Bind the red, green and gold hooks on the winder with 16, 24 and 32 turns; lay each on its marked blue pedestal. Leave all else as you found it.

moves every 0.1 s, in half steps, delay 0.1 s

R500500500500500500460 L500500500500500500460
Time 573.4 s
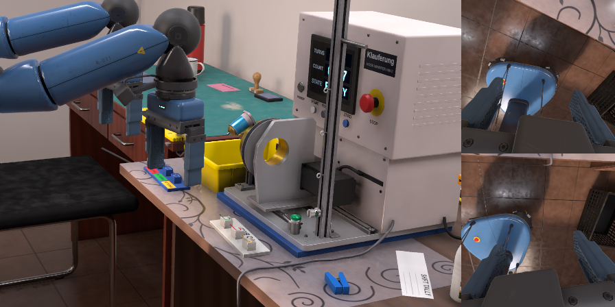C517 R481598553500600500563500423094e405563545 L448600632500600500563500423094e369554629

R495498509502500500460 L493498507499500496460
R487494522504498501460 L480494517499502492460
R475490546508494501460 L461492535499506484500
R463486571512492502460 L440488554498508474460
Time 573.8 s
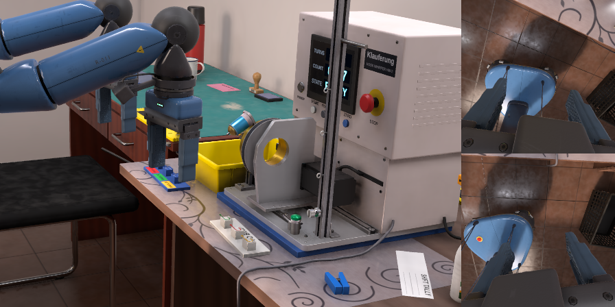C517 R479597558500600503565503424060e403563545 L444599636507600500561495421070e362557630

R455482588516492501460 L427484564497510468460
R452482595516490501460 L424482569497510468460
R450482595519490503469 L424484569497510468460
R452480595519490503500 L423484567497510468500
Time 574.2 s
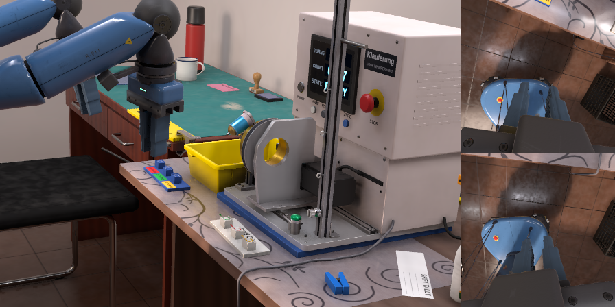C517 R468593578498599515570512430002e399563544 L428596651531595495552479417012e337563630

R454482594519490503500 L425482566499510466500
R454482594519490503500 L425480566499510466500
R452482595519490503500 L423482567497510468500
R454480592519490503500 L424482569497508468500
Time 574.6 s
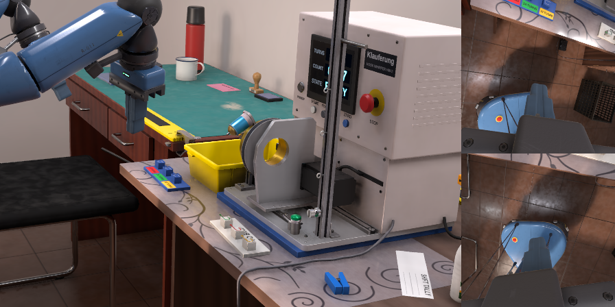C517 R458589599494596527575522437000e398563544 L411592665553584490538465414000e322562620

R463484575515492504500 L424482569499508468500
R476488552511496502500 L424480569499510468500
R486494528506498501500 L425480566497510468500
R496498511504498501500 L427480566497510468500
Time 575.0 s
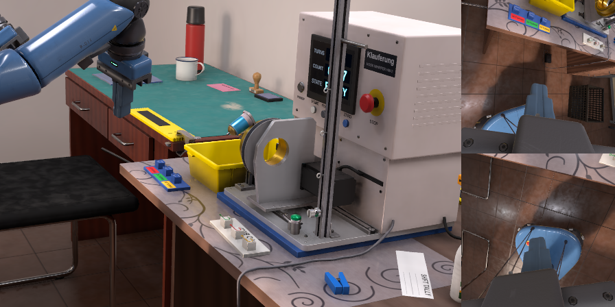C517 R452587611492594534577528442000e399563545 L394587680572568484522456413000e326562615

L438484554498510474500
L456490539498506484500
L475496522499504492500
L491498507
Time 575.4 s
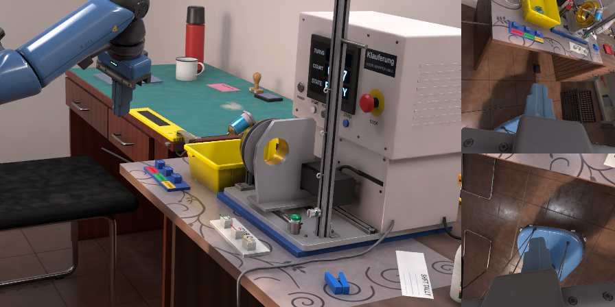C517 R452587611491593535577529443000e399563545 L384584689580556480511453413000e330563622

hold
hold
hold
B502500500
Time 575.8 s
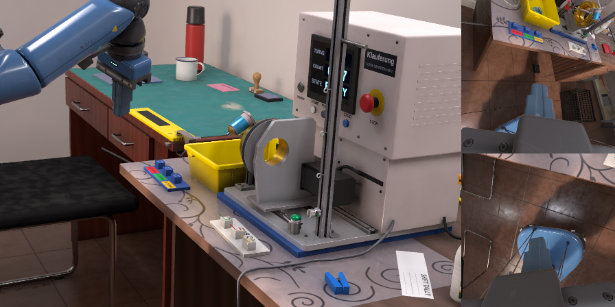C517 R452587611491593535577529443000e399563545 L384584689580556480511453413000e330563622

B507500499
B513499498
B519499498
R505502503 B525498497
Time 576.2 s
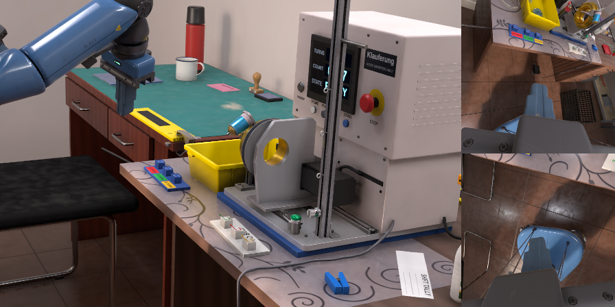C517 R455587613491593535577529443000e403563547 L388584692580556479511453412000e334563625

B530498496
B534498496
B537498496
B538498495
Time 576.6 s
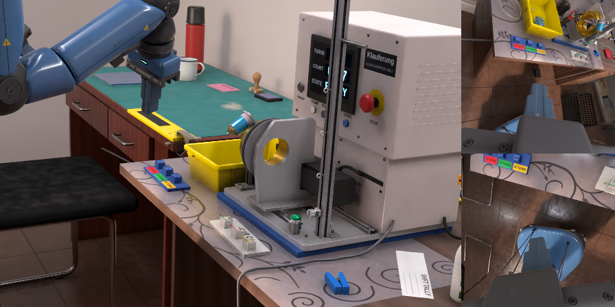C517 R470587622492593535576529442000e415563555 L403584701580557478510453412000e347563634

B538498495
B537498495
B535498496
B532498496
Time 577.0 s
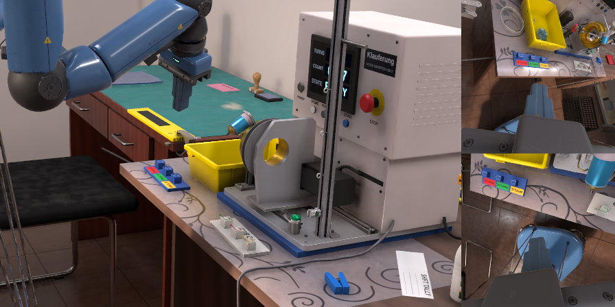C517 R484587630492593535575529440000e428563564 L418584710579557477508453412000e361563644

B529498497
B524498497
B518499498
B512500498
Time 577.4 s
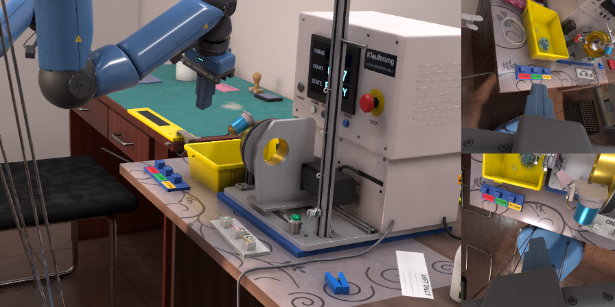C517 R492587634492593535574529440000e437563570 L427585715579557476508453412000e370563650

B506500499
hold
hold
hold
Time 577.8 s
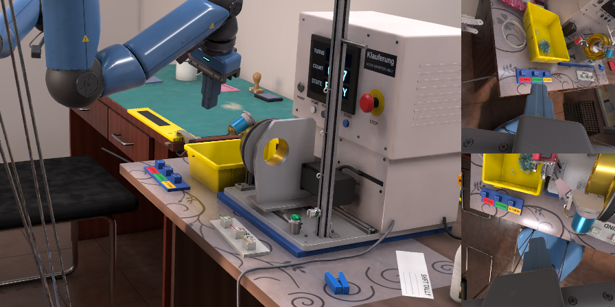C517 R493587635492593535574529440000e438563570 L428584715579557476507453412000e372563651

hold
hold
R504498501502506502500 L517500493
R506496499504512501500 L533500481500498502500
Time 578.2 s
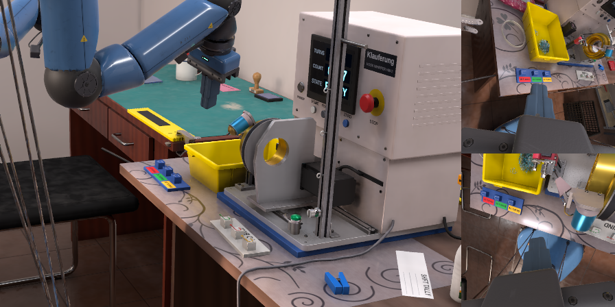C517 R493587635493593536573530439000e438563570 L429584715579557476508453412000e372563650

R512492496509522503500 L555498465501496504500
R515490494513530504500 L576496454501494506500
R517488493513534506500 L589496448501494506500
R519488495513534504500 L593498445501494506500
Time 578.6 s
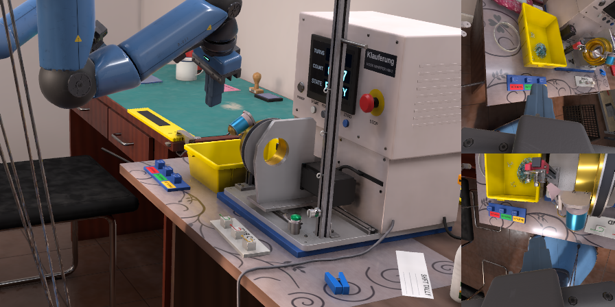C517 R496585633498590544558537428000e435563568 L445584706577560479513454412000e368562646

R522488497515536504500 L593498447501492506500
R522488497515536506500 L593496449499492506500
R519488495513534506500 L593496447499494506500
R519488493513534504500 L593498447501494506500
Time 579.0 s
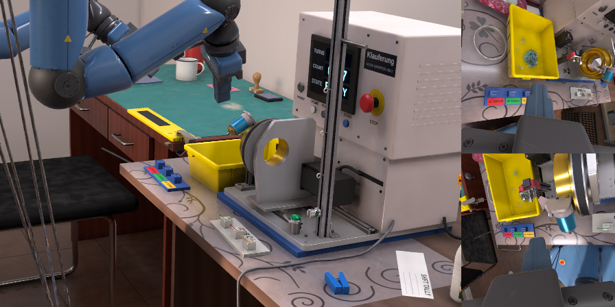C517 R501582633508585553536547419000e431563567 L465584694575564483520454413000e365562649

R521488493515536504500 L593498447501494506500
R521488493515536504500 L595496445501494506500
R521488493513534504500 L595496445501494506500
R521488493513534506500 L595498447501492506500
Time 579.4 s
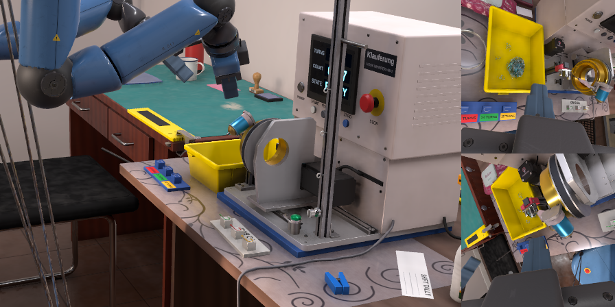C517 R505580631520579558512556418000e427562565 L486583682572568487526456414000e373563656

R521488493515536506500 L595498447499492506500
R521488493515536504500 L593496447499494506500
R521488491513534504500 L593496447501494506500
R521488491513534504500 L595496447501494506500
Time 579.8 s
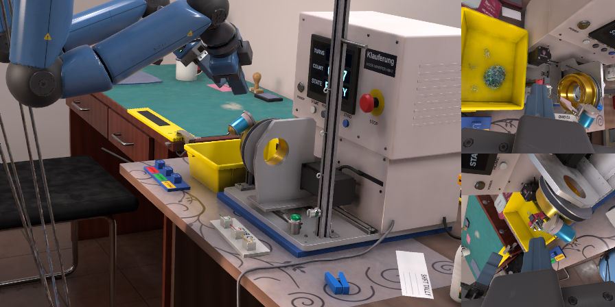C517 R510577629532574559488565425000e423562563 L506583670570571491532458415000e390561660

R521488491513536504500 L593496447501494506500
R519488491515536506500 L593496447501494506500
R519488491515534506500 L593500449501494506500
R520488489513534504500 L593508451499494506500
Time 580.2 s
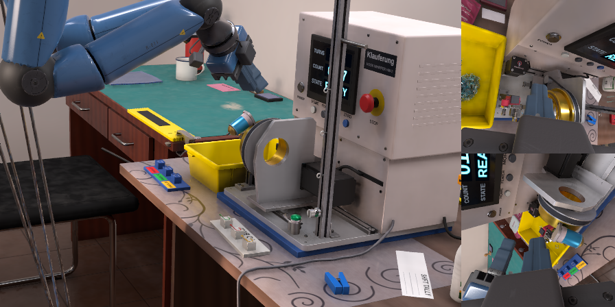C517 R515574627547569555465572440000e420561562 L529583657566575495539460417000e409555658

R520488489513534504500 L587530464499496504500
R519490491513532504500 L576550480500498502500
R513492494511526502500 L554548494
R508494497507516503500 L532534499
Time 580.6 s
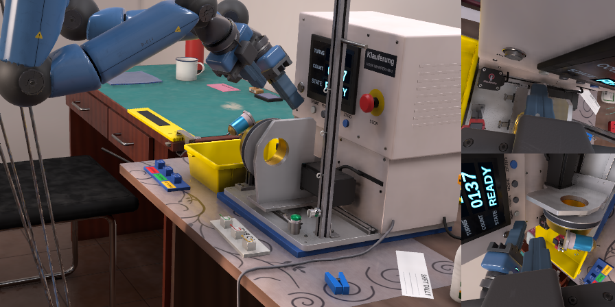C517 R519572625556566550452575454000e419561560 L543591653565576496541461417000e425546656

R504496497502508502500 L517518503
L511504506
L507500507
L509498505
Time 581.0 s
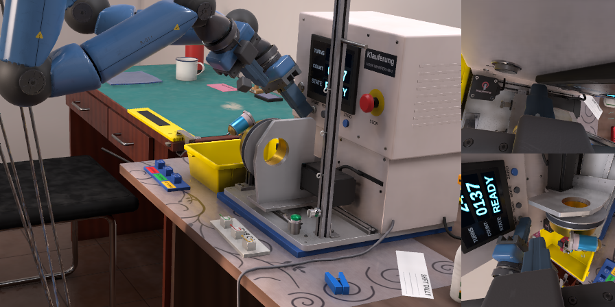C517 R519572625557566549450575457000e420561560 L546594653565576496541461417000e428544656

L509498507
L511498506
L502498502
R502502502 L491496497
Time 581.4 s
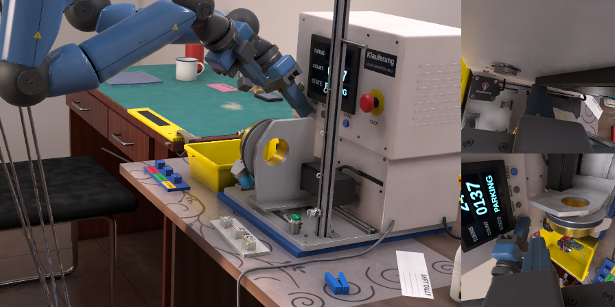C517 R519572625557566549450575457000e420561560 L546593653565576496541461417000e428543656

L481488497
L474476500
L458456501
L443440501500500500522
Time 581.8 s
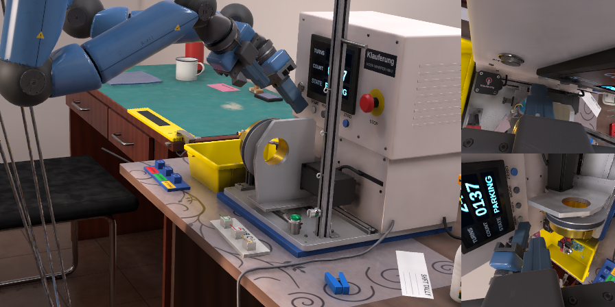C517 R519572625557566549450575457000e420561560 L540588653565576496541461418000e422548656

L431448501502498498500
L423470498505496495500
L420508492507494491500
L419540488510494488500
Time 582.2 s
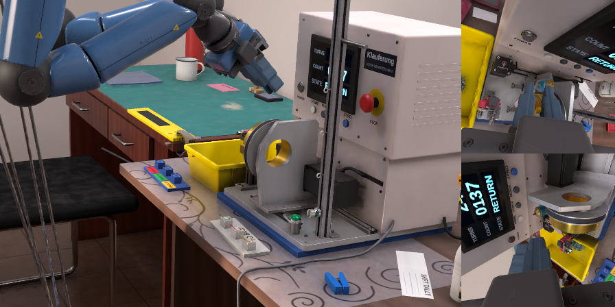C517 R519572625557566549450575457000e420561560 L524582653568573500541462417022e406556655

L421556488512494486500
L423558488510494486500
L437562496512492484500
L454564505512492484500
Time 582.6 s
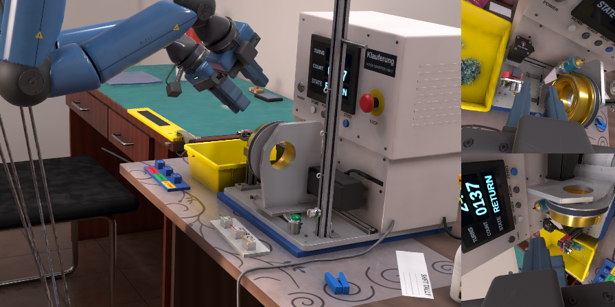C517 R519572625557566549450575457000e420561560 L508594651576565510542464416022e385562655

L475554510508494487500
L489536510507496491500
L497518507
hold
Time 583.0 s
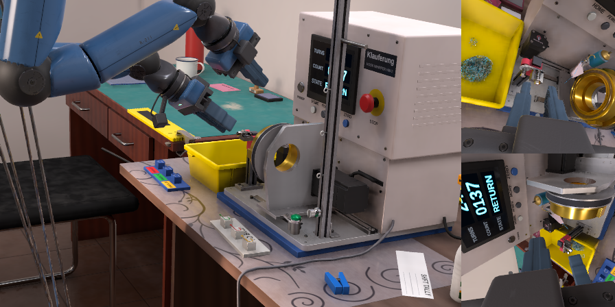C517 R519572625557566549450575457000e420561560 L505603652580559516542466416022e379563655

L500500500
hold
hold
hold
R513506508498504502500 L513508504
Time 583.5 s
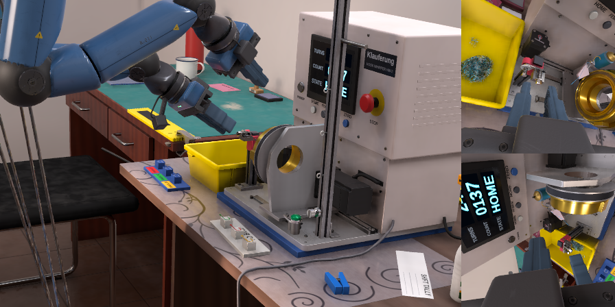C517 R519572625557566549450575457000e420561560 L505603652579559516542466416022e379563655

R529516518497508505500 L523516504500500498500
R550530533497512507500 L527518506
R568540544495518509500 L525516506500500500478
R579544550493522509500 L517510503
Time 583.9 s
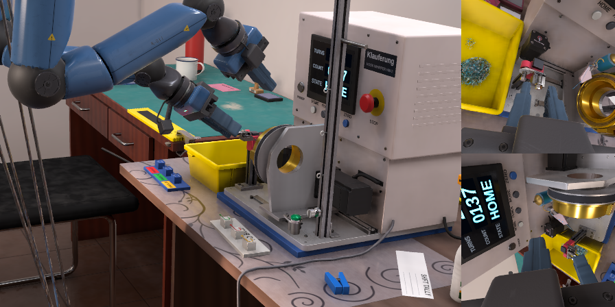C517 R527577630558569543444572459000e432563566 L509606653580558516542465416022e384562655

R579546550491520509500
R575548549493518509500
R569548542495516509500
R551542528
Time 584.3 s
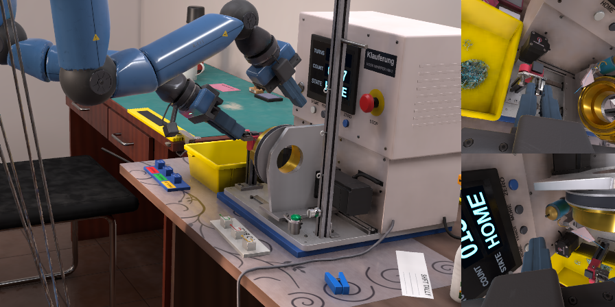C517 R544587641558575531433566465000e449562578 L510607654580558516542466416010e385562654

R531532515
R517518507
R511506504
R509500505 L502498502491500495500
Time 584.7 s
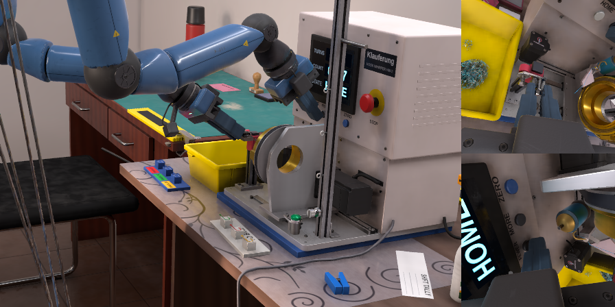C517 R550593644558576529432564466000e453561581 L510607654580558516542466416010e385562654

R509498505 L505494503482500491500
R509500503 L503494506476500488500
R507500503 L503492506471500484500
R498500498 L503492506469500485500
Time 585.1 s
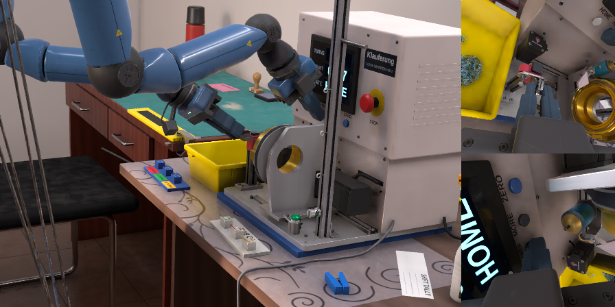C517 R552593645557577529432564466000e454560582 L510606654584554508539451422010e382562655

R489500494 L503492506469500485500
R493500495 L503494506469500483500
R504502501 L503494506469500483500
R511502504 L501494506469498485500
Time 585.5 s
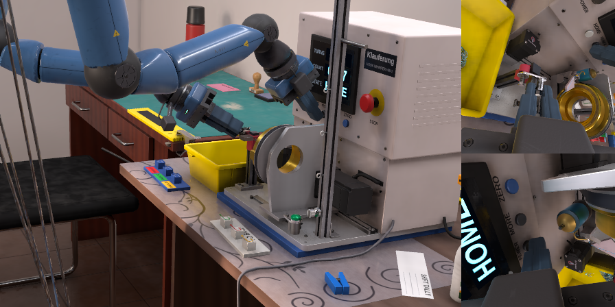C517 R550593644558576529432565466000e453561581 L510604655590544495531430436010e379563656

R511502502 L501494508471498484500
R507500503 L501496508472498486500
R506500501 L503496506474498488500
L503498506476500488500
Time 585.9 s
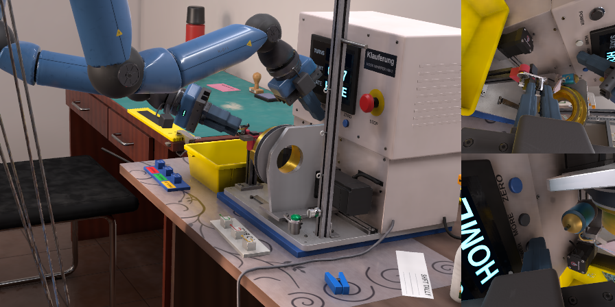C517 R552593645557577529432564466000e454560582 L509603656594530486522413456010e378563657

R497500496 L503498506476500488500
R489500494 L501498506476500488500
R484494490 L501498506474500488500
R482482489500502500514 L501498506470500487500
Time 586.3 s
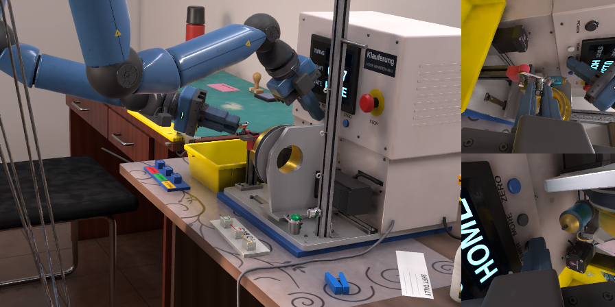C517 R550593644557576529432564466000e452561580 L509602657596520482514405471010e378563657

R473462484500502498500 L501498508467500485500
R464442477502500498500 L501500508467500485500
R459430470501500496500 L501500508472498486500
R460428468501500496500 L503500506478498489500
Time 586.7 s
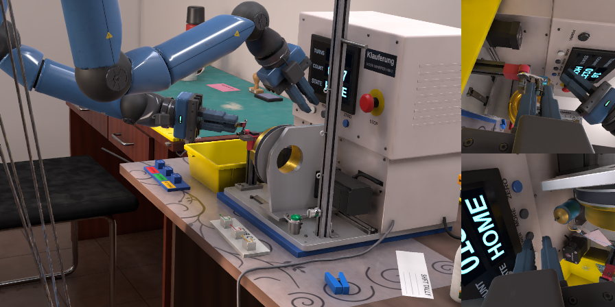C517 R543583640559575529433566467014e446562577 L508602658598503479502400494010e382562658

R470442474501500496500 L503500506487498494500
R481460485502500498500
R491480493
R498494498
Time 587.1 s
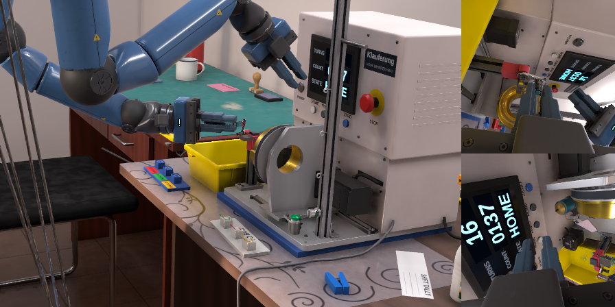C517 R537571635561573530434568467014e443563574 L508602659598497479498400502010e383562658

hold
hold
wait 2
R498504498496494499500
R493508495491490497500
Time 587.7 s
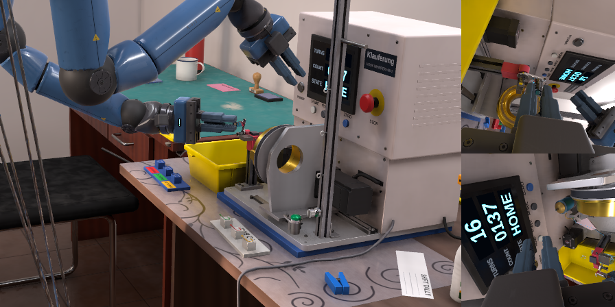C517 R537571634561573530435568467014e443563574 L508602659598497479498400502010e383562658

R484516490488482498500
R477522485481476497500
R475524482477472498500
R475524484477470498500
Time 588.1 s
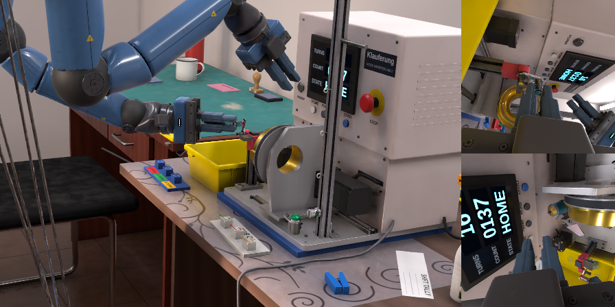C517 R533575632558576531442565450014e439563571 L508602659598497479498400502010e383562658

R477524483477470496500
R475526482477472496500
R475526482477472498500
R475526482475472498500
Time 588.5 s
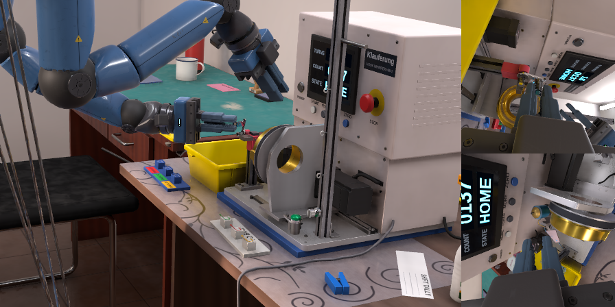C517 R526581627553580529460554426014e434563568 L508602659598497479498400502010e383562658

R475524482475472496500
R475524482477470496500
R477524483477470498500
R477526483477472498500
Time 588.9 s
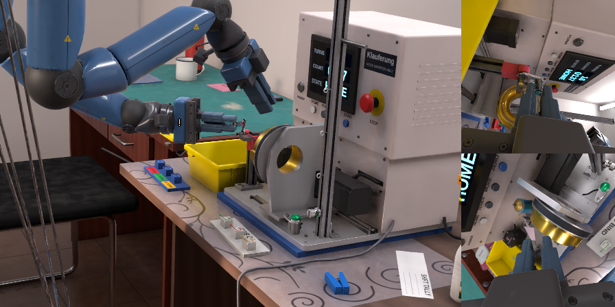C517 R521586623550583527478542412014e430562565 L508602659598497479498400502010e383562658

R477528483479470497500
R479528483479470497500
R481528483480470499500
R483528484480468499500
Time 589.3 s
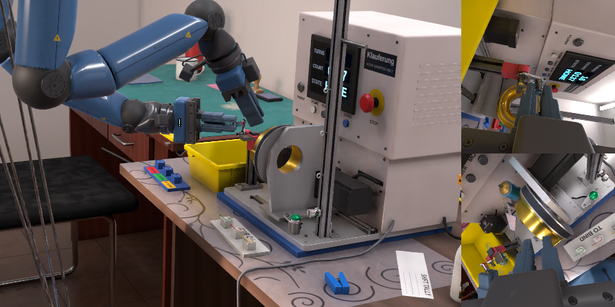C517 R516591619546586524499527404014e425562562 L508602659598497479498400502010e383562658

R484530486482468499500
R486530486482468499500
R486530486482468501500
R486530486484468501500
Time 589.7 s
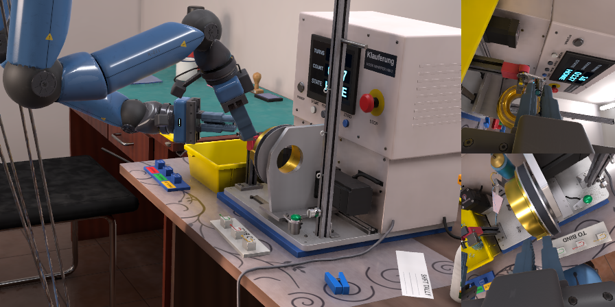C517 R513598616541589522524513404014e423561561 L508602659598497479498400502010e383562658

R486532486484466501500
R486532486482466499500
R486530486482468499500
R485530484484468499500
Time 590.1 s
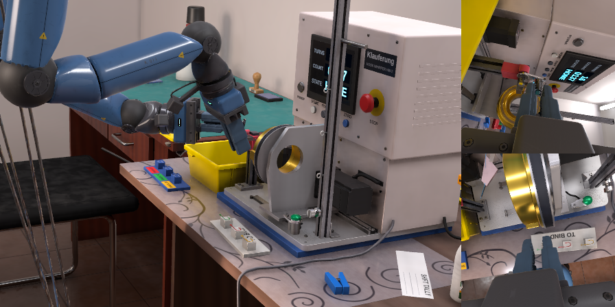C517 R509605612536591520547501412014e420561560 L508602659598498479498400502010e383562658

R487532484484468501500
R488530486482466501500
R490530487484466501500
R490528489484466501500
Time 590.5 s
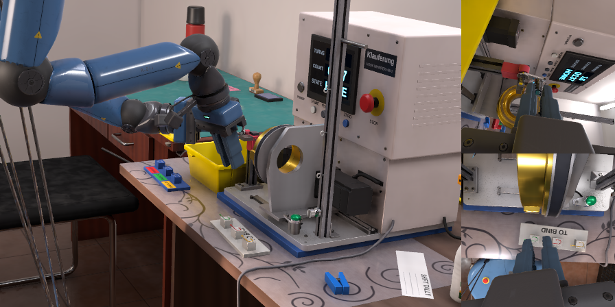C517 R506611609531594517568490428014e419560559 L508602659598498479498400502010e383562658

R492528489484466501500
R496526490486466500500
R499526494488466502500
R499524496488466502500
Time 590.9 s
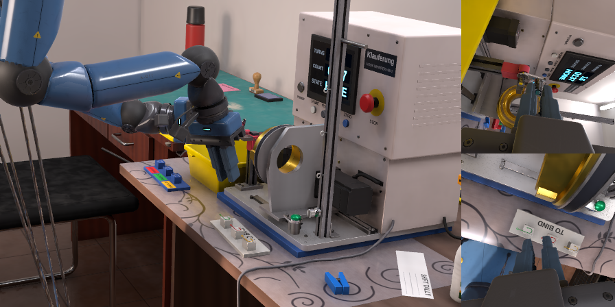C517 R505618607527595514584484449014e420561560 L508602659598498479498400502010e383562658

R501524496488466502500
R503524495488464504500
R503522495488464504500
R504522497490466504500
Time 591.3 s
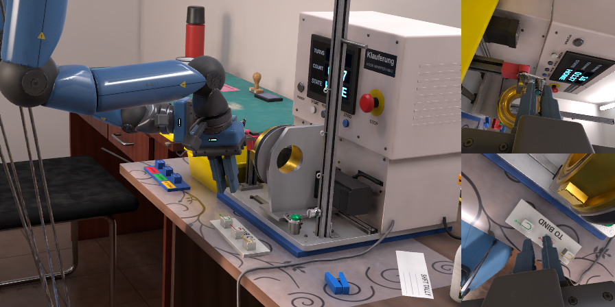C517 R505623605521597512596482479014e422561562 L508602659598498479498400502010e383562658

R501524496490466504500
R501524496488464502500
R503522495488464502500
R503522495488464504500
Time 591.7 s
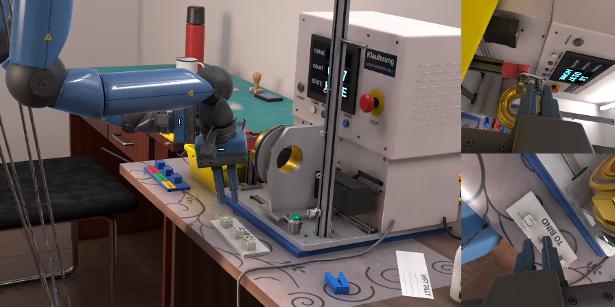C517 R505628604517598509599483503014e425562564 L508602659598498479498400502010e383562658

R503522495490466504500
R503522495490468502500
R502516498492476501500
R502510500494484501500
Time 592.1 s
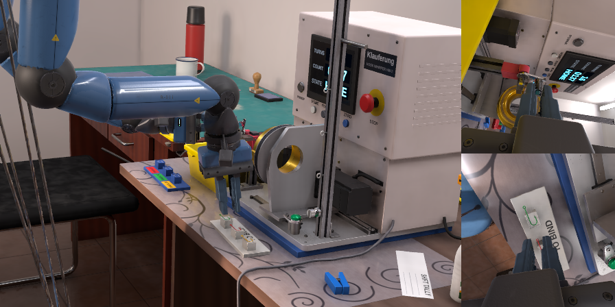C517 R506633603513599505595486529014e428562565 L508602659598498479498400502010e383562658

hold
hold
hold
R500508502500496502500
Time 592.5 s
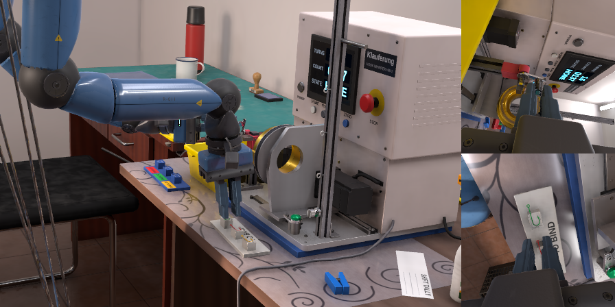C517 R506634603512599504593487533014e429562566 L508602659598498479498400502010e383562658

R498516502500492502500
R500516502500494502500
R500512502500496500500
R503514504
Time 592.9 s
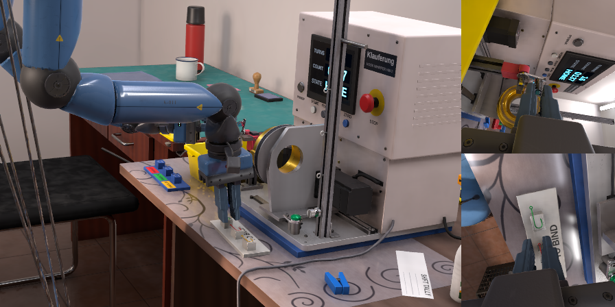C517 R506636603511599505592488537014e429562566 L508602659598498479498400502010e383562658

R500516502
R502514502
R502512502
hold
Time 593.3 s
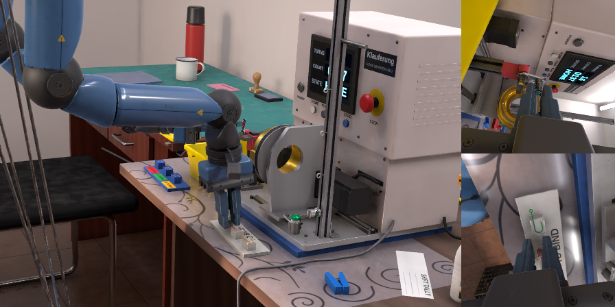C517 R506639604511599505592488538014e430563566 L508602659598498479498400502010e383562658

hold
R500500500500500500486
R500500500
hold
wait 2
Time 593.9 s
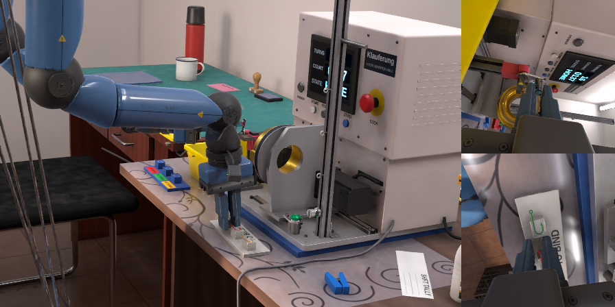C517 R506640604511599505592488538008e430563566 L508602659598498479498400502010e383562658

hold
hold
hold
R500484500
R498470500500502500500
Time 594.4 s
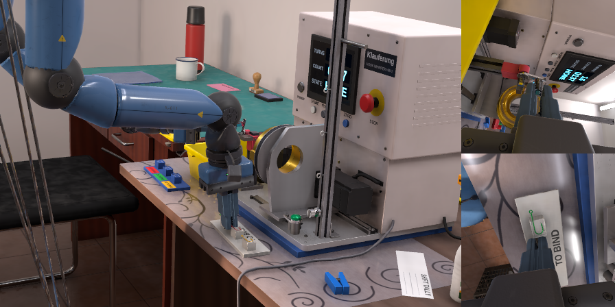C517 R506639604511599505592488538003e430562566 L508602659598498479498400503010e383562658

R496468499500508502500
R494474499500516502500
R493482497501526504500
R493488497501532504500
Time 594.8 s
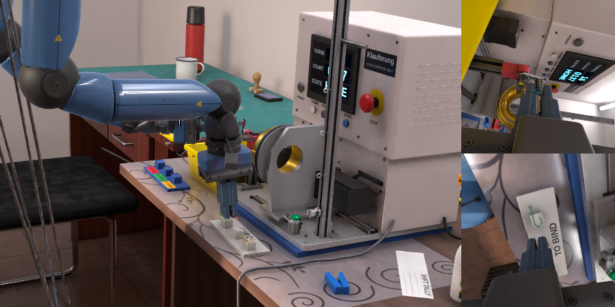C517 R505633603511599504595489529003e428562565 L508602659598497479498400503010e383562658

R493492497501536504500
R491492497501536504500
R491490497503536504500
R491490497503536504500
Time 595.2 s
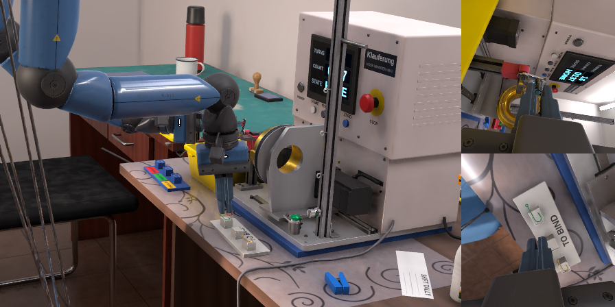C517 R503631602509600503600491503003e427562565 L508602659598497479498400503010e383562658

R491490497501538504500
R494490499501538504500
R494490499501536504500
R492490499503536504500
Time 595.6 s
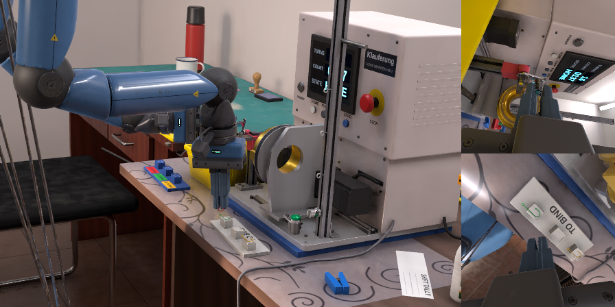C517 R501628602507600502596494474003e427562564 L508602659598498479498400503010e383562658

R492490501503536504500
R497488505501536504500
R500484512501536504500
R501480522501536504500
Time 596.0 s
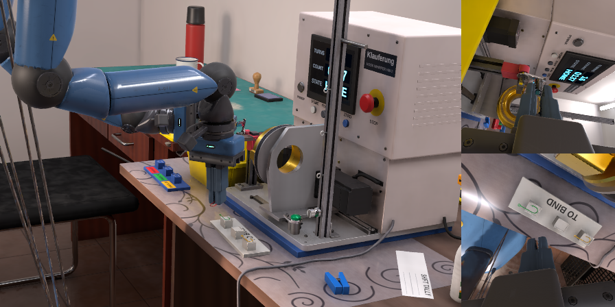C517 R500626602504600501586497449003e427562564 L508602659598498479498400503010e383562658

R505476530501536504500
R510474537498536502500
R513472545498536502500
R514470550501536504500
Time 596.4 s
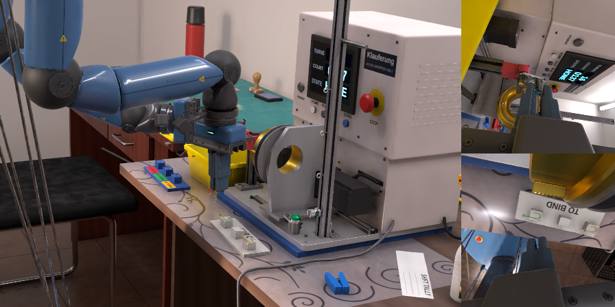C517 R501620609503600500569498427003e433563567 L508602659598498479498400503010e383562658

R517466554501538504500
R517466554498538502500
R517468554498536502500
R517468554498536502500
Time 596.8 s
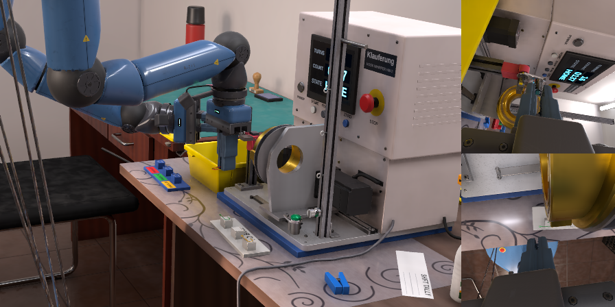C517 R504613621501600499545498411003e442563574 L508602659598498479498400503010e383562658

R517466554500536502500 L504500501500500500500
R517466554500536502500
R515468554499538504500
R514470552499538504500
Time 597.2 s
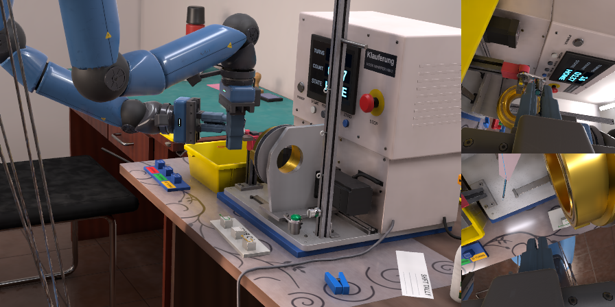C517 R507606632499600498519498402003e451561582 L508602659598497479498400503010e383562658

R515474546498536502500
R514478538498536500500
R513486532498536500500
R512492526498536502500
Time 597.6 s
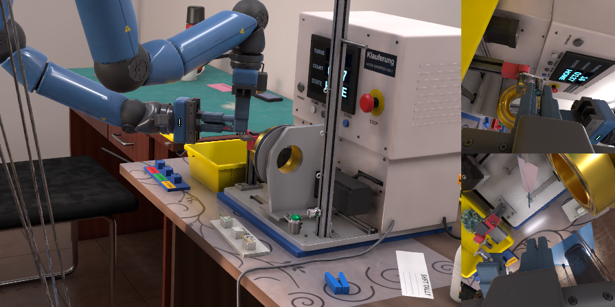C517 R510600642497600497491497400003e457558590 L508602659598497479498400503010e383562658

R511498519498536502500
R510502511498536500500
R509506507498538500500
R511508506496538501500
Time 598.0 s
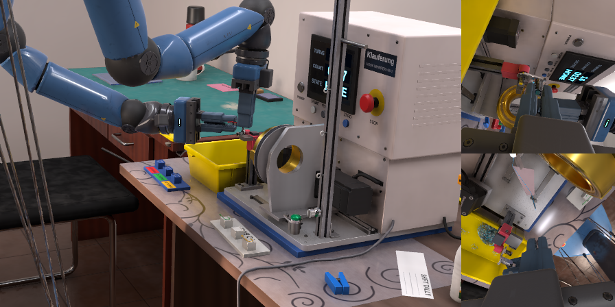C517 R512600645495600497464495407003e460557592 L508602659598497479498400503010e383562658

R511510506496536501500
R509510507496536501500
R509510505496536501500
R509508505496536501500
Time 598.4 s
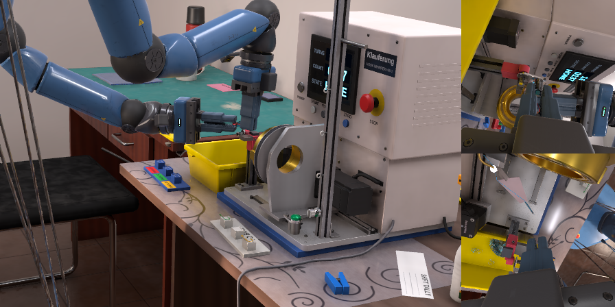C517 R514602647493600495439492421003e462556594 L508602659598497479498400503010e383562658

R509508507496536501500
R509508507496536503500
R509508505498536502500
R509508505498532500500
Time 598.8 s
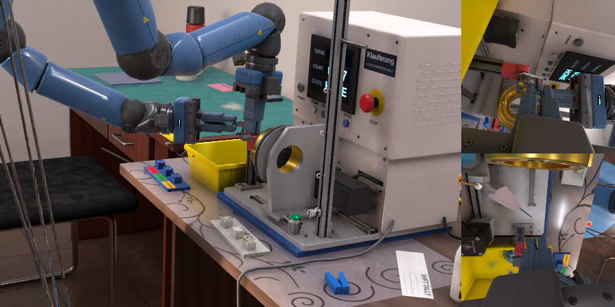C517 R516604648490599495420489441003e465554596 L508602659598497479498400503010e383562658

R507506505498524500500
R505504503498516500500
R502504502498508500500
hold
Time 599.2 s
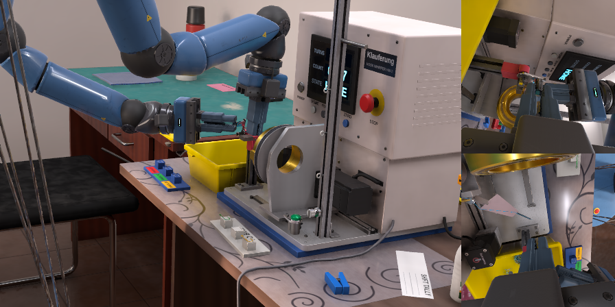C517 R517605648489599495411488456003e466554597 L508602659598497479498400503010e383562658

hold
hold
R498500502500502500500
R498502502
R498502502
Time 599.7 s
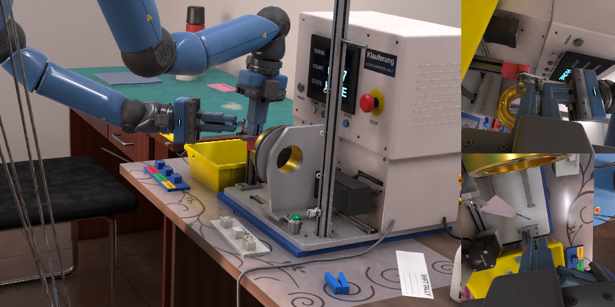C517 R517605649489599495411488456003e466554597 L508602659598497479498400503010e383562658

R500504502
R498508502
R498514502
R498514502
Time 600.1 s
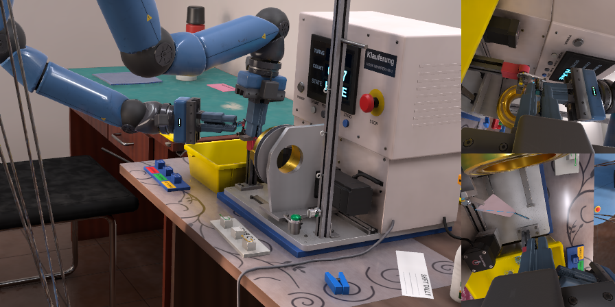C517 R517606649489599495411488456003e465554597 L508602659598497479498400503010e383562658

R498512502500500500511
hold
hold
hold
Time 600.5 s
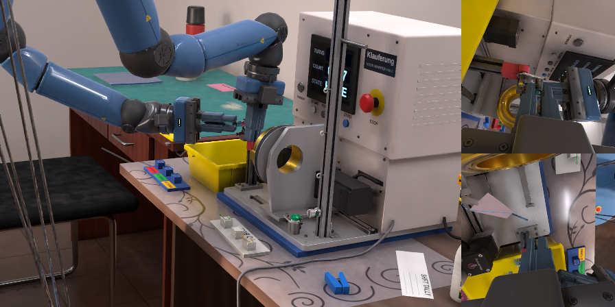C517 R516608649489599495411488456004e465554597 L508602659598497479498400503010e383562658

hold
hold
hold
hold
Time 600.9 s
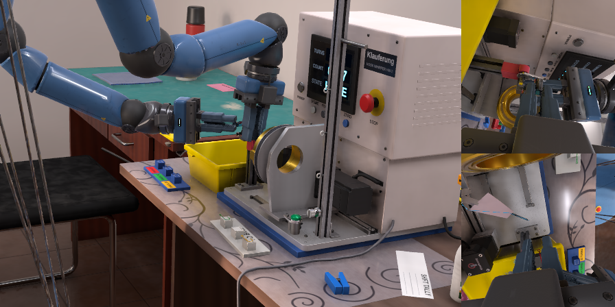C517 R516608649489599495411488456014e465554597 L508602659598497479498400503010e383562658

hold
R505488495 L506500499509500507500
R510472484500500500486 L507502495520500511500
R506454463505500491500 L507502493527500514500
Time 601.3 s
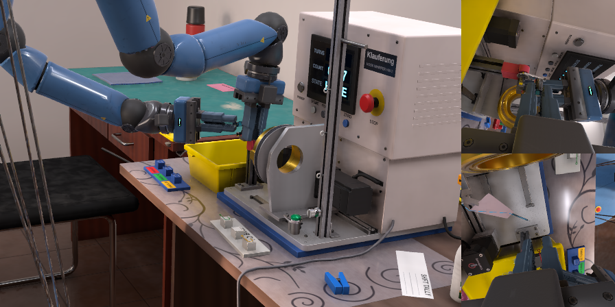C517 R517605648490599495411488456014e465554596 L508602658598503479502400496010e382562658

R501444443508500485500 L507504493531500515500
R495438430511500478500 L507504493531500515500
R492436426510500476500 L507504493531500515500
R491442429510500476500 L507506493531500515500
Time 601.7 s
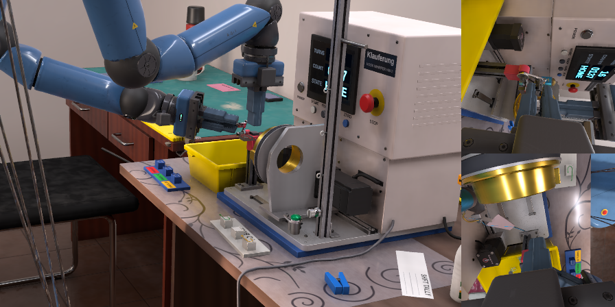C517 R516594636503600502410503456000e455560584 L509602657597517481512404476010e379563657

R492450434511500478500 L507506493527500514500
R498460436511500478500 L507506493524500512500
R504474437511500478500 L507506493524500512500
R510490438510500476500 L507506493524500512500
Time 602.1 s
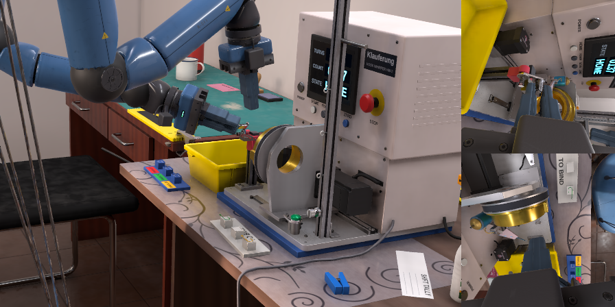C517 R515583621520597511413523457000e443563574 L509603656595530486521412457010e378563657

R519516438512500474500 L507506493526502512500
R527542441512500474500 L507506493527502514500
R534564448512500474500 L507508493529500516500
R540578457510500476500 L507508493531500515500
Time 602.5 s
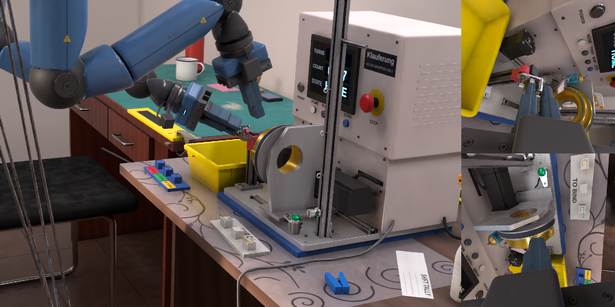C517 R519588608538590520419543460000e426562565 L510604655591541494530425440010e379563656

R542586461510500476500 L505510495531502515500
R542588461510500476500 L505510495529502516500
R540586461511502478500 L505510495531500515500
R541586463511500478500 L505510495531500515500
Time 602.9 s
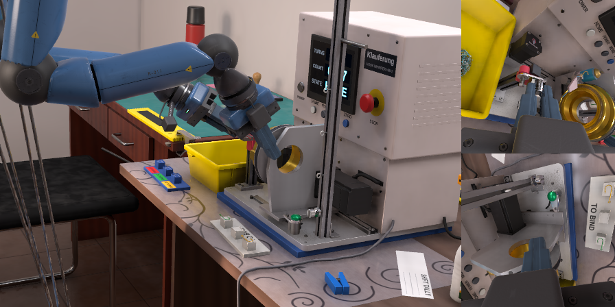C517 R528607599553581527428559464000e419561566 L510605654585552505537445425010e382562655

R539576476507500483500 L506510497527500514500
R539564490504502489500 L504508497522502513500
R535548503 L504510499513502508500
R526536510502500498500 L504514499
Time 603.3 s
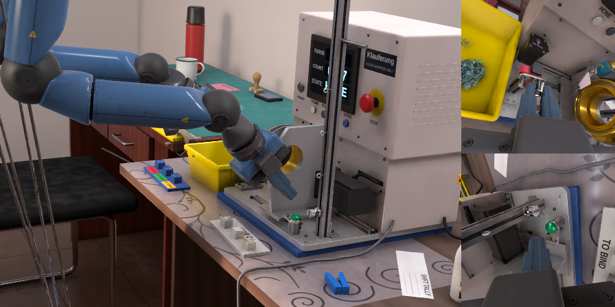C517 R536622595561573530435568468000e424562568 L510606654580558516542465416010e385562655

R516520510 L504516499
L504520499
R504508501 L502522500498500502500
R504514499
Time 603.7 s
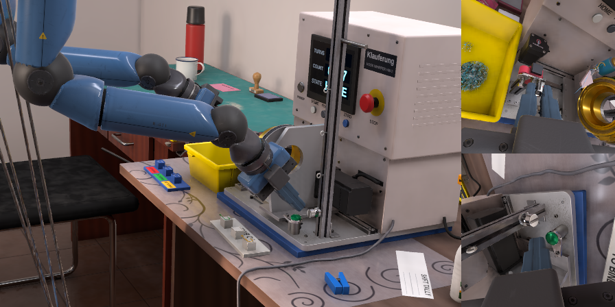C517 R538625596562572531436569468000e426562568 L510606654581556516541465416010e385562654

R504514499
R504512499
R504510501
R504510501
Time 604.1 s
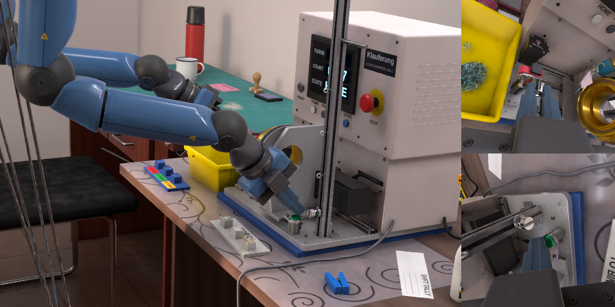C517 R539627596562572531435569468000e427562569 L510606654581556516541465416010e385562654

hold
hold
R504496499
R504482499
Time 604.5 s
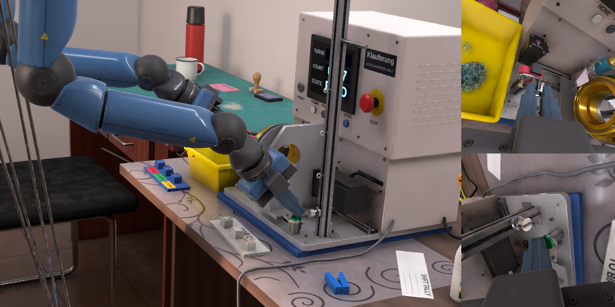C517 R539628596562572531436569468000e427562569 L510606654581556516541465416010e385562654

R500472500
R495470497
R492456499499500504500
R490432504497500507500
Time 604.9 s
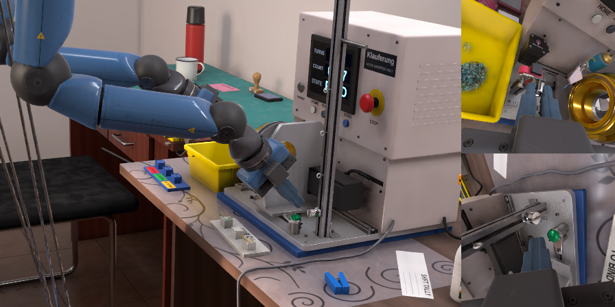C517 R537619596561573531435568468000e424562568 L510606654581556516541465416010e385562654

R489416508495500509500
R490412514495500509500
R493410519496500511500
R491410522496498511500
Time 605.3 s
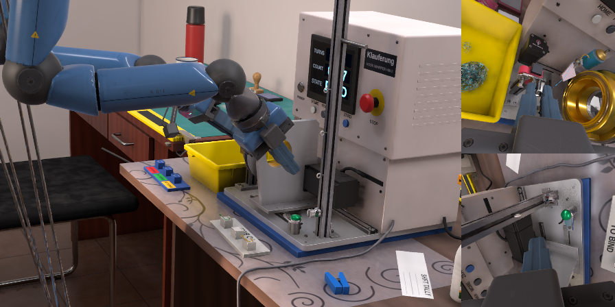C517 R534602598557577528431564466000e423562567 L510606654581556516541465416010e385562654

R487414530497494507500
R481420544500490502500
R475430557505486495500
R468442568510480488500
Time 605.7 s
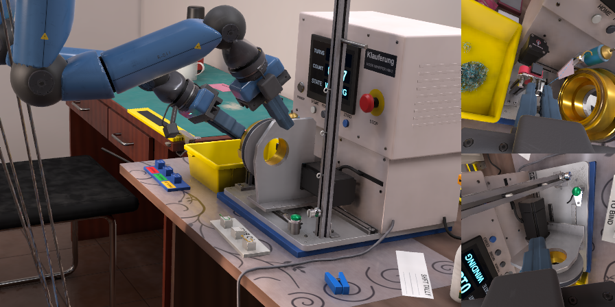C517 R529583606554579530431562462000e425562566 L510606654581556516541465416010e385562654

R463456573512478484500
R465464572511478482500
R473474559510482486500
R484484539509488491500
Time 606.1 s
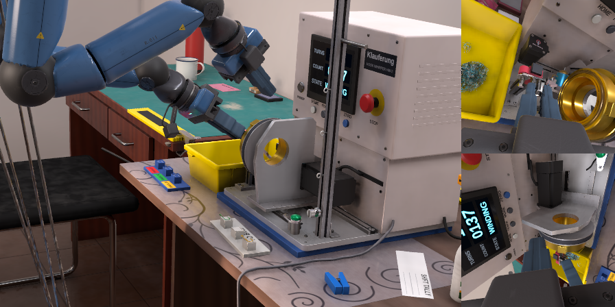C517 R520573621557569544446572457000e420561561 L510606654581556516541465416010e385562654

R495494521505492495500
R501500508
hold
hold
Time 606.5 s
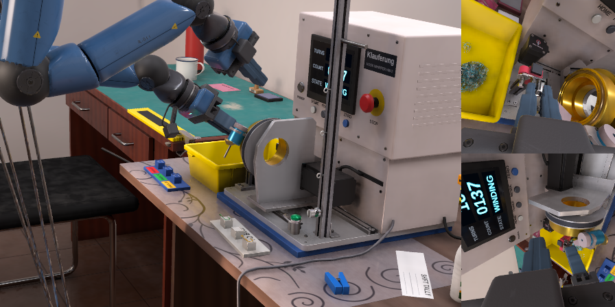C517 R518571625557566549450575457000e420561560 L510606654581556516541465416010e385562654

hold
hold
hold
R508504501
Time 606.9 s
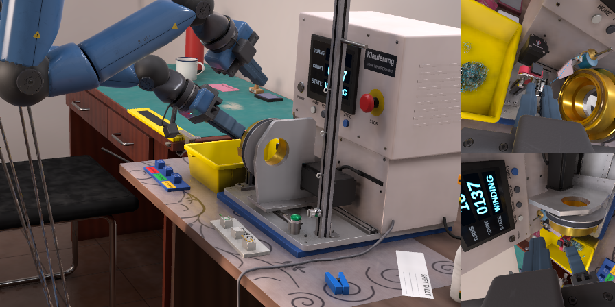C517 R518571624557566549450575457000e420561561 L510606654581556516541465416010e385562654

hold
R508504501
hold
hold
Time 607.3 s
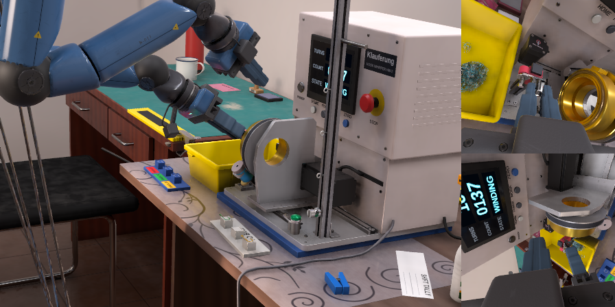C517 R519572625557566549450575457000e420561561 L510606654581556516541465416010e385562654

R504502499
hold
hold
hold
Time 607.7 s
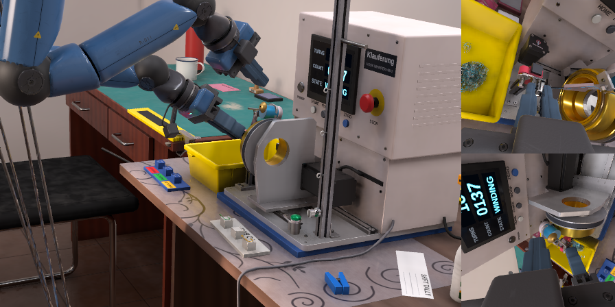C517 R519572624557566549450575457000e420561561 L510606654581556516541465416010e385562654

hold
hold
hold
hold
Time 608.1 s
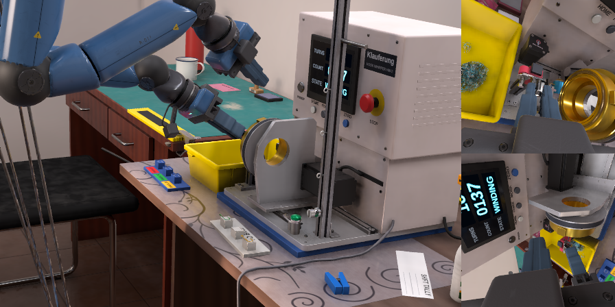C517 R519572624557566549450575457000e420561561 L510606654581556516541465416010e385562654

hold
hold
hold
hold
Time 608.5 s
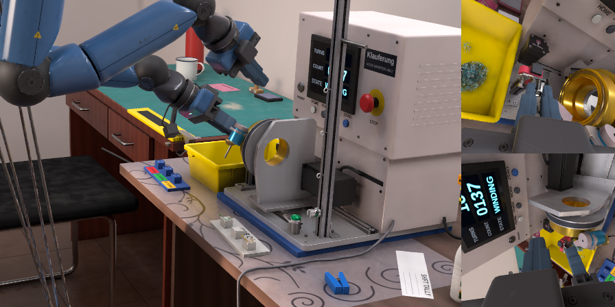C517 R519572624557566549450575457000e420561561 L510606654581556516541465416010e385562654

hold
hold
hold
hold
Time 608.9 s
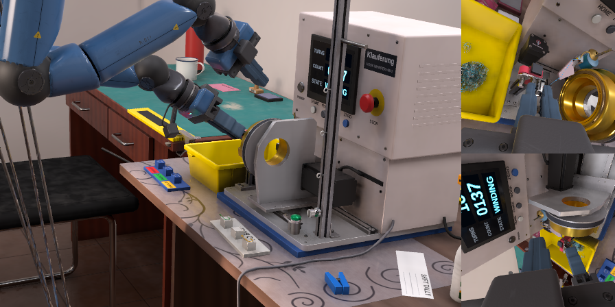C517 R519572624557566549450575457000e420561561 L510606654581556516541465416010e385562654

hold
hold
hold
hold
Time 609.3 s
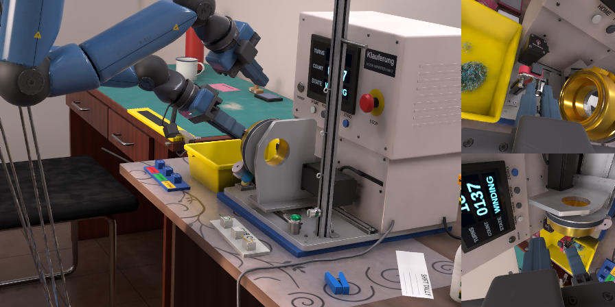C517 R519572624557566549450575457000e420561561 L510606654581556516541465416010e385562654

hold
hold
hold
hold
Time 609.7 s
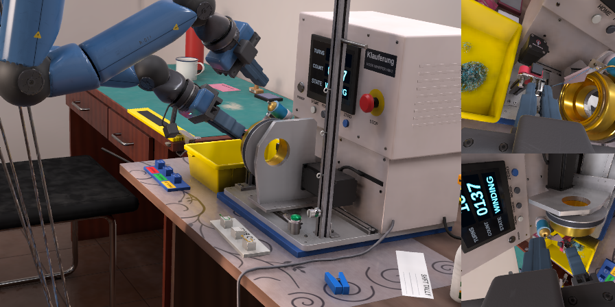C517 R519572624557566549450575457000e420561561 L510606654581556516541465416010e385562654

hold
hold
hold
hold
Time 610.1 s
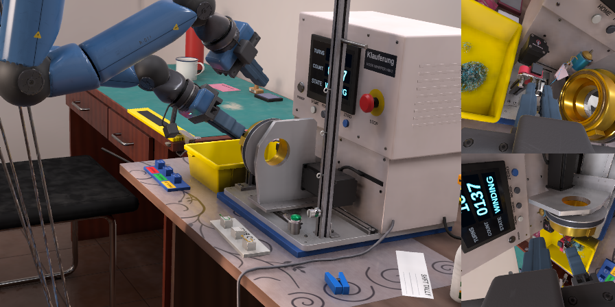C517 R519572624557566549450575457000e420561561 L510606654581556516541465416010e385562654

hold
hold
hold
hold
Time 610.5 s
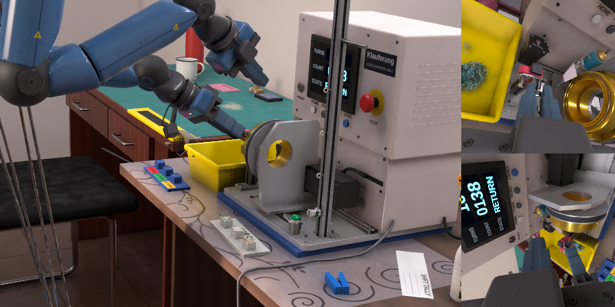C517 R519572624557566549450575457000e420561561 L510606654581556516541465416010e385562654

hold
hold
hold
hold
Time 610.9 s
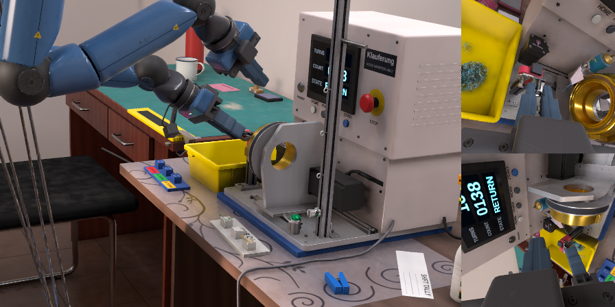C517 R519572624557566549450575457000e420561561 L510606654581556516541465416010e385562654

hold
hold
hold
hold
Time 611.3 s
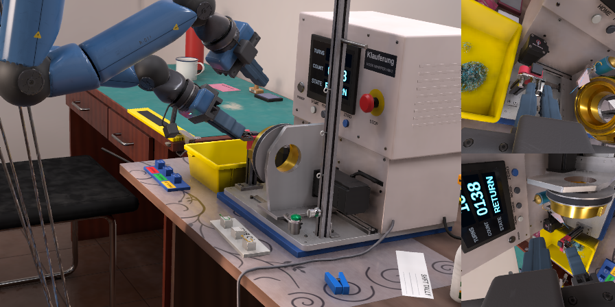C517 R519572624557566549450575457000e420561561 L510606654581556516541465416010e385562654

hold
hold
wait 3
R519510505498504502500 L504510501
R538520510499508504500 L505500503
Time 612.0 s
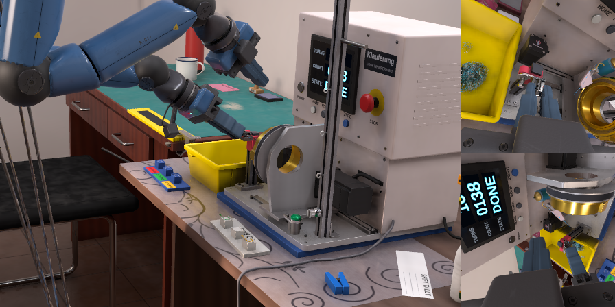C517 R519572624557566549450575457000e421561561 L510606654581556516541465416010e385562655

R563532516497514507500 L507496503492500499500
R580540522493518509500 L505494503483500493500
R589544524492520511500 L505494505474500488500
R591548524494522511500 L505492505469500485500
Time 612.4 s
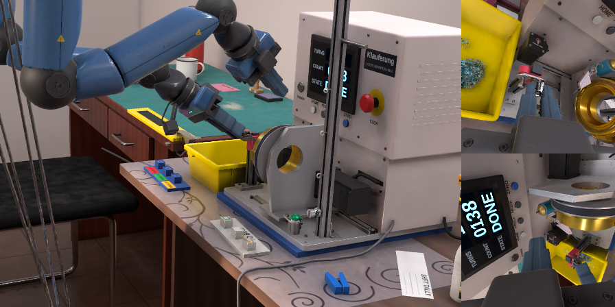C517 R534579628558571540441570460000e436563569 L510606654582556510540457419010e383562655

R589552524493520509500 L505492505469498483500
R581552526495516507500 L503494506469498483500
R558544519497508505500 L503494506469498483500
R532534513 L503494508469498485500
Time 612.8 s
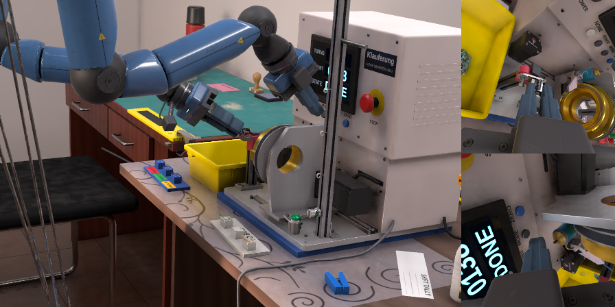C517 R552590634558576529432565466000e451561578 L510604655588547498533434432010e379563656

R517520507 L503494508469498485500
R511506504 L503496508471498484500
R509502503 L503496508473498486500
R509500503 L503498506474498488500
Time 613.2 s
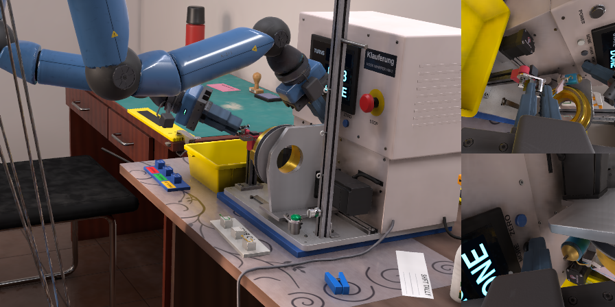C517 R556593636557577529432564466000e454561579 L510603656593535488524417449010e378563657

R508502501 L503498506476498488500
R509502503 L503498506476500488500
R511502502 L503498506474500488500
R504502499 L503500506472500488500
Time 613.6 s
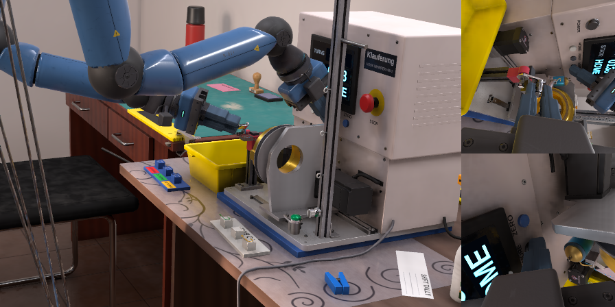C517 R556593636557577529431564465000e455561580 L509602657596521482515406469010e378563657

R493500493 L503500508470500487500
L501500508467500485500
R502502500 L501500508467498485500
R509502505 L503500508472498488500
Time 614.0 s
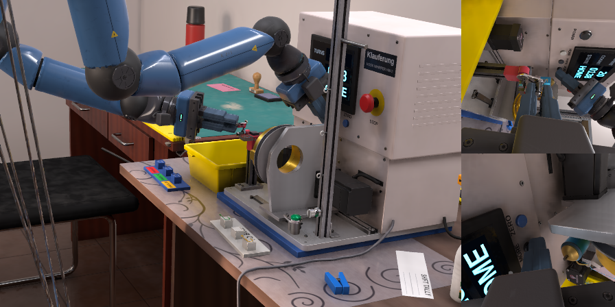C517 R555593635557577529432564466000e453561579 L508602658598507479505401489010e381562658

R509500505 L503500506478500491500
R509500505 L505500505485500494500
R509500505
R502500502
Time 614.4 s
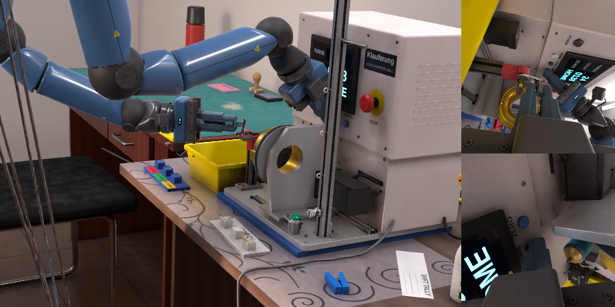C517 R556593636557577529431564466000e455561580 L508602659598498479498400503010e384562658

R491500497
R483492493
R478480491500500500514
R465470499497500507500
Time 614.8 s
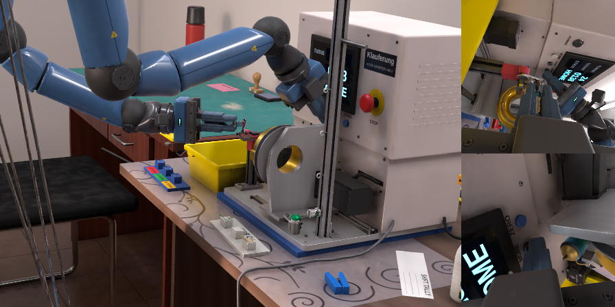C517 R553591634557577529431564466000e451561578 L508602659598497479498400503010e383562658

R445462513494500513500
R429478525491500520500
R418508535488500524500
R413530540486500528500
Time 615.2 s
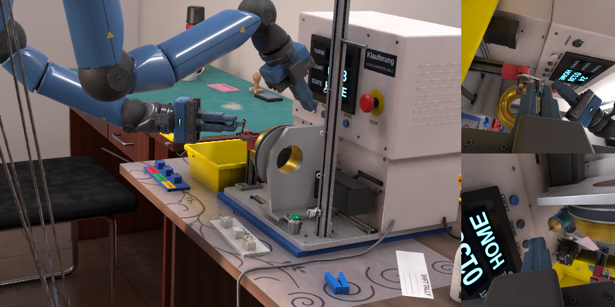C517 R541587638549584525425555463000e450561579 L508602659598497479498400503010e384562658

R412540542486500528500
R419552539486500527500
R430564533488500524500
R449558524493500517500
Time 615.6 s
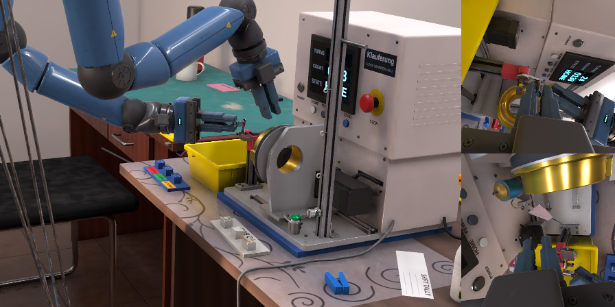C517 R522596646532594515416535458014e449561583 L508602659598497479498400503010e384562658

R468542515496500511500
R485522506
R496508503
R500502500500500502500
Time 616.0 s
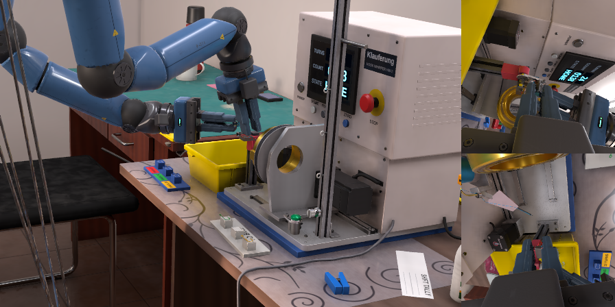C517 R516604649525596512414528457014e449561583 L508602659598497479498400503010e384562658

hold
hold
R504506501
R504514501
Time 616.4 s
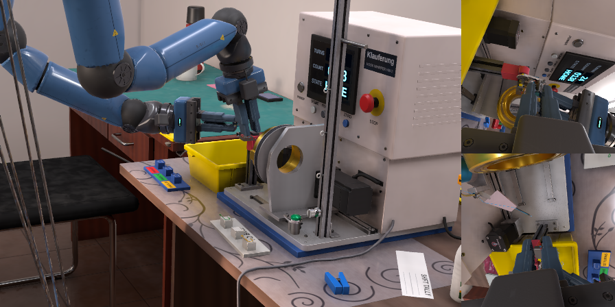C517 R516604649525596512414527457014e449561583 L508602659598497479498400503010e384562658

R504518501
R504520501
R505516503
R505512503
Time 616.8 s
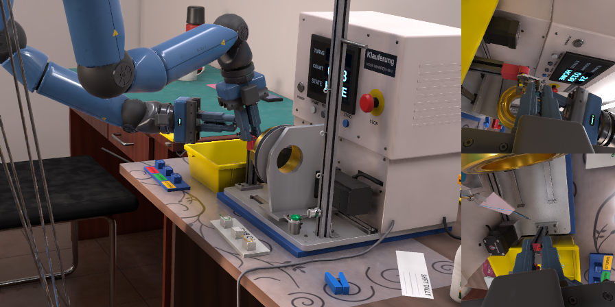C517 R517608649524596512414527457014e449561583 L508602659598498479498400503010e384562658

hold
R502502502
R500500502500500500486 L504500501500498500512
hold
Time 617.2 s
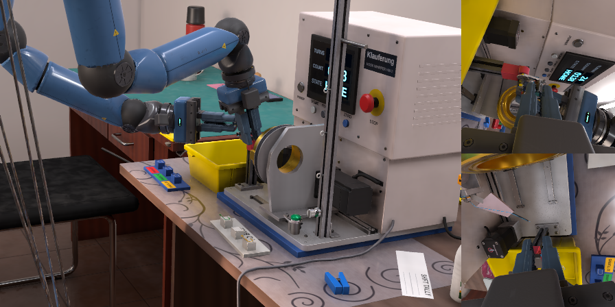C517 R517609649524596512414527458014e449561583 L508602659598497479498400503010e383562658

hold
hold
L502502500
hold
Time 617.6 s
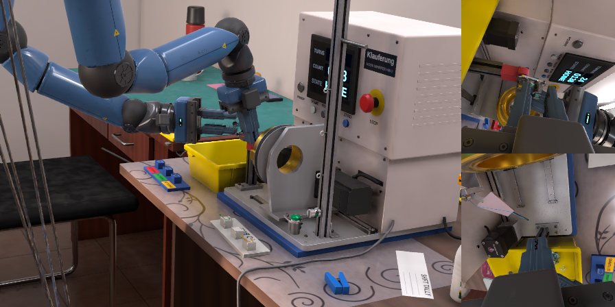C517 R517609649524596512414527457003e449561583 L508602659598497480498400503022e384562658

hold
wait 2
R498500500
hold
R498498500
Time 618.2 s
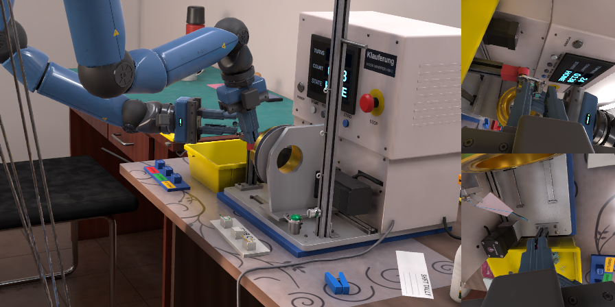C517 R517609649525596512414528458003e449561583 L508602659598497480498400503022e384562658

hold
hold
hold
R499488492 L488502502
R496476486 L471500509500502502500
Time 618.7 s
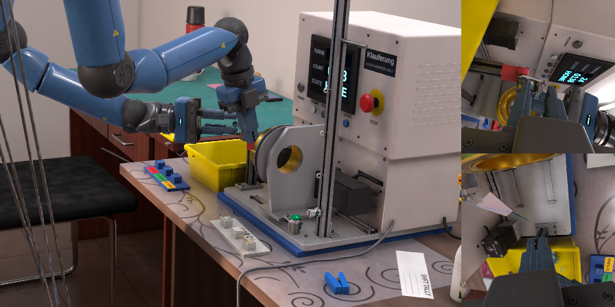C517 R516608649524596512414527457003e449561583 L508602660598497480498400503022e383562658

R476478490 L451498526502506502500
R452486502 L440494544504508499500
R426496516 L439492562506512499500
R407504527 L443490574508516501500
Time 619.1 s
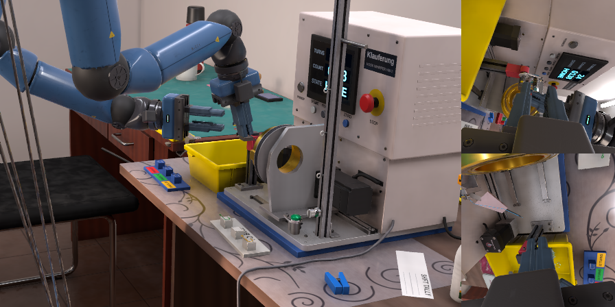C517 R509604648525596513414528458003e444562579 L498601667597498475498400501022e375563657

R403516538500502500500 L446492579509516503500
R408526549 L448492581507516503500
R423538561 L448490581509518503500
R436546571500502502500 L446490581509518503500
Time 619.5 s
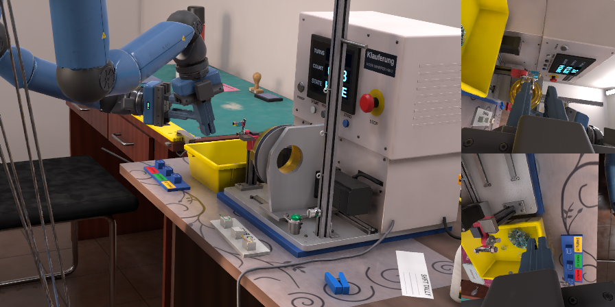C517 R489609657525596512414528458003e441562579 L485599684593502464500400495022e377563660

R445552577 L446490581508516501500
R454556580 L446490581508516501500
R458558582 L446490581508518501500
R458556582502502500500 L446490581508518501500
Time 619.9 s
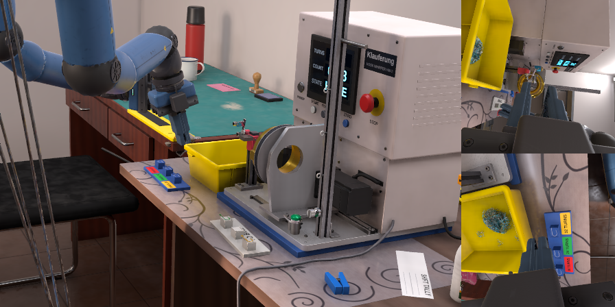C517 R477621674525596511413527459003e443560592 L473598702588506453500401488022e382561671

R458554580 L446488581508518501500
R461552575 L446488581509518503500
R471540557 L448490579509516503500
R482524537500502502500 L453490574508516501500
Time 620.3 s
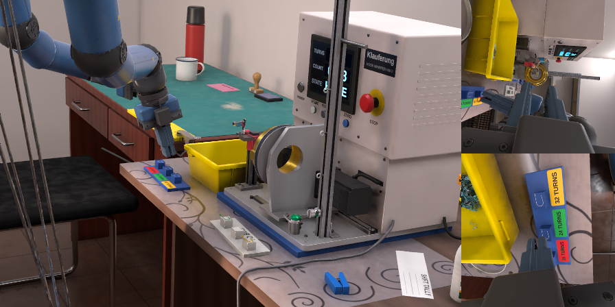C517 R468632691526596511413528460003e442554609 L461596720581510442500402482022e385556689

R491510518 L464490554506512501500
L477492534504508501500
L490496514504504499500
hold
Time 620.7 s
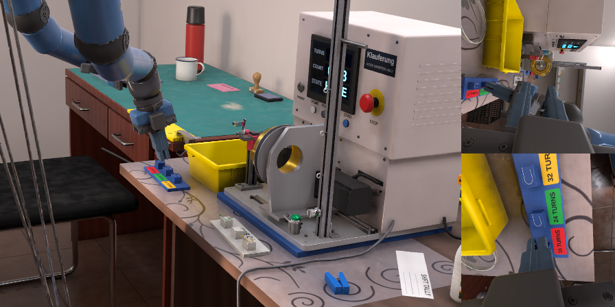C517 R467635694525596511412527461003e442552612 L453594731576513437499402479022e387550700

hold
R500500500
R500502500
R504510501
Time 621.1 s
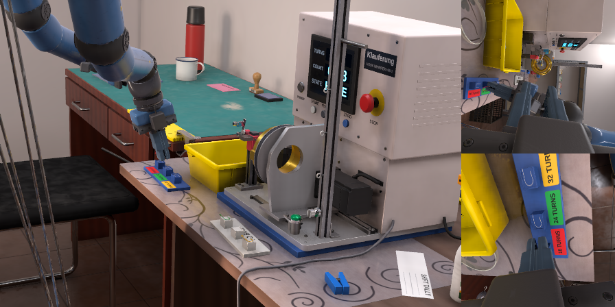C517 R467635694525596511412527461003e443552612 L454594730576513437499402478022e387550700

R506516501500502500500
R506518501
R504516499
R504512501
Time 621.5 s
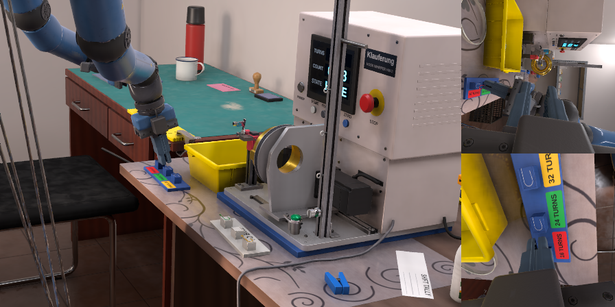C517 R468638694525596511412527462003e443551615 L454594730576513437499402478022e387550700

R502510502500500500511
hold
hold
hold
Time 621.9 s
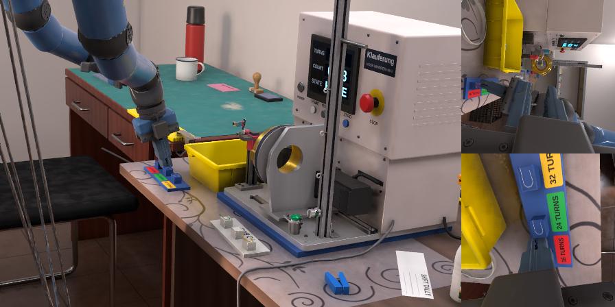C517 R468640695525596511412527462012e444550616 L454594730576513437499402478022e387550700

hold
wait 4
R500498498
hold
hold
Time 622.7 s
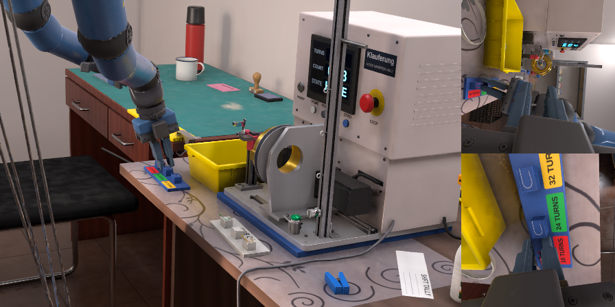C517 R468640694525596511412527462014e443550616 L454594730576513437499402478022e387550700

hold
R496484499
R493470495
R494470491498492498500
R499480484496484499500
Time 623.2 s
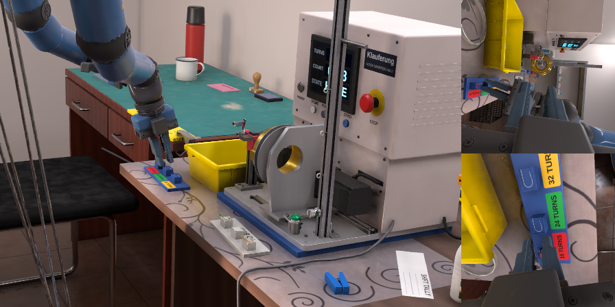C517 R467636694525596511412527461014e443552612 L454594731576513437499402478022e387550700

R506490477494476499500
R512498472491468497500 L500500500
R514500472491464497500
R512498472491464497500
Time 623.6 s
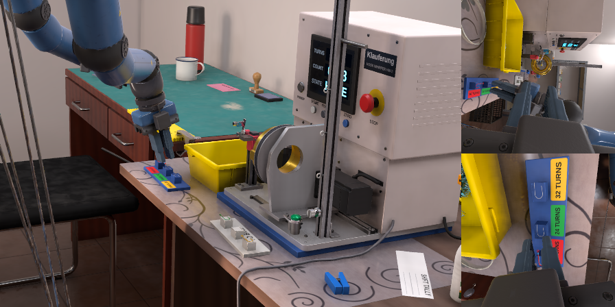C517 R469634689524596511423526442014e443555605 L454594730576513437499402478022e387550700

R511500470489466498500
R513500470489466498500
R514500472491464497500
R514500472491464497500
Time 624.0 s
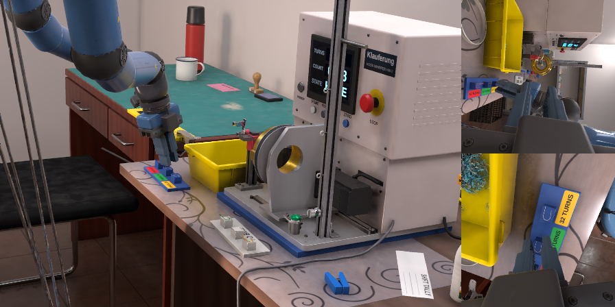C517 R472634682523597510441522422014e443558599 L454594731576513437499402478022e387550700

R513500470489464498500
R511500470489464498500
R511498470491466497500
R513500470492466499500
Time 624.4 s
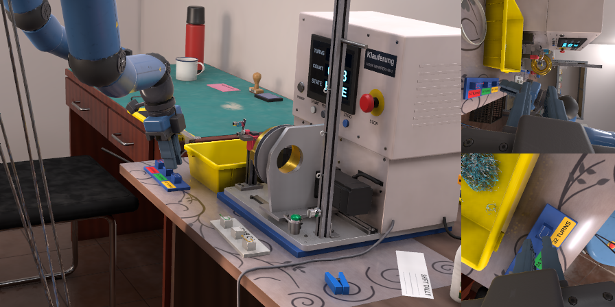C517 R474634676522597510465517408014e443560593 L454594731576513437499402478022e387550700

R513500470492464499500
R515500465491464497500
R515500465491464497500
R516500463491464497500
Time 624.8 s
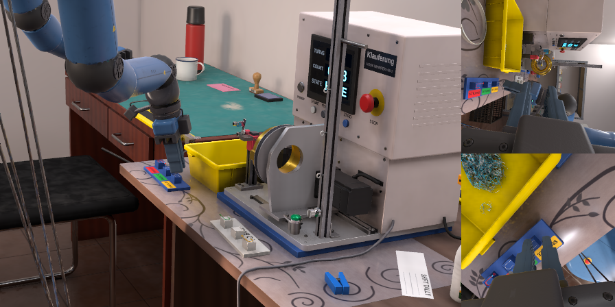C517 R478634668520598509495510401014e443561587 L454594731576513437499402478022e387550700

R516498463491464497500
R516500463492464499500
R516500463492464499500
R516500463491464497500
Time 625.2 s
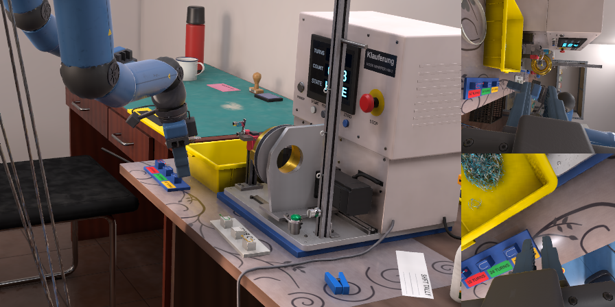C517 R482634659519598509523504403014e442562581 L454594730576513437499402478022e387550700

R516500461491464497500
R516500461492464499500
R516498463492464499500
R516498463492464499500
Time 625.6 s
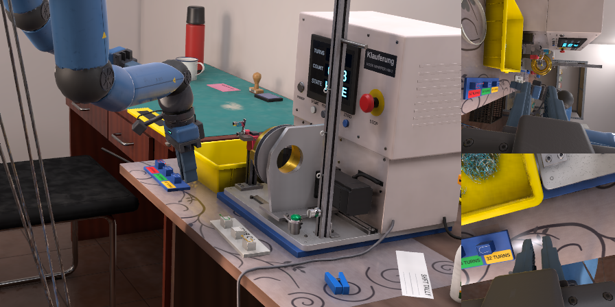C517 R485634652517598508545499411014e440563576 L454594730576513437499402478022e387550700

R516500461493464497500
R516502461493466497500
R516500463492464499500
R515498465492464499500
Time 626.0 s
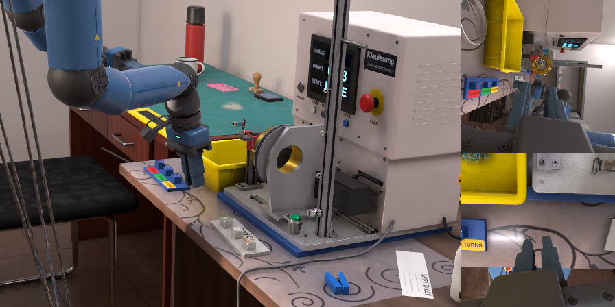C517 R489634643516598507570494429014e438563571 L454594730576513437499402478022e387550700

R515498467494464499500
R515500467494464499500
R513500468494464499500
R513500470493464497500
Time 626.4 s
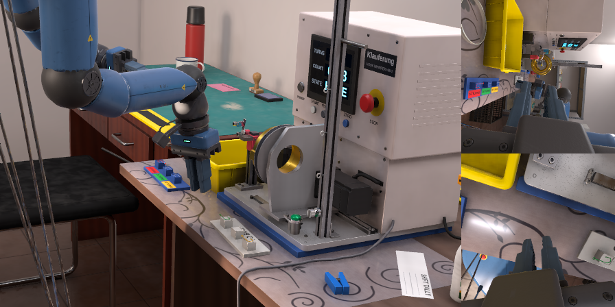C517 R492634636515599507585491448014e436563568 L454594731576513437499402478022e387550700

R513500470493464497500
R513500470494464499500
R512498472494464499500
R512498472494464499500
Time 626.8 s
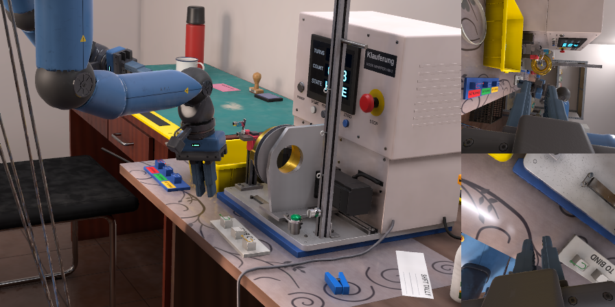C517 R495634630514599507596488474014e434563566 L454594730576513437499402478022e387550700

R511500470492464499500
R513500470492464499500
R514500472494464499500
R512500472494464501500
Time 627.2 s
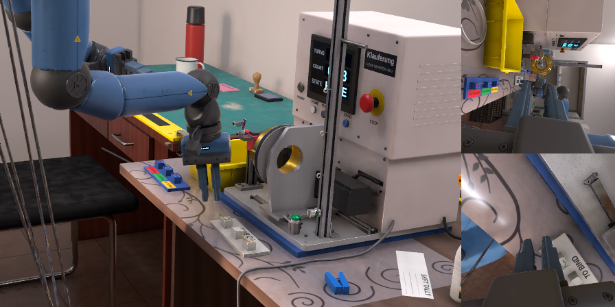C517 R497633623513599505599487502014e433563566 L454594730576513437499402478022e387550700

R512500472494464499500
R512498472494466499500
R509498478496474499500
R506500487498484500500
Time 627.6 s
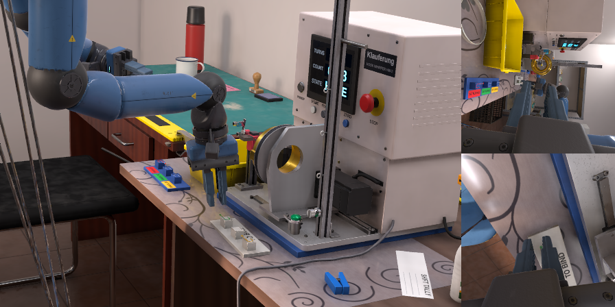C517 R500633617512599504595487528014e431563565 L454594730576513437499402478022e387550700

R503500493498492500500
hold
hold
R498508502500496500500
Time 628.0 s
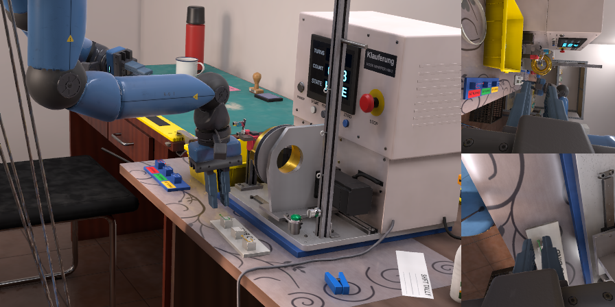C517 R501633616512599504593488533014e431563565 L454594730576513437499402478022e387550700

R499516504500492500500
R501516504500494500500
R501512504
R500514502500498500500
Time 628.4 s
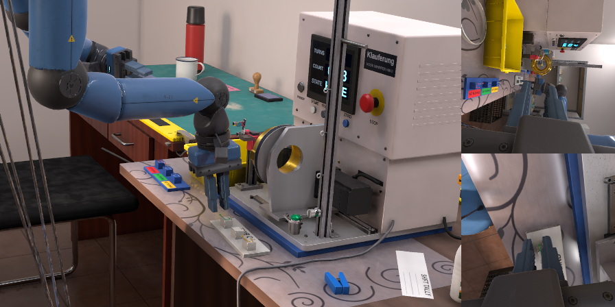C517 R500636617511599504592488537014e432563566 L454594730576513437499402478022e387550700

R502516500
R502514500
R502508500
R500504498
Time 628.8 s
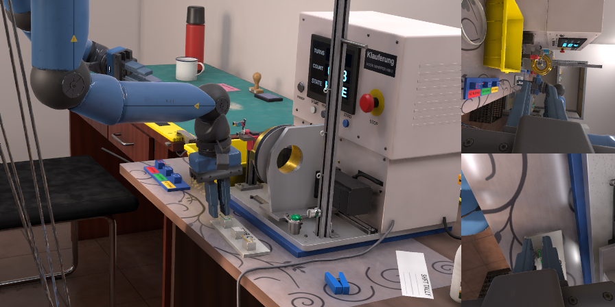C517 R501640617511599504592488538014e433563567 L454594730576513437499402478022e387550700

hold
R500500500500500500486
R500500500
hold
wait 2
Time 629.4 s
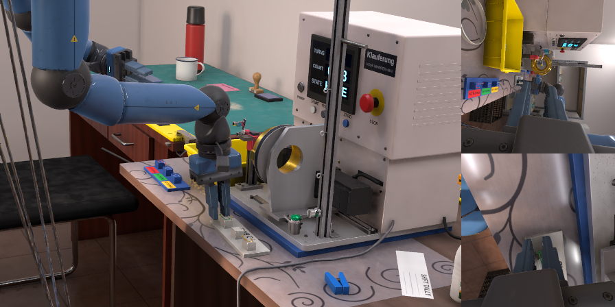C517 R501640617511599504592488538003e433563567 L454594730576513437499402478022e387550700

hold
hold
hold
R498484498 L508500487498498500500
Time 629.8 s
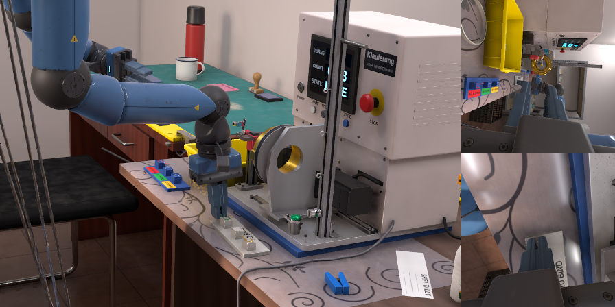C517 R501640617511599504592488538003e433563567 L454594730576513437499402478022e387550700

R496468499502502500500 L520502471496494501500
R494466499502508500500 L534506446496490499500
R494472499500516502500 L547506428493486497500
R492480501501526504500 L556508416491484497500
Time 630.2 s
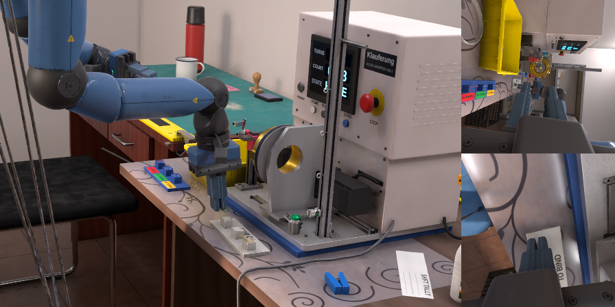C517 R500634617512599505593488534003e431563565 L459595722580511440499402481022e385557687

R490484504501532504500 L556508416492482499500
R488486504503536504500 L555510414492482499500
R488486504503536504500 L555508414491482497500
R488486502501536504500 L555508414491482497500
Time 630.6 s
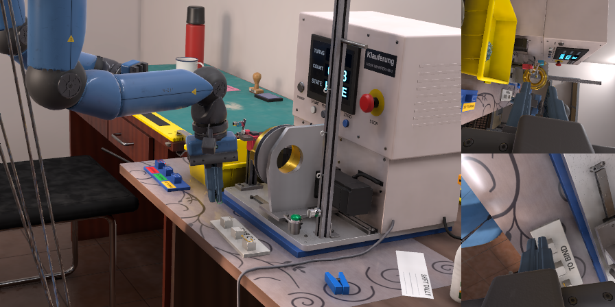C517 R498631617510599503599490509003e431562565 L472597703586507450501401487022e381562669

R490486504501536504500 L556510416491482497500
R490486504503536504500 L558510416491482497500
R490486504503536504500 L558510416491482497500
R488486504503536504500 L556510416492482499500
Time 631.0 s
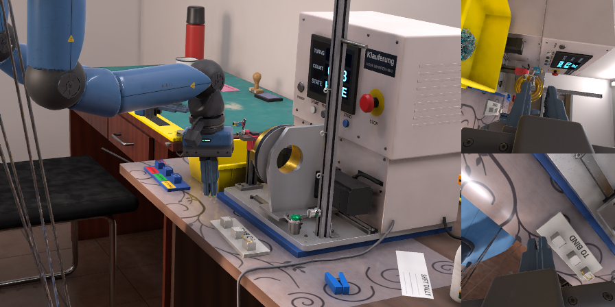C517 R496627618508600502598493482003e431562564 L484599685592503462500400493022e375563659

R488486504503538504500 L556510416494482499500
R490486504501538504500 L554508419493482497500
R493486505501536504500 L551510423492484499500
R495486507501536504500 L537510439494488501500
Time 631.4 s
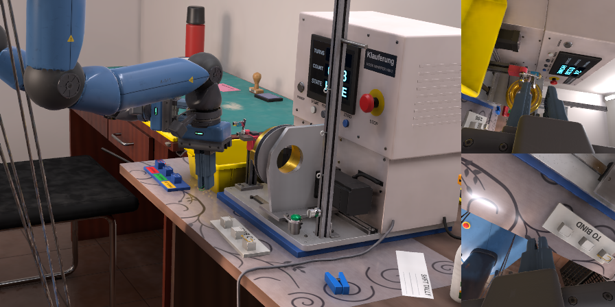C517 R493624619506600501589495455003e431562564 L496601667597499474499400499022e374563657

R497486509501536504500 L524508462498492500500
R500486512501536504500 L513504482
R502486514500536502500
R506486513500536502500
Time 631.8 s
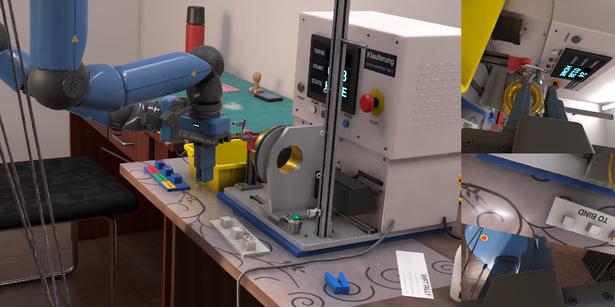C517 R493621621503600500573498432003e433563566 L501602659598499479500400501022e375563657

R508486513500536502500
R508486515498536502500
R509486517498536502500
R508486515498538502500 L500500500
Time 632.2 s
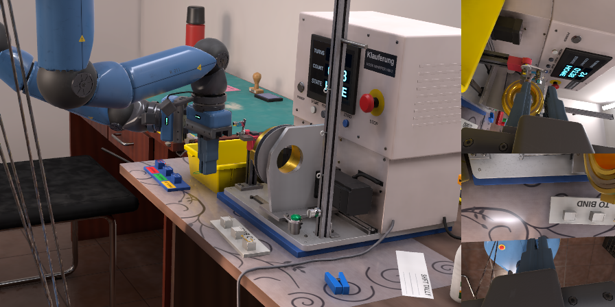C517 R495618625501600499549498413003e437563570 L501602659598499479500400501022e376563657

R508484515500538502500
R508484515500536502500
R509486517498536502500
R509486517498536502500
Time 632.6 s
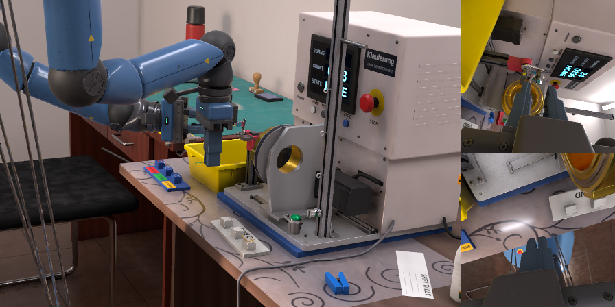C517 R497615628500600499525499403003e440563573 L501602659598499479500400501022e376563657

R508486515498536502500
R511486517498536502500
R513488516498536502500
R515488518500536502500
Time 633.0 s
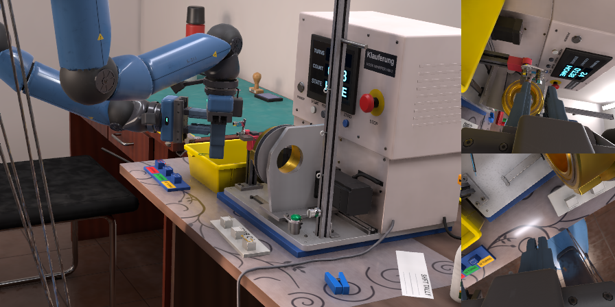C517 R499612631498600497498497400003e445562577 L501602659598499479500400501022e376563657

R517488518498538502500
R519490517496536501500
R522492521496536501500
R522492521498536500500
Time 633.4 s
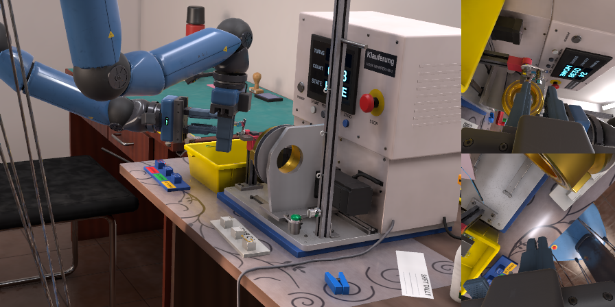C517 R503610636495600496467495406003e450561582 L501602659598499479500400501022e376563657

R523490519498536500500
R523492519496536501500
R523492521496536501500
R523492521496536501500
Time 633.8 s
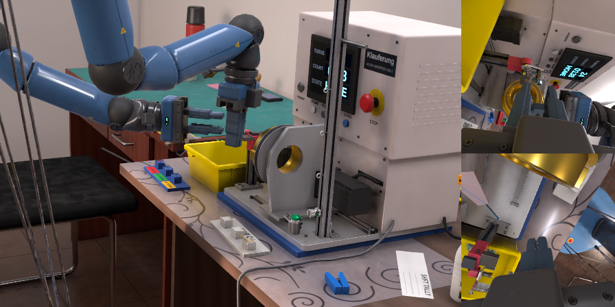C517 R508608640494600495442492419003e455559588 L501602659598499479500400501022e376563657

R523490521496538501500
R523490521498536500500
R522492521498536500500
R521492519496536501500
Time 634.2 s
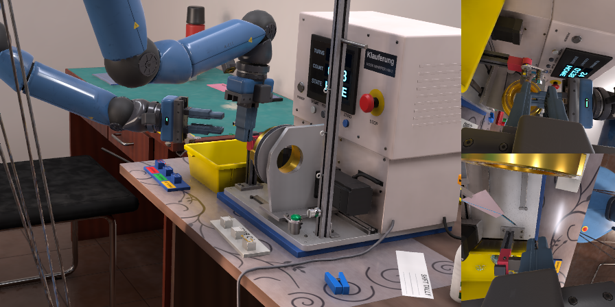C517 R513606645491599495422490438003e461557593 L501602659598499479500400501022e376563657

R521492519496534501500
R516494514498524500500
R509496509500516500500
R505498505
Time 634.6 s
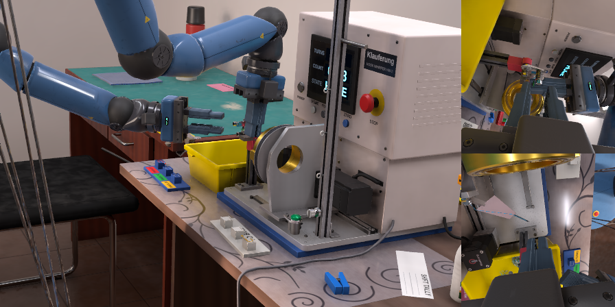C517 R517605648490599494412489454003e465554596 L501602660598499479500400501022e376563657

hold
hold
hold
hold
R498500500 L508498499
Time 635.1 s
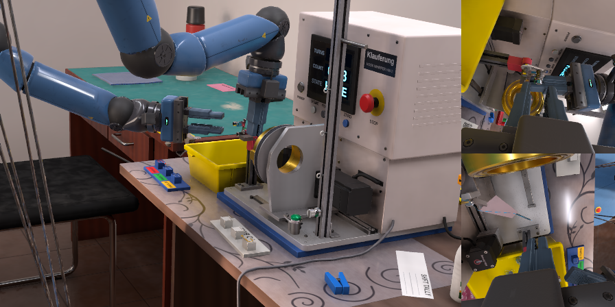C517 R517605648490599495411489456003e465554597 L501602659598499479500400501022e376563657

R498502500500498500500 L518498497
R498502500 L523498494
R498504500 L525500494
R498508500 L523500494
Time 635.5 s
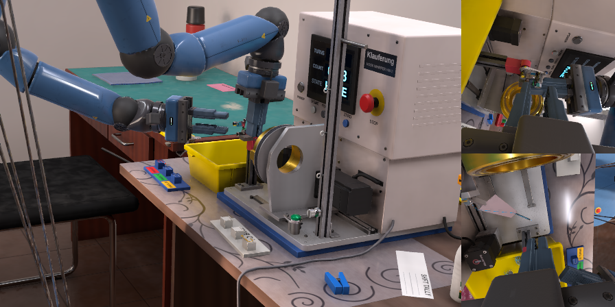C517 R517606648490599495411489455003e465554596 L505602659598499479499400501022e380563658

R496514501 L520500497498500500500
R496514501
R498510502
hold
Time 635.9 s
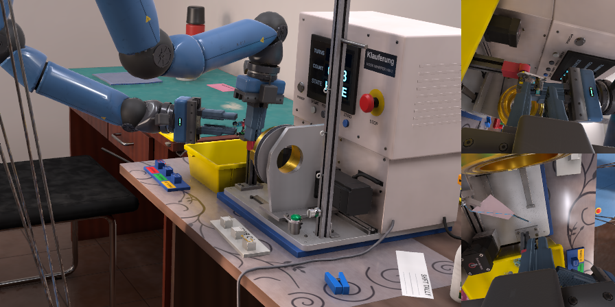C517 R516608649490599495411489455003e465554596 L508602658598499479499400502022e382562658

R500500500
R500500500500500500511 L502500500500500500478
hold
hold
hold
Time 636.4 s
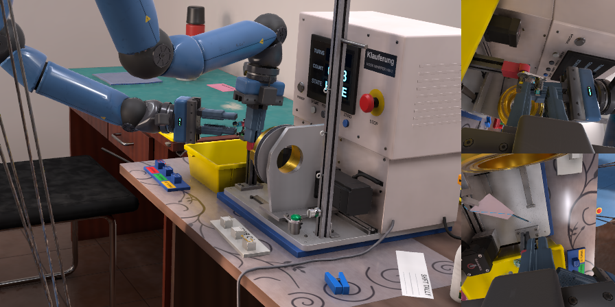C517 R516609649490599495411489455011e465554596 L508602658598499479500400502013e383562658

hold
hold
hold
hold
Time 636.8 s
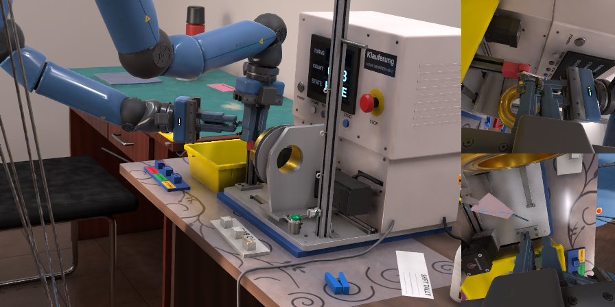C517 R516609649490599495411489455014e465554596 L508602658598499479500400502010e382562658

hold
hold
hold
R502500498
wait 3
R505486493 L503500495509500503500
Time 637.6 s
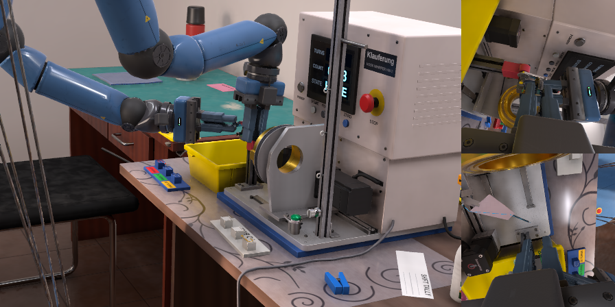C517 R516609649490599495411489455014e465554596 L508602658598499479500400502010e382562658

R510470484500500500486 L505500493517500507500
R507454465505500493500 L505502491524500510500
R499444443508500485500 L505502491528502514500
R493438428511500478500 L504504489533502515500
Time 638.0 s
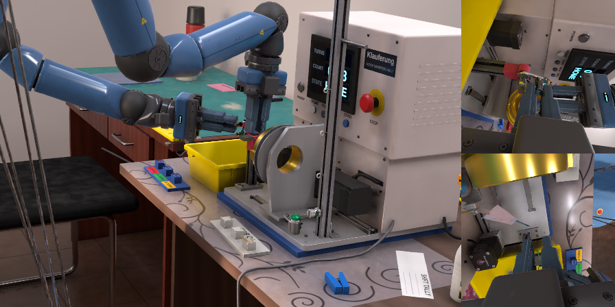C517 R517599642496600498411496455011e461557591 L508602657597511480508401485010e379563657

R490436425510500476500 L504504489533500515500
R491442429510500476500 L505504491528500514500
R493448432511500478500 L505504491524502512500
R498460436511500478500 L505504491524502512500
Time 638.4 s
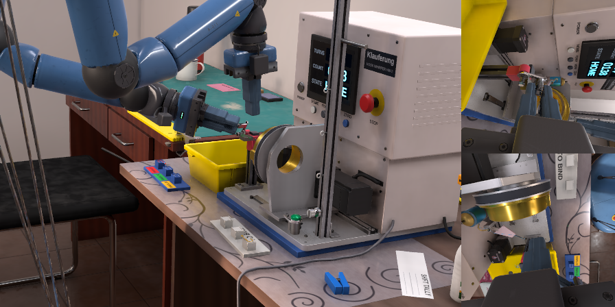C517 R515586626514599507412516455000e449562578 L509603656596525485518409464010e378563657

R502474437511500478500 L505506491524502512500
R508488436510500476500 L505506491524502512500
R519514438512500474500 L505506491524502512500
R527542441512500474500 L505506491527502514500
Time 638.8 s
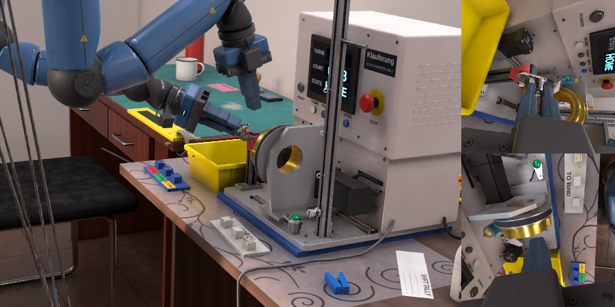C517 R517584612532594516417535457000e435563568 L509603655593537491527419447010e378563656

R534562448512502476500 L505508491529502516500
R540578455512502476500 L505508491529502516500
R540586459510500476500 L505510491529502516500
R540588461511500478500 L503510493531502515500
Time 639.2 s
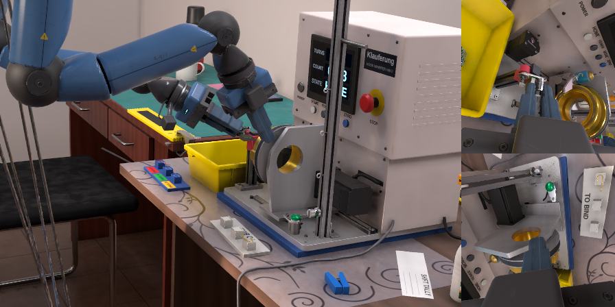C517 R526602601549583525426555462000e421561565 L510605654587550502536440429010e380563656

R540586461511500478500 L503510493531502515500
R541584463511500478500 L503510493531502515500
R539576476509500482500 L503510495527502514500
R537564490504502489500 L501508496520502511500
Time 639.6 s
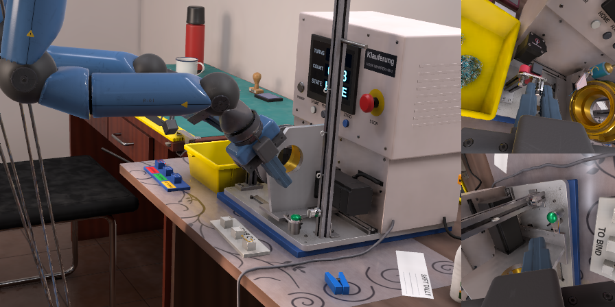C517 R533617595559574531434567466000e420561568 L510606654582556513541459418010e383562655

R533548503501502494500 L502510498511502508500
R526534510 L502514498
R515520508 L502518498
L502520498
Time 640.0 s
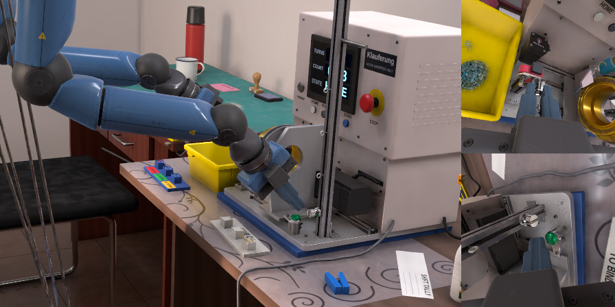C517 R539625596562572531435569467000e426562568 L510606654580557516542466416010e385562654

R502508502
R504512501
R504514499 L500520498
R502512500
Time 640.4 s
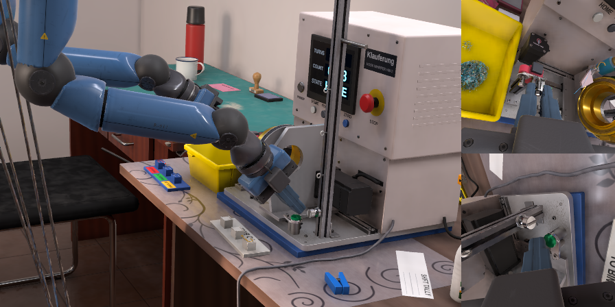C517 R539627596562573531435569467000e427562569 L510606654581557516541465416010e385562654

R502510500
R502508500
hold
hold
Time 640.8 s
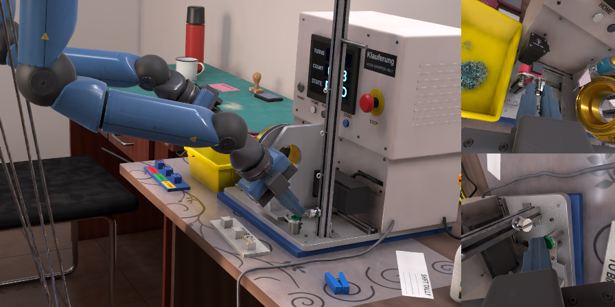C517 R539628596562572531435569467000e427562569 L510606654581557516541465416010e385562654

R502496500
R502482500
R500472498
R495468497
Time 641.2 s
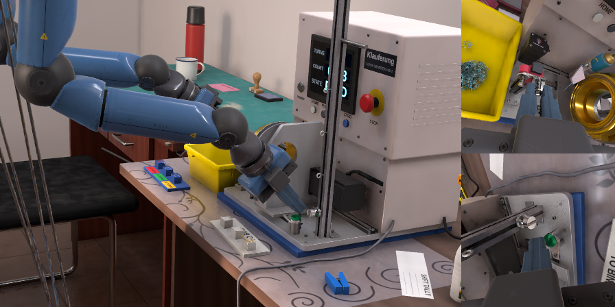C517 R538624596562573530435569467000e426562568 L510606654581557516541465416010e385562654

R492454499501500504500
R490432504499500506500
R489416508495500507500
R490412514495500509500
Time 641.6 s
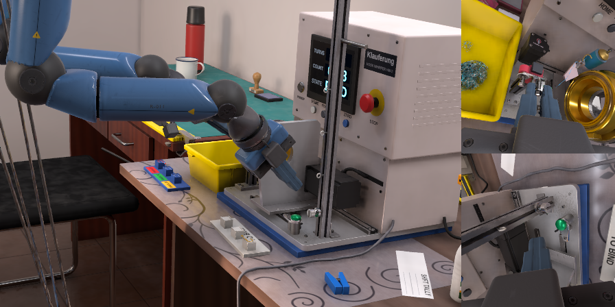C517 R535610596559575529433566466000e422562568 L510606654581557516541465416010e385562654

R491410520496498511500
R491408522496498511500
R487414530497496507500
R478420542500490502500
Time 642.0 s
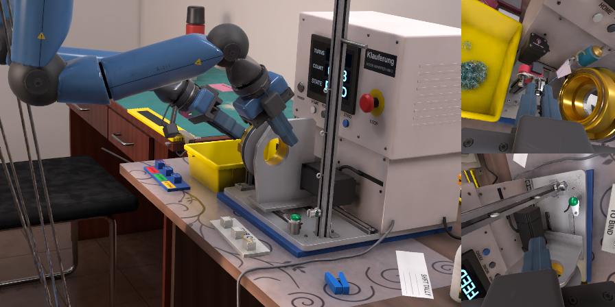C517 R532590601554579528429561463000e425562567 L510606654581557516541465416010e385562654

R471428557505484495500
R466442568508480489500
R463454573512478484500
R465464572514478484500
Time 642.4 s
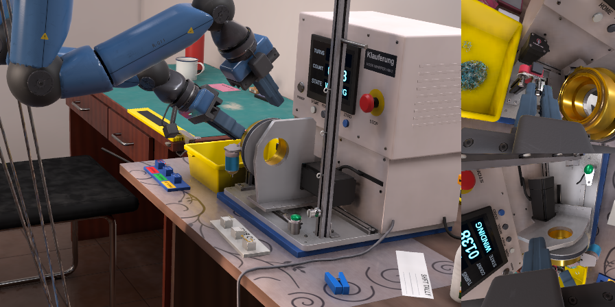C517 R523575617556572541442569457000e423561564 L510606654581557516541465416010e385562654

R473474557512482486500
R482484537509488491500
R493492521503492495500
hold
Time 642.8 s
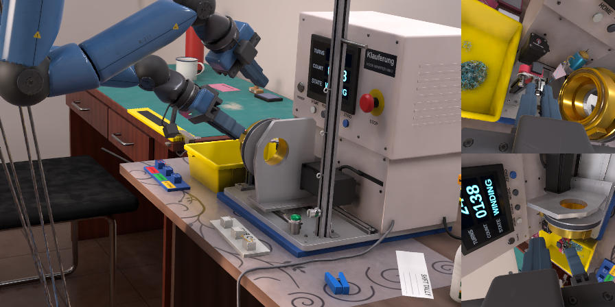C517 R519571624556567549450575456000e420561561 L510606654581557516541465416010e385562654

hold
hold
hold
hold
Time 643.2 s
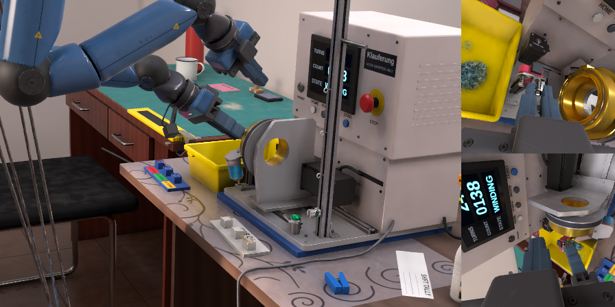C517 R519571624556567549450575456000e420561561 L510606654581557516541465416010e385562654

hold
R506504501
hold
hold
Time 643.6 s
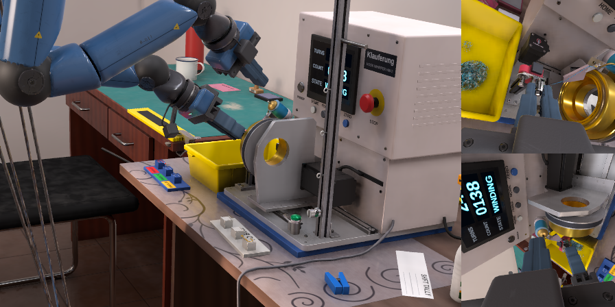C517 R519572624556567549450575456000e420561561 L510606654581557516541465416010e385562654

hold
hold
hold
hold
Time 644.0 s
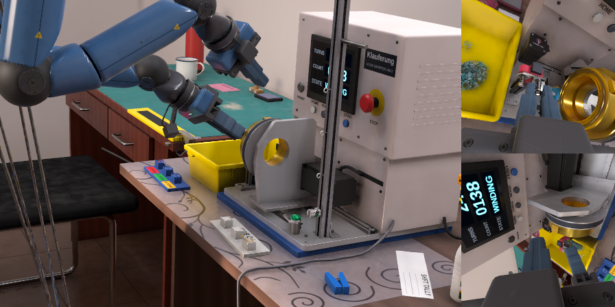C517 R519572624556567549450575456000e420561561 L510606654581557516541465416010e385562654

hold
hold
hold
hold
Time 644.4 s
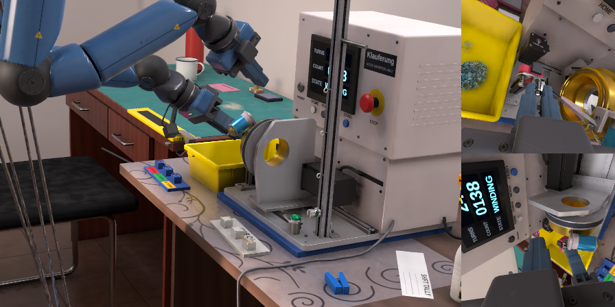C517 R519572624556567549450575456000e420561561 L510606654581557516541465416010e385562654

hold
hold
hold
hold
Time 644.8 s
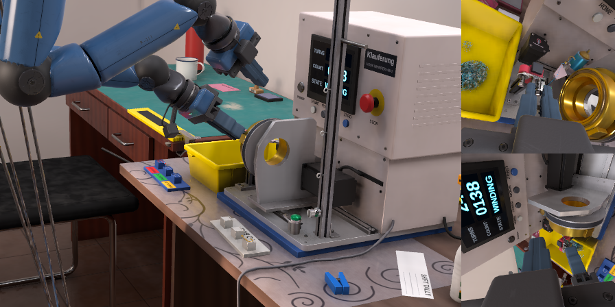C517 R519572624556567549450575456000e420561561 L510606654581557516541465416010e385562654

hold
hold
hold
hold
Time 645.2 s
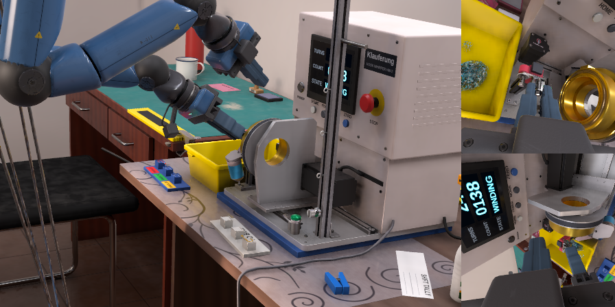C517 R519572624556567549450575456000e420561561 L510606654581557516541465416010e385562654

hold
hold
hold
hold
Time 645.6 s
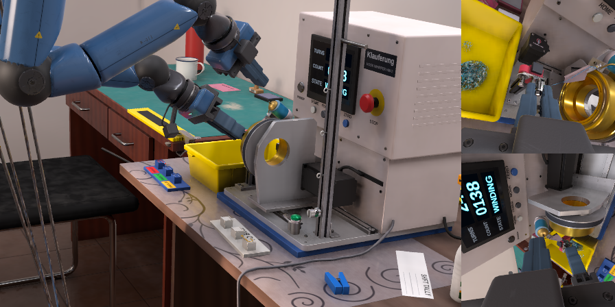C517 R519572624556567549450575456000e420561561 L510606654581557516541465416010e385562654

hold
hold
hold
hold
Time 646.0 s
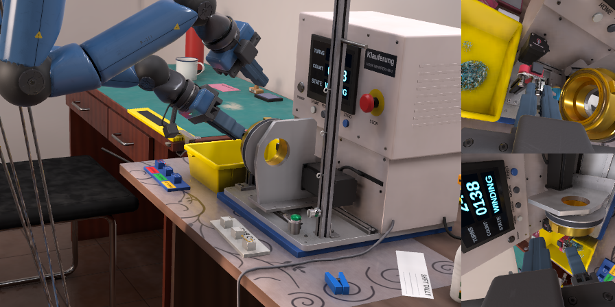C517 R519572624556567549450575456000e420561561 L510606654581557516541465416010e385562654

hold
hold
hold
hold
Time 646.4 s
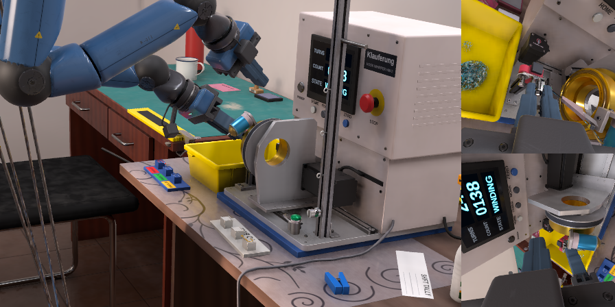C517 R519572624556567549450575456000e420561561 L510606654581557516541465416010e385562654

hold
hold
hold
hold
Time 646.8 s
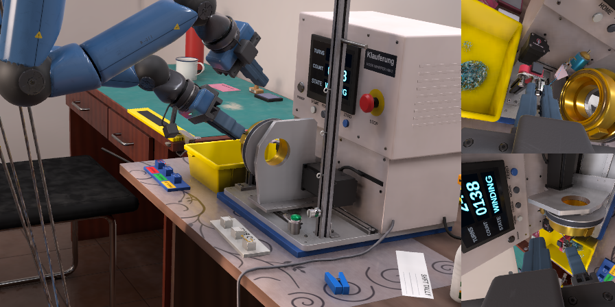C517 R519572624556567549450575456000e420561561 L510606654581557516541465416010e385562654

hold
hold
hold
hold
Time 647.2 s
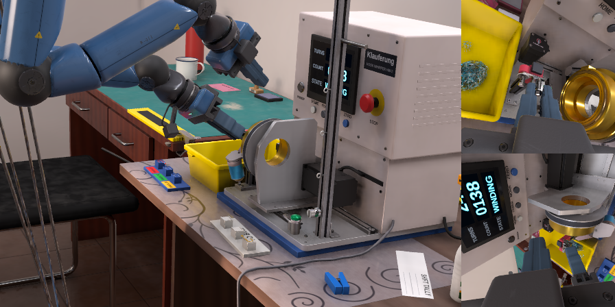C517 R519572624556567549450575456000e420561561 L510606654581557516541465416010e385562654

hold
hold
hold
hold
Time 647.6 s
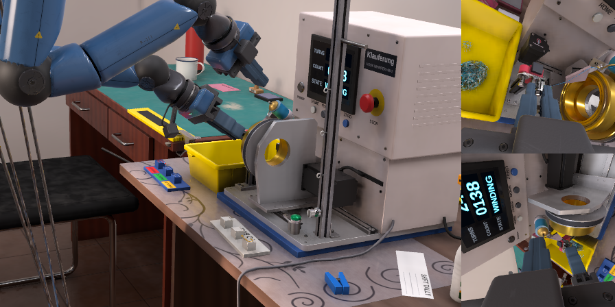C517 R519572624556567549450575456000e420561561 L510606654581557516541465416010e385562654

hold
hold
hold
hold
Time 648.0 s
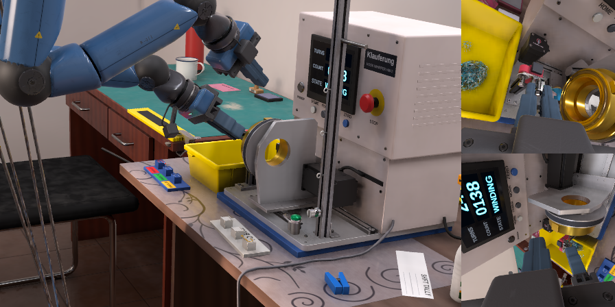C517 R519572624556567549450575456000e420561561 L510606654581557516541465416010e385562654

hold
hold
hold
hold
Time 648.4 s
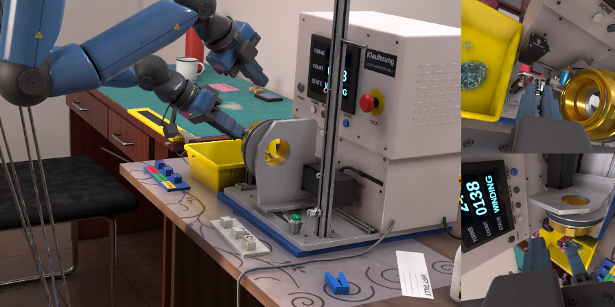C517 R519572624556567549450575456000e420561561 L510606654581557516541465416010e385562654

hold
hold
hold
hold
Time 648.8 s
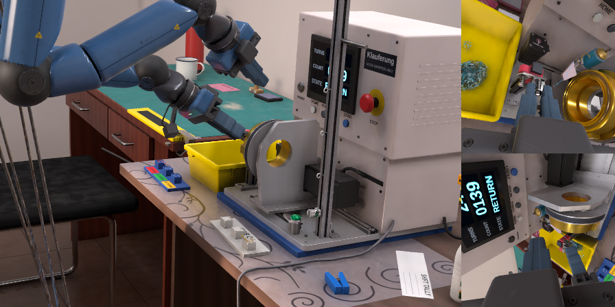C517 R519572624556567549450575456000e420561561 L510606654581557516541465416010e385562654

hold
hold
hold
hold
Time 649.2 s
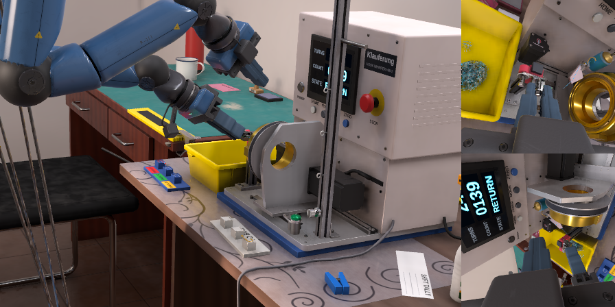C517 R519572624556567549450575456000e420561561 L510606654581557516541465416010e385562654

hold
hold
hold
hold
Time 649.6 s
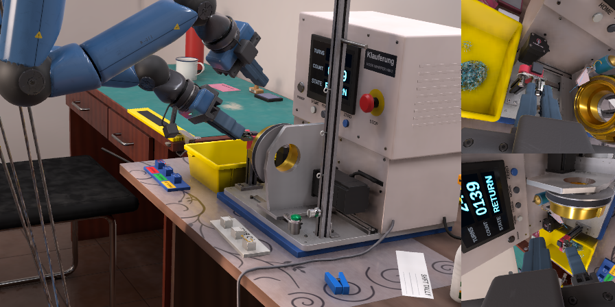C517 R519572624556567549450575456000e420561561 L510606654581557516541465416010e385562654

hold
hold
hold
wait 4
R517508503500504502500 L502510500
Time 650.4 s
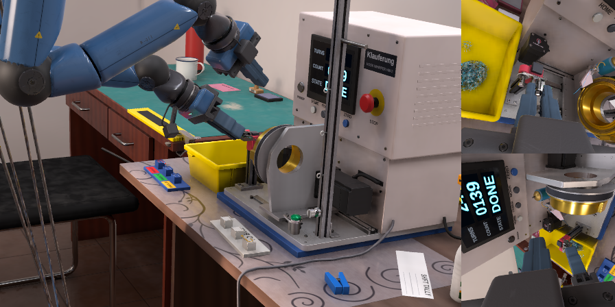C517 R519572624556567549450575456000e420561561 L510606654581557516541465416010e385562654

R536518509499508504500 L504500501
R561530517495514507500 L505496503490500500500
R582540521493518507500 L505494503483500493500
R591544524493520509500 L505492503476500488500
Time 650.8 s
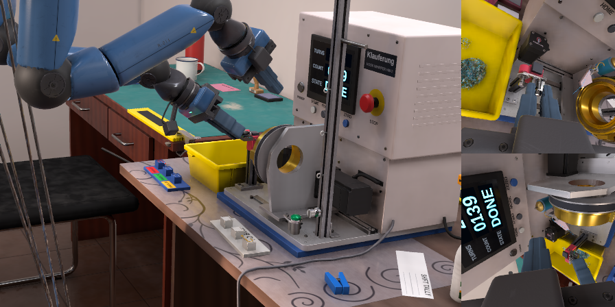C517 R531578628558570542443571459000e432563567 L510606654581557512540459418010e384562655

R591548524494522511500 L503492504469500485500
R589552524493520509500 L503490506467500483500
R581552524495516507500 L503492506469498483500
R558544519 L503492506469498483500
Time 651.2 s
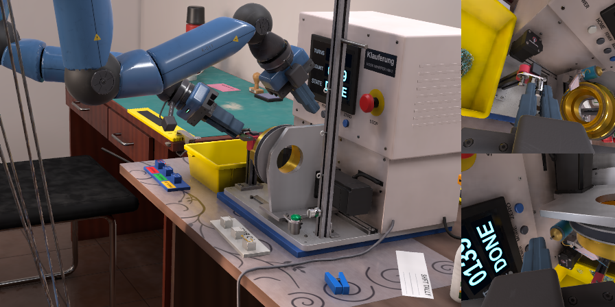C517 R550589633558576530432565465000e449562577 L510605654587549499534437430010e380563656

R532532513 L503492506469498483500
R517518505500502500500 L501494506469498485500
R511506504 L501494506471498484500
R509502503 L501494506472498486500
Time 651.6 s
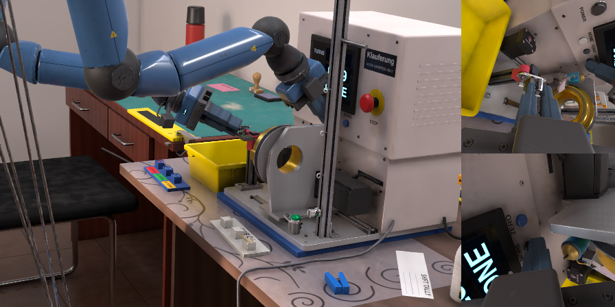C517 R556593636558576529432565466000e453561579 L509603656593535488525417450010e378563656

R508502501 L501496506473498486500
R508500501 L501496506474500488500
R509500503 L501496506474500488500
L501496506474498488500
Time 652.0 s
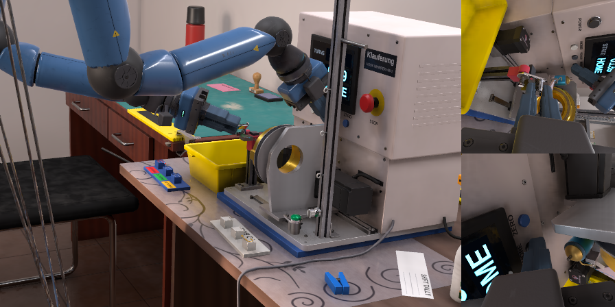C517 R556593636558576529431564466000e454561580 L509603656595524483517408465010e378563657

R500500498 L501498506472498486500
R491500493 L501498506469500485500
R495500495 L501498506467500485500
R504502499 L501498506467500485500
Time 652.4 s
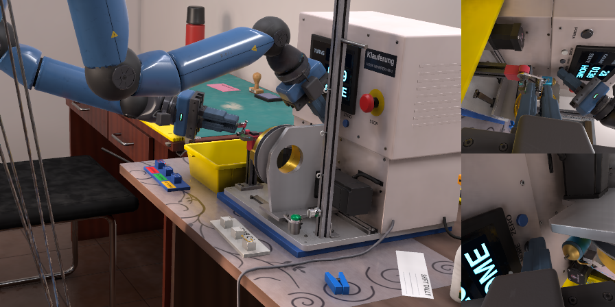C517 R555593635558576529432565466000e453561579 L508602658598507479505401490010e380563657

R509502503 L501498506472498486500
R509500505 L503498506478498489500
R509500505 L503498504487500494500
L504498501496500499500
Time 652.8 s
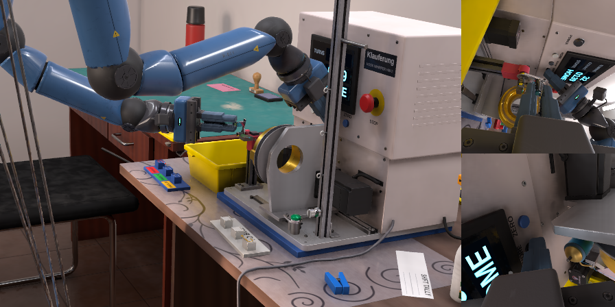C517 R556593636558576529431564466000e454561580 L508602659598498479498400503010e383562658

R500500500
R489498494
R482488491
R476478492500500500514
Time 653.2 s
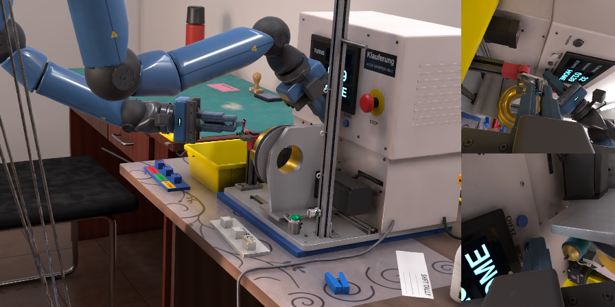C517 R554592635558576529432565466000e452561578 L508602659598498479498400503010e383562658

R460468502497500507500
R441464513492500515500
R425484526489500522500
R417512537488500526500
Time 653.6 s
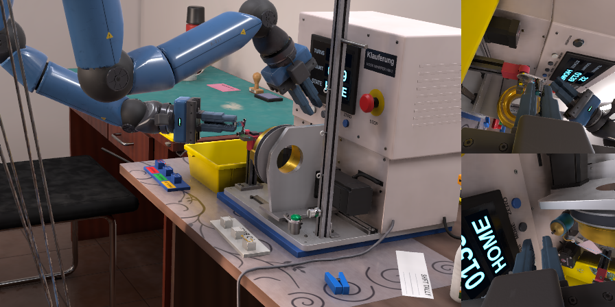C517 R542586637550583525426556464014e450562579 L508602659598498479498400503010e383562658

R413532540486500528500
R411542540486500528500
R421554537488500526500
R432564531489500522500
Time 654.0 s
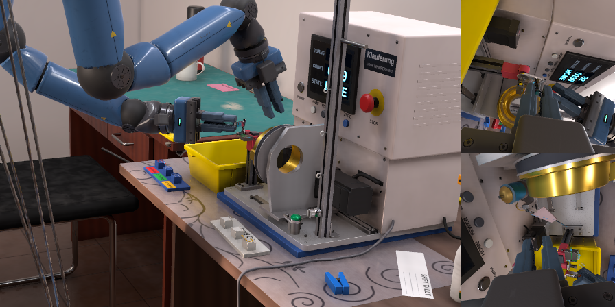C517 R522597646531594516416535459014e449561582 L508602659598498479498400503010e383562658

R453554522492500515500
R472538513496500511500
R487520506
hold
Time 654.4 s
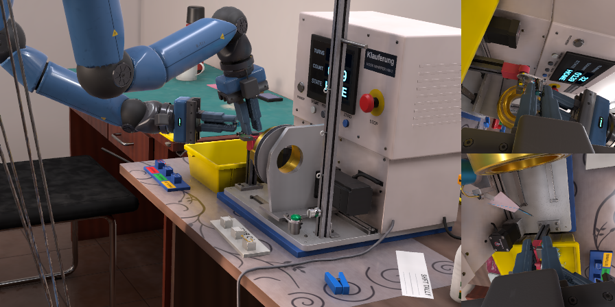C517 R516604649525596513414528458014e449561583 L508602659598498479499400503010e383562658

hold
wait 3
R500498500
R498498500
hold
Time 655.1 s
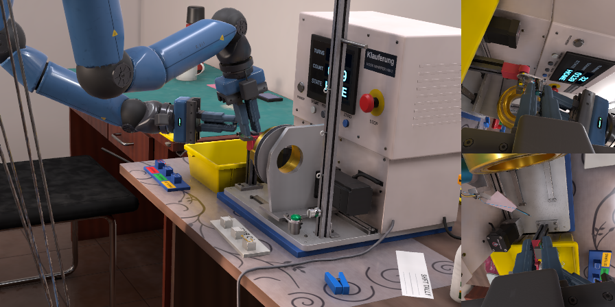C517 R516604649525596513414528458014e449561583 L508602659598498479499400503010e383562658

R500500502
hold
hold
R502508500498498500500
R506518499
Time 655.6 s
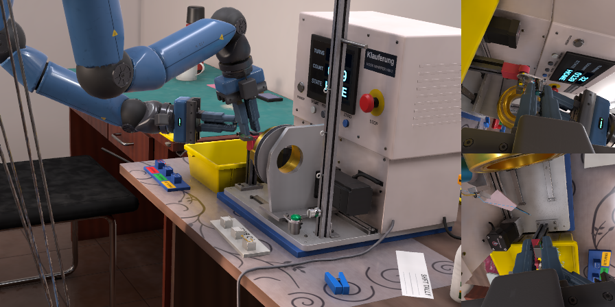C517 R516604649525596513414528458014e449561583 L508602659598498479499400503010e383562658

R506520501
R505518503
R503514504
R503510504
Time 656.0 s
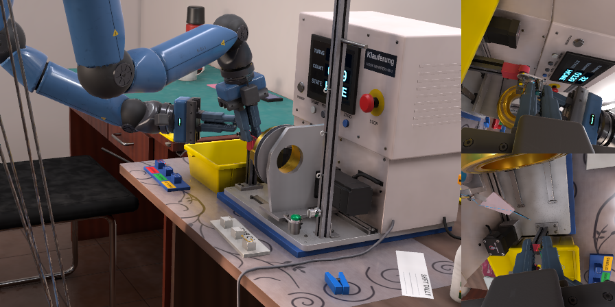C517 R517608649525596512414528457014e449561583 L508602659598498479499400503010e383562658

R502506502
hold
hold
R500500500500500500486 L504498501500500500512
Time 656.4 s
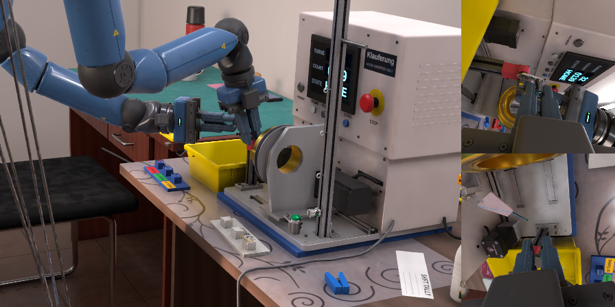C517 R517609649525596512414528457014e449561583 L508602659598498479499400503010e383562658

hold
hold
hold
hold
hold
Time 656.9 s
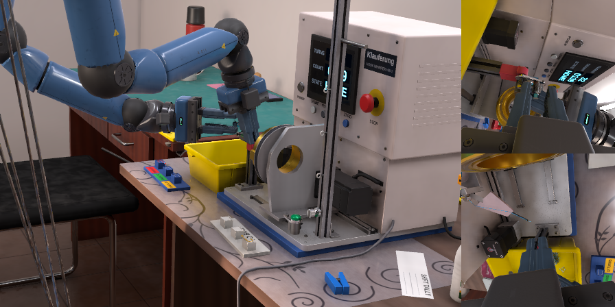C517 R517609649525596512414528457003e449561583 L509601659598498479498400503022e383562658

hold
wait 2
R501486492 L482502503
R496476485 L463502510
R478482487 L446494531502506500500
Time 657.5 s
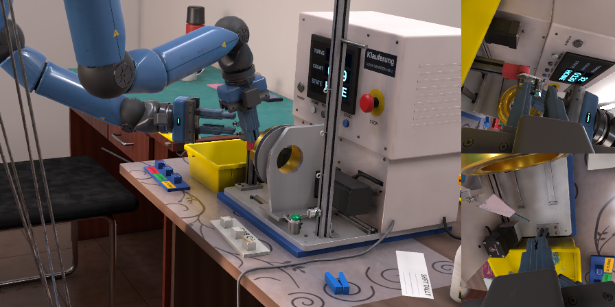C517 R517606648525596512414528457003e448561582 L505602660598498479499400503022e380563658

R457498495 L436490555506512499500
R430516505 L435490573508518501500
R411530514 L438488581511522502500
R407540527 L440488584511522502500
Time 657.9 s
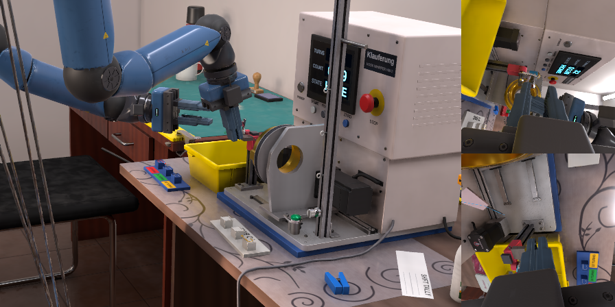C517 R503609648525596512414528457003e442562577 L491600675594500467499400497022e374563657

R413546538500502500500 L441488586511522502500
R425550552 L441488586511522502500
R435552565500502502500 L439488587511522502500
R445554574 L439488587511522502500
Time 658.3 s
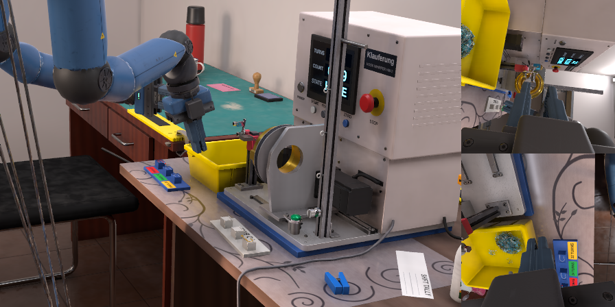C517 R486620659526596511414528458003e441562579 L477598693588506452500401489022e379562664

R452554578500502502500 L441486588511522502500
R456552580 L441486586512522502500
R459548575 L444488580510522500500
R468538556502500500500 L457490561508516501500
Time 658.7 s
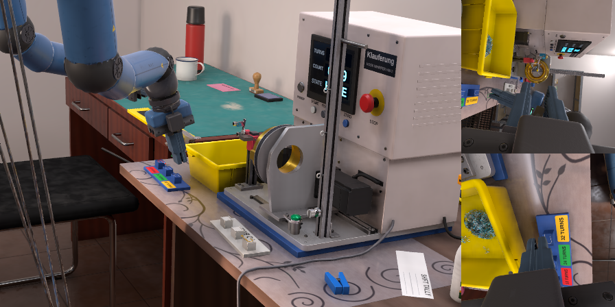C517 R476632676525596511413527459003e443559594 L464595712579511440500402481022e384559680

R479524536 L472490541506510499500
R490510516 L487492518504506499500
hold
hold
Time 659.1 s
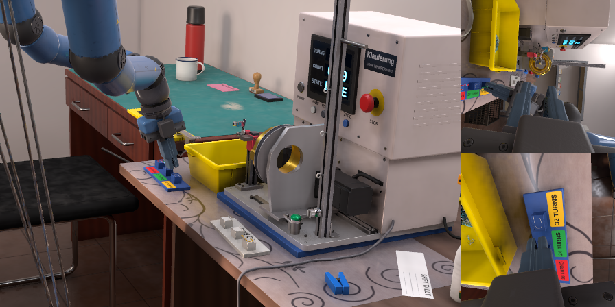C517 R473635681525596511413528459003e443558599 L460594717576513436499402479022e386557686

hold
R504506501500504500500
R505512503
R505514503500502500500
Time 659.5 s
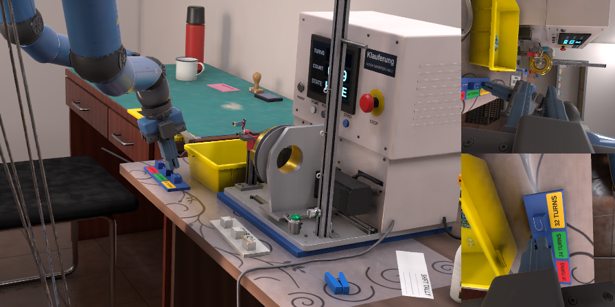C517 R473637681526596511412528461003e443558600 L460594717576513436499402478022e386557686

R504514501
R504514499
R502510500500500500511
L500500500
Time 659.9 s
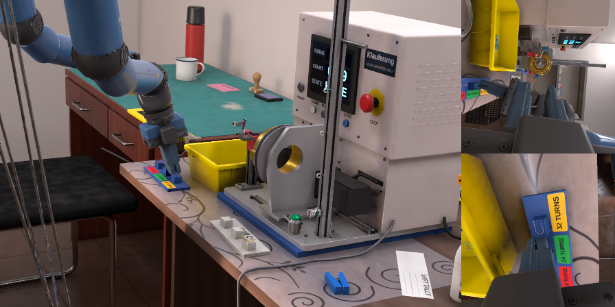C517 R474640681526596511412528461003e444557601 L460594717576513436499402478022e386557686

R500500502
hold
R500500500
hold
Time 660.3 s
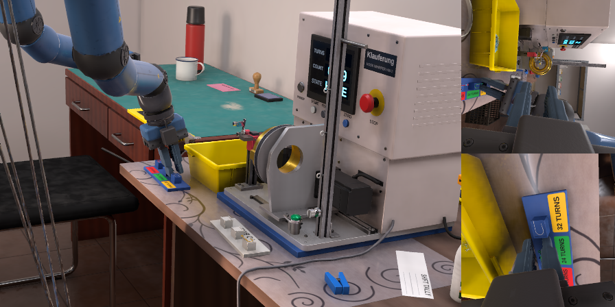C517 R474640682526596511412528461014e444557601 L460594717576513436499402478022e386557686

hold
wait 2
R496484499
R493470495
R494470489498492500500
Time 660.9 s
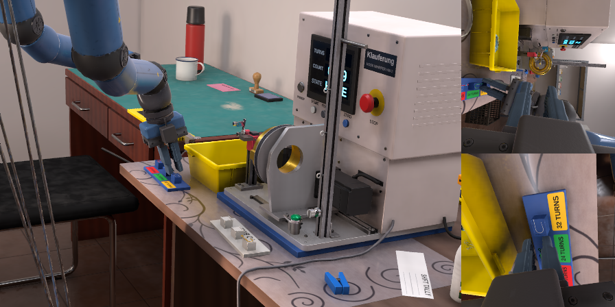C517 R473637681526596511412528461014e443558600 L460594717576513436499402478022e386557686

R499478480496484499500
R508488474494476499500
R513498468492468499500
R515500465489466498500
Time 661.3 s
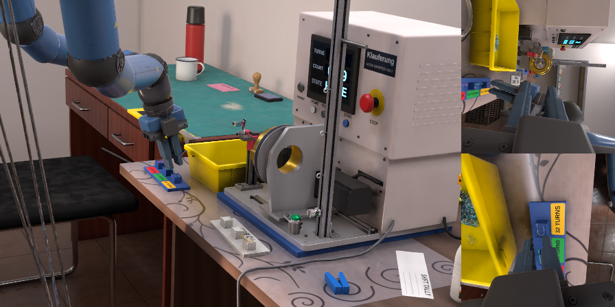C517 R475634676524596511421526445014e443560593 L460594717576513436499402478022e386557686

R515500465489466498500
R513500466491464497500
R513500466491464497500
R515500465489464498500
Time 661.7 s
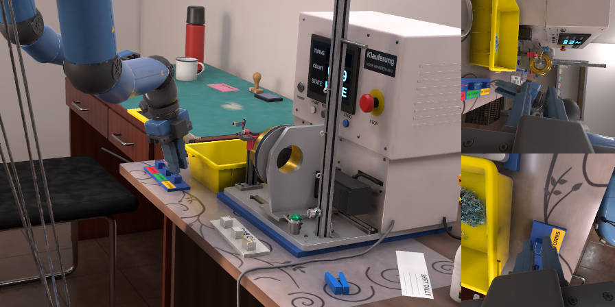C517 R478634668523597511439523424014e442561587 L460594717576513436499402478022e386557686

R515500465489464498500
R515500465491464497500
R515500465492466499500
R513500466490466500500
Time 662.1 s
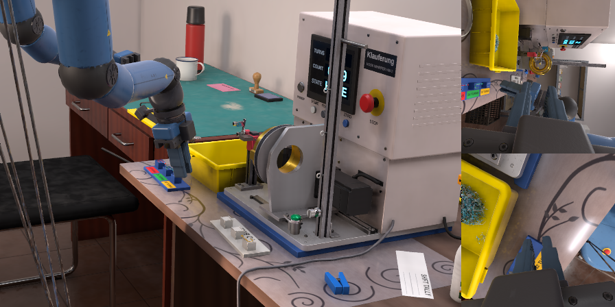C517 R481634661521597510462518409014e441562581 L460594717576513436499402478022e386557686

R514500463489464498500
R514500463491464497500
R516500461491464497500
R516498459491464497500
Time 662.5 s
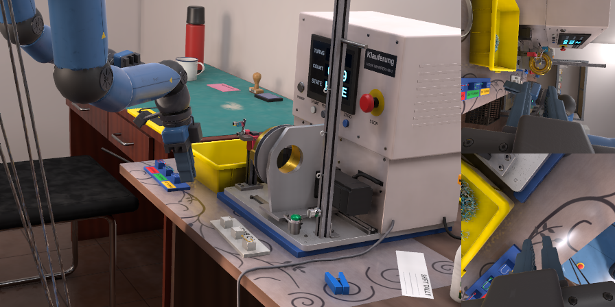C517 R484634653520597509489511401014e440563576 L460594717576513436499402478022e386557686

R517498457492464499500
R517500457492466499500
R517500457491464497500
R517500457493464497500
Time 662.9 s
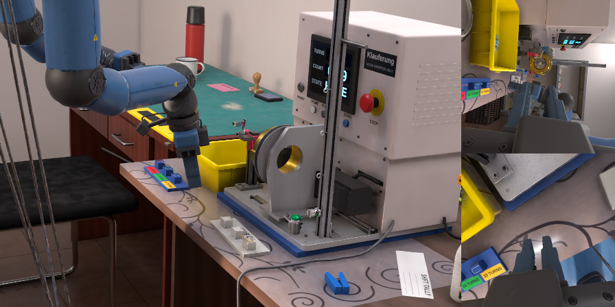C517 R488634643519598508516505401014e437563570 L460594717576513436499402478022e386557686

R517500455492464499500
R519500454492464499500
R519500454492464499500
R517500457491464497500
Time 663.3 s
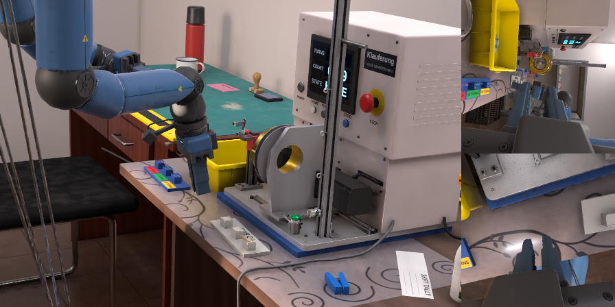C517 R492634633517598508542500409014e434563566 L460594717576513436499402478022e386557686

R517500457491464497500
R517500455492464499500
R517498457494464499500
R517498457493464497500
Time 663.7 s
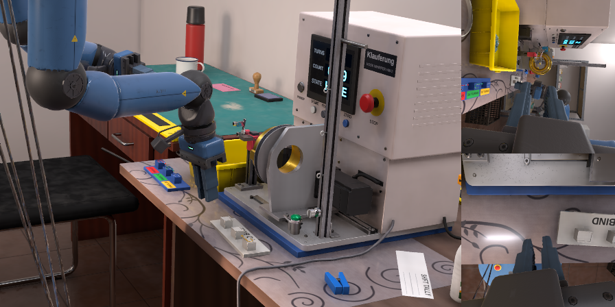C517 R496634624516598507565495424014e431562563 L460594717576513436499402478022e386557686

R517500457491464497500
R516500459492464499500
R516500461494464499500
R516500463494464499500
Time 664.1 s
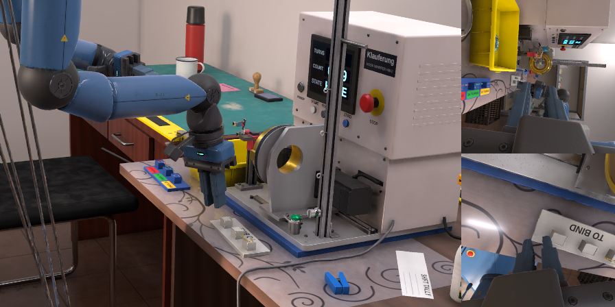C517 R500634614515599507583491445014e428562563 L460594717576513436499402478022e386557686

R515500465494464499500
R513500466494464499500
R513500466494464499500
R515498465494464499500
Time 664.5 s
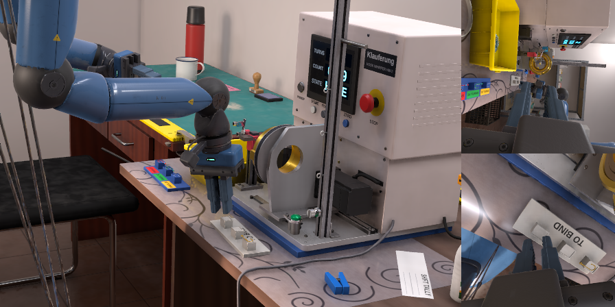C517 R503634607514599507595489471014e426562564 L460594717576513436499402478022e386557686

R515498465494464499500
R515500465492464499500
R515500465492464499500
R513500466494462499500
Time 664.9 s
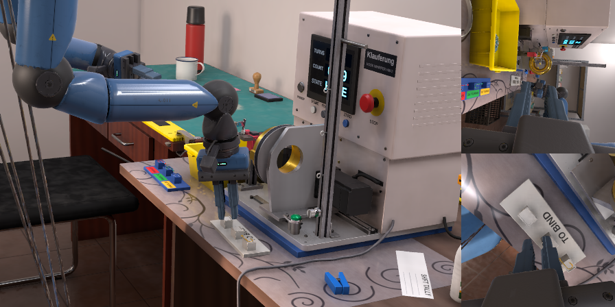C517 R506634599513599505599488498014e426562565 L460594717576513436499402478022e386557686

R513500466494464499500
R513498466494464499500
R513498468494466501500
R510500476496474501500
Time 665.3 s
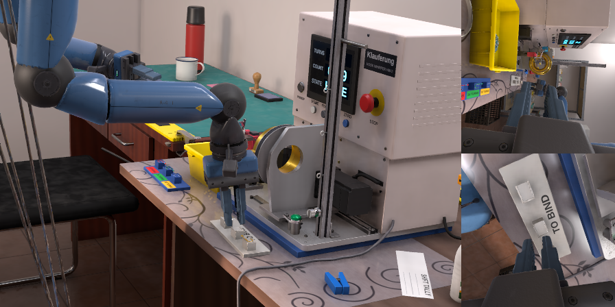C517 R509633592511599505596488526014e427562567 L460594717576513436499402478022e386557686

R506500485498484500500
R503500491
R500500498498498498500
R500500500
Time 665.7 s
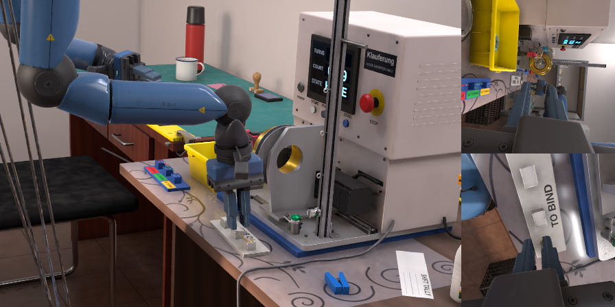C517 R510634590511599504594488533014e427562567 L460594717576513436499402478022e386557686

R500498500500500500500
hold
R500500500
R503508504500496500500
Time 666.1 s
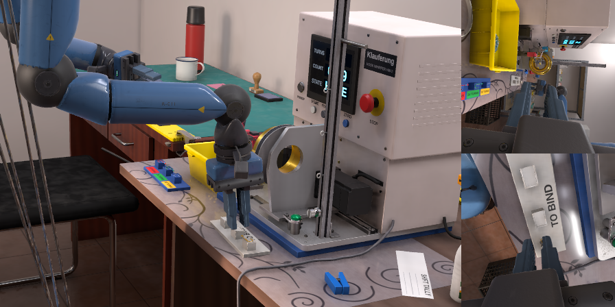C517 R510634590511599504594488533014e427562567 L460594717576513436499402478022e386557686

R507514505500492500500
R507514505500492500500
R505514503
R502514502
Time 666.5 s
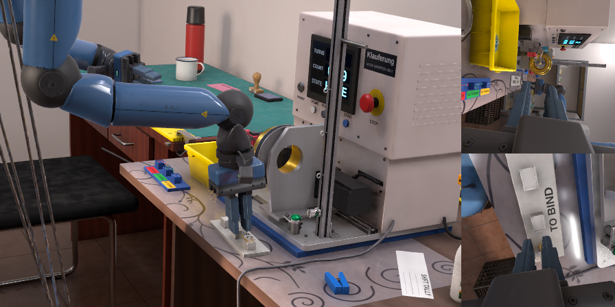C517 R511637591511599505592488537014e429562568 L460594717576513436499402478022e386557686

R500514502
R502512502
R502510500
hold
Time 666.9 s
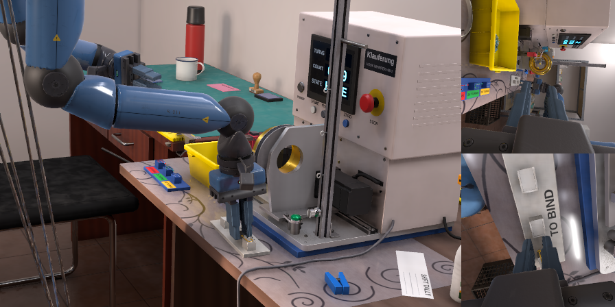C517 R511640591511599505592488537014e430563568 L460594717576513436499402478022e386557686

R500502500
R500500500500500500486
hold
hold
hold
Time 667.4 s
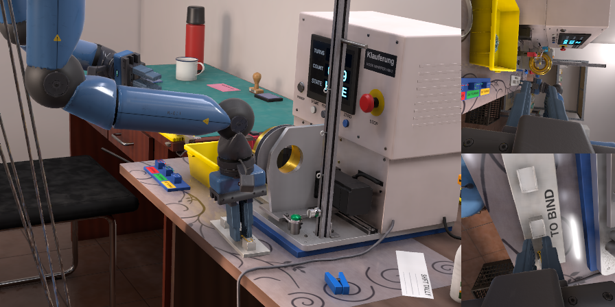C517 R511640591511599505592488537003e430563568 L460594717576513436499402478022e386557686

hold
hold
R498484498 L508502489498498500500
R496468499 L520504473496494499500
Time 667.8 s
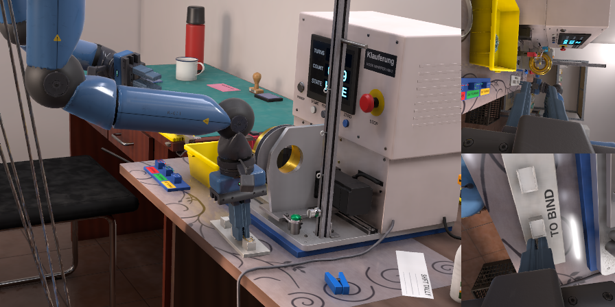C517 R511639591511599505592488537003e430563568 L460594717576513437499402479022e386557686

R492466501500508500500 L535506450494488499500
R490472504500516502500 L546506432494484499500
R489480508503526504500 L553508423491480497500
R487484510503532504500 L556510420491478497500
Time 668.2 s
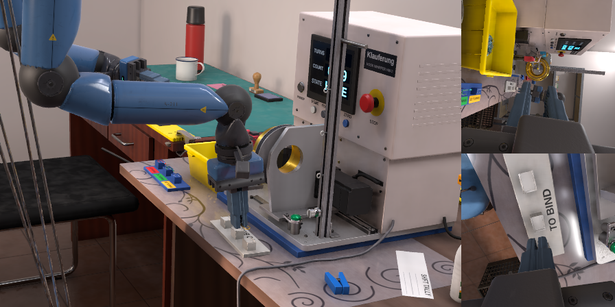C517 R510633591511599504595489529003e428562567 L469596705582510443500401483022e382561672

R486486512503536504500 L556510420491480497500
R486486514503536504500 L556510420489480498500
R484486515501536504500 L554512421489478498500
R484486515501536504500 L554510421491478497500
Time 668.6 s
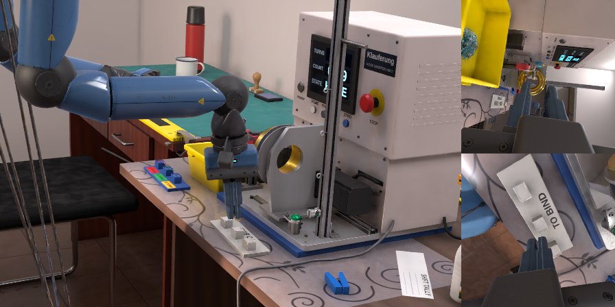C517 R507630594509600503600491503003e426562566 L482598687590505456500400490022e377563660

R486486512503536504500 L556510418491480497500
R486486512503536504500 L556510420489480498500
R486486514503538504500 L553510423490480500500
R486486514503538504500 L550510429492482499500
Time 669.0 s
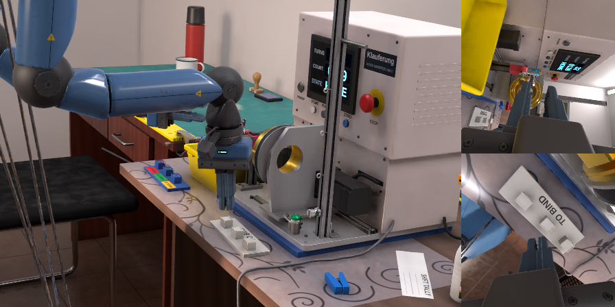C517 R503626597507600502597494475003e426562565 L494600670595500470500400498022e374563657

R486486514501536504500 L536510446494486499500
R488486516501536504500 L523508464496492501500
R491486518503536504500 L511504482498496500500
R493486519501536504500
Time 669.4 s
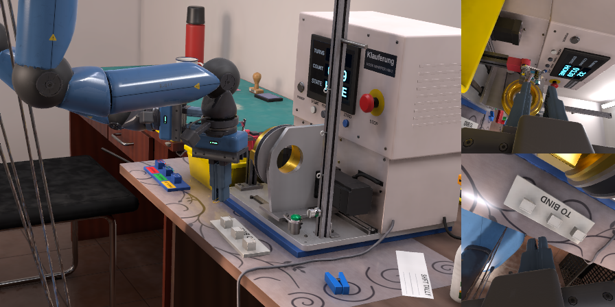C517 R501624601505600501586496449003e426562564 L501602659598499479500400502022e376563657

R496486523500536502500
R498486525500536502500
R500486524501538504500
R502486526499538504500
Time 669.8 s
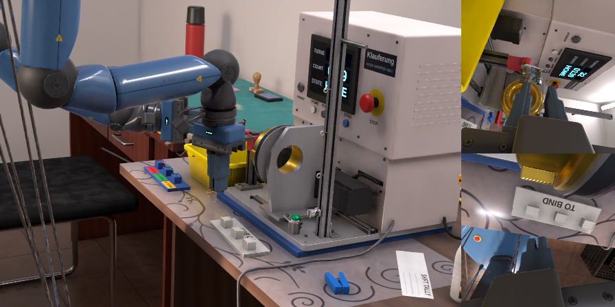C517 R500620606503600500568498427003e430562565 L501602659598499479499400502022e376563657

R504486528498536502500
R504486528500536502500
R502484528500536502500
R502484528498536502500
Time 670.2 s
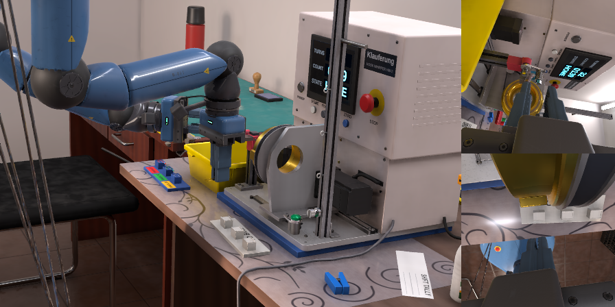C517 R501617612501600499542499409003e434563568 L501602659598499479499400502022e376563657

R505486530498538502500
R502486528501536504500
R502486528501536504500
R504486528498536502500
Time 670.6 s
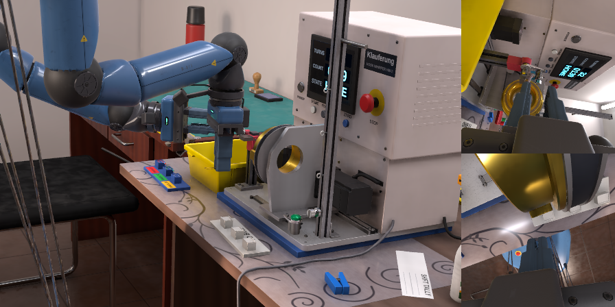C517 R501614618498600498519499402003e439563571 L501602659598499479499400502022e376563657

R507486529498536502500
R507488529498538502500
R511488531498538500500
R513488528498536500500
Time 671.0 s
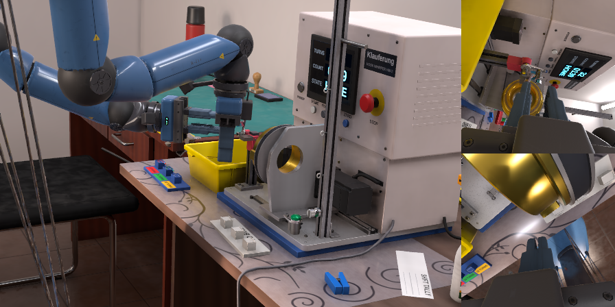C517 R503612624496600497491497400003e444562576 L501602659598499479499400502022e376563657

R515490528498536502500
R517490530498536502500
R519492529496536501500
R519492529496536501500
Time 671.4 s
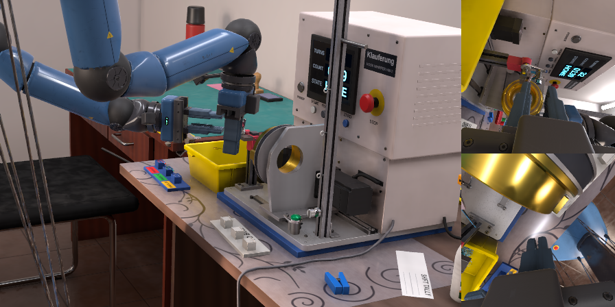C517 R507609632494600496461494408003e450561581 L501602659598499479499400502022e376563657

R519492531496536501500
R519492531496536501500
R521492529496538501500
R519490529496538501500
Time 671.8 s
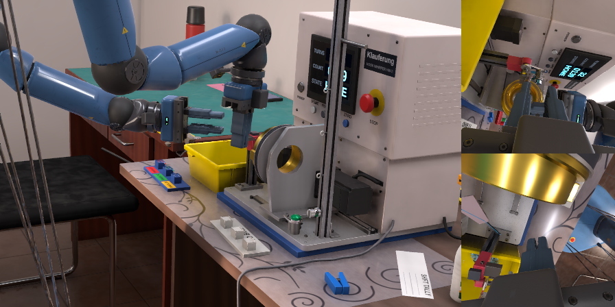C517 R511608638492600495436491423003e457559588 L501602659598499479499400502022e376563657

R519490529496536501500
R519492529498536500500
R519492529498536500500
R517492528498532500500
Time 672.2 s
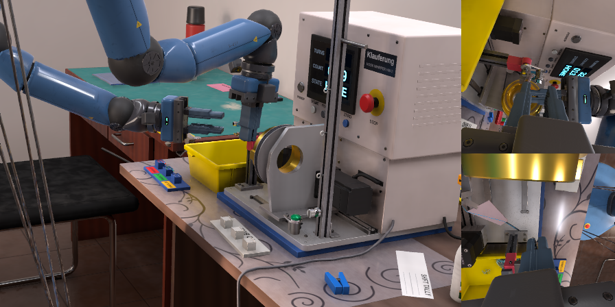C517 R515606644491599495420489441003e463556594 L501602659598499479499400502022e376563657

R514494522498524500500
R508496515498516500500
R503496506500508500500
R500498500
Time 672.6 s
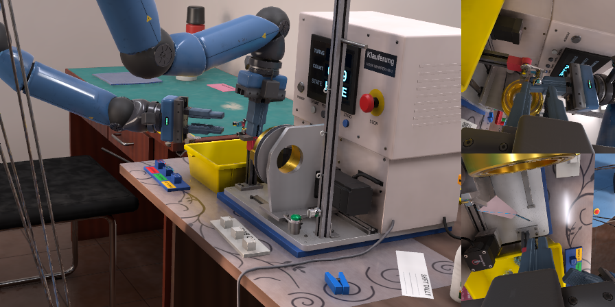C517 R517605648489599495411488455003e466554597 L501602659598499479499400502022e376563657

hold
hold
hold
R500502502 L508500499
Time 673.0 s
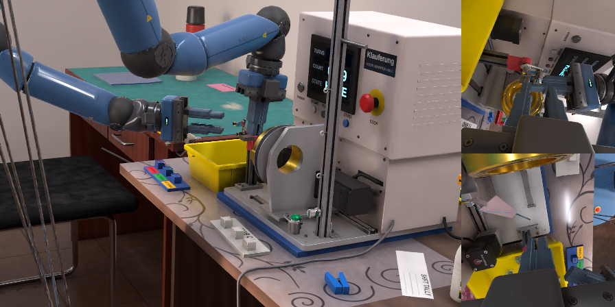C517 R517605648489599495411488456003e466554597 L501602659598499479499400502022e376563657

R498504502 L518500497
L523498494502500500500
R498502500 L525498494
R498508500 L523500494
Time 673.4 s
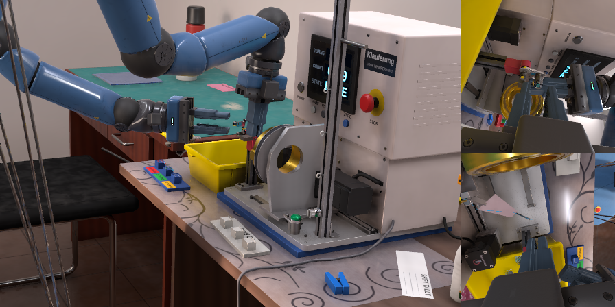C517 R517606649489599495411488456003e465554597 L506602658598499479499400501022e380563658

R496514503 L520500497
R496514503
R498510502 L502500500
R498504500
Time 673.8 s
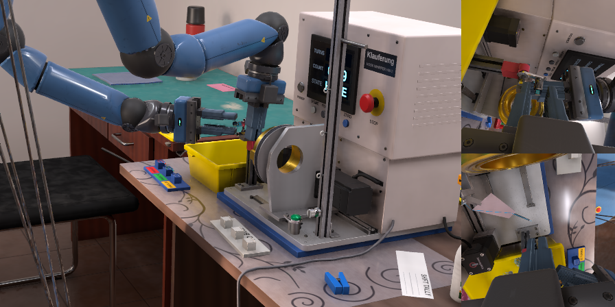C517 R517608649489599495411488456003e465554597 L508602658598499479499400501022e383562658

hold
hold
R500500500500500500511 L502500500500500500478
hold
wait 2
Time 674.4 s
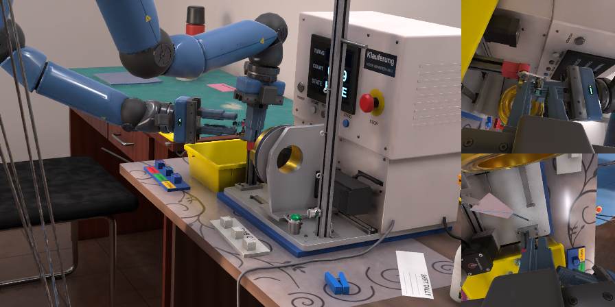C517 R516609649490599495411488456003e465554597 L508602658598499479499400501022e383562658

hold
hold
hold
hold
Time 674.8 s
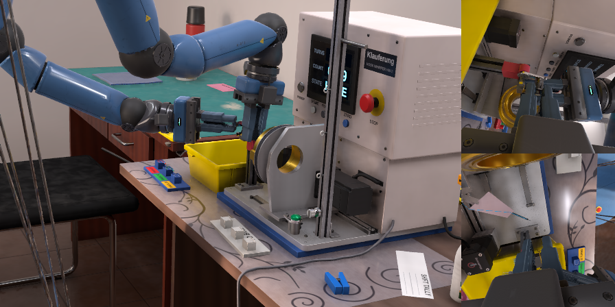C517 R516608649490599495411488456014e465554597 L508602658598499479499400501010e382562658

hold
hold
R505488493 L503500495509500503500
R508476485500500500486 L505500493517500507500
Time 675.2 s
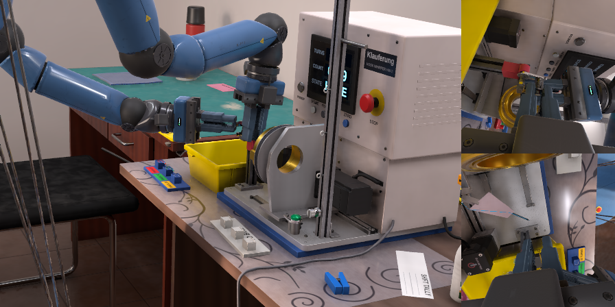C517 R516608649490599495411488456014e465554596 L508602658598500479500400500010e382562658

R497478470502500498500 L505502491524500512500
R481488456503500493500 L507504491528500514500
R460500441504500489500 L506504489531500515500
R447510431506500487500 L506506489531500515500
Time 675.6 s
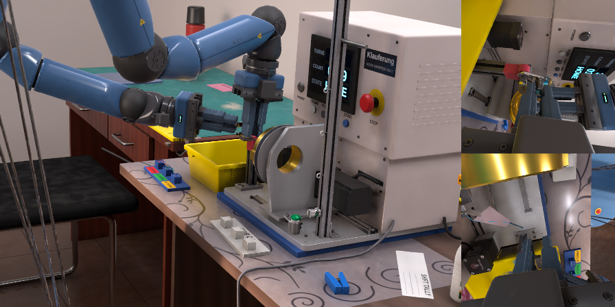C517 R514604642493600497411493455010e457559588 L508602657597513481509402481010e379563657

R447514431508500487500 L505506491528502514500
R452512439506500487500 L505506491524502512500
R460512441506500485500 L505506491524502512500
R474514439507500483500 L505506491524502512500
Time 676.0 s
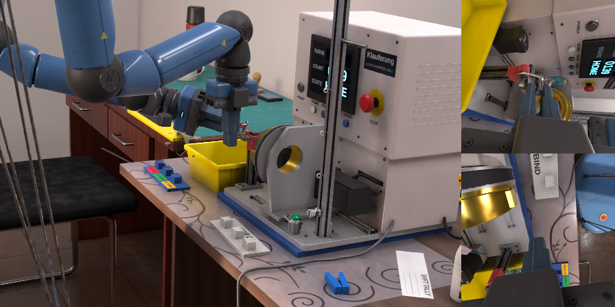C517 R502607627504600502411505455000e439563572 L509603656595526485519410461010e378563657

R484516436509500480500 L505506491522502513500
R504518437513502478500 L505506491524502512500
R527520441514500473500 L505508491527502514500
R548520444514500472500 L505508491527502516500
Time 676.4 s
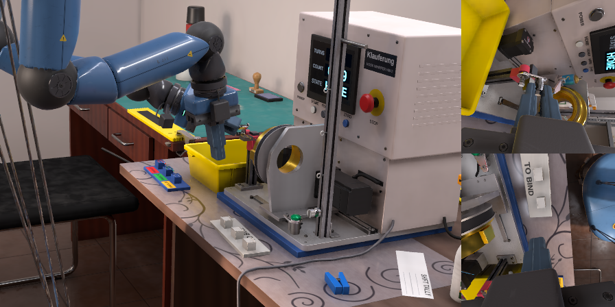C517 R501610614520597511413523457000e423561560 L509603655592538491527421445010e378563656

R567520449513500470500 L505510491529502516500
R580522453515500467500 L505510491529502516500
R584522456515500467500 L505510493531502515500
R584520456515500467500 L505512493531500515500
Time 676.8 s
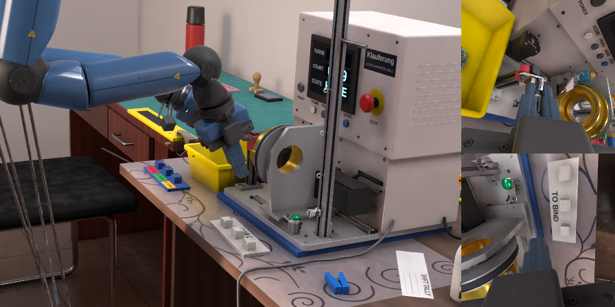C517 R515615603542588521421547461000e416560563 L510605654587549502535439429010e380562656

R585520458515500467500 L503512493531500515500
R578524465512502474500 L503512495527502516500
R568530481507502483500 L504510497520502513500
R552534498504500489500 L502512498514502510500
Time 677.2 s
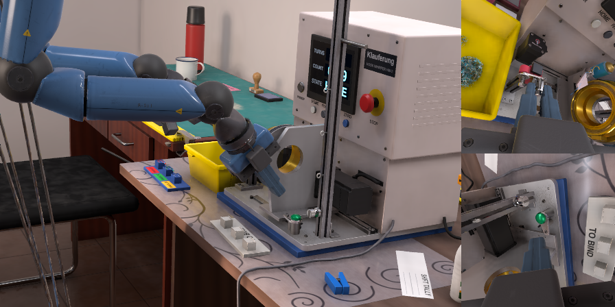C517 R532620595559575529433566467000e421561568 L510606654581557514541461418010e384562655

R536530509 L502514498
R520520509 L502518498
L502520498498500500500
R504506501 L502520500
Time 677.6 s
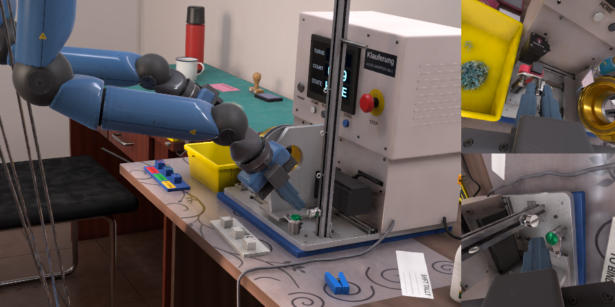C517 R538625596562573530435569467000e426562568 L510607654581557517542466416010e385562654

R502512500
R504516499
R504512501
R502510502
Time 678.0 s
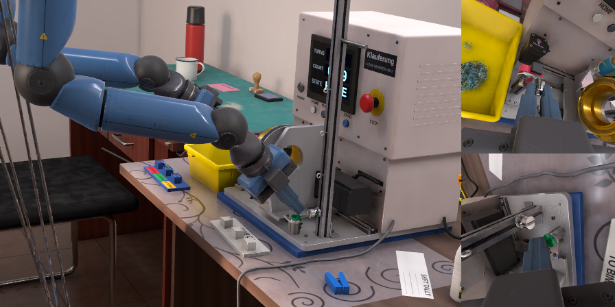C517 R539627596562573530435569468000e427562568 L510607654581556517542466416010e385562654

R502510500
hold
hold
R502498500
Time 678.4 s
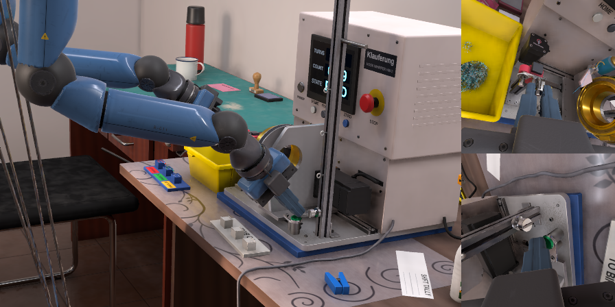C517 R538628596562573530435569468000e427562569 L510607654581556517542466416010e385562654

R502484500
R502474500
R498470498
R492458499
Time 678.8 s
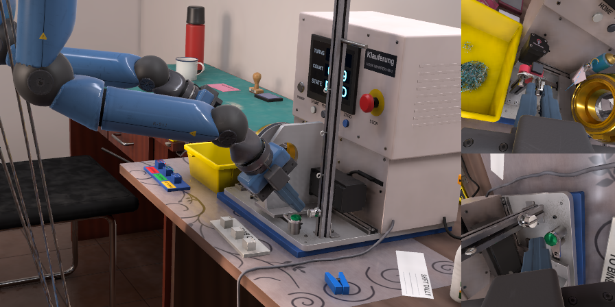C517 R538623596562573530435569468000e425562568 L510607654581556517542466416010e385562654

R490436502499500504500
R489418508497500509500
R490412514496500511500
R491410518494500511500
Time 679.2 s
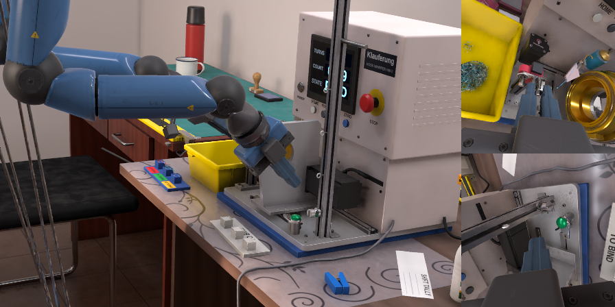C517 R535608596559576529432566467000e422562567 L510607654581556517542466416010e385562654

R491410522494500511500
R489412530497496507500
R482416541500492502500
R474426555504486497500
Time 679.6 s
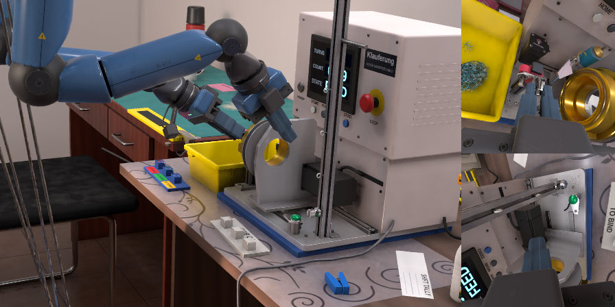C517 R530586603554579528430561463000e425562567 L510607654581556517542466416010e385562654

R468440568509480491500
R465454572512478484500
R465462572513478482500
R471472561512480486500
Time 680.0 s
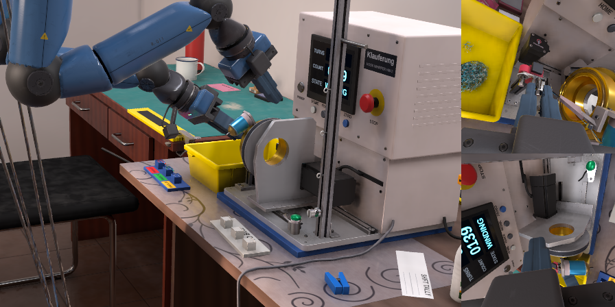C517 R523575616556573540441569458000e422561563 L510607654581556517542466416010e385562654

R481482544509486491500
R492492526505492493500
R500498510
hold
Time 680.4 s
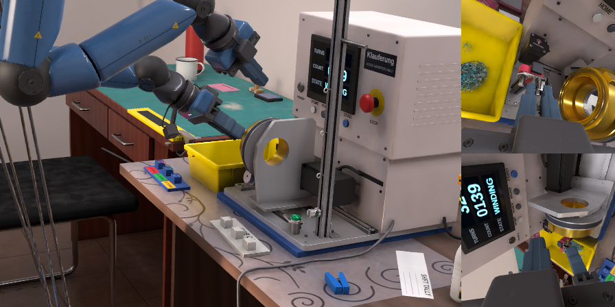C517 R519571625557566549450575457000e420561560 L510607654581556517542466416010e385562654

hold
hold
hold
hold
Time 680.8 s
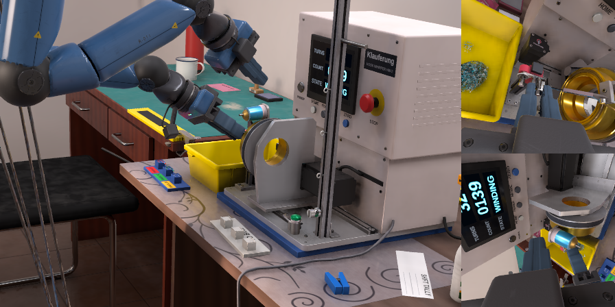C517 R519571624557566549450575457000e420561561 L510607654581556517542466416010e385562654

R508504499
R508506499
R506504501
hold
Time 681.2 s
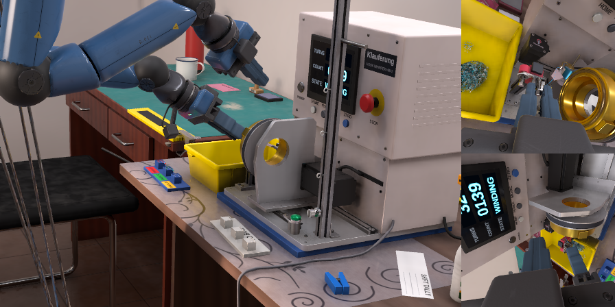C517 R519572624557566549450575457000e420561561 L510607654581556517542466416010e385562654

hold
hold
hold
hold
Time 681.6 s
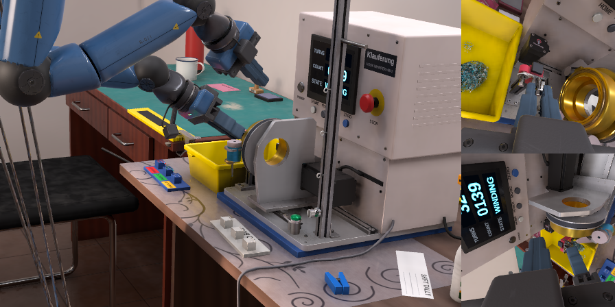C517 R519571624557566549450575457000e420561561 L510607654581556517542466416010e385562654

hold
hold
hold
hold
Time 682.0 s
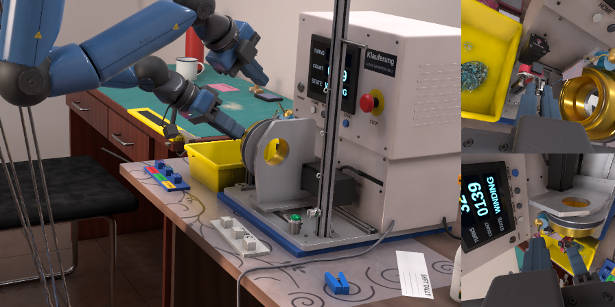C517 R519571624557566549450575457000e420561561 L510607654581556517542466416010e385562654

hold
hold
hold
hold
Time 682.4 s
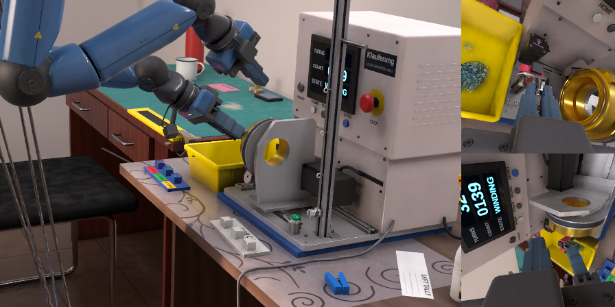C517 R519571624557566549450575457000e420561561 L510607654581556517542466416010e385562654

hold
hold
hold
hold
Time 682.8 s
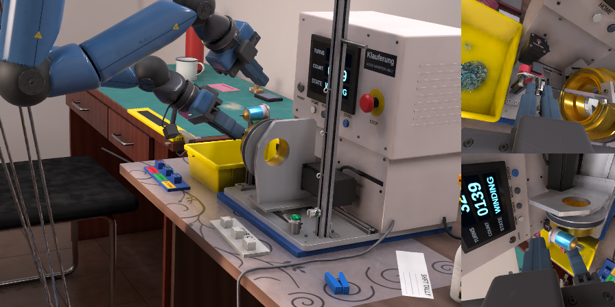C517 R519571624557566549450575457000e420561561 L510607654581556517542466416010e385562654

hold
hold
hold
hold
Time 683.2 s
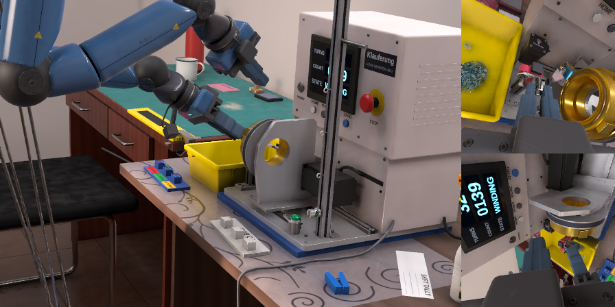C517 R519571624557566549450575457000e420561561 L510607654581556517542466416010e385562654

hold
hold
hold
hold
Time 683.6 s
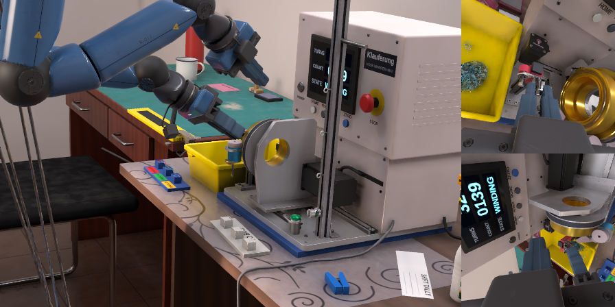C517 R519571624557566549450575457000e420561561 L510607654581556517542466416010e385562654

hold
hold
hold
hold
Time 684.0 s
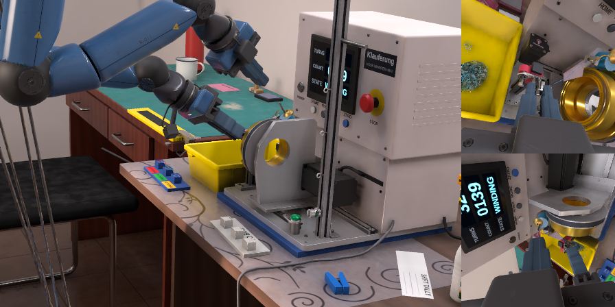C517 R519571624557566549450575457000e420561561 L510607654581556517542466416010e385562654

hold
hold
hold
hold
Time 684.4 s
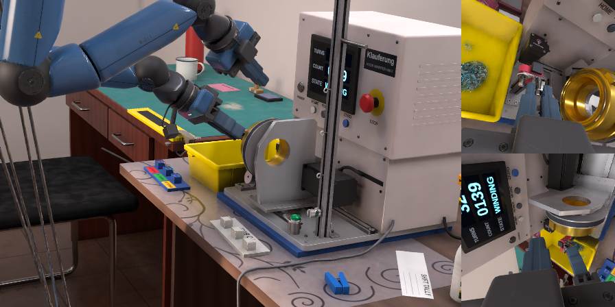C517 R519571624557566549450575457000e420561561 L510607654581556517542466416010e385562654

hold
hold
hold
hold
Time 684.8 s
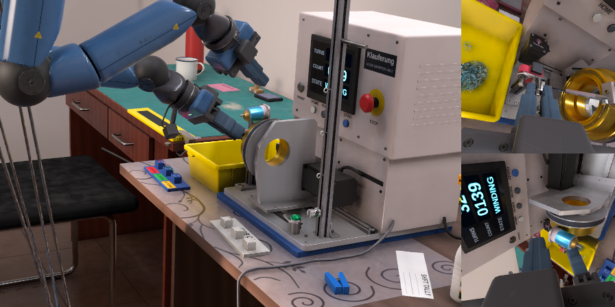C517 R519571624557566549450575457000e420561561 L510607654581556517542466416010e385562654

hold
hold
hold
hold
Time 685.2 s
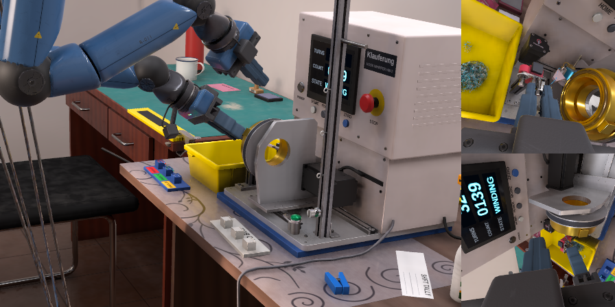C517 R519571624557566549450575457000e420561561 L510607654581556517542466416010e385562654

hold
hold
hold
hold
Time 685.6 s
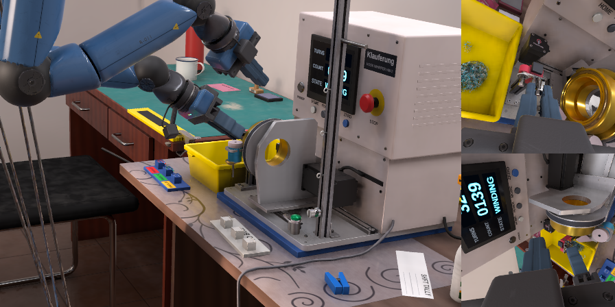C517 R519571624557566549450575457000e420561561 L510607654581556517542466416010e385562654

hold
hold
hold
hold
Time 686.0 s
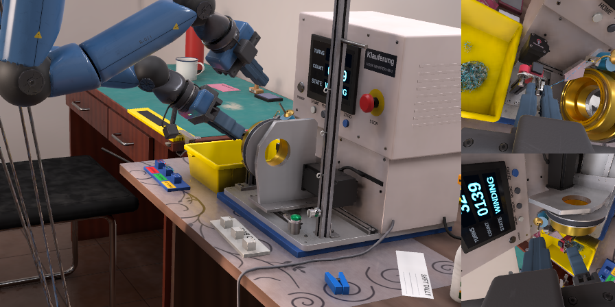C517 R519571624557566549450575457000e420561561 L510607654581556517542466416010e385562654

hold
hold
hold
hold
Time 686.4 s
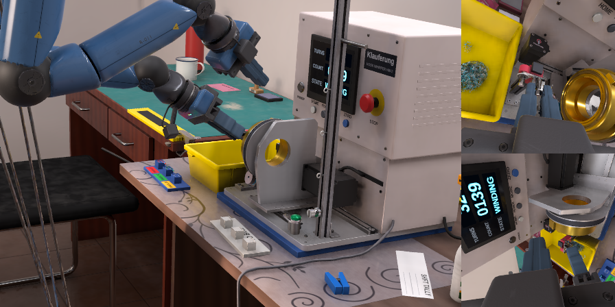C517 R519571624557566549450575457000e420561561 L510607654581556517542466416010e385562654

hold
hold
hold
hold
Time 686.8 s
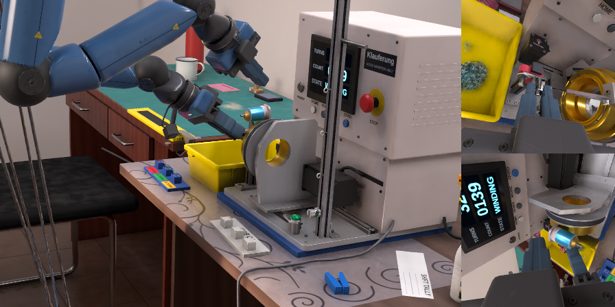C517 R519571624557566549450575457000e420561561 L510607654581556517542466416010e385562654

hold
hold
hold
hold
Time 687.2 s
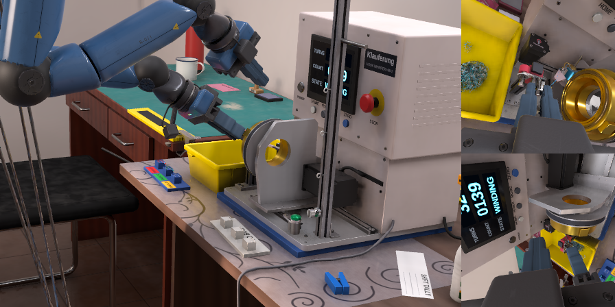C517 R519571624557566549450575457000e420561561 L510607654581556517542466416010e385562654

hold
hold
hold
hold
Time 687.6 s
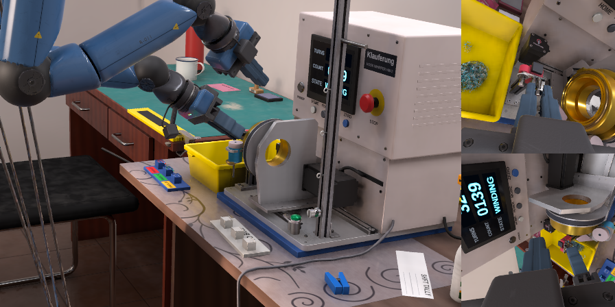C517 R519571624557566549450575457000e420561561 L510607654581556517542466416010e385562654

hold
hold
hold
hold
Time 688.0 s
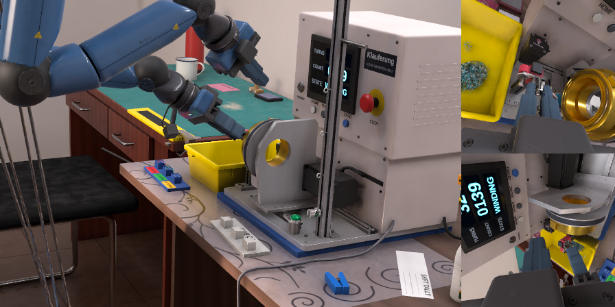C517 R519571624557566549450575457000e420561561 L510607654581556517541466416010e385562654

hold
hold
hold
hold
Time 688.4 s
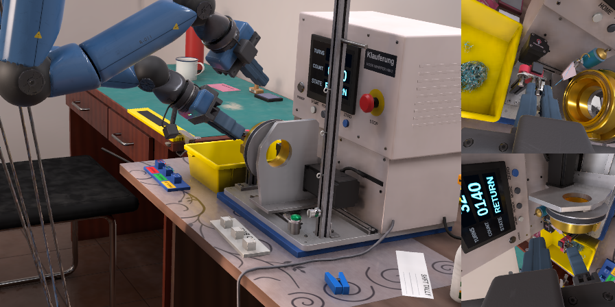C517 R519571624557566549450575457000e420561561 L510607654581556517541465416010e385562654

hold
hold
hold
hold
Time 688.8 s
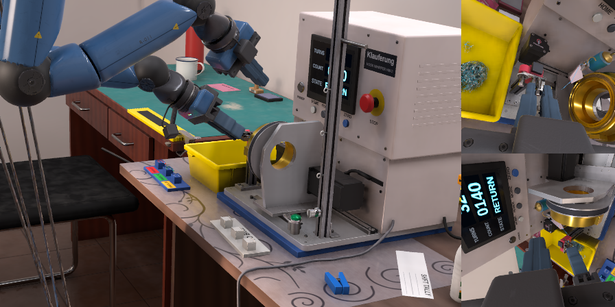C517 R519571624557566549450575457000e420561561 L510607654581556517541465416010e385562654

hold
hold
hold
hold
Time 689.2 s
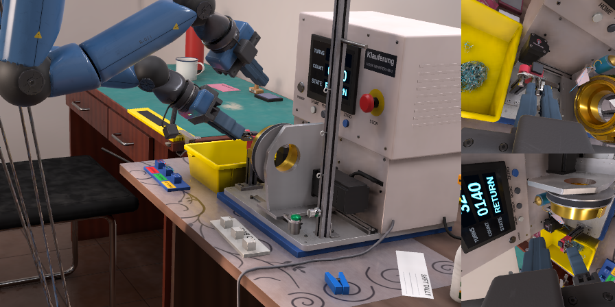C517 R519571624557566549450575457000e420561561 L510607654581556517541465416010e385562654

hold
hold
hold
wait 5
L502510502
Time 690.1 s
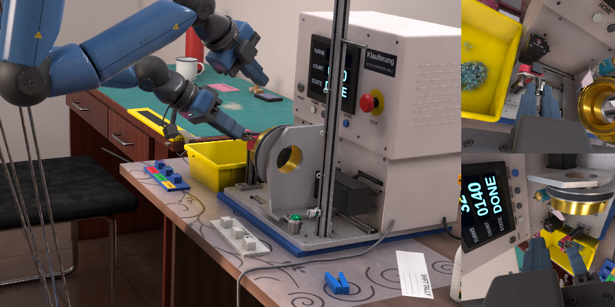C517 R519571624557566549450575457000e420561561 L510607654581556517541465416010e385562654

R504504501498500502514 L504500501497502505500
R501510508497502505500 L505496503490500500500
R499520516495504509500 L505494503483500493500
R496538529490508516500 L505492503476500488500
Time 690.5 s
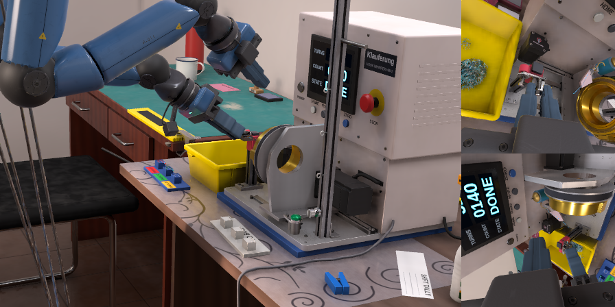C517 R519574626555569546447572456009e422561561 L510606654581557512541460418010e384562655

R496556541485510523500 L503492504471500484500
R497564547482512527500 L503492506467500483500
R495564547482514527500 L503492506469500483500
R493564548482514527500 L503492506469498485500
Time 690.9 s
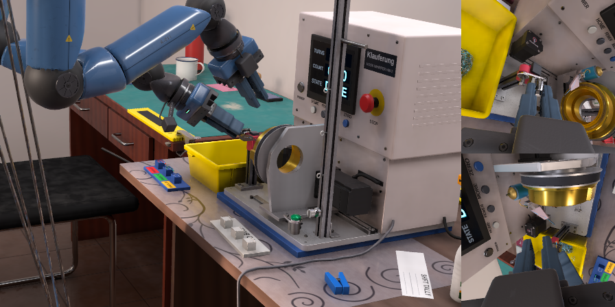C517 R518589637543585530429553454014e434563567 L510605654588547498533435432010e380563656

R493564548482512527500 L503494506469498485500
R493560546482510527500 L503494506469498485500
R494554541484510525500 L501494506471498484500
R497540531489508518500 L501496506473500486500
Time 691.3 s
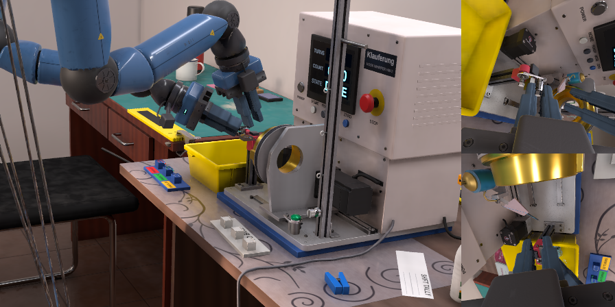C517 R517600646530594517418534455014e446562579 L510603655592537489526419447010e378563656

R497524519494506511500 L503496506476500488500
R496514511497504507500 L503496506476498488500
R499506504 L503498506476498488500
R500502500500500502500 L501498506476498488500
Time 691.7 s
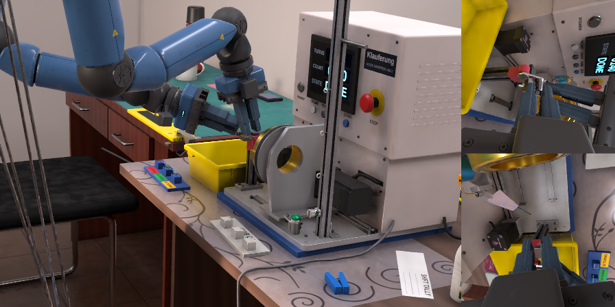C517 R516604649525596512414528456014e449561583 L509603656595525483518408464010e378563657

L501498506473500486500
L501498506469500485500
L501498506469500485500
L501498506469500485500
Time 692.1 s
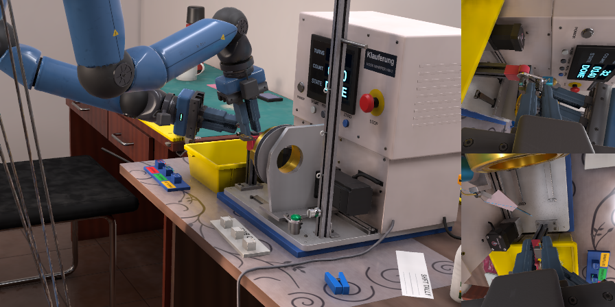C517 R516604649524596513414527456014e449561583 L508602658597510480507401485010e380563657

L501500506472500486500
L503500506476500490500
L503500504487500494500
hold
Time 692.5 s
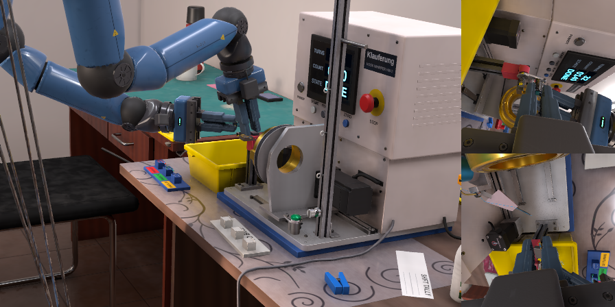C517 R516604649524596513414527456014e449561583 L508602659598498479499400502010e383562658

L504500501498500500500
hold
hold
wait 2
R498500502
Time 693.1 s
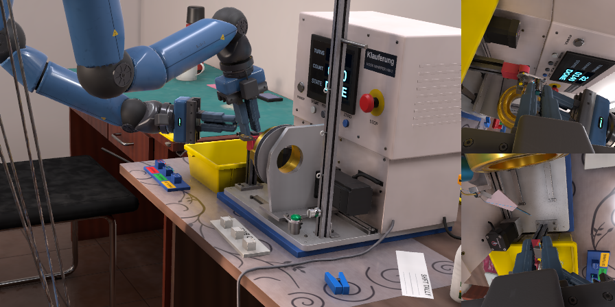C517 R516604649524596513414527456014e449561583 L508602659598498479499400502010e383562658

hold
hold
R502502500
R504510499
R506518499
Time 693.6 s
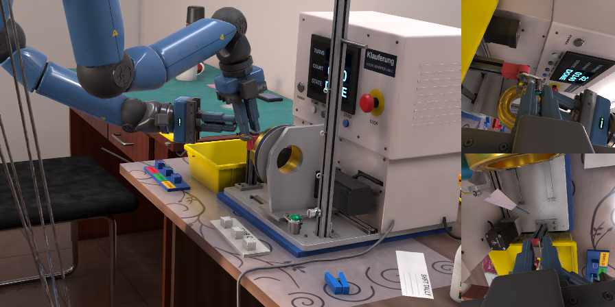C517 R516604649524596513414528456014e449561583 L508602659598498479499400502010e383562658

R506520501498502500500
R507518503
R505514503
R502510502
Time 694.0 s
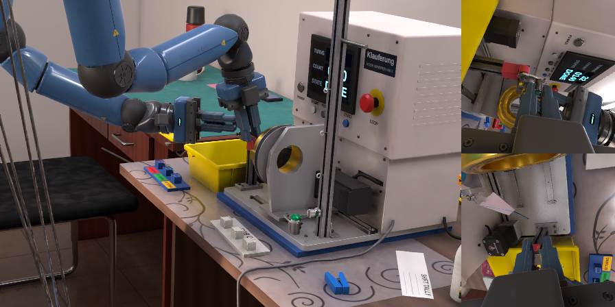C517 R517608649524596512414527457014e449561583 L508602659598498479499400502010e383562658

R502504502
hold
hold
R500500502500500500486
hold
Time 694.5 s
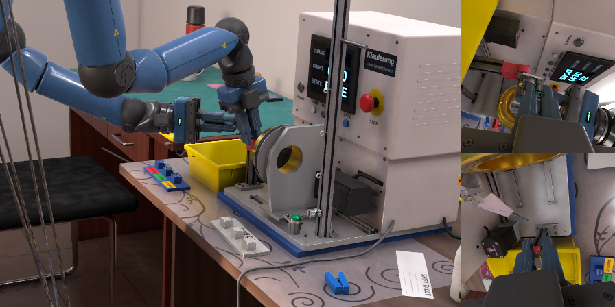C517 R517609649524596512414527457014e449561583 L508602659598498479499400502010e383562658

hold
hold
hold
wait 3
R501492494
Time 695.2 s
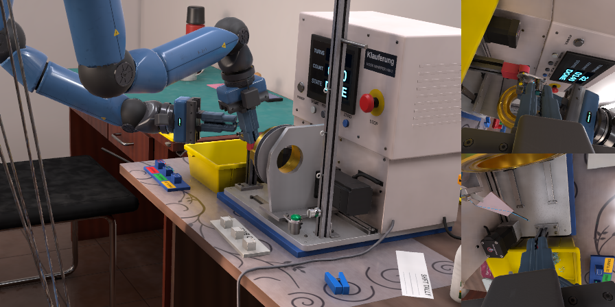C517 R517609649524596512414527457003e449561583 L508602659598498479499400502010e383562658

R502482486
R497474468 L506500497509500505500
R492472449 L505500495520500509500
R488476437500500500500 L507502493527500514500
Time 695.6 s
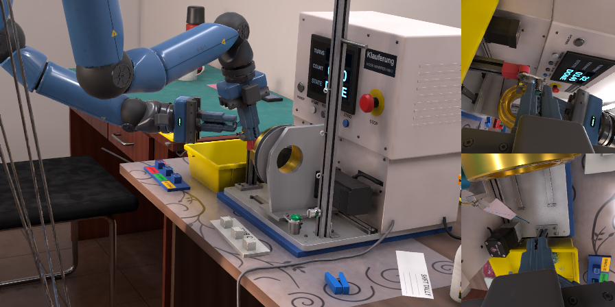C517 R516604644524596512414527457003e447562579 L508602658598501479501400498010e382562658

R486482435 L507502493531500515500
R488488449 L507504491531500515500
R495494468 L507504493531500515500
R500500486 L507504493528500514500
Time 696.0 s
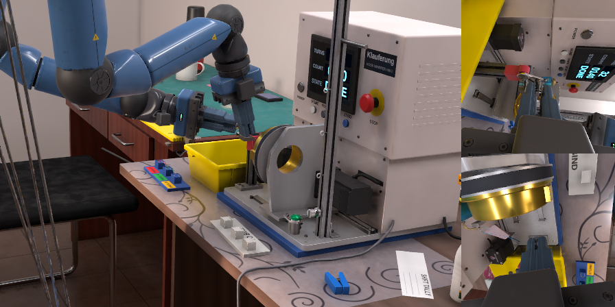C517 R513600632525596512414528457003e441563573 L509602657597517481512404476010e379563657

R501502496 L505504493527500514500
L505504493526500512500
L505506493524500512500
L505506493524502512500
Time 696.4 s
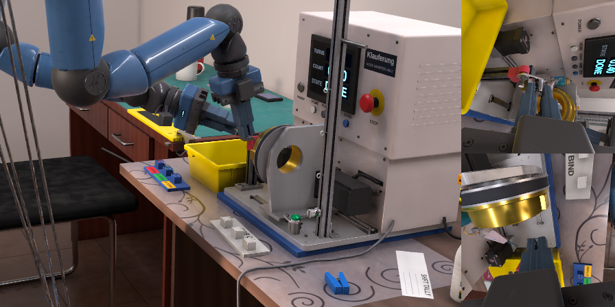C517 R513600631525596512414527457003e440563573 L509603656594531487523414455010e378563657

L507506493526502512500
R502500502 L507506493528502514500
L507508493531502515500
L505508493531500515500
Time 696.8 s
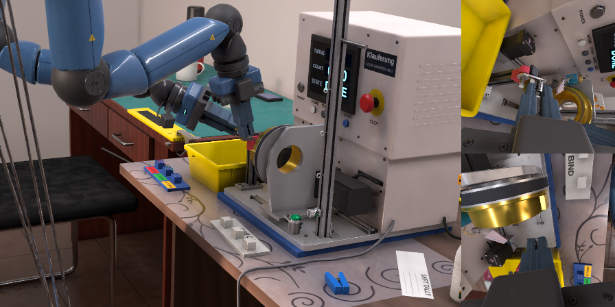C517 R513600631525596512414527457003e440563573 L510604655590543495531428438010e379563656

L505510493531500515500
L505510495531502515500
L505510495531502517500
L505510495531500517500
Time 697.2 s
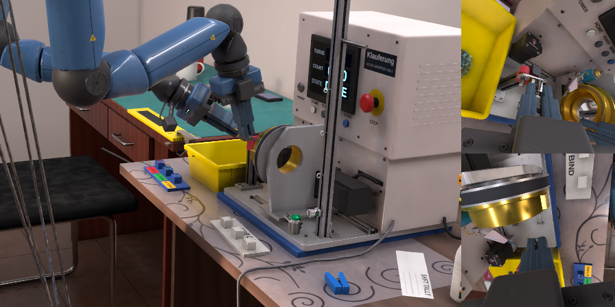C517 R513600631525596512414527457003e440563573 L510605654585552505537446425010e382562655

L504510497527500514500
L504508497520500511512
L504506499513500506500
hold
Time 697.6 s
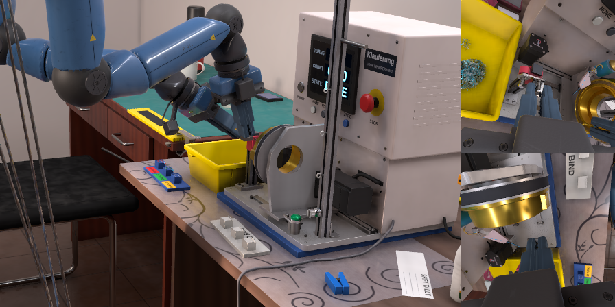C517 R513600631524596512414527457003e440563573 L510606654580558516542465416010e385562654

hold
hold
hold
hold
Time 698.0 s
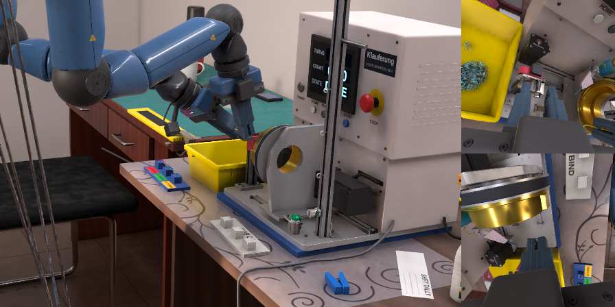C517 R513600631524596512414527457003e440563573 L511606654580558516542466416022e385562654

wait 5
L500502500
L491496497
L479488497
L465480508
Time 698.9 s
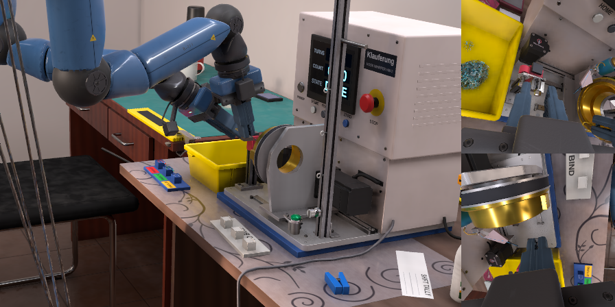C517 R513601631524596512414527457003e440563573 L508604654580558516542466416022e383562655

L455476521
R491504507 L449482547
R480512517 L446488571
R465526532 L446492583500500500500
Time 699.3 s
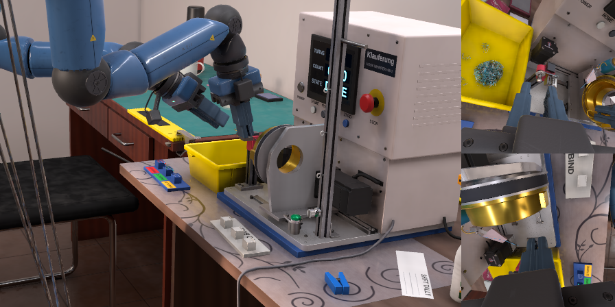C517 R510602634525596512414527457003e440563573 L496601666580558516542465416022e371563656

R448540545500502500500 L446494583
R440548554 L446494583
R436552559 L446494583
R439552560502502500500 L446492583
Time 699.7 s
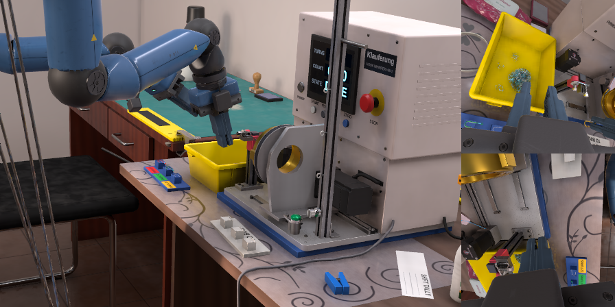C517 R499612644525596511414527458003e439563572 L486600682580558516542465416022e361562653

R443554562 L446494583
R445558561 L446494583
R449560563 L446494583
R451560562500502502500 L448494581
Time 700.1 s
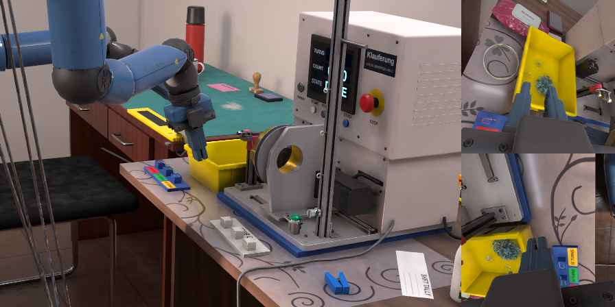C517 R486626659525596511413528459003e440562578 L472598702580558516542465416022e359562648

R455556560 L451494577
R465544546 L463494561
R478528530502500500500 L476496538
R488514514 L487498518
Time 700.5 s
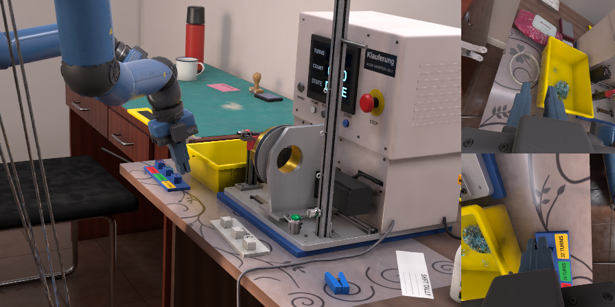C517 R479635668525596511413528460003e442561586 L466597713580558516542465416022e363562646

hold
R500500498
hold
hold
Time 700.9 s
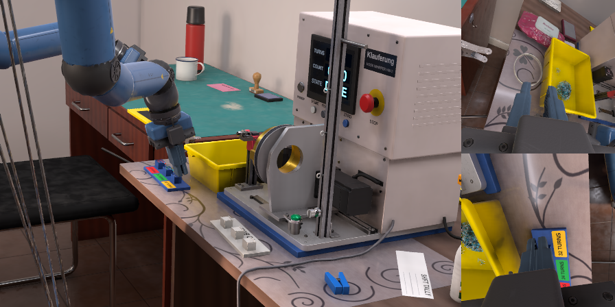C517 R479635668525596511413528460003e442561587 L465597714580558516542466416022e363562646

hold
R502506502
R503512504 L500500500
R505516503
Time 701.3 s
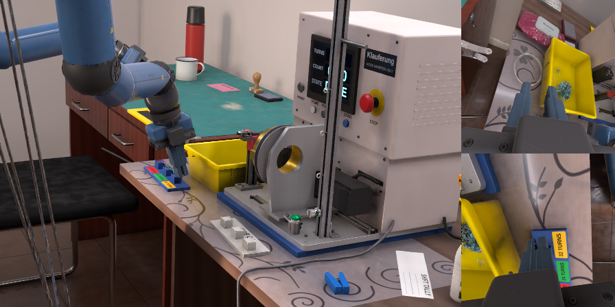C517 R479637669525596511413528460003e442561587 L465597714580558516542466416022e363562646

R505516503
R504512501
R502508502500500500511
hold
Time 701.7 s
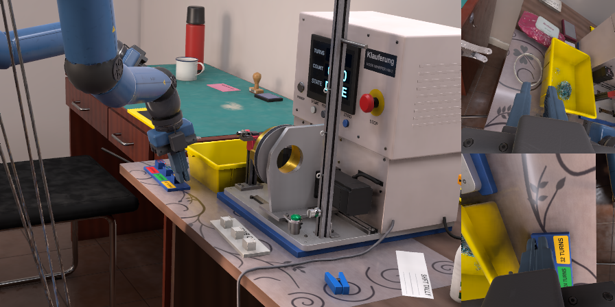C517 R480640669525596511413528460003e443561589 L465597714580558516542466416022e363562646

R500500500
hold
hold
hold
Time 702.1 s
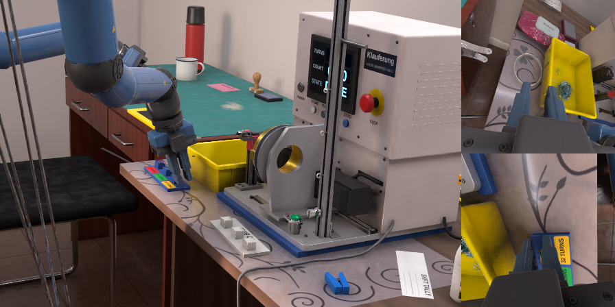C517 R480640669525596511413528460014e443561589 L465597714580558516542466416022e363562646

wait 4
R498500498
hold
hold
hold
R496484499 L500500500500500500528
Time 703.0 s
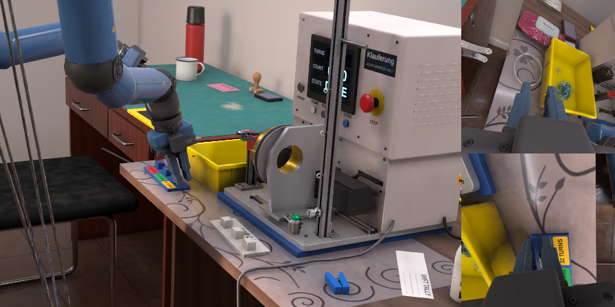C517 R480640669525596511413528460014e443561589 L465597714580558516542466416022e363562646

R492466499500500500540
R479448505507500503540
R462434516515500508540
R450432530522500511540
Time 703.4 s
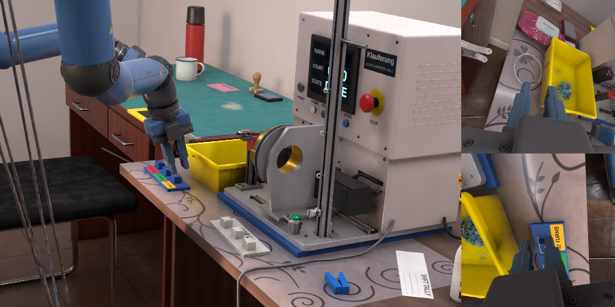C517 R475629670523596517412528461034e441562584 L465597714580558516542466416033e363562646

R444434543528500514500
R445438547530500513500
R448442545528500514500
R461456535522498511500
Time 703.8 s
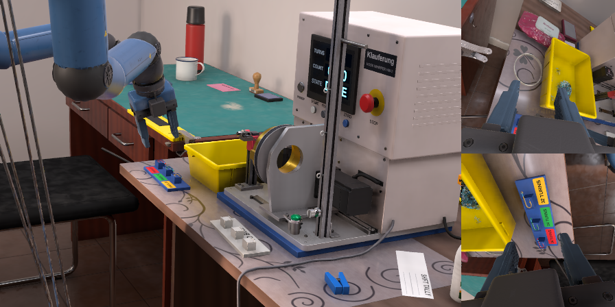C517 R463615680514592537409526467059e439562580 L465597714580558516542466416050e363562646

R475472522515498506500
R487488510509500503500
hold
R500500500
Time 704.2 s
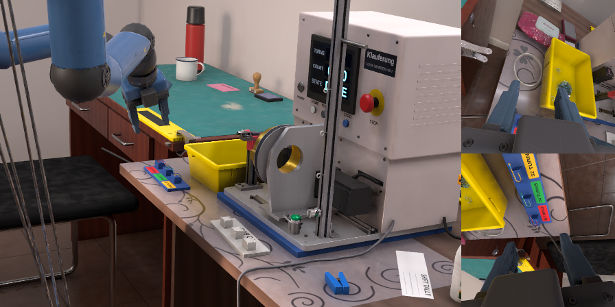C517 R459612683511589543409526469059e439562579 L465597714580558516542466416050e363562646

hold
hold
hold
hold
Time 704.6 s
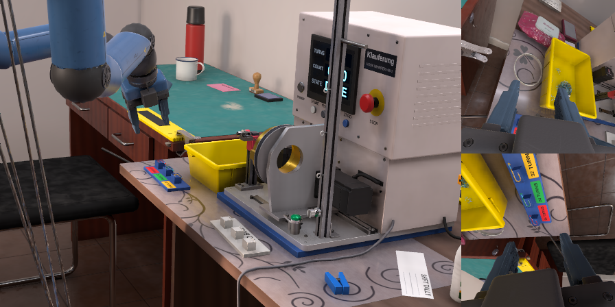C517 R460612683511589543409526469059e439562579 L465597714580558516542466416050e363562646

hold
hold
hold
hold
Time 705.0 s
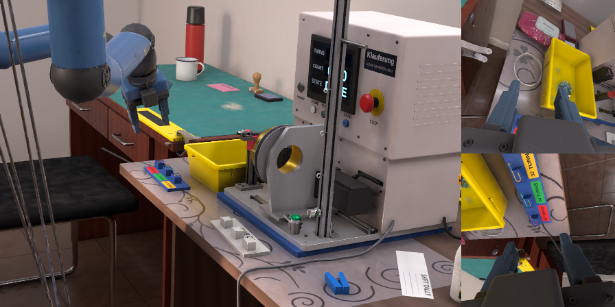C517 R460612683511589543409526469059e439562579 L465597714580558516542466416050e363562646

done
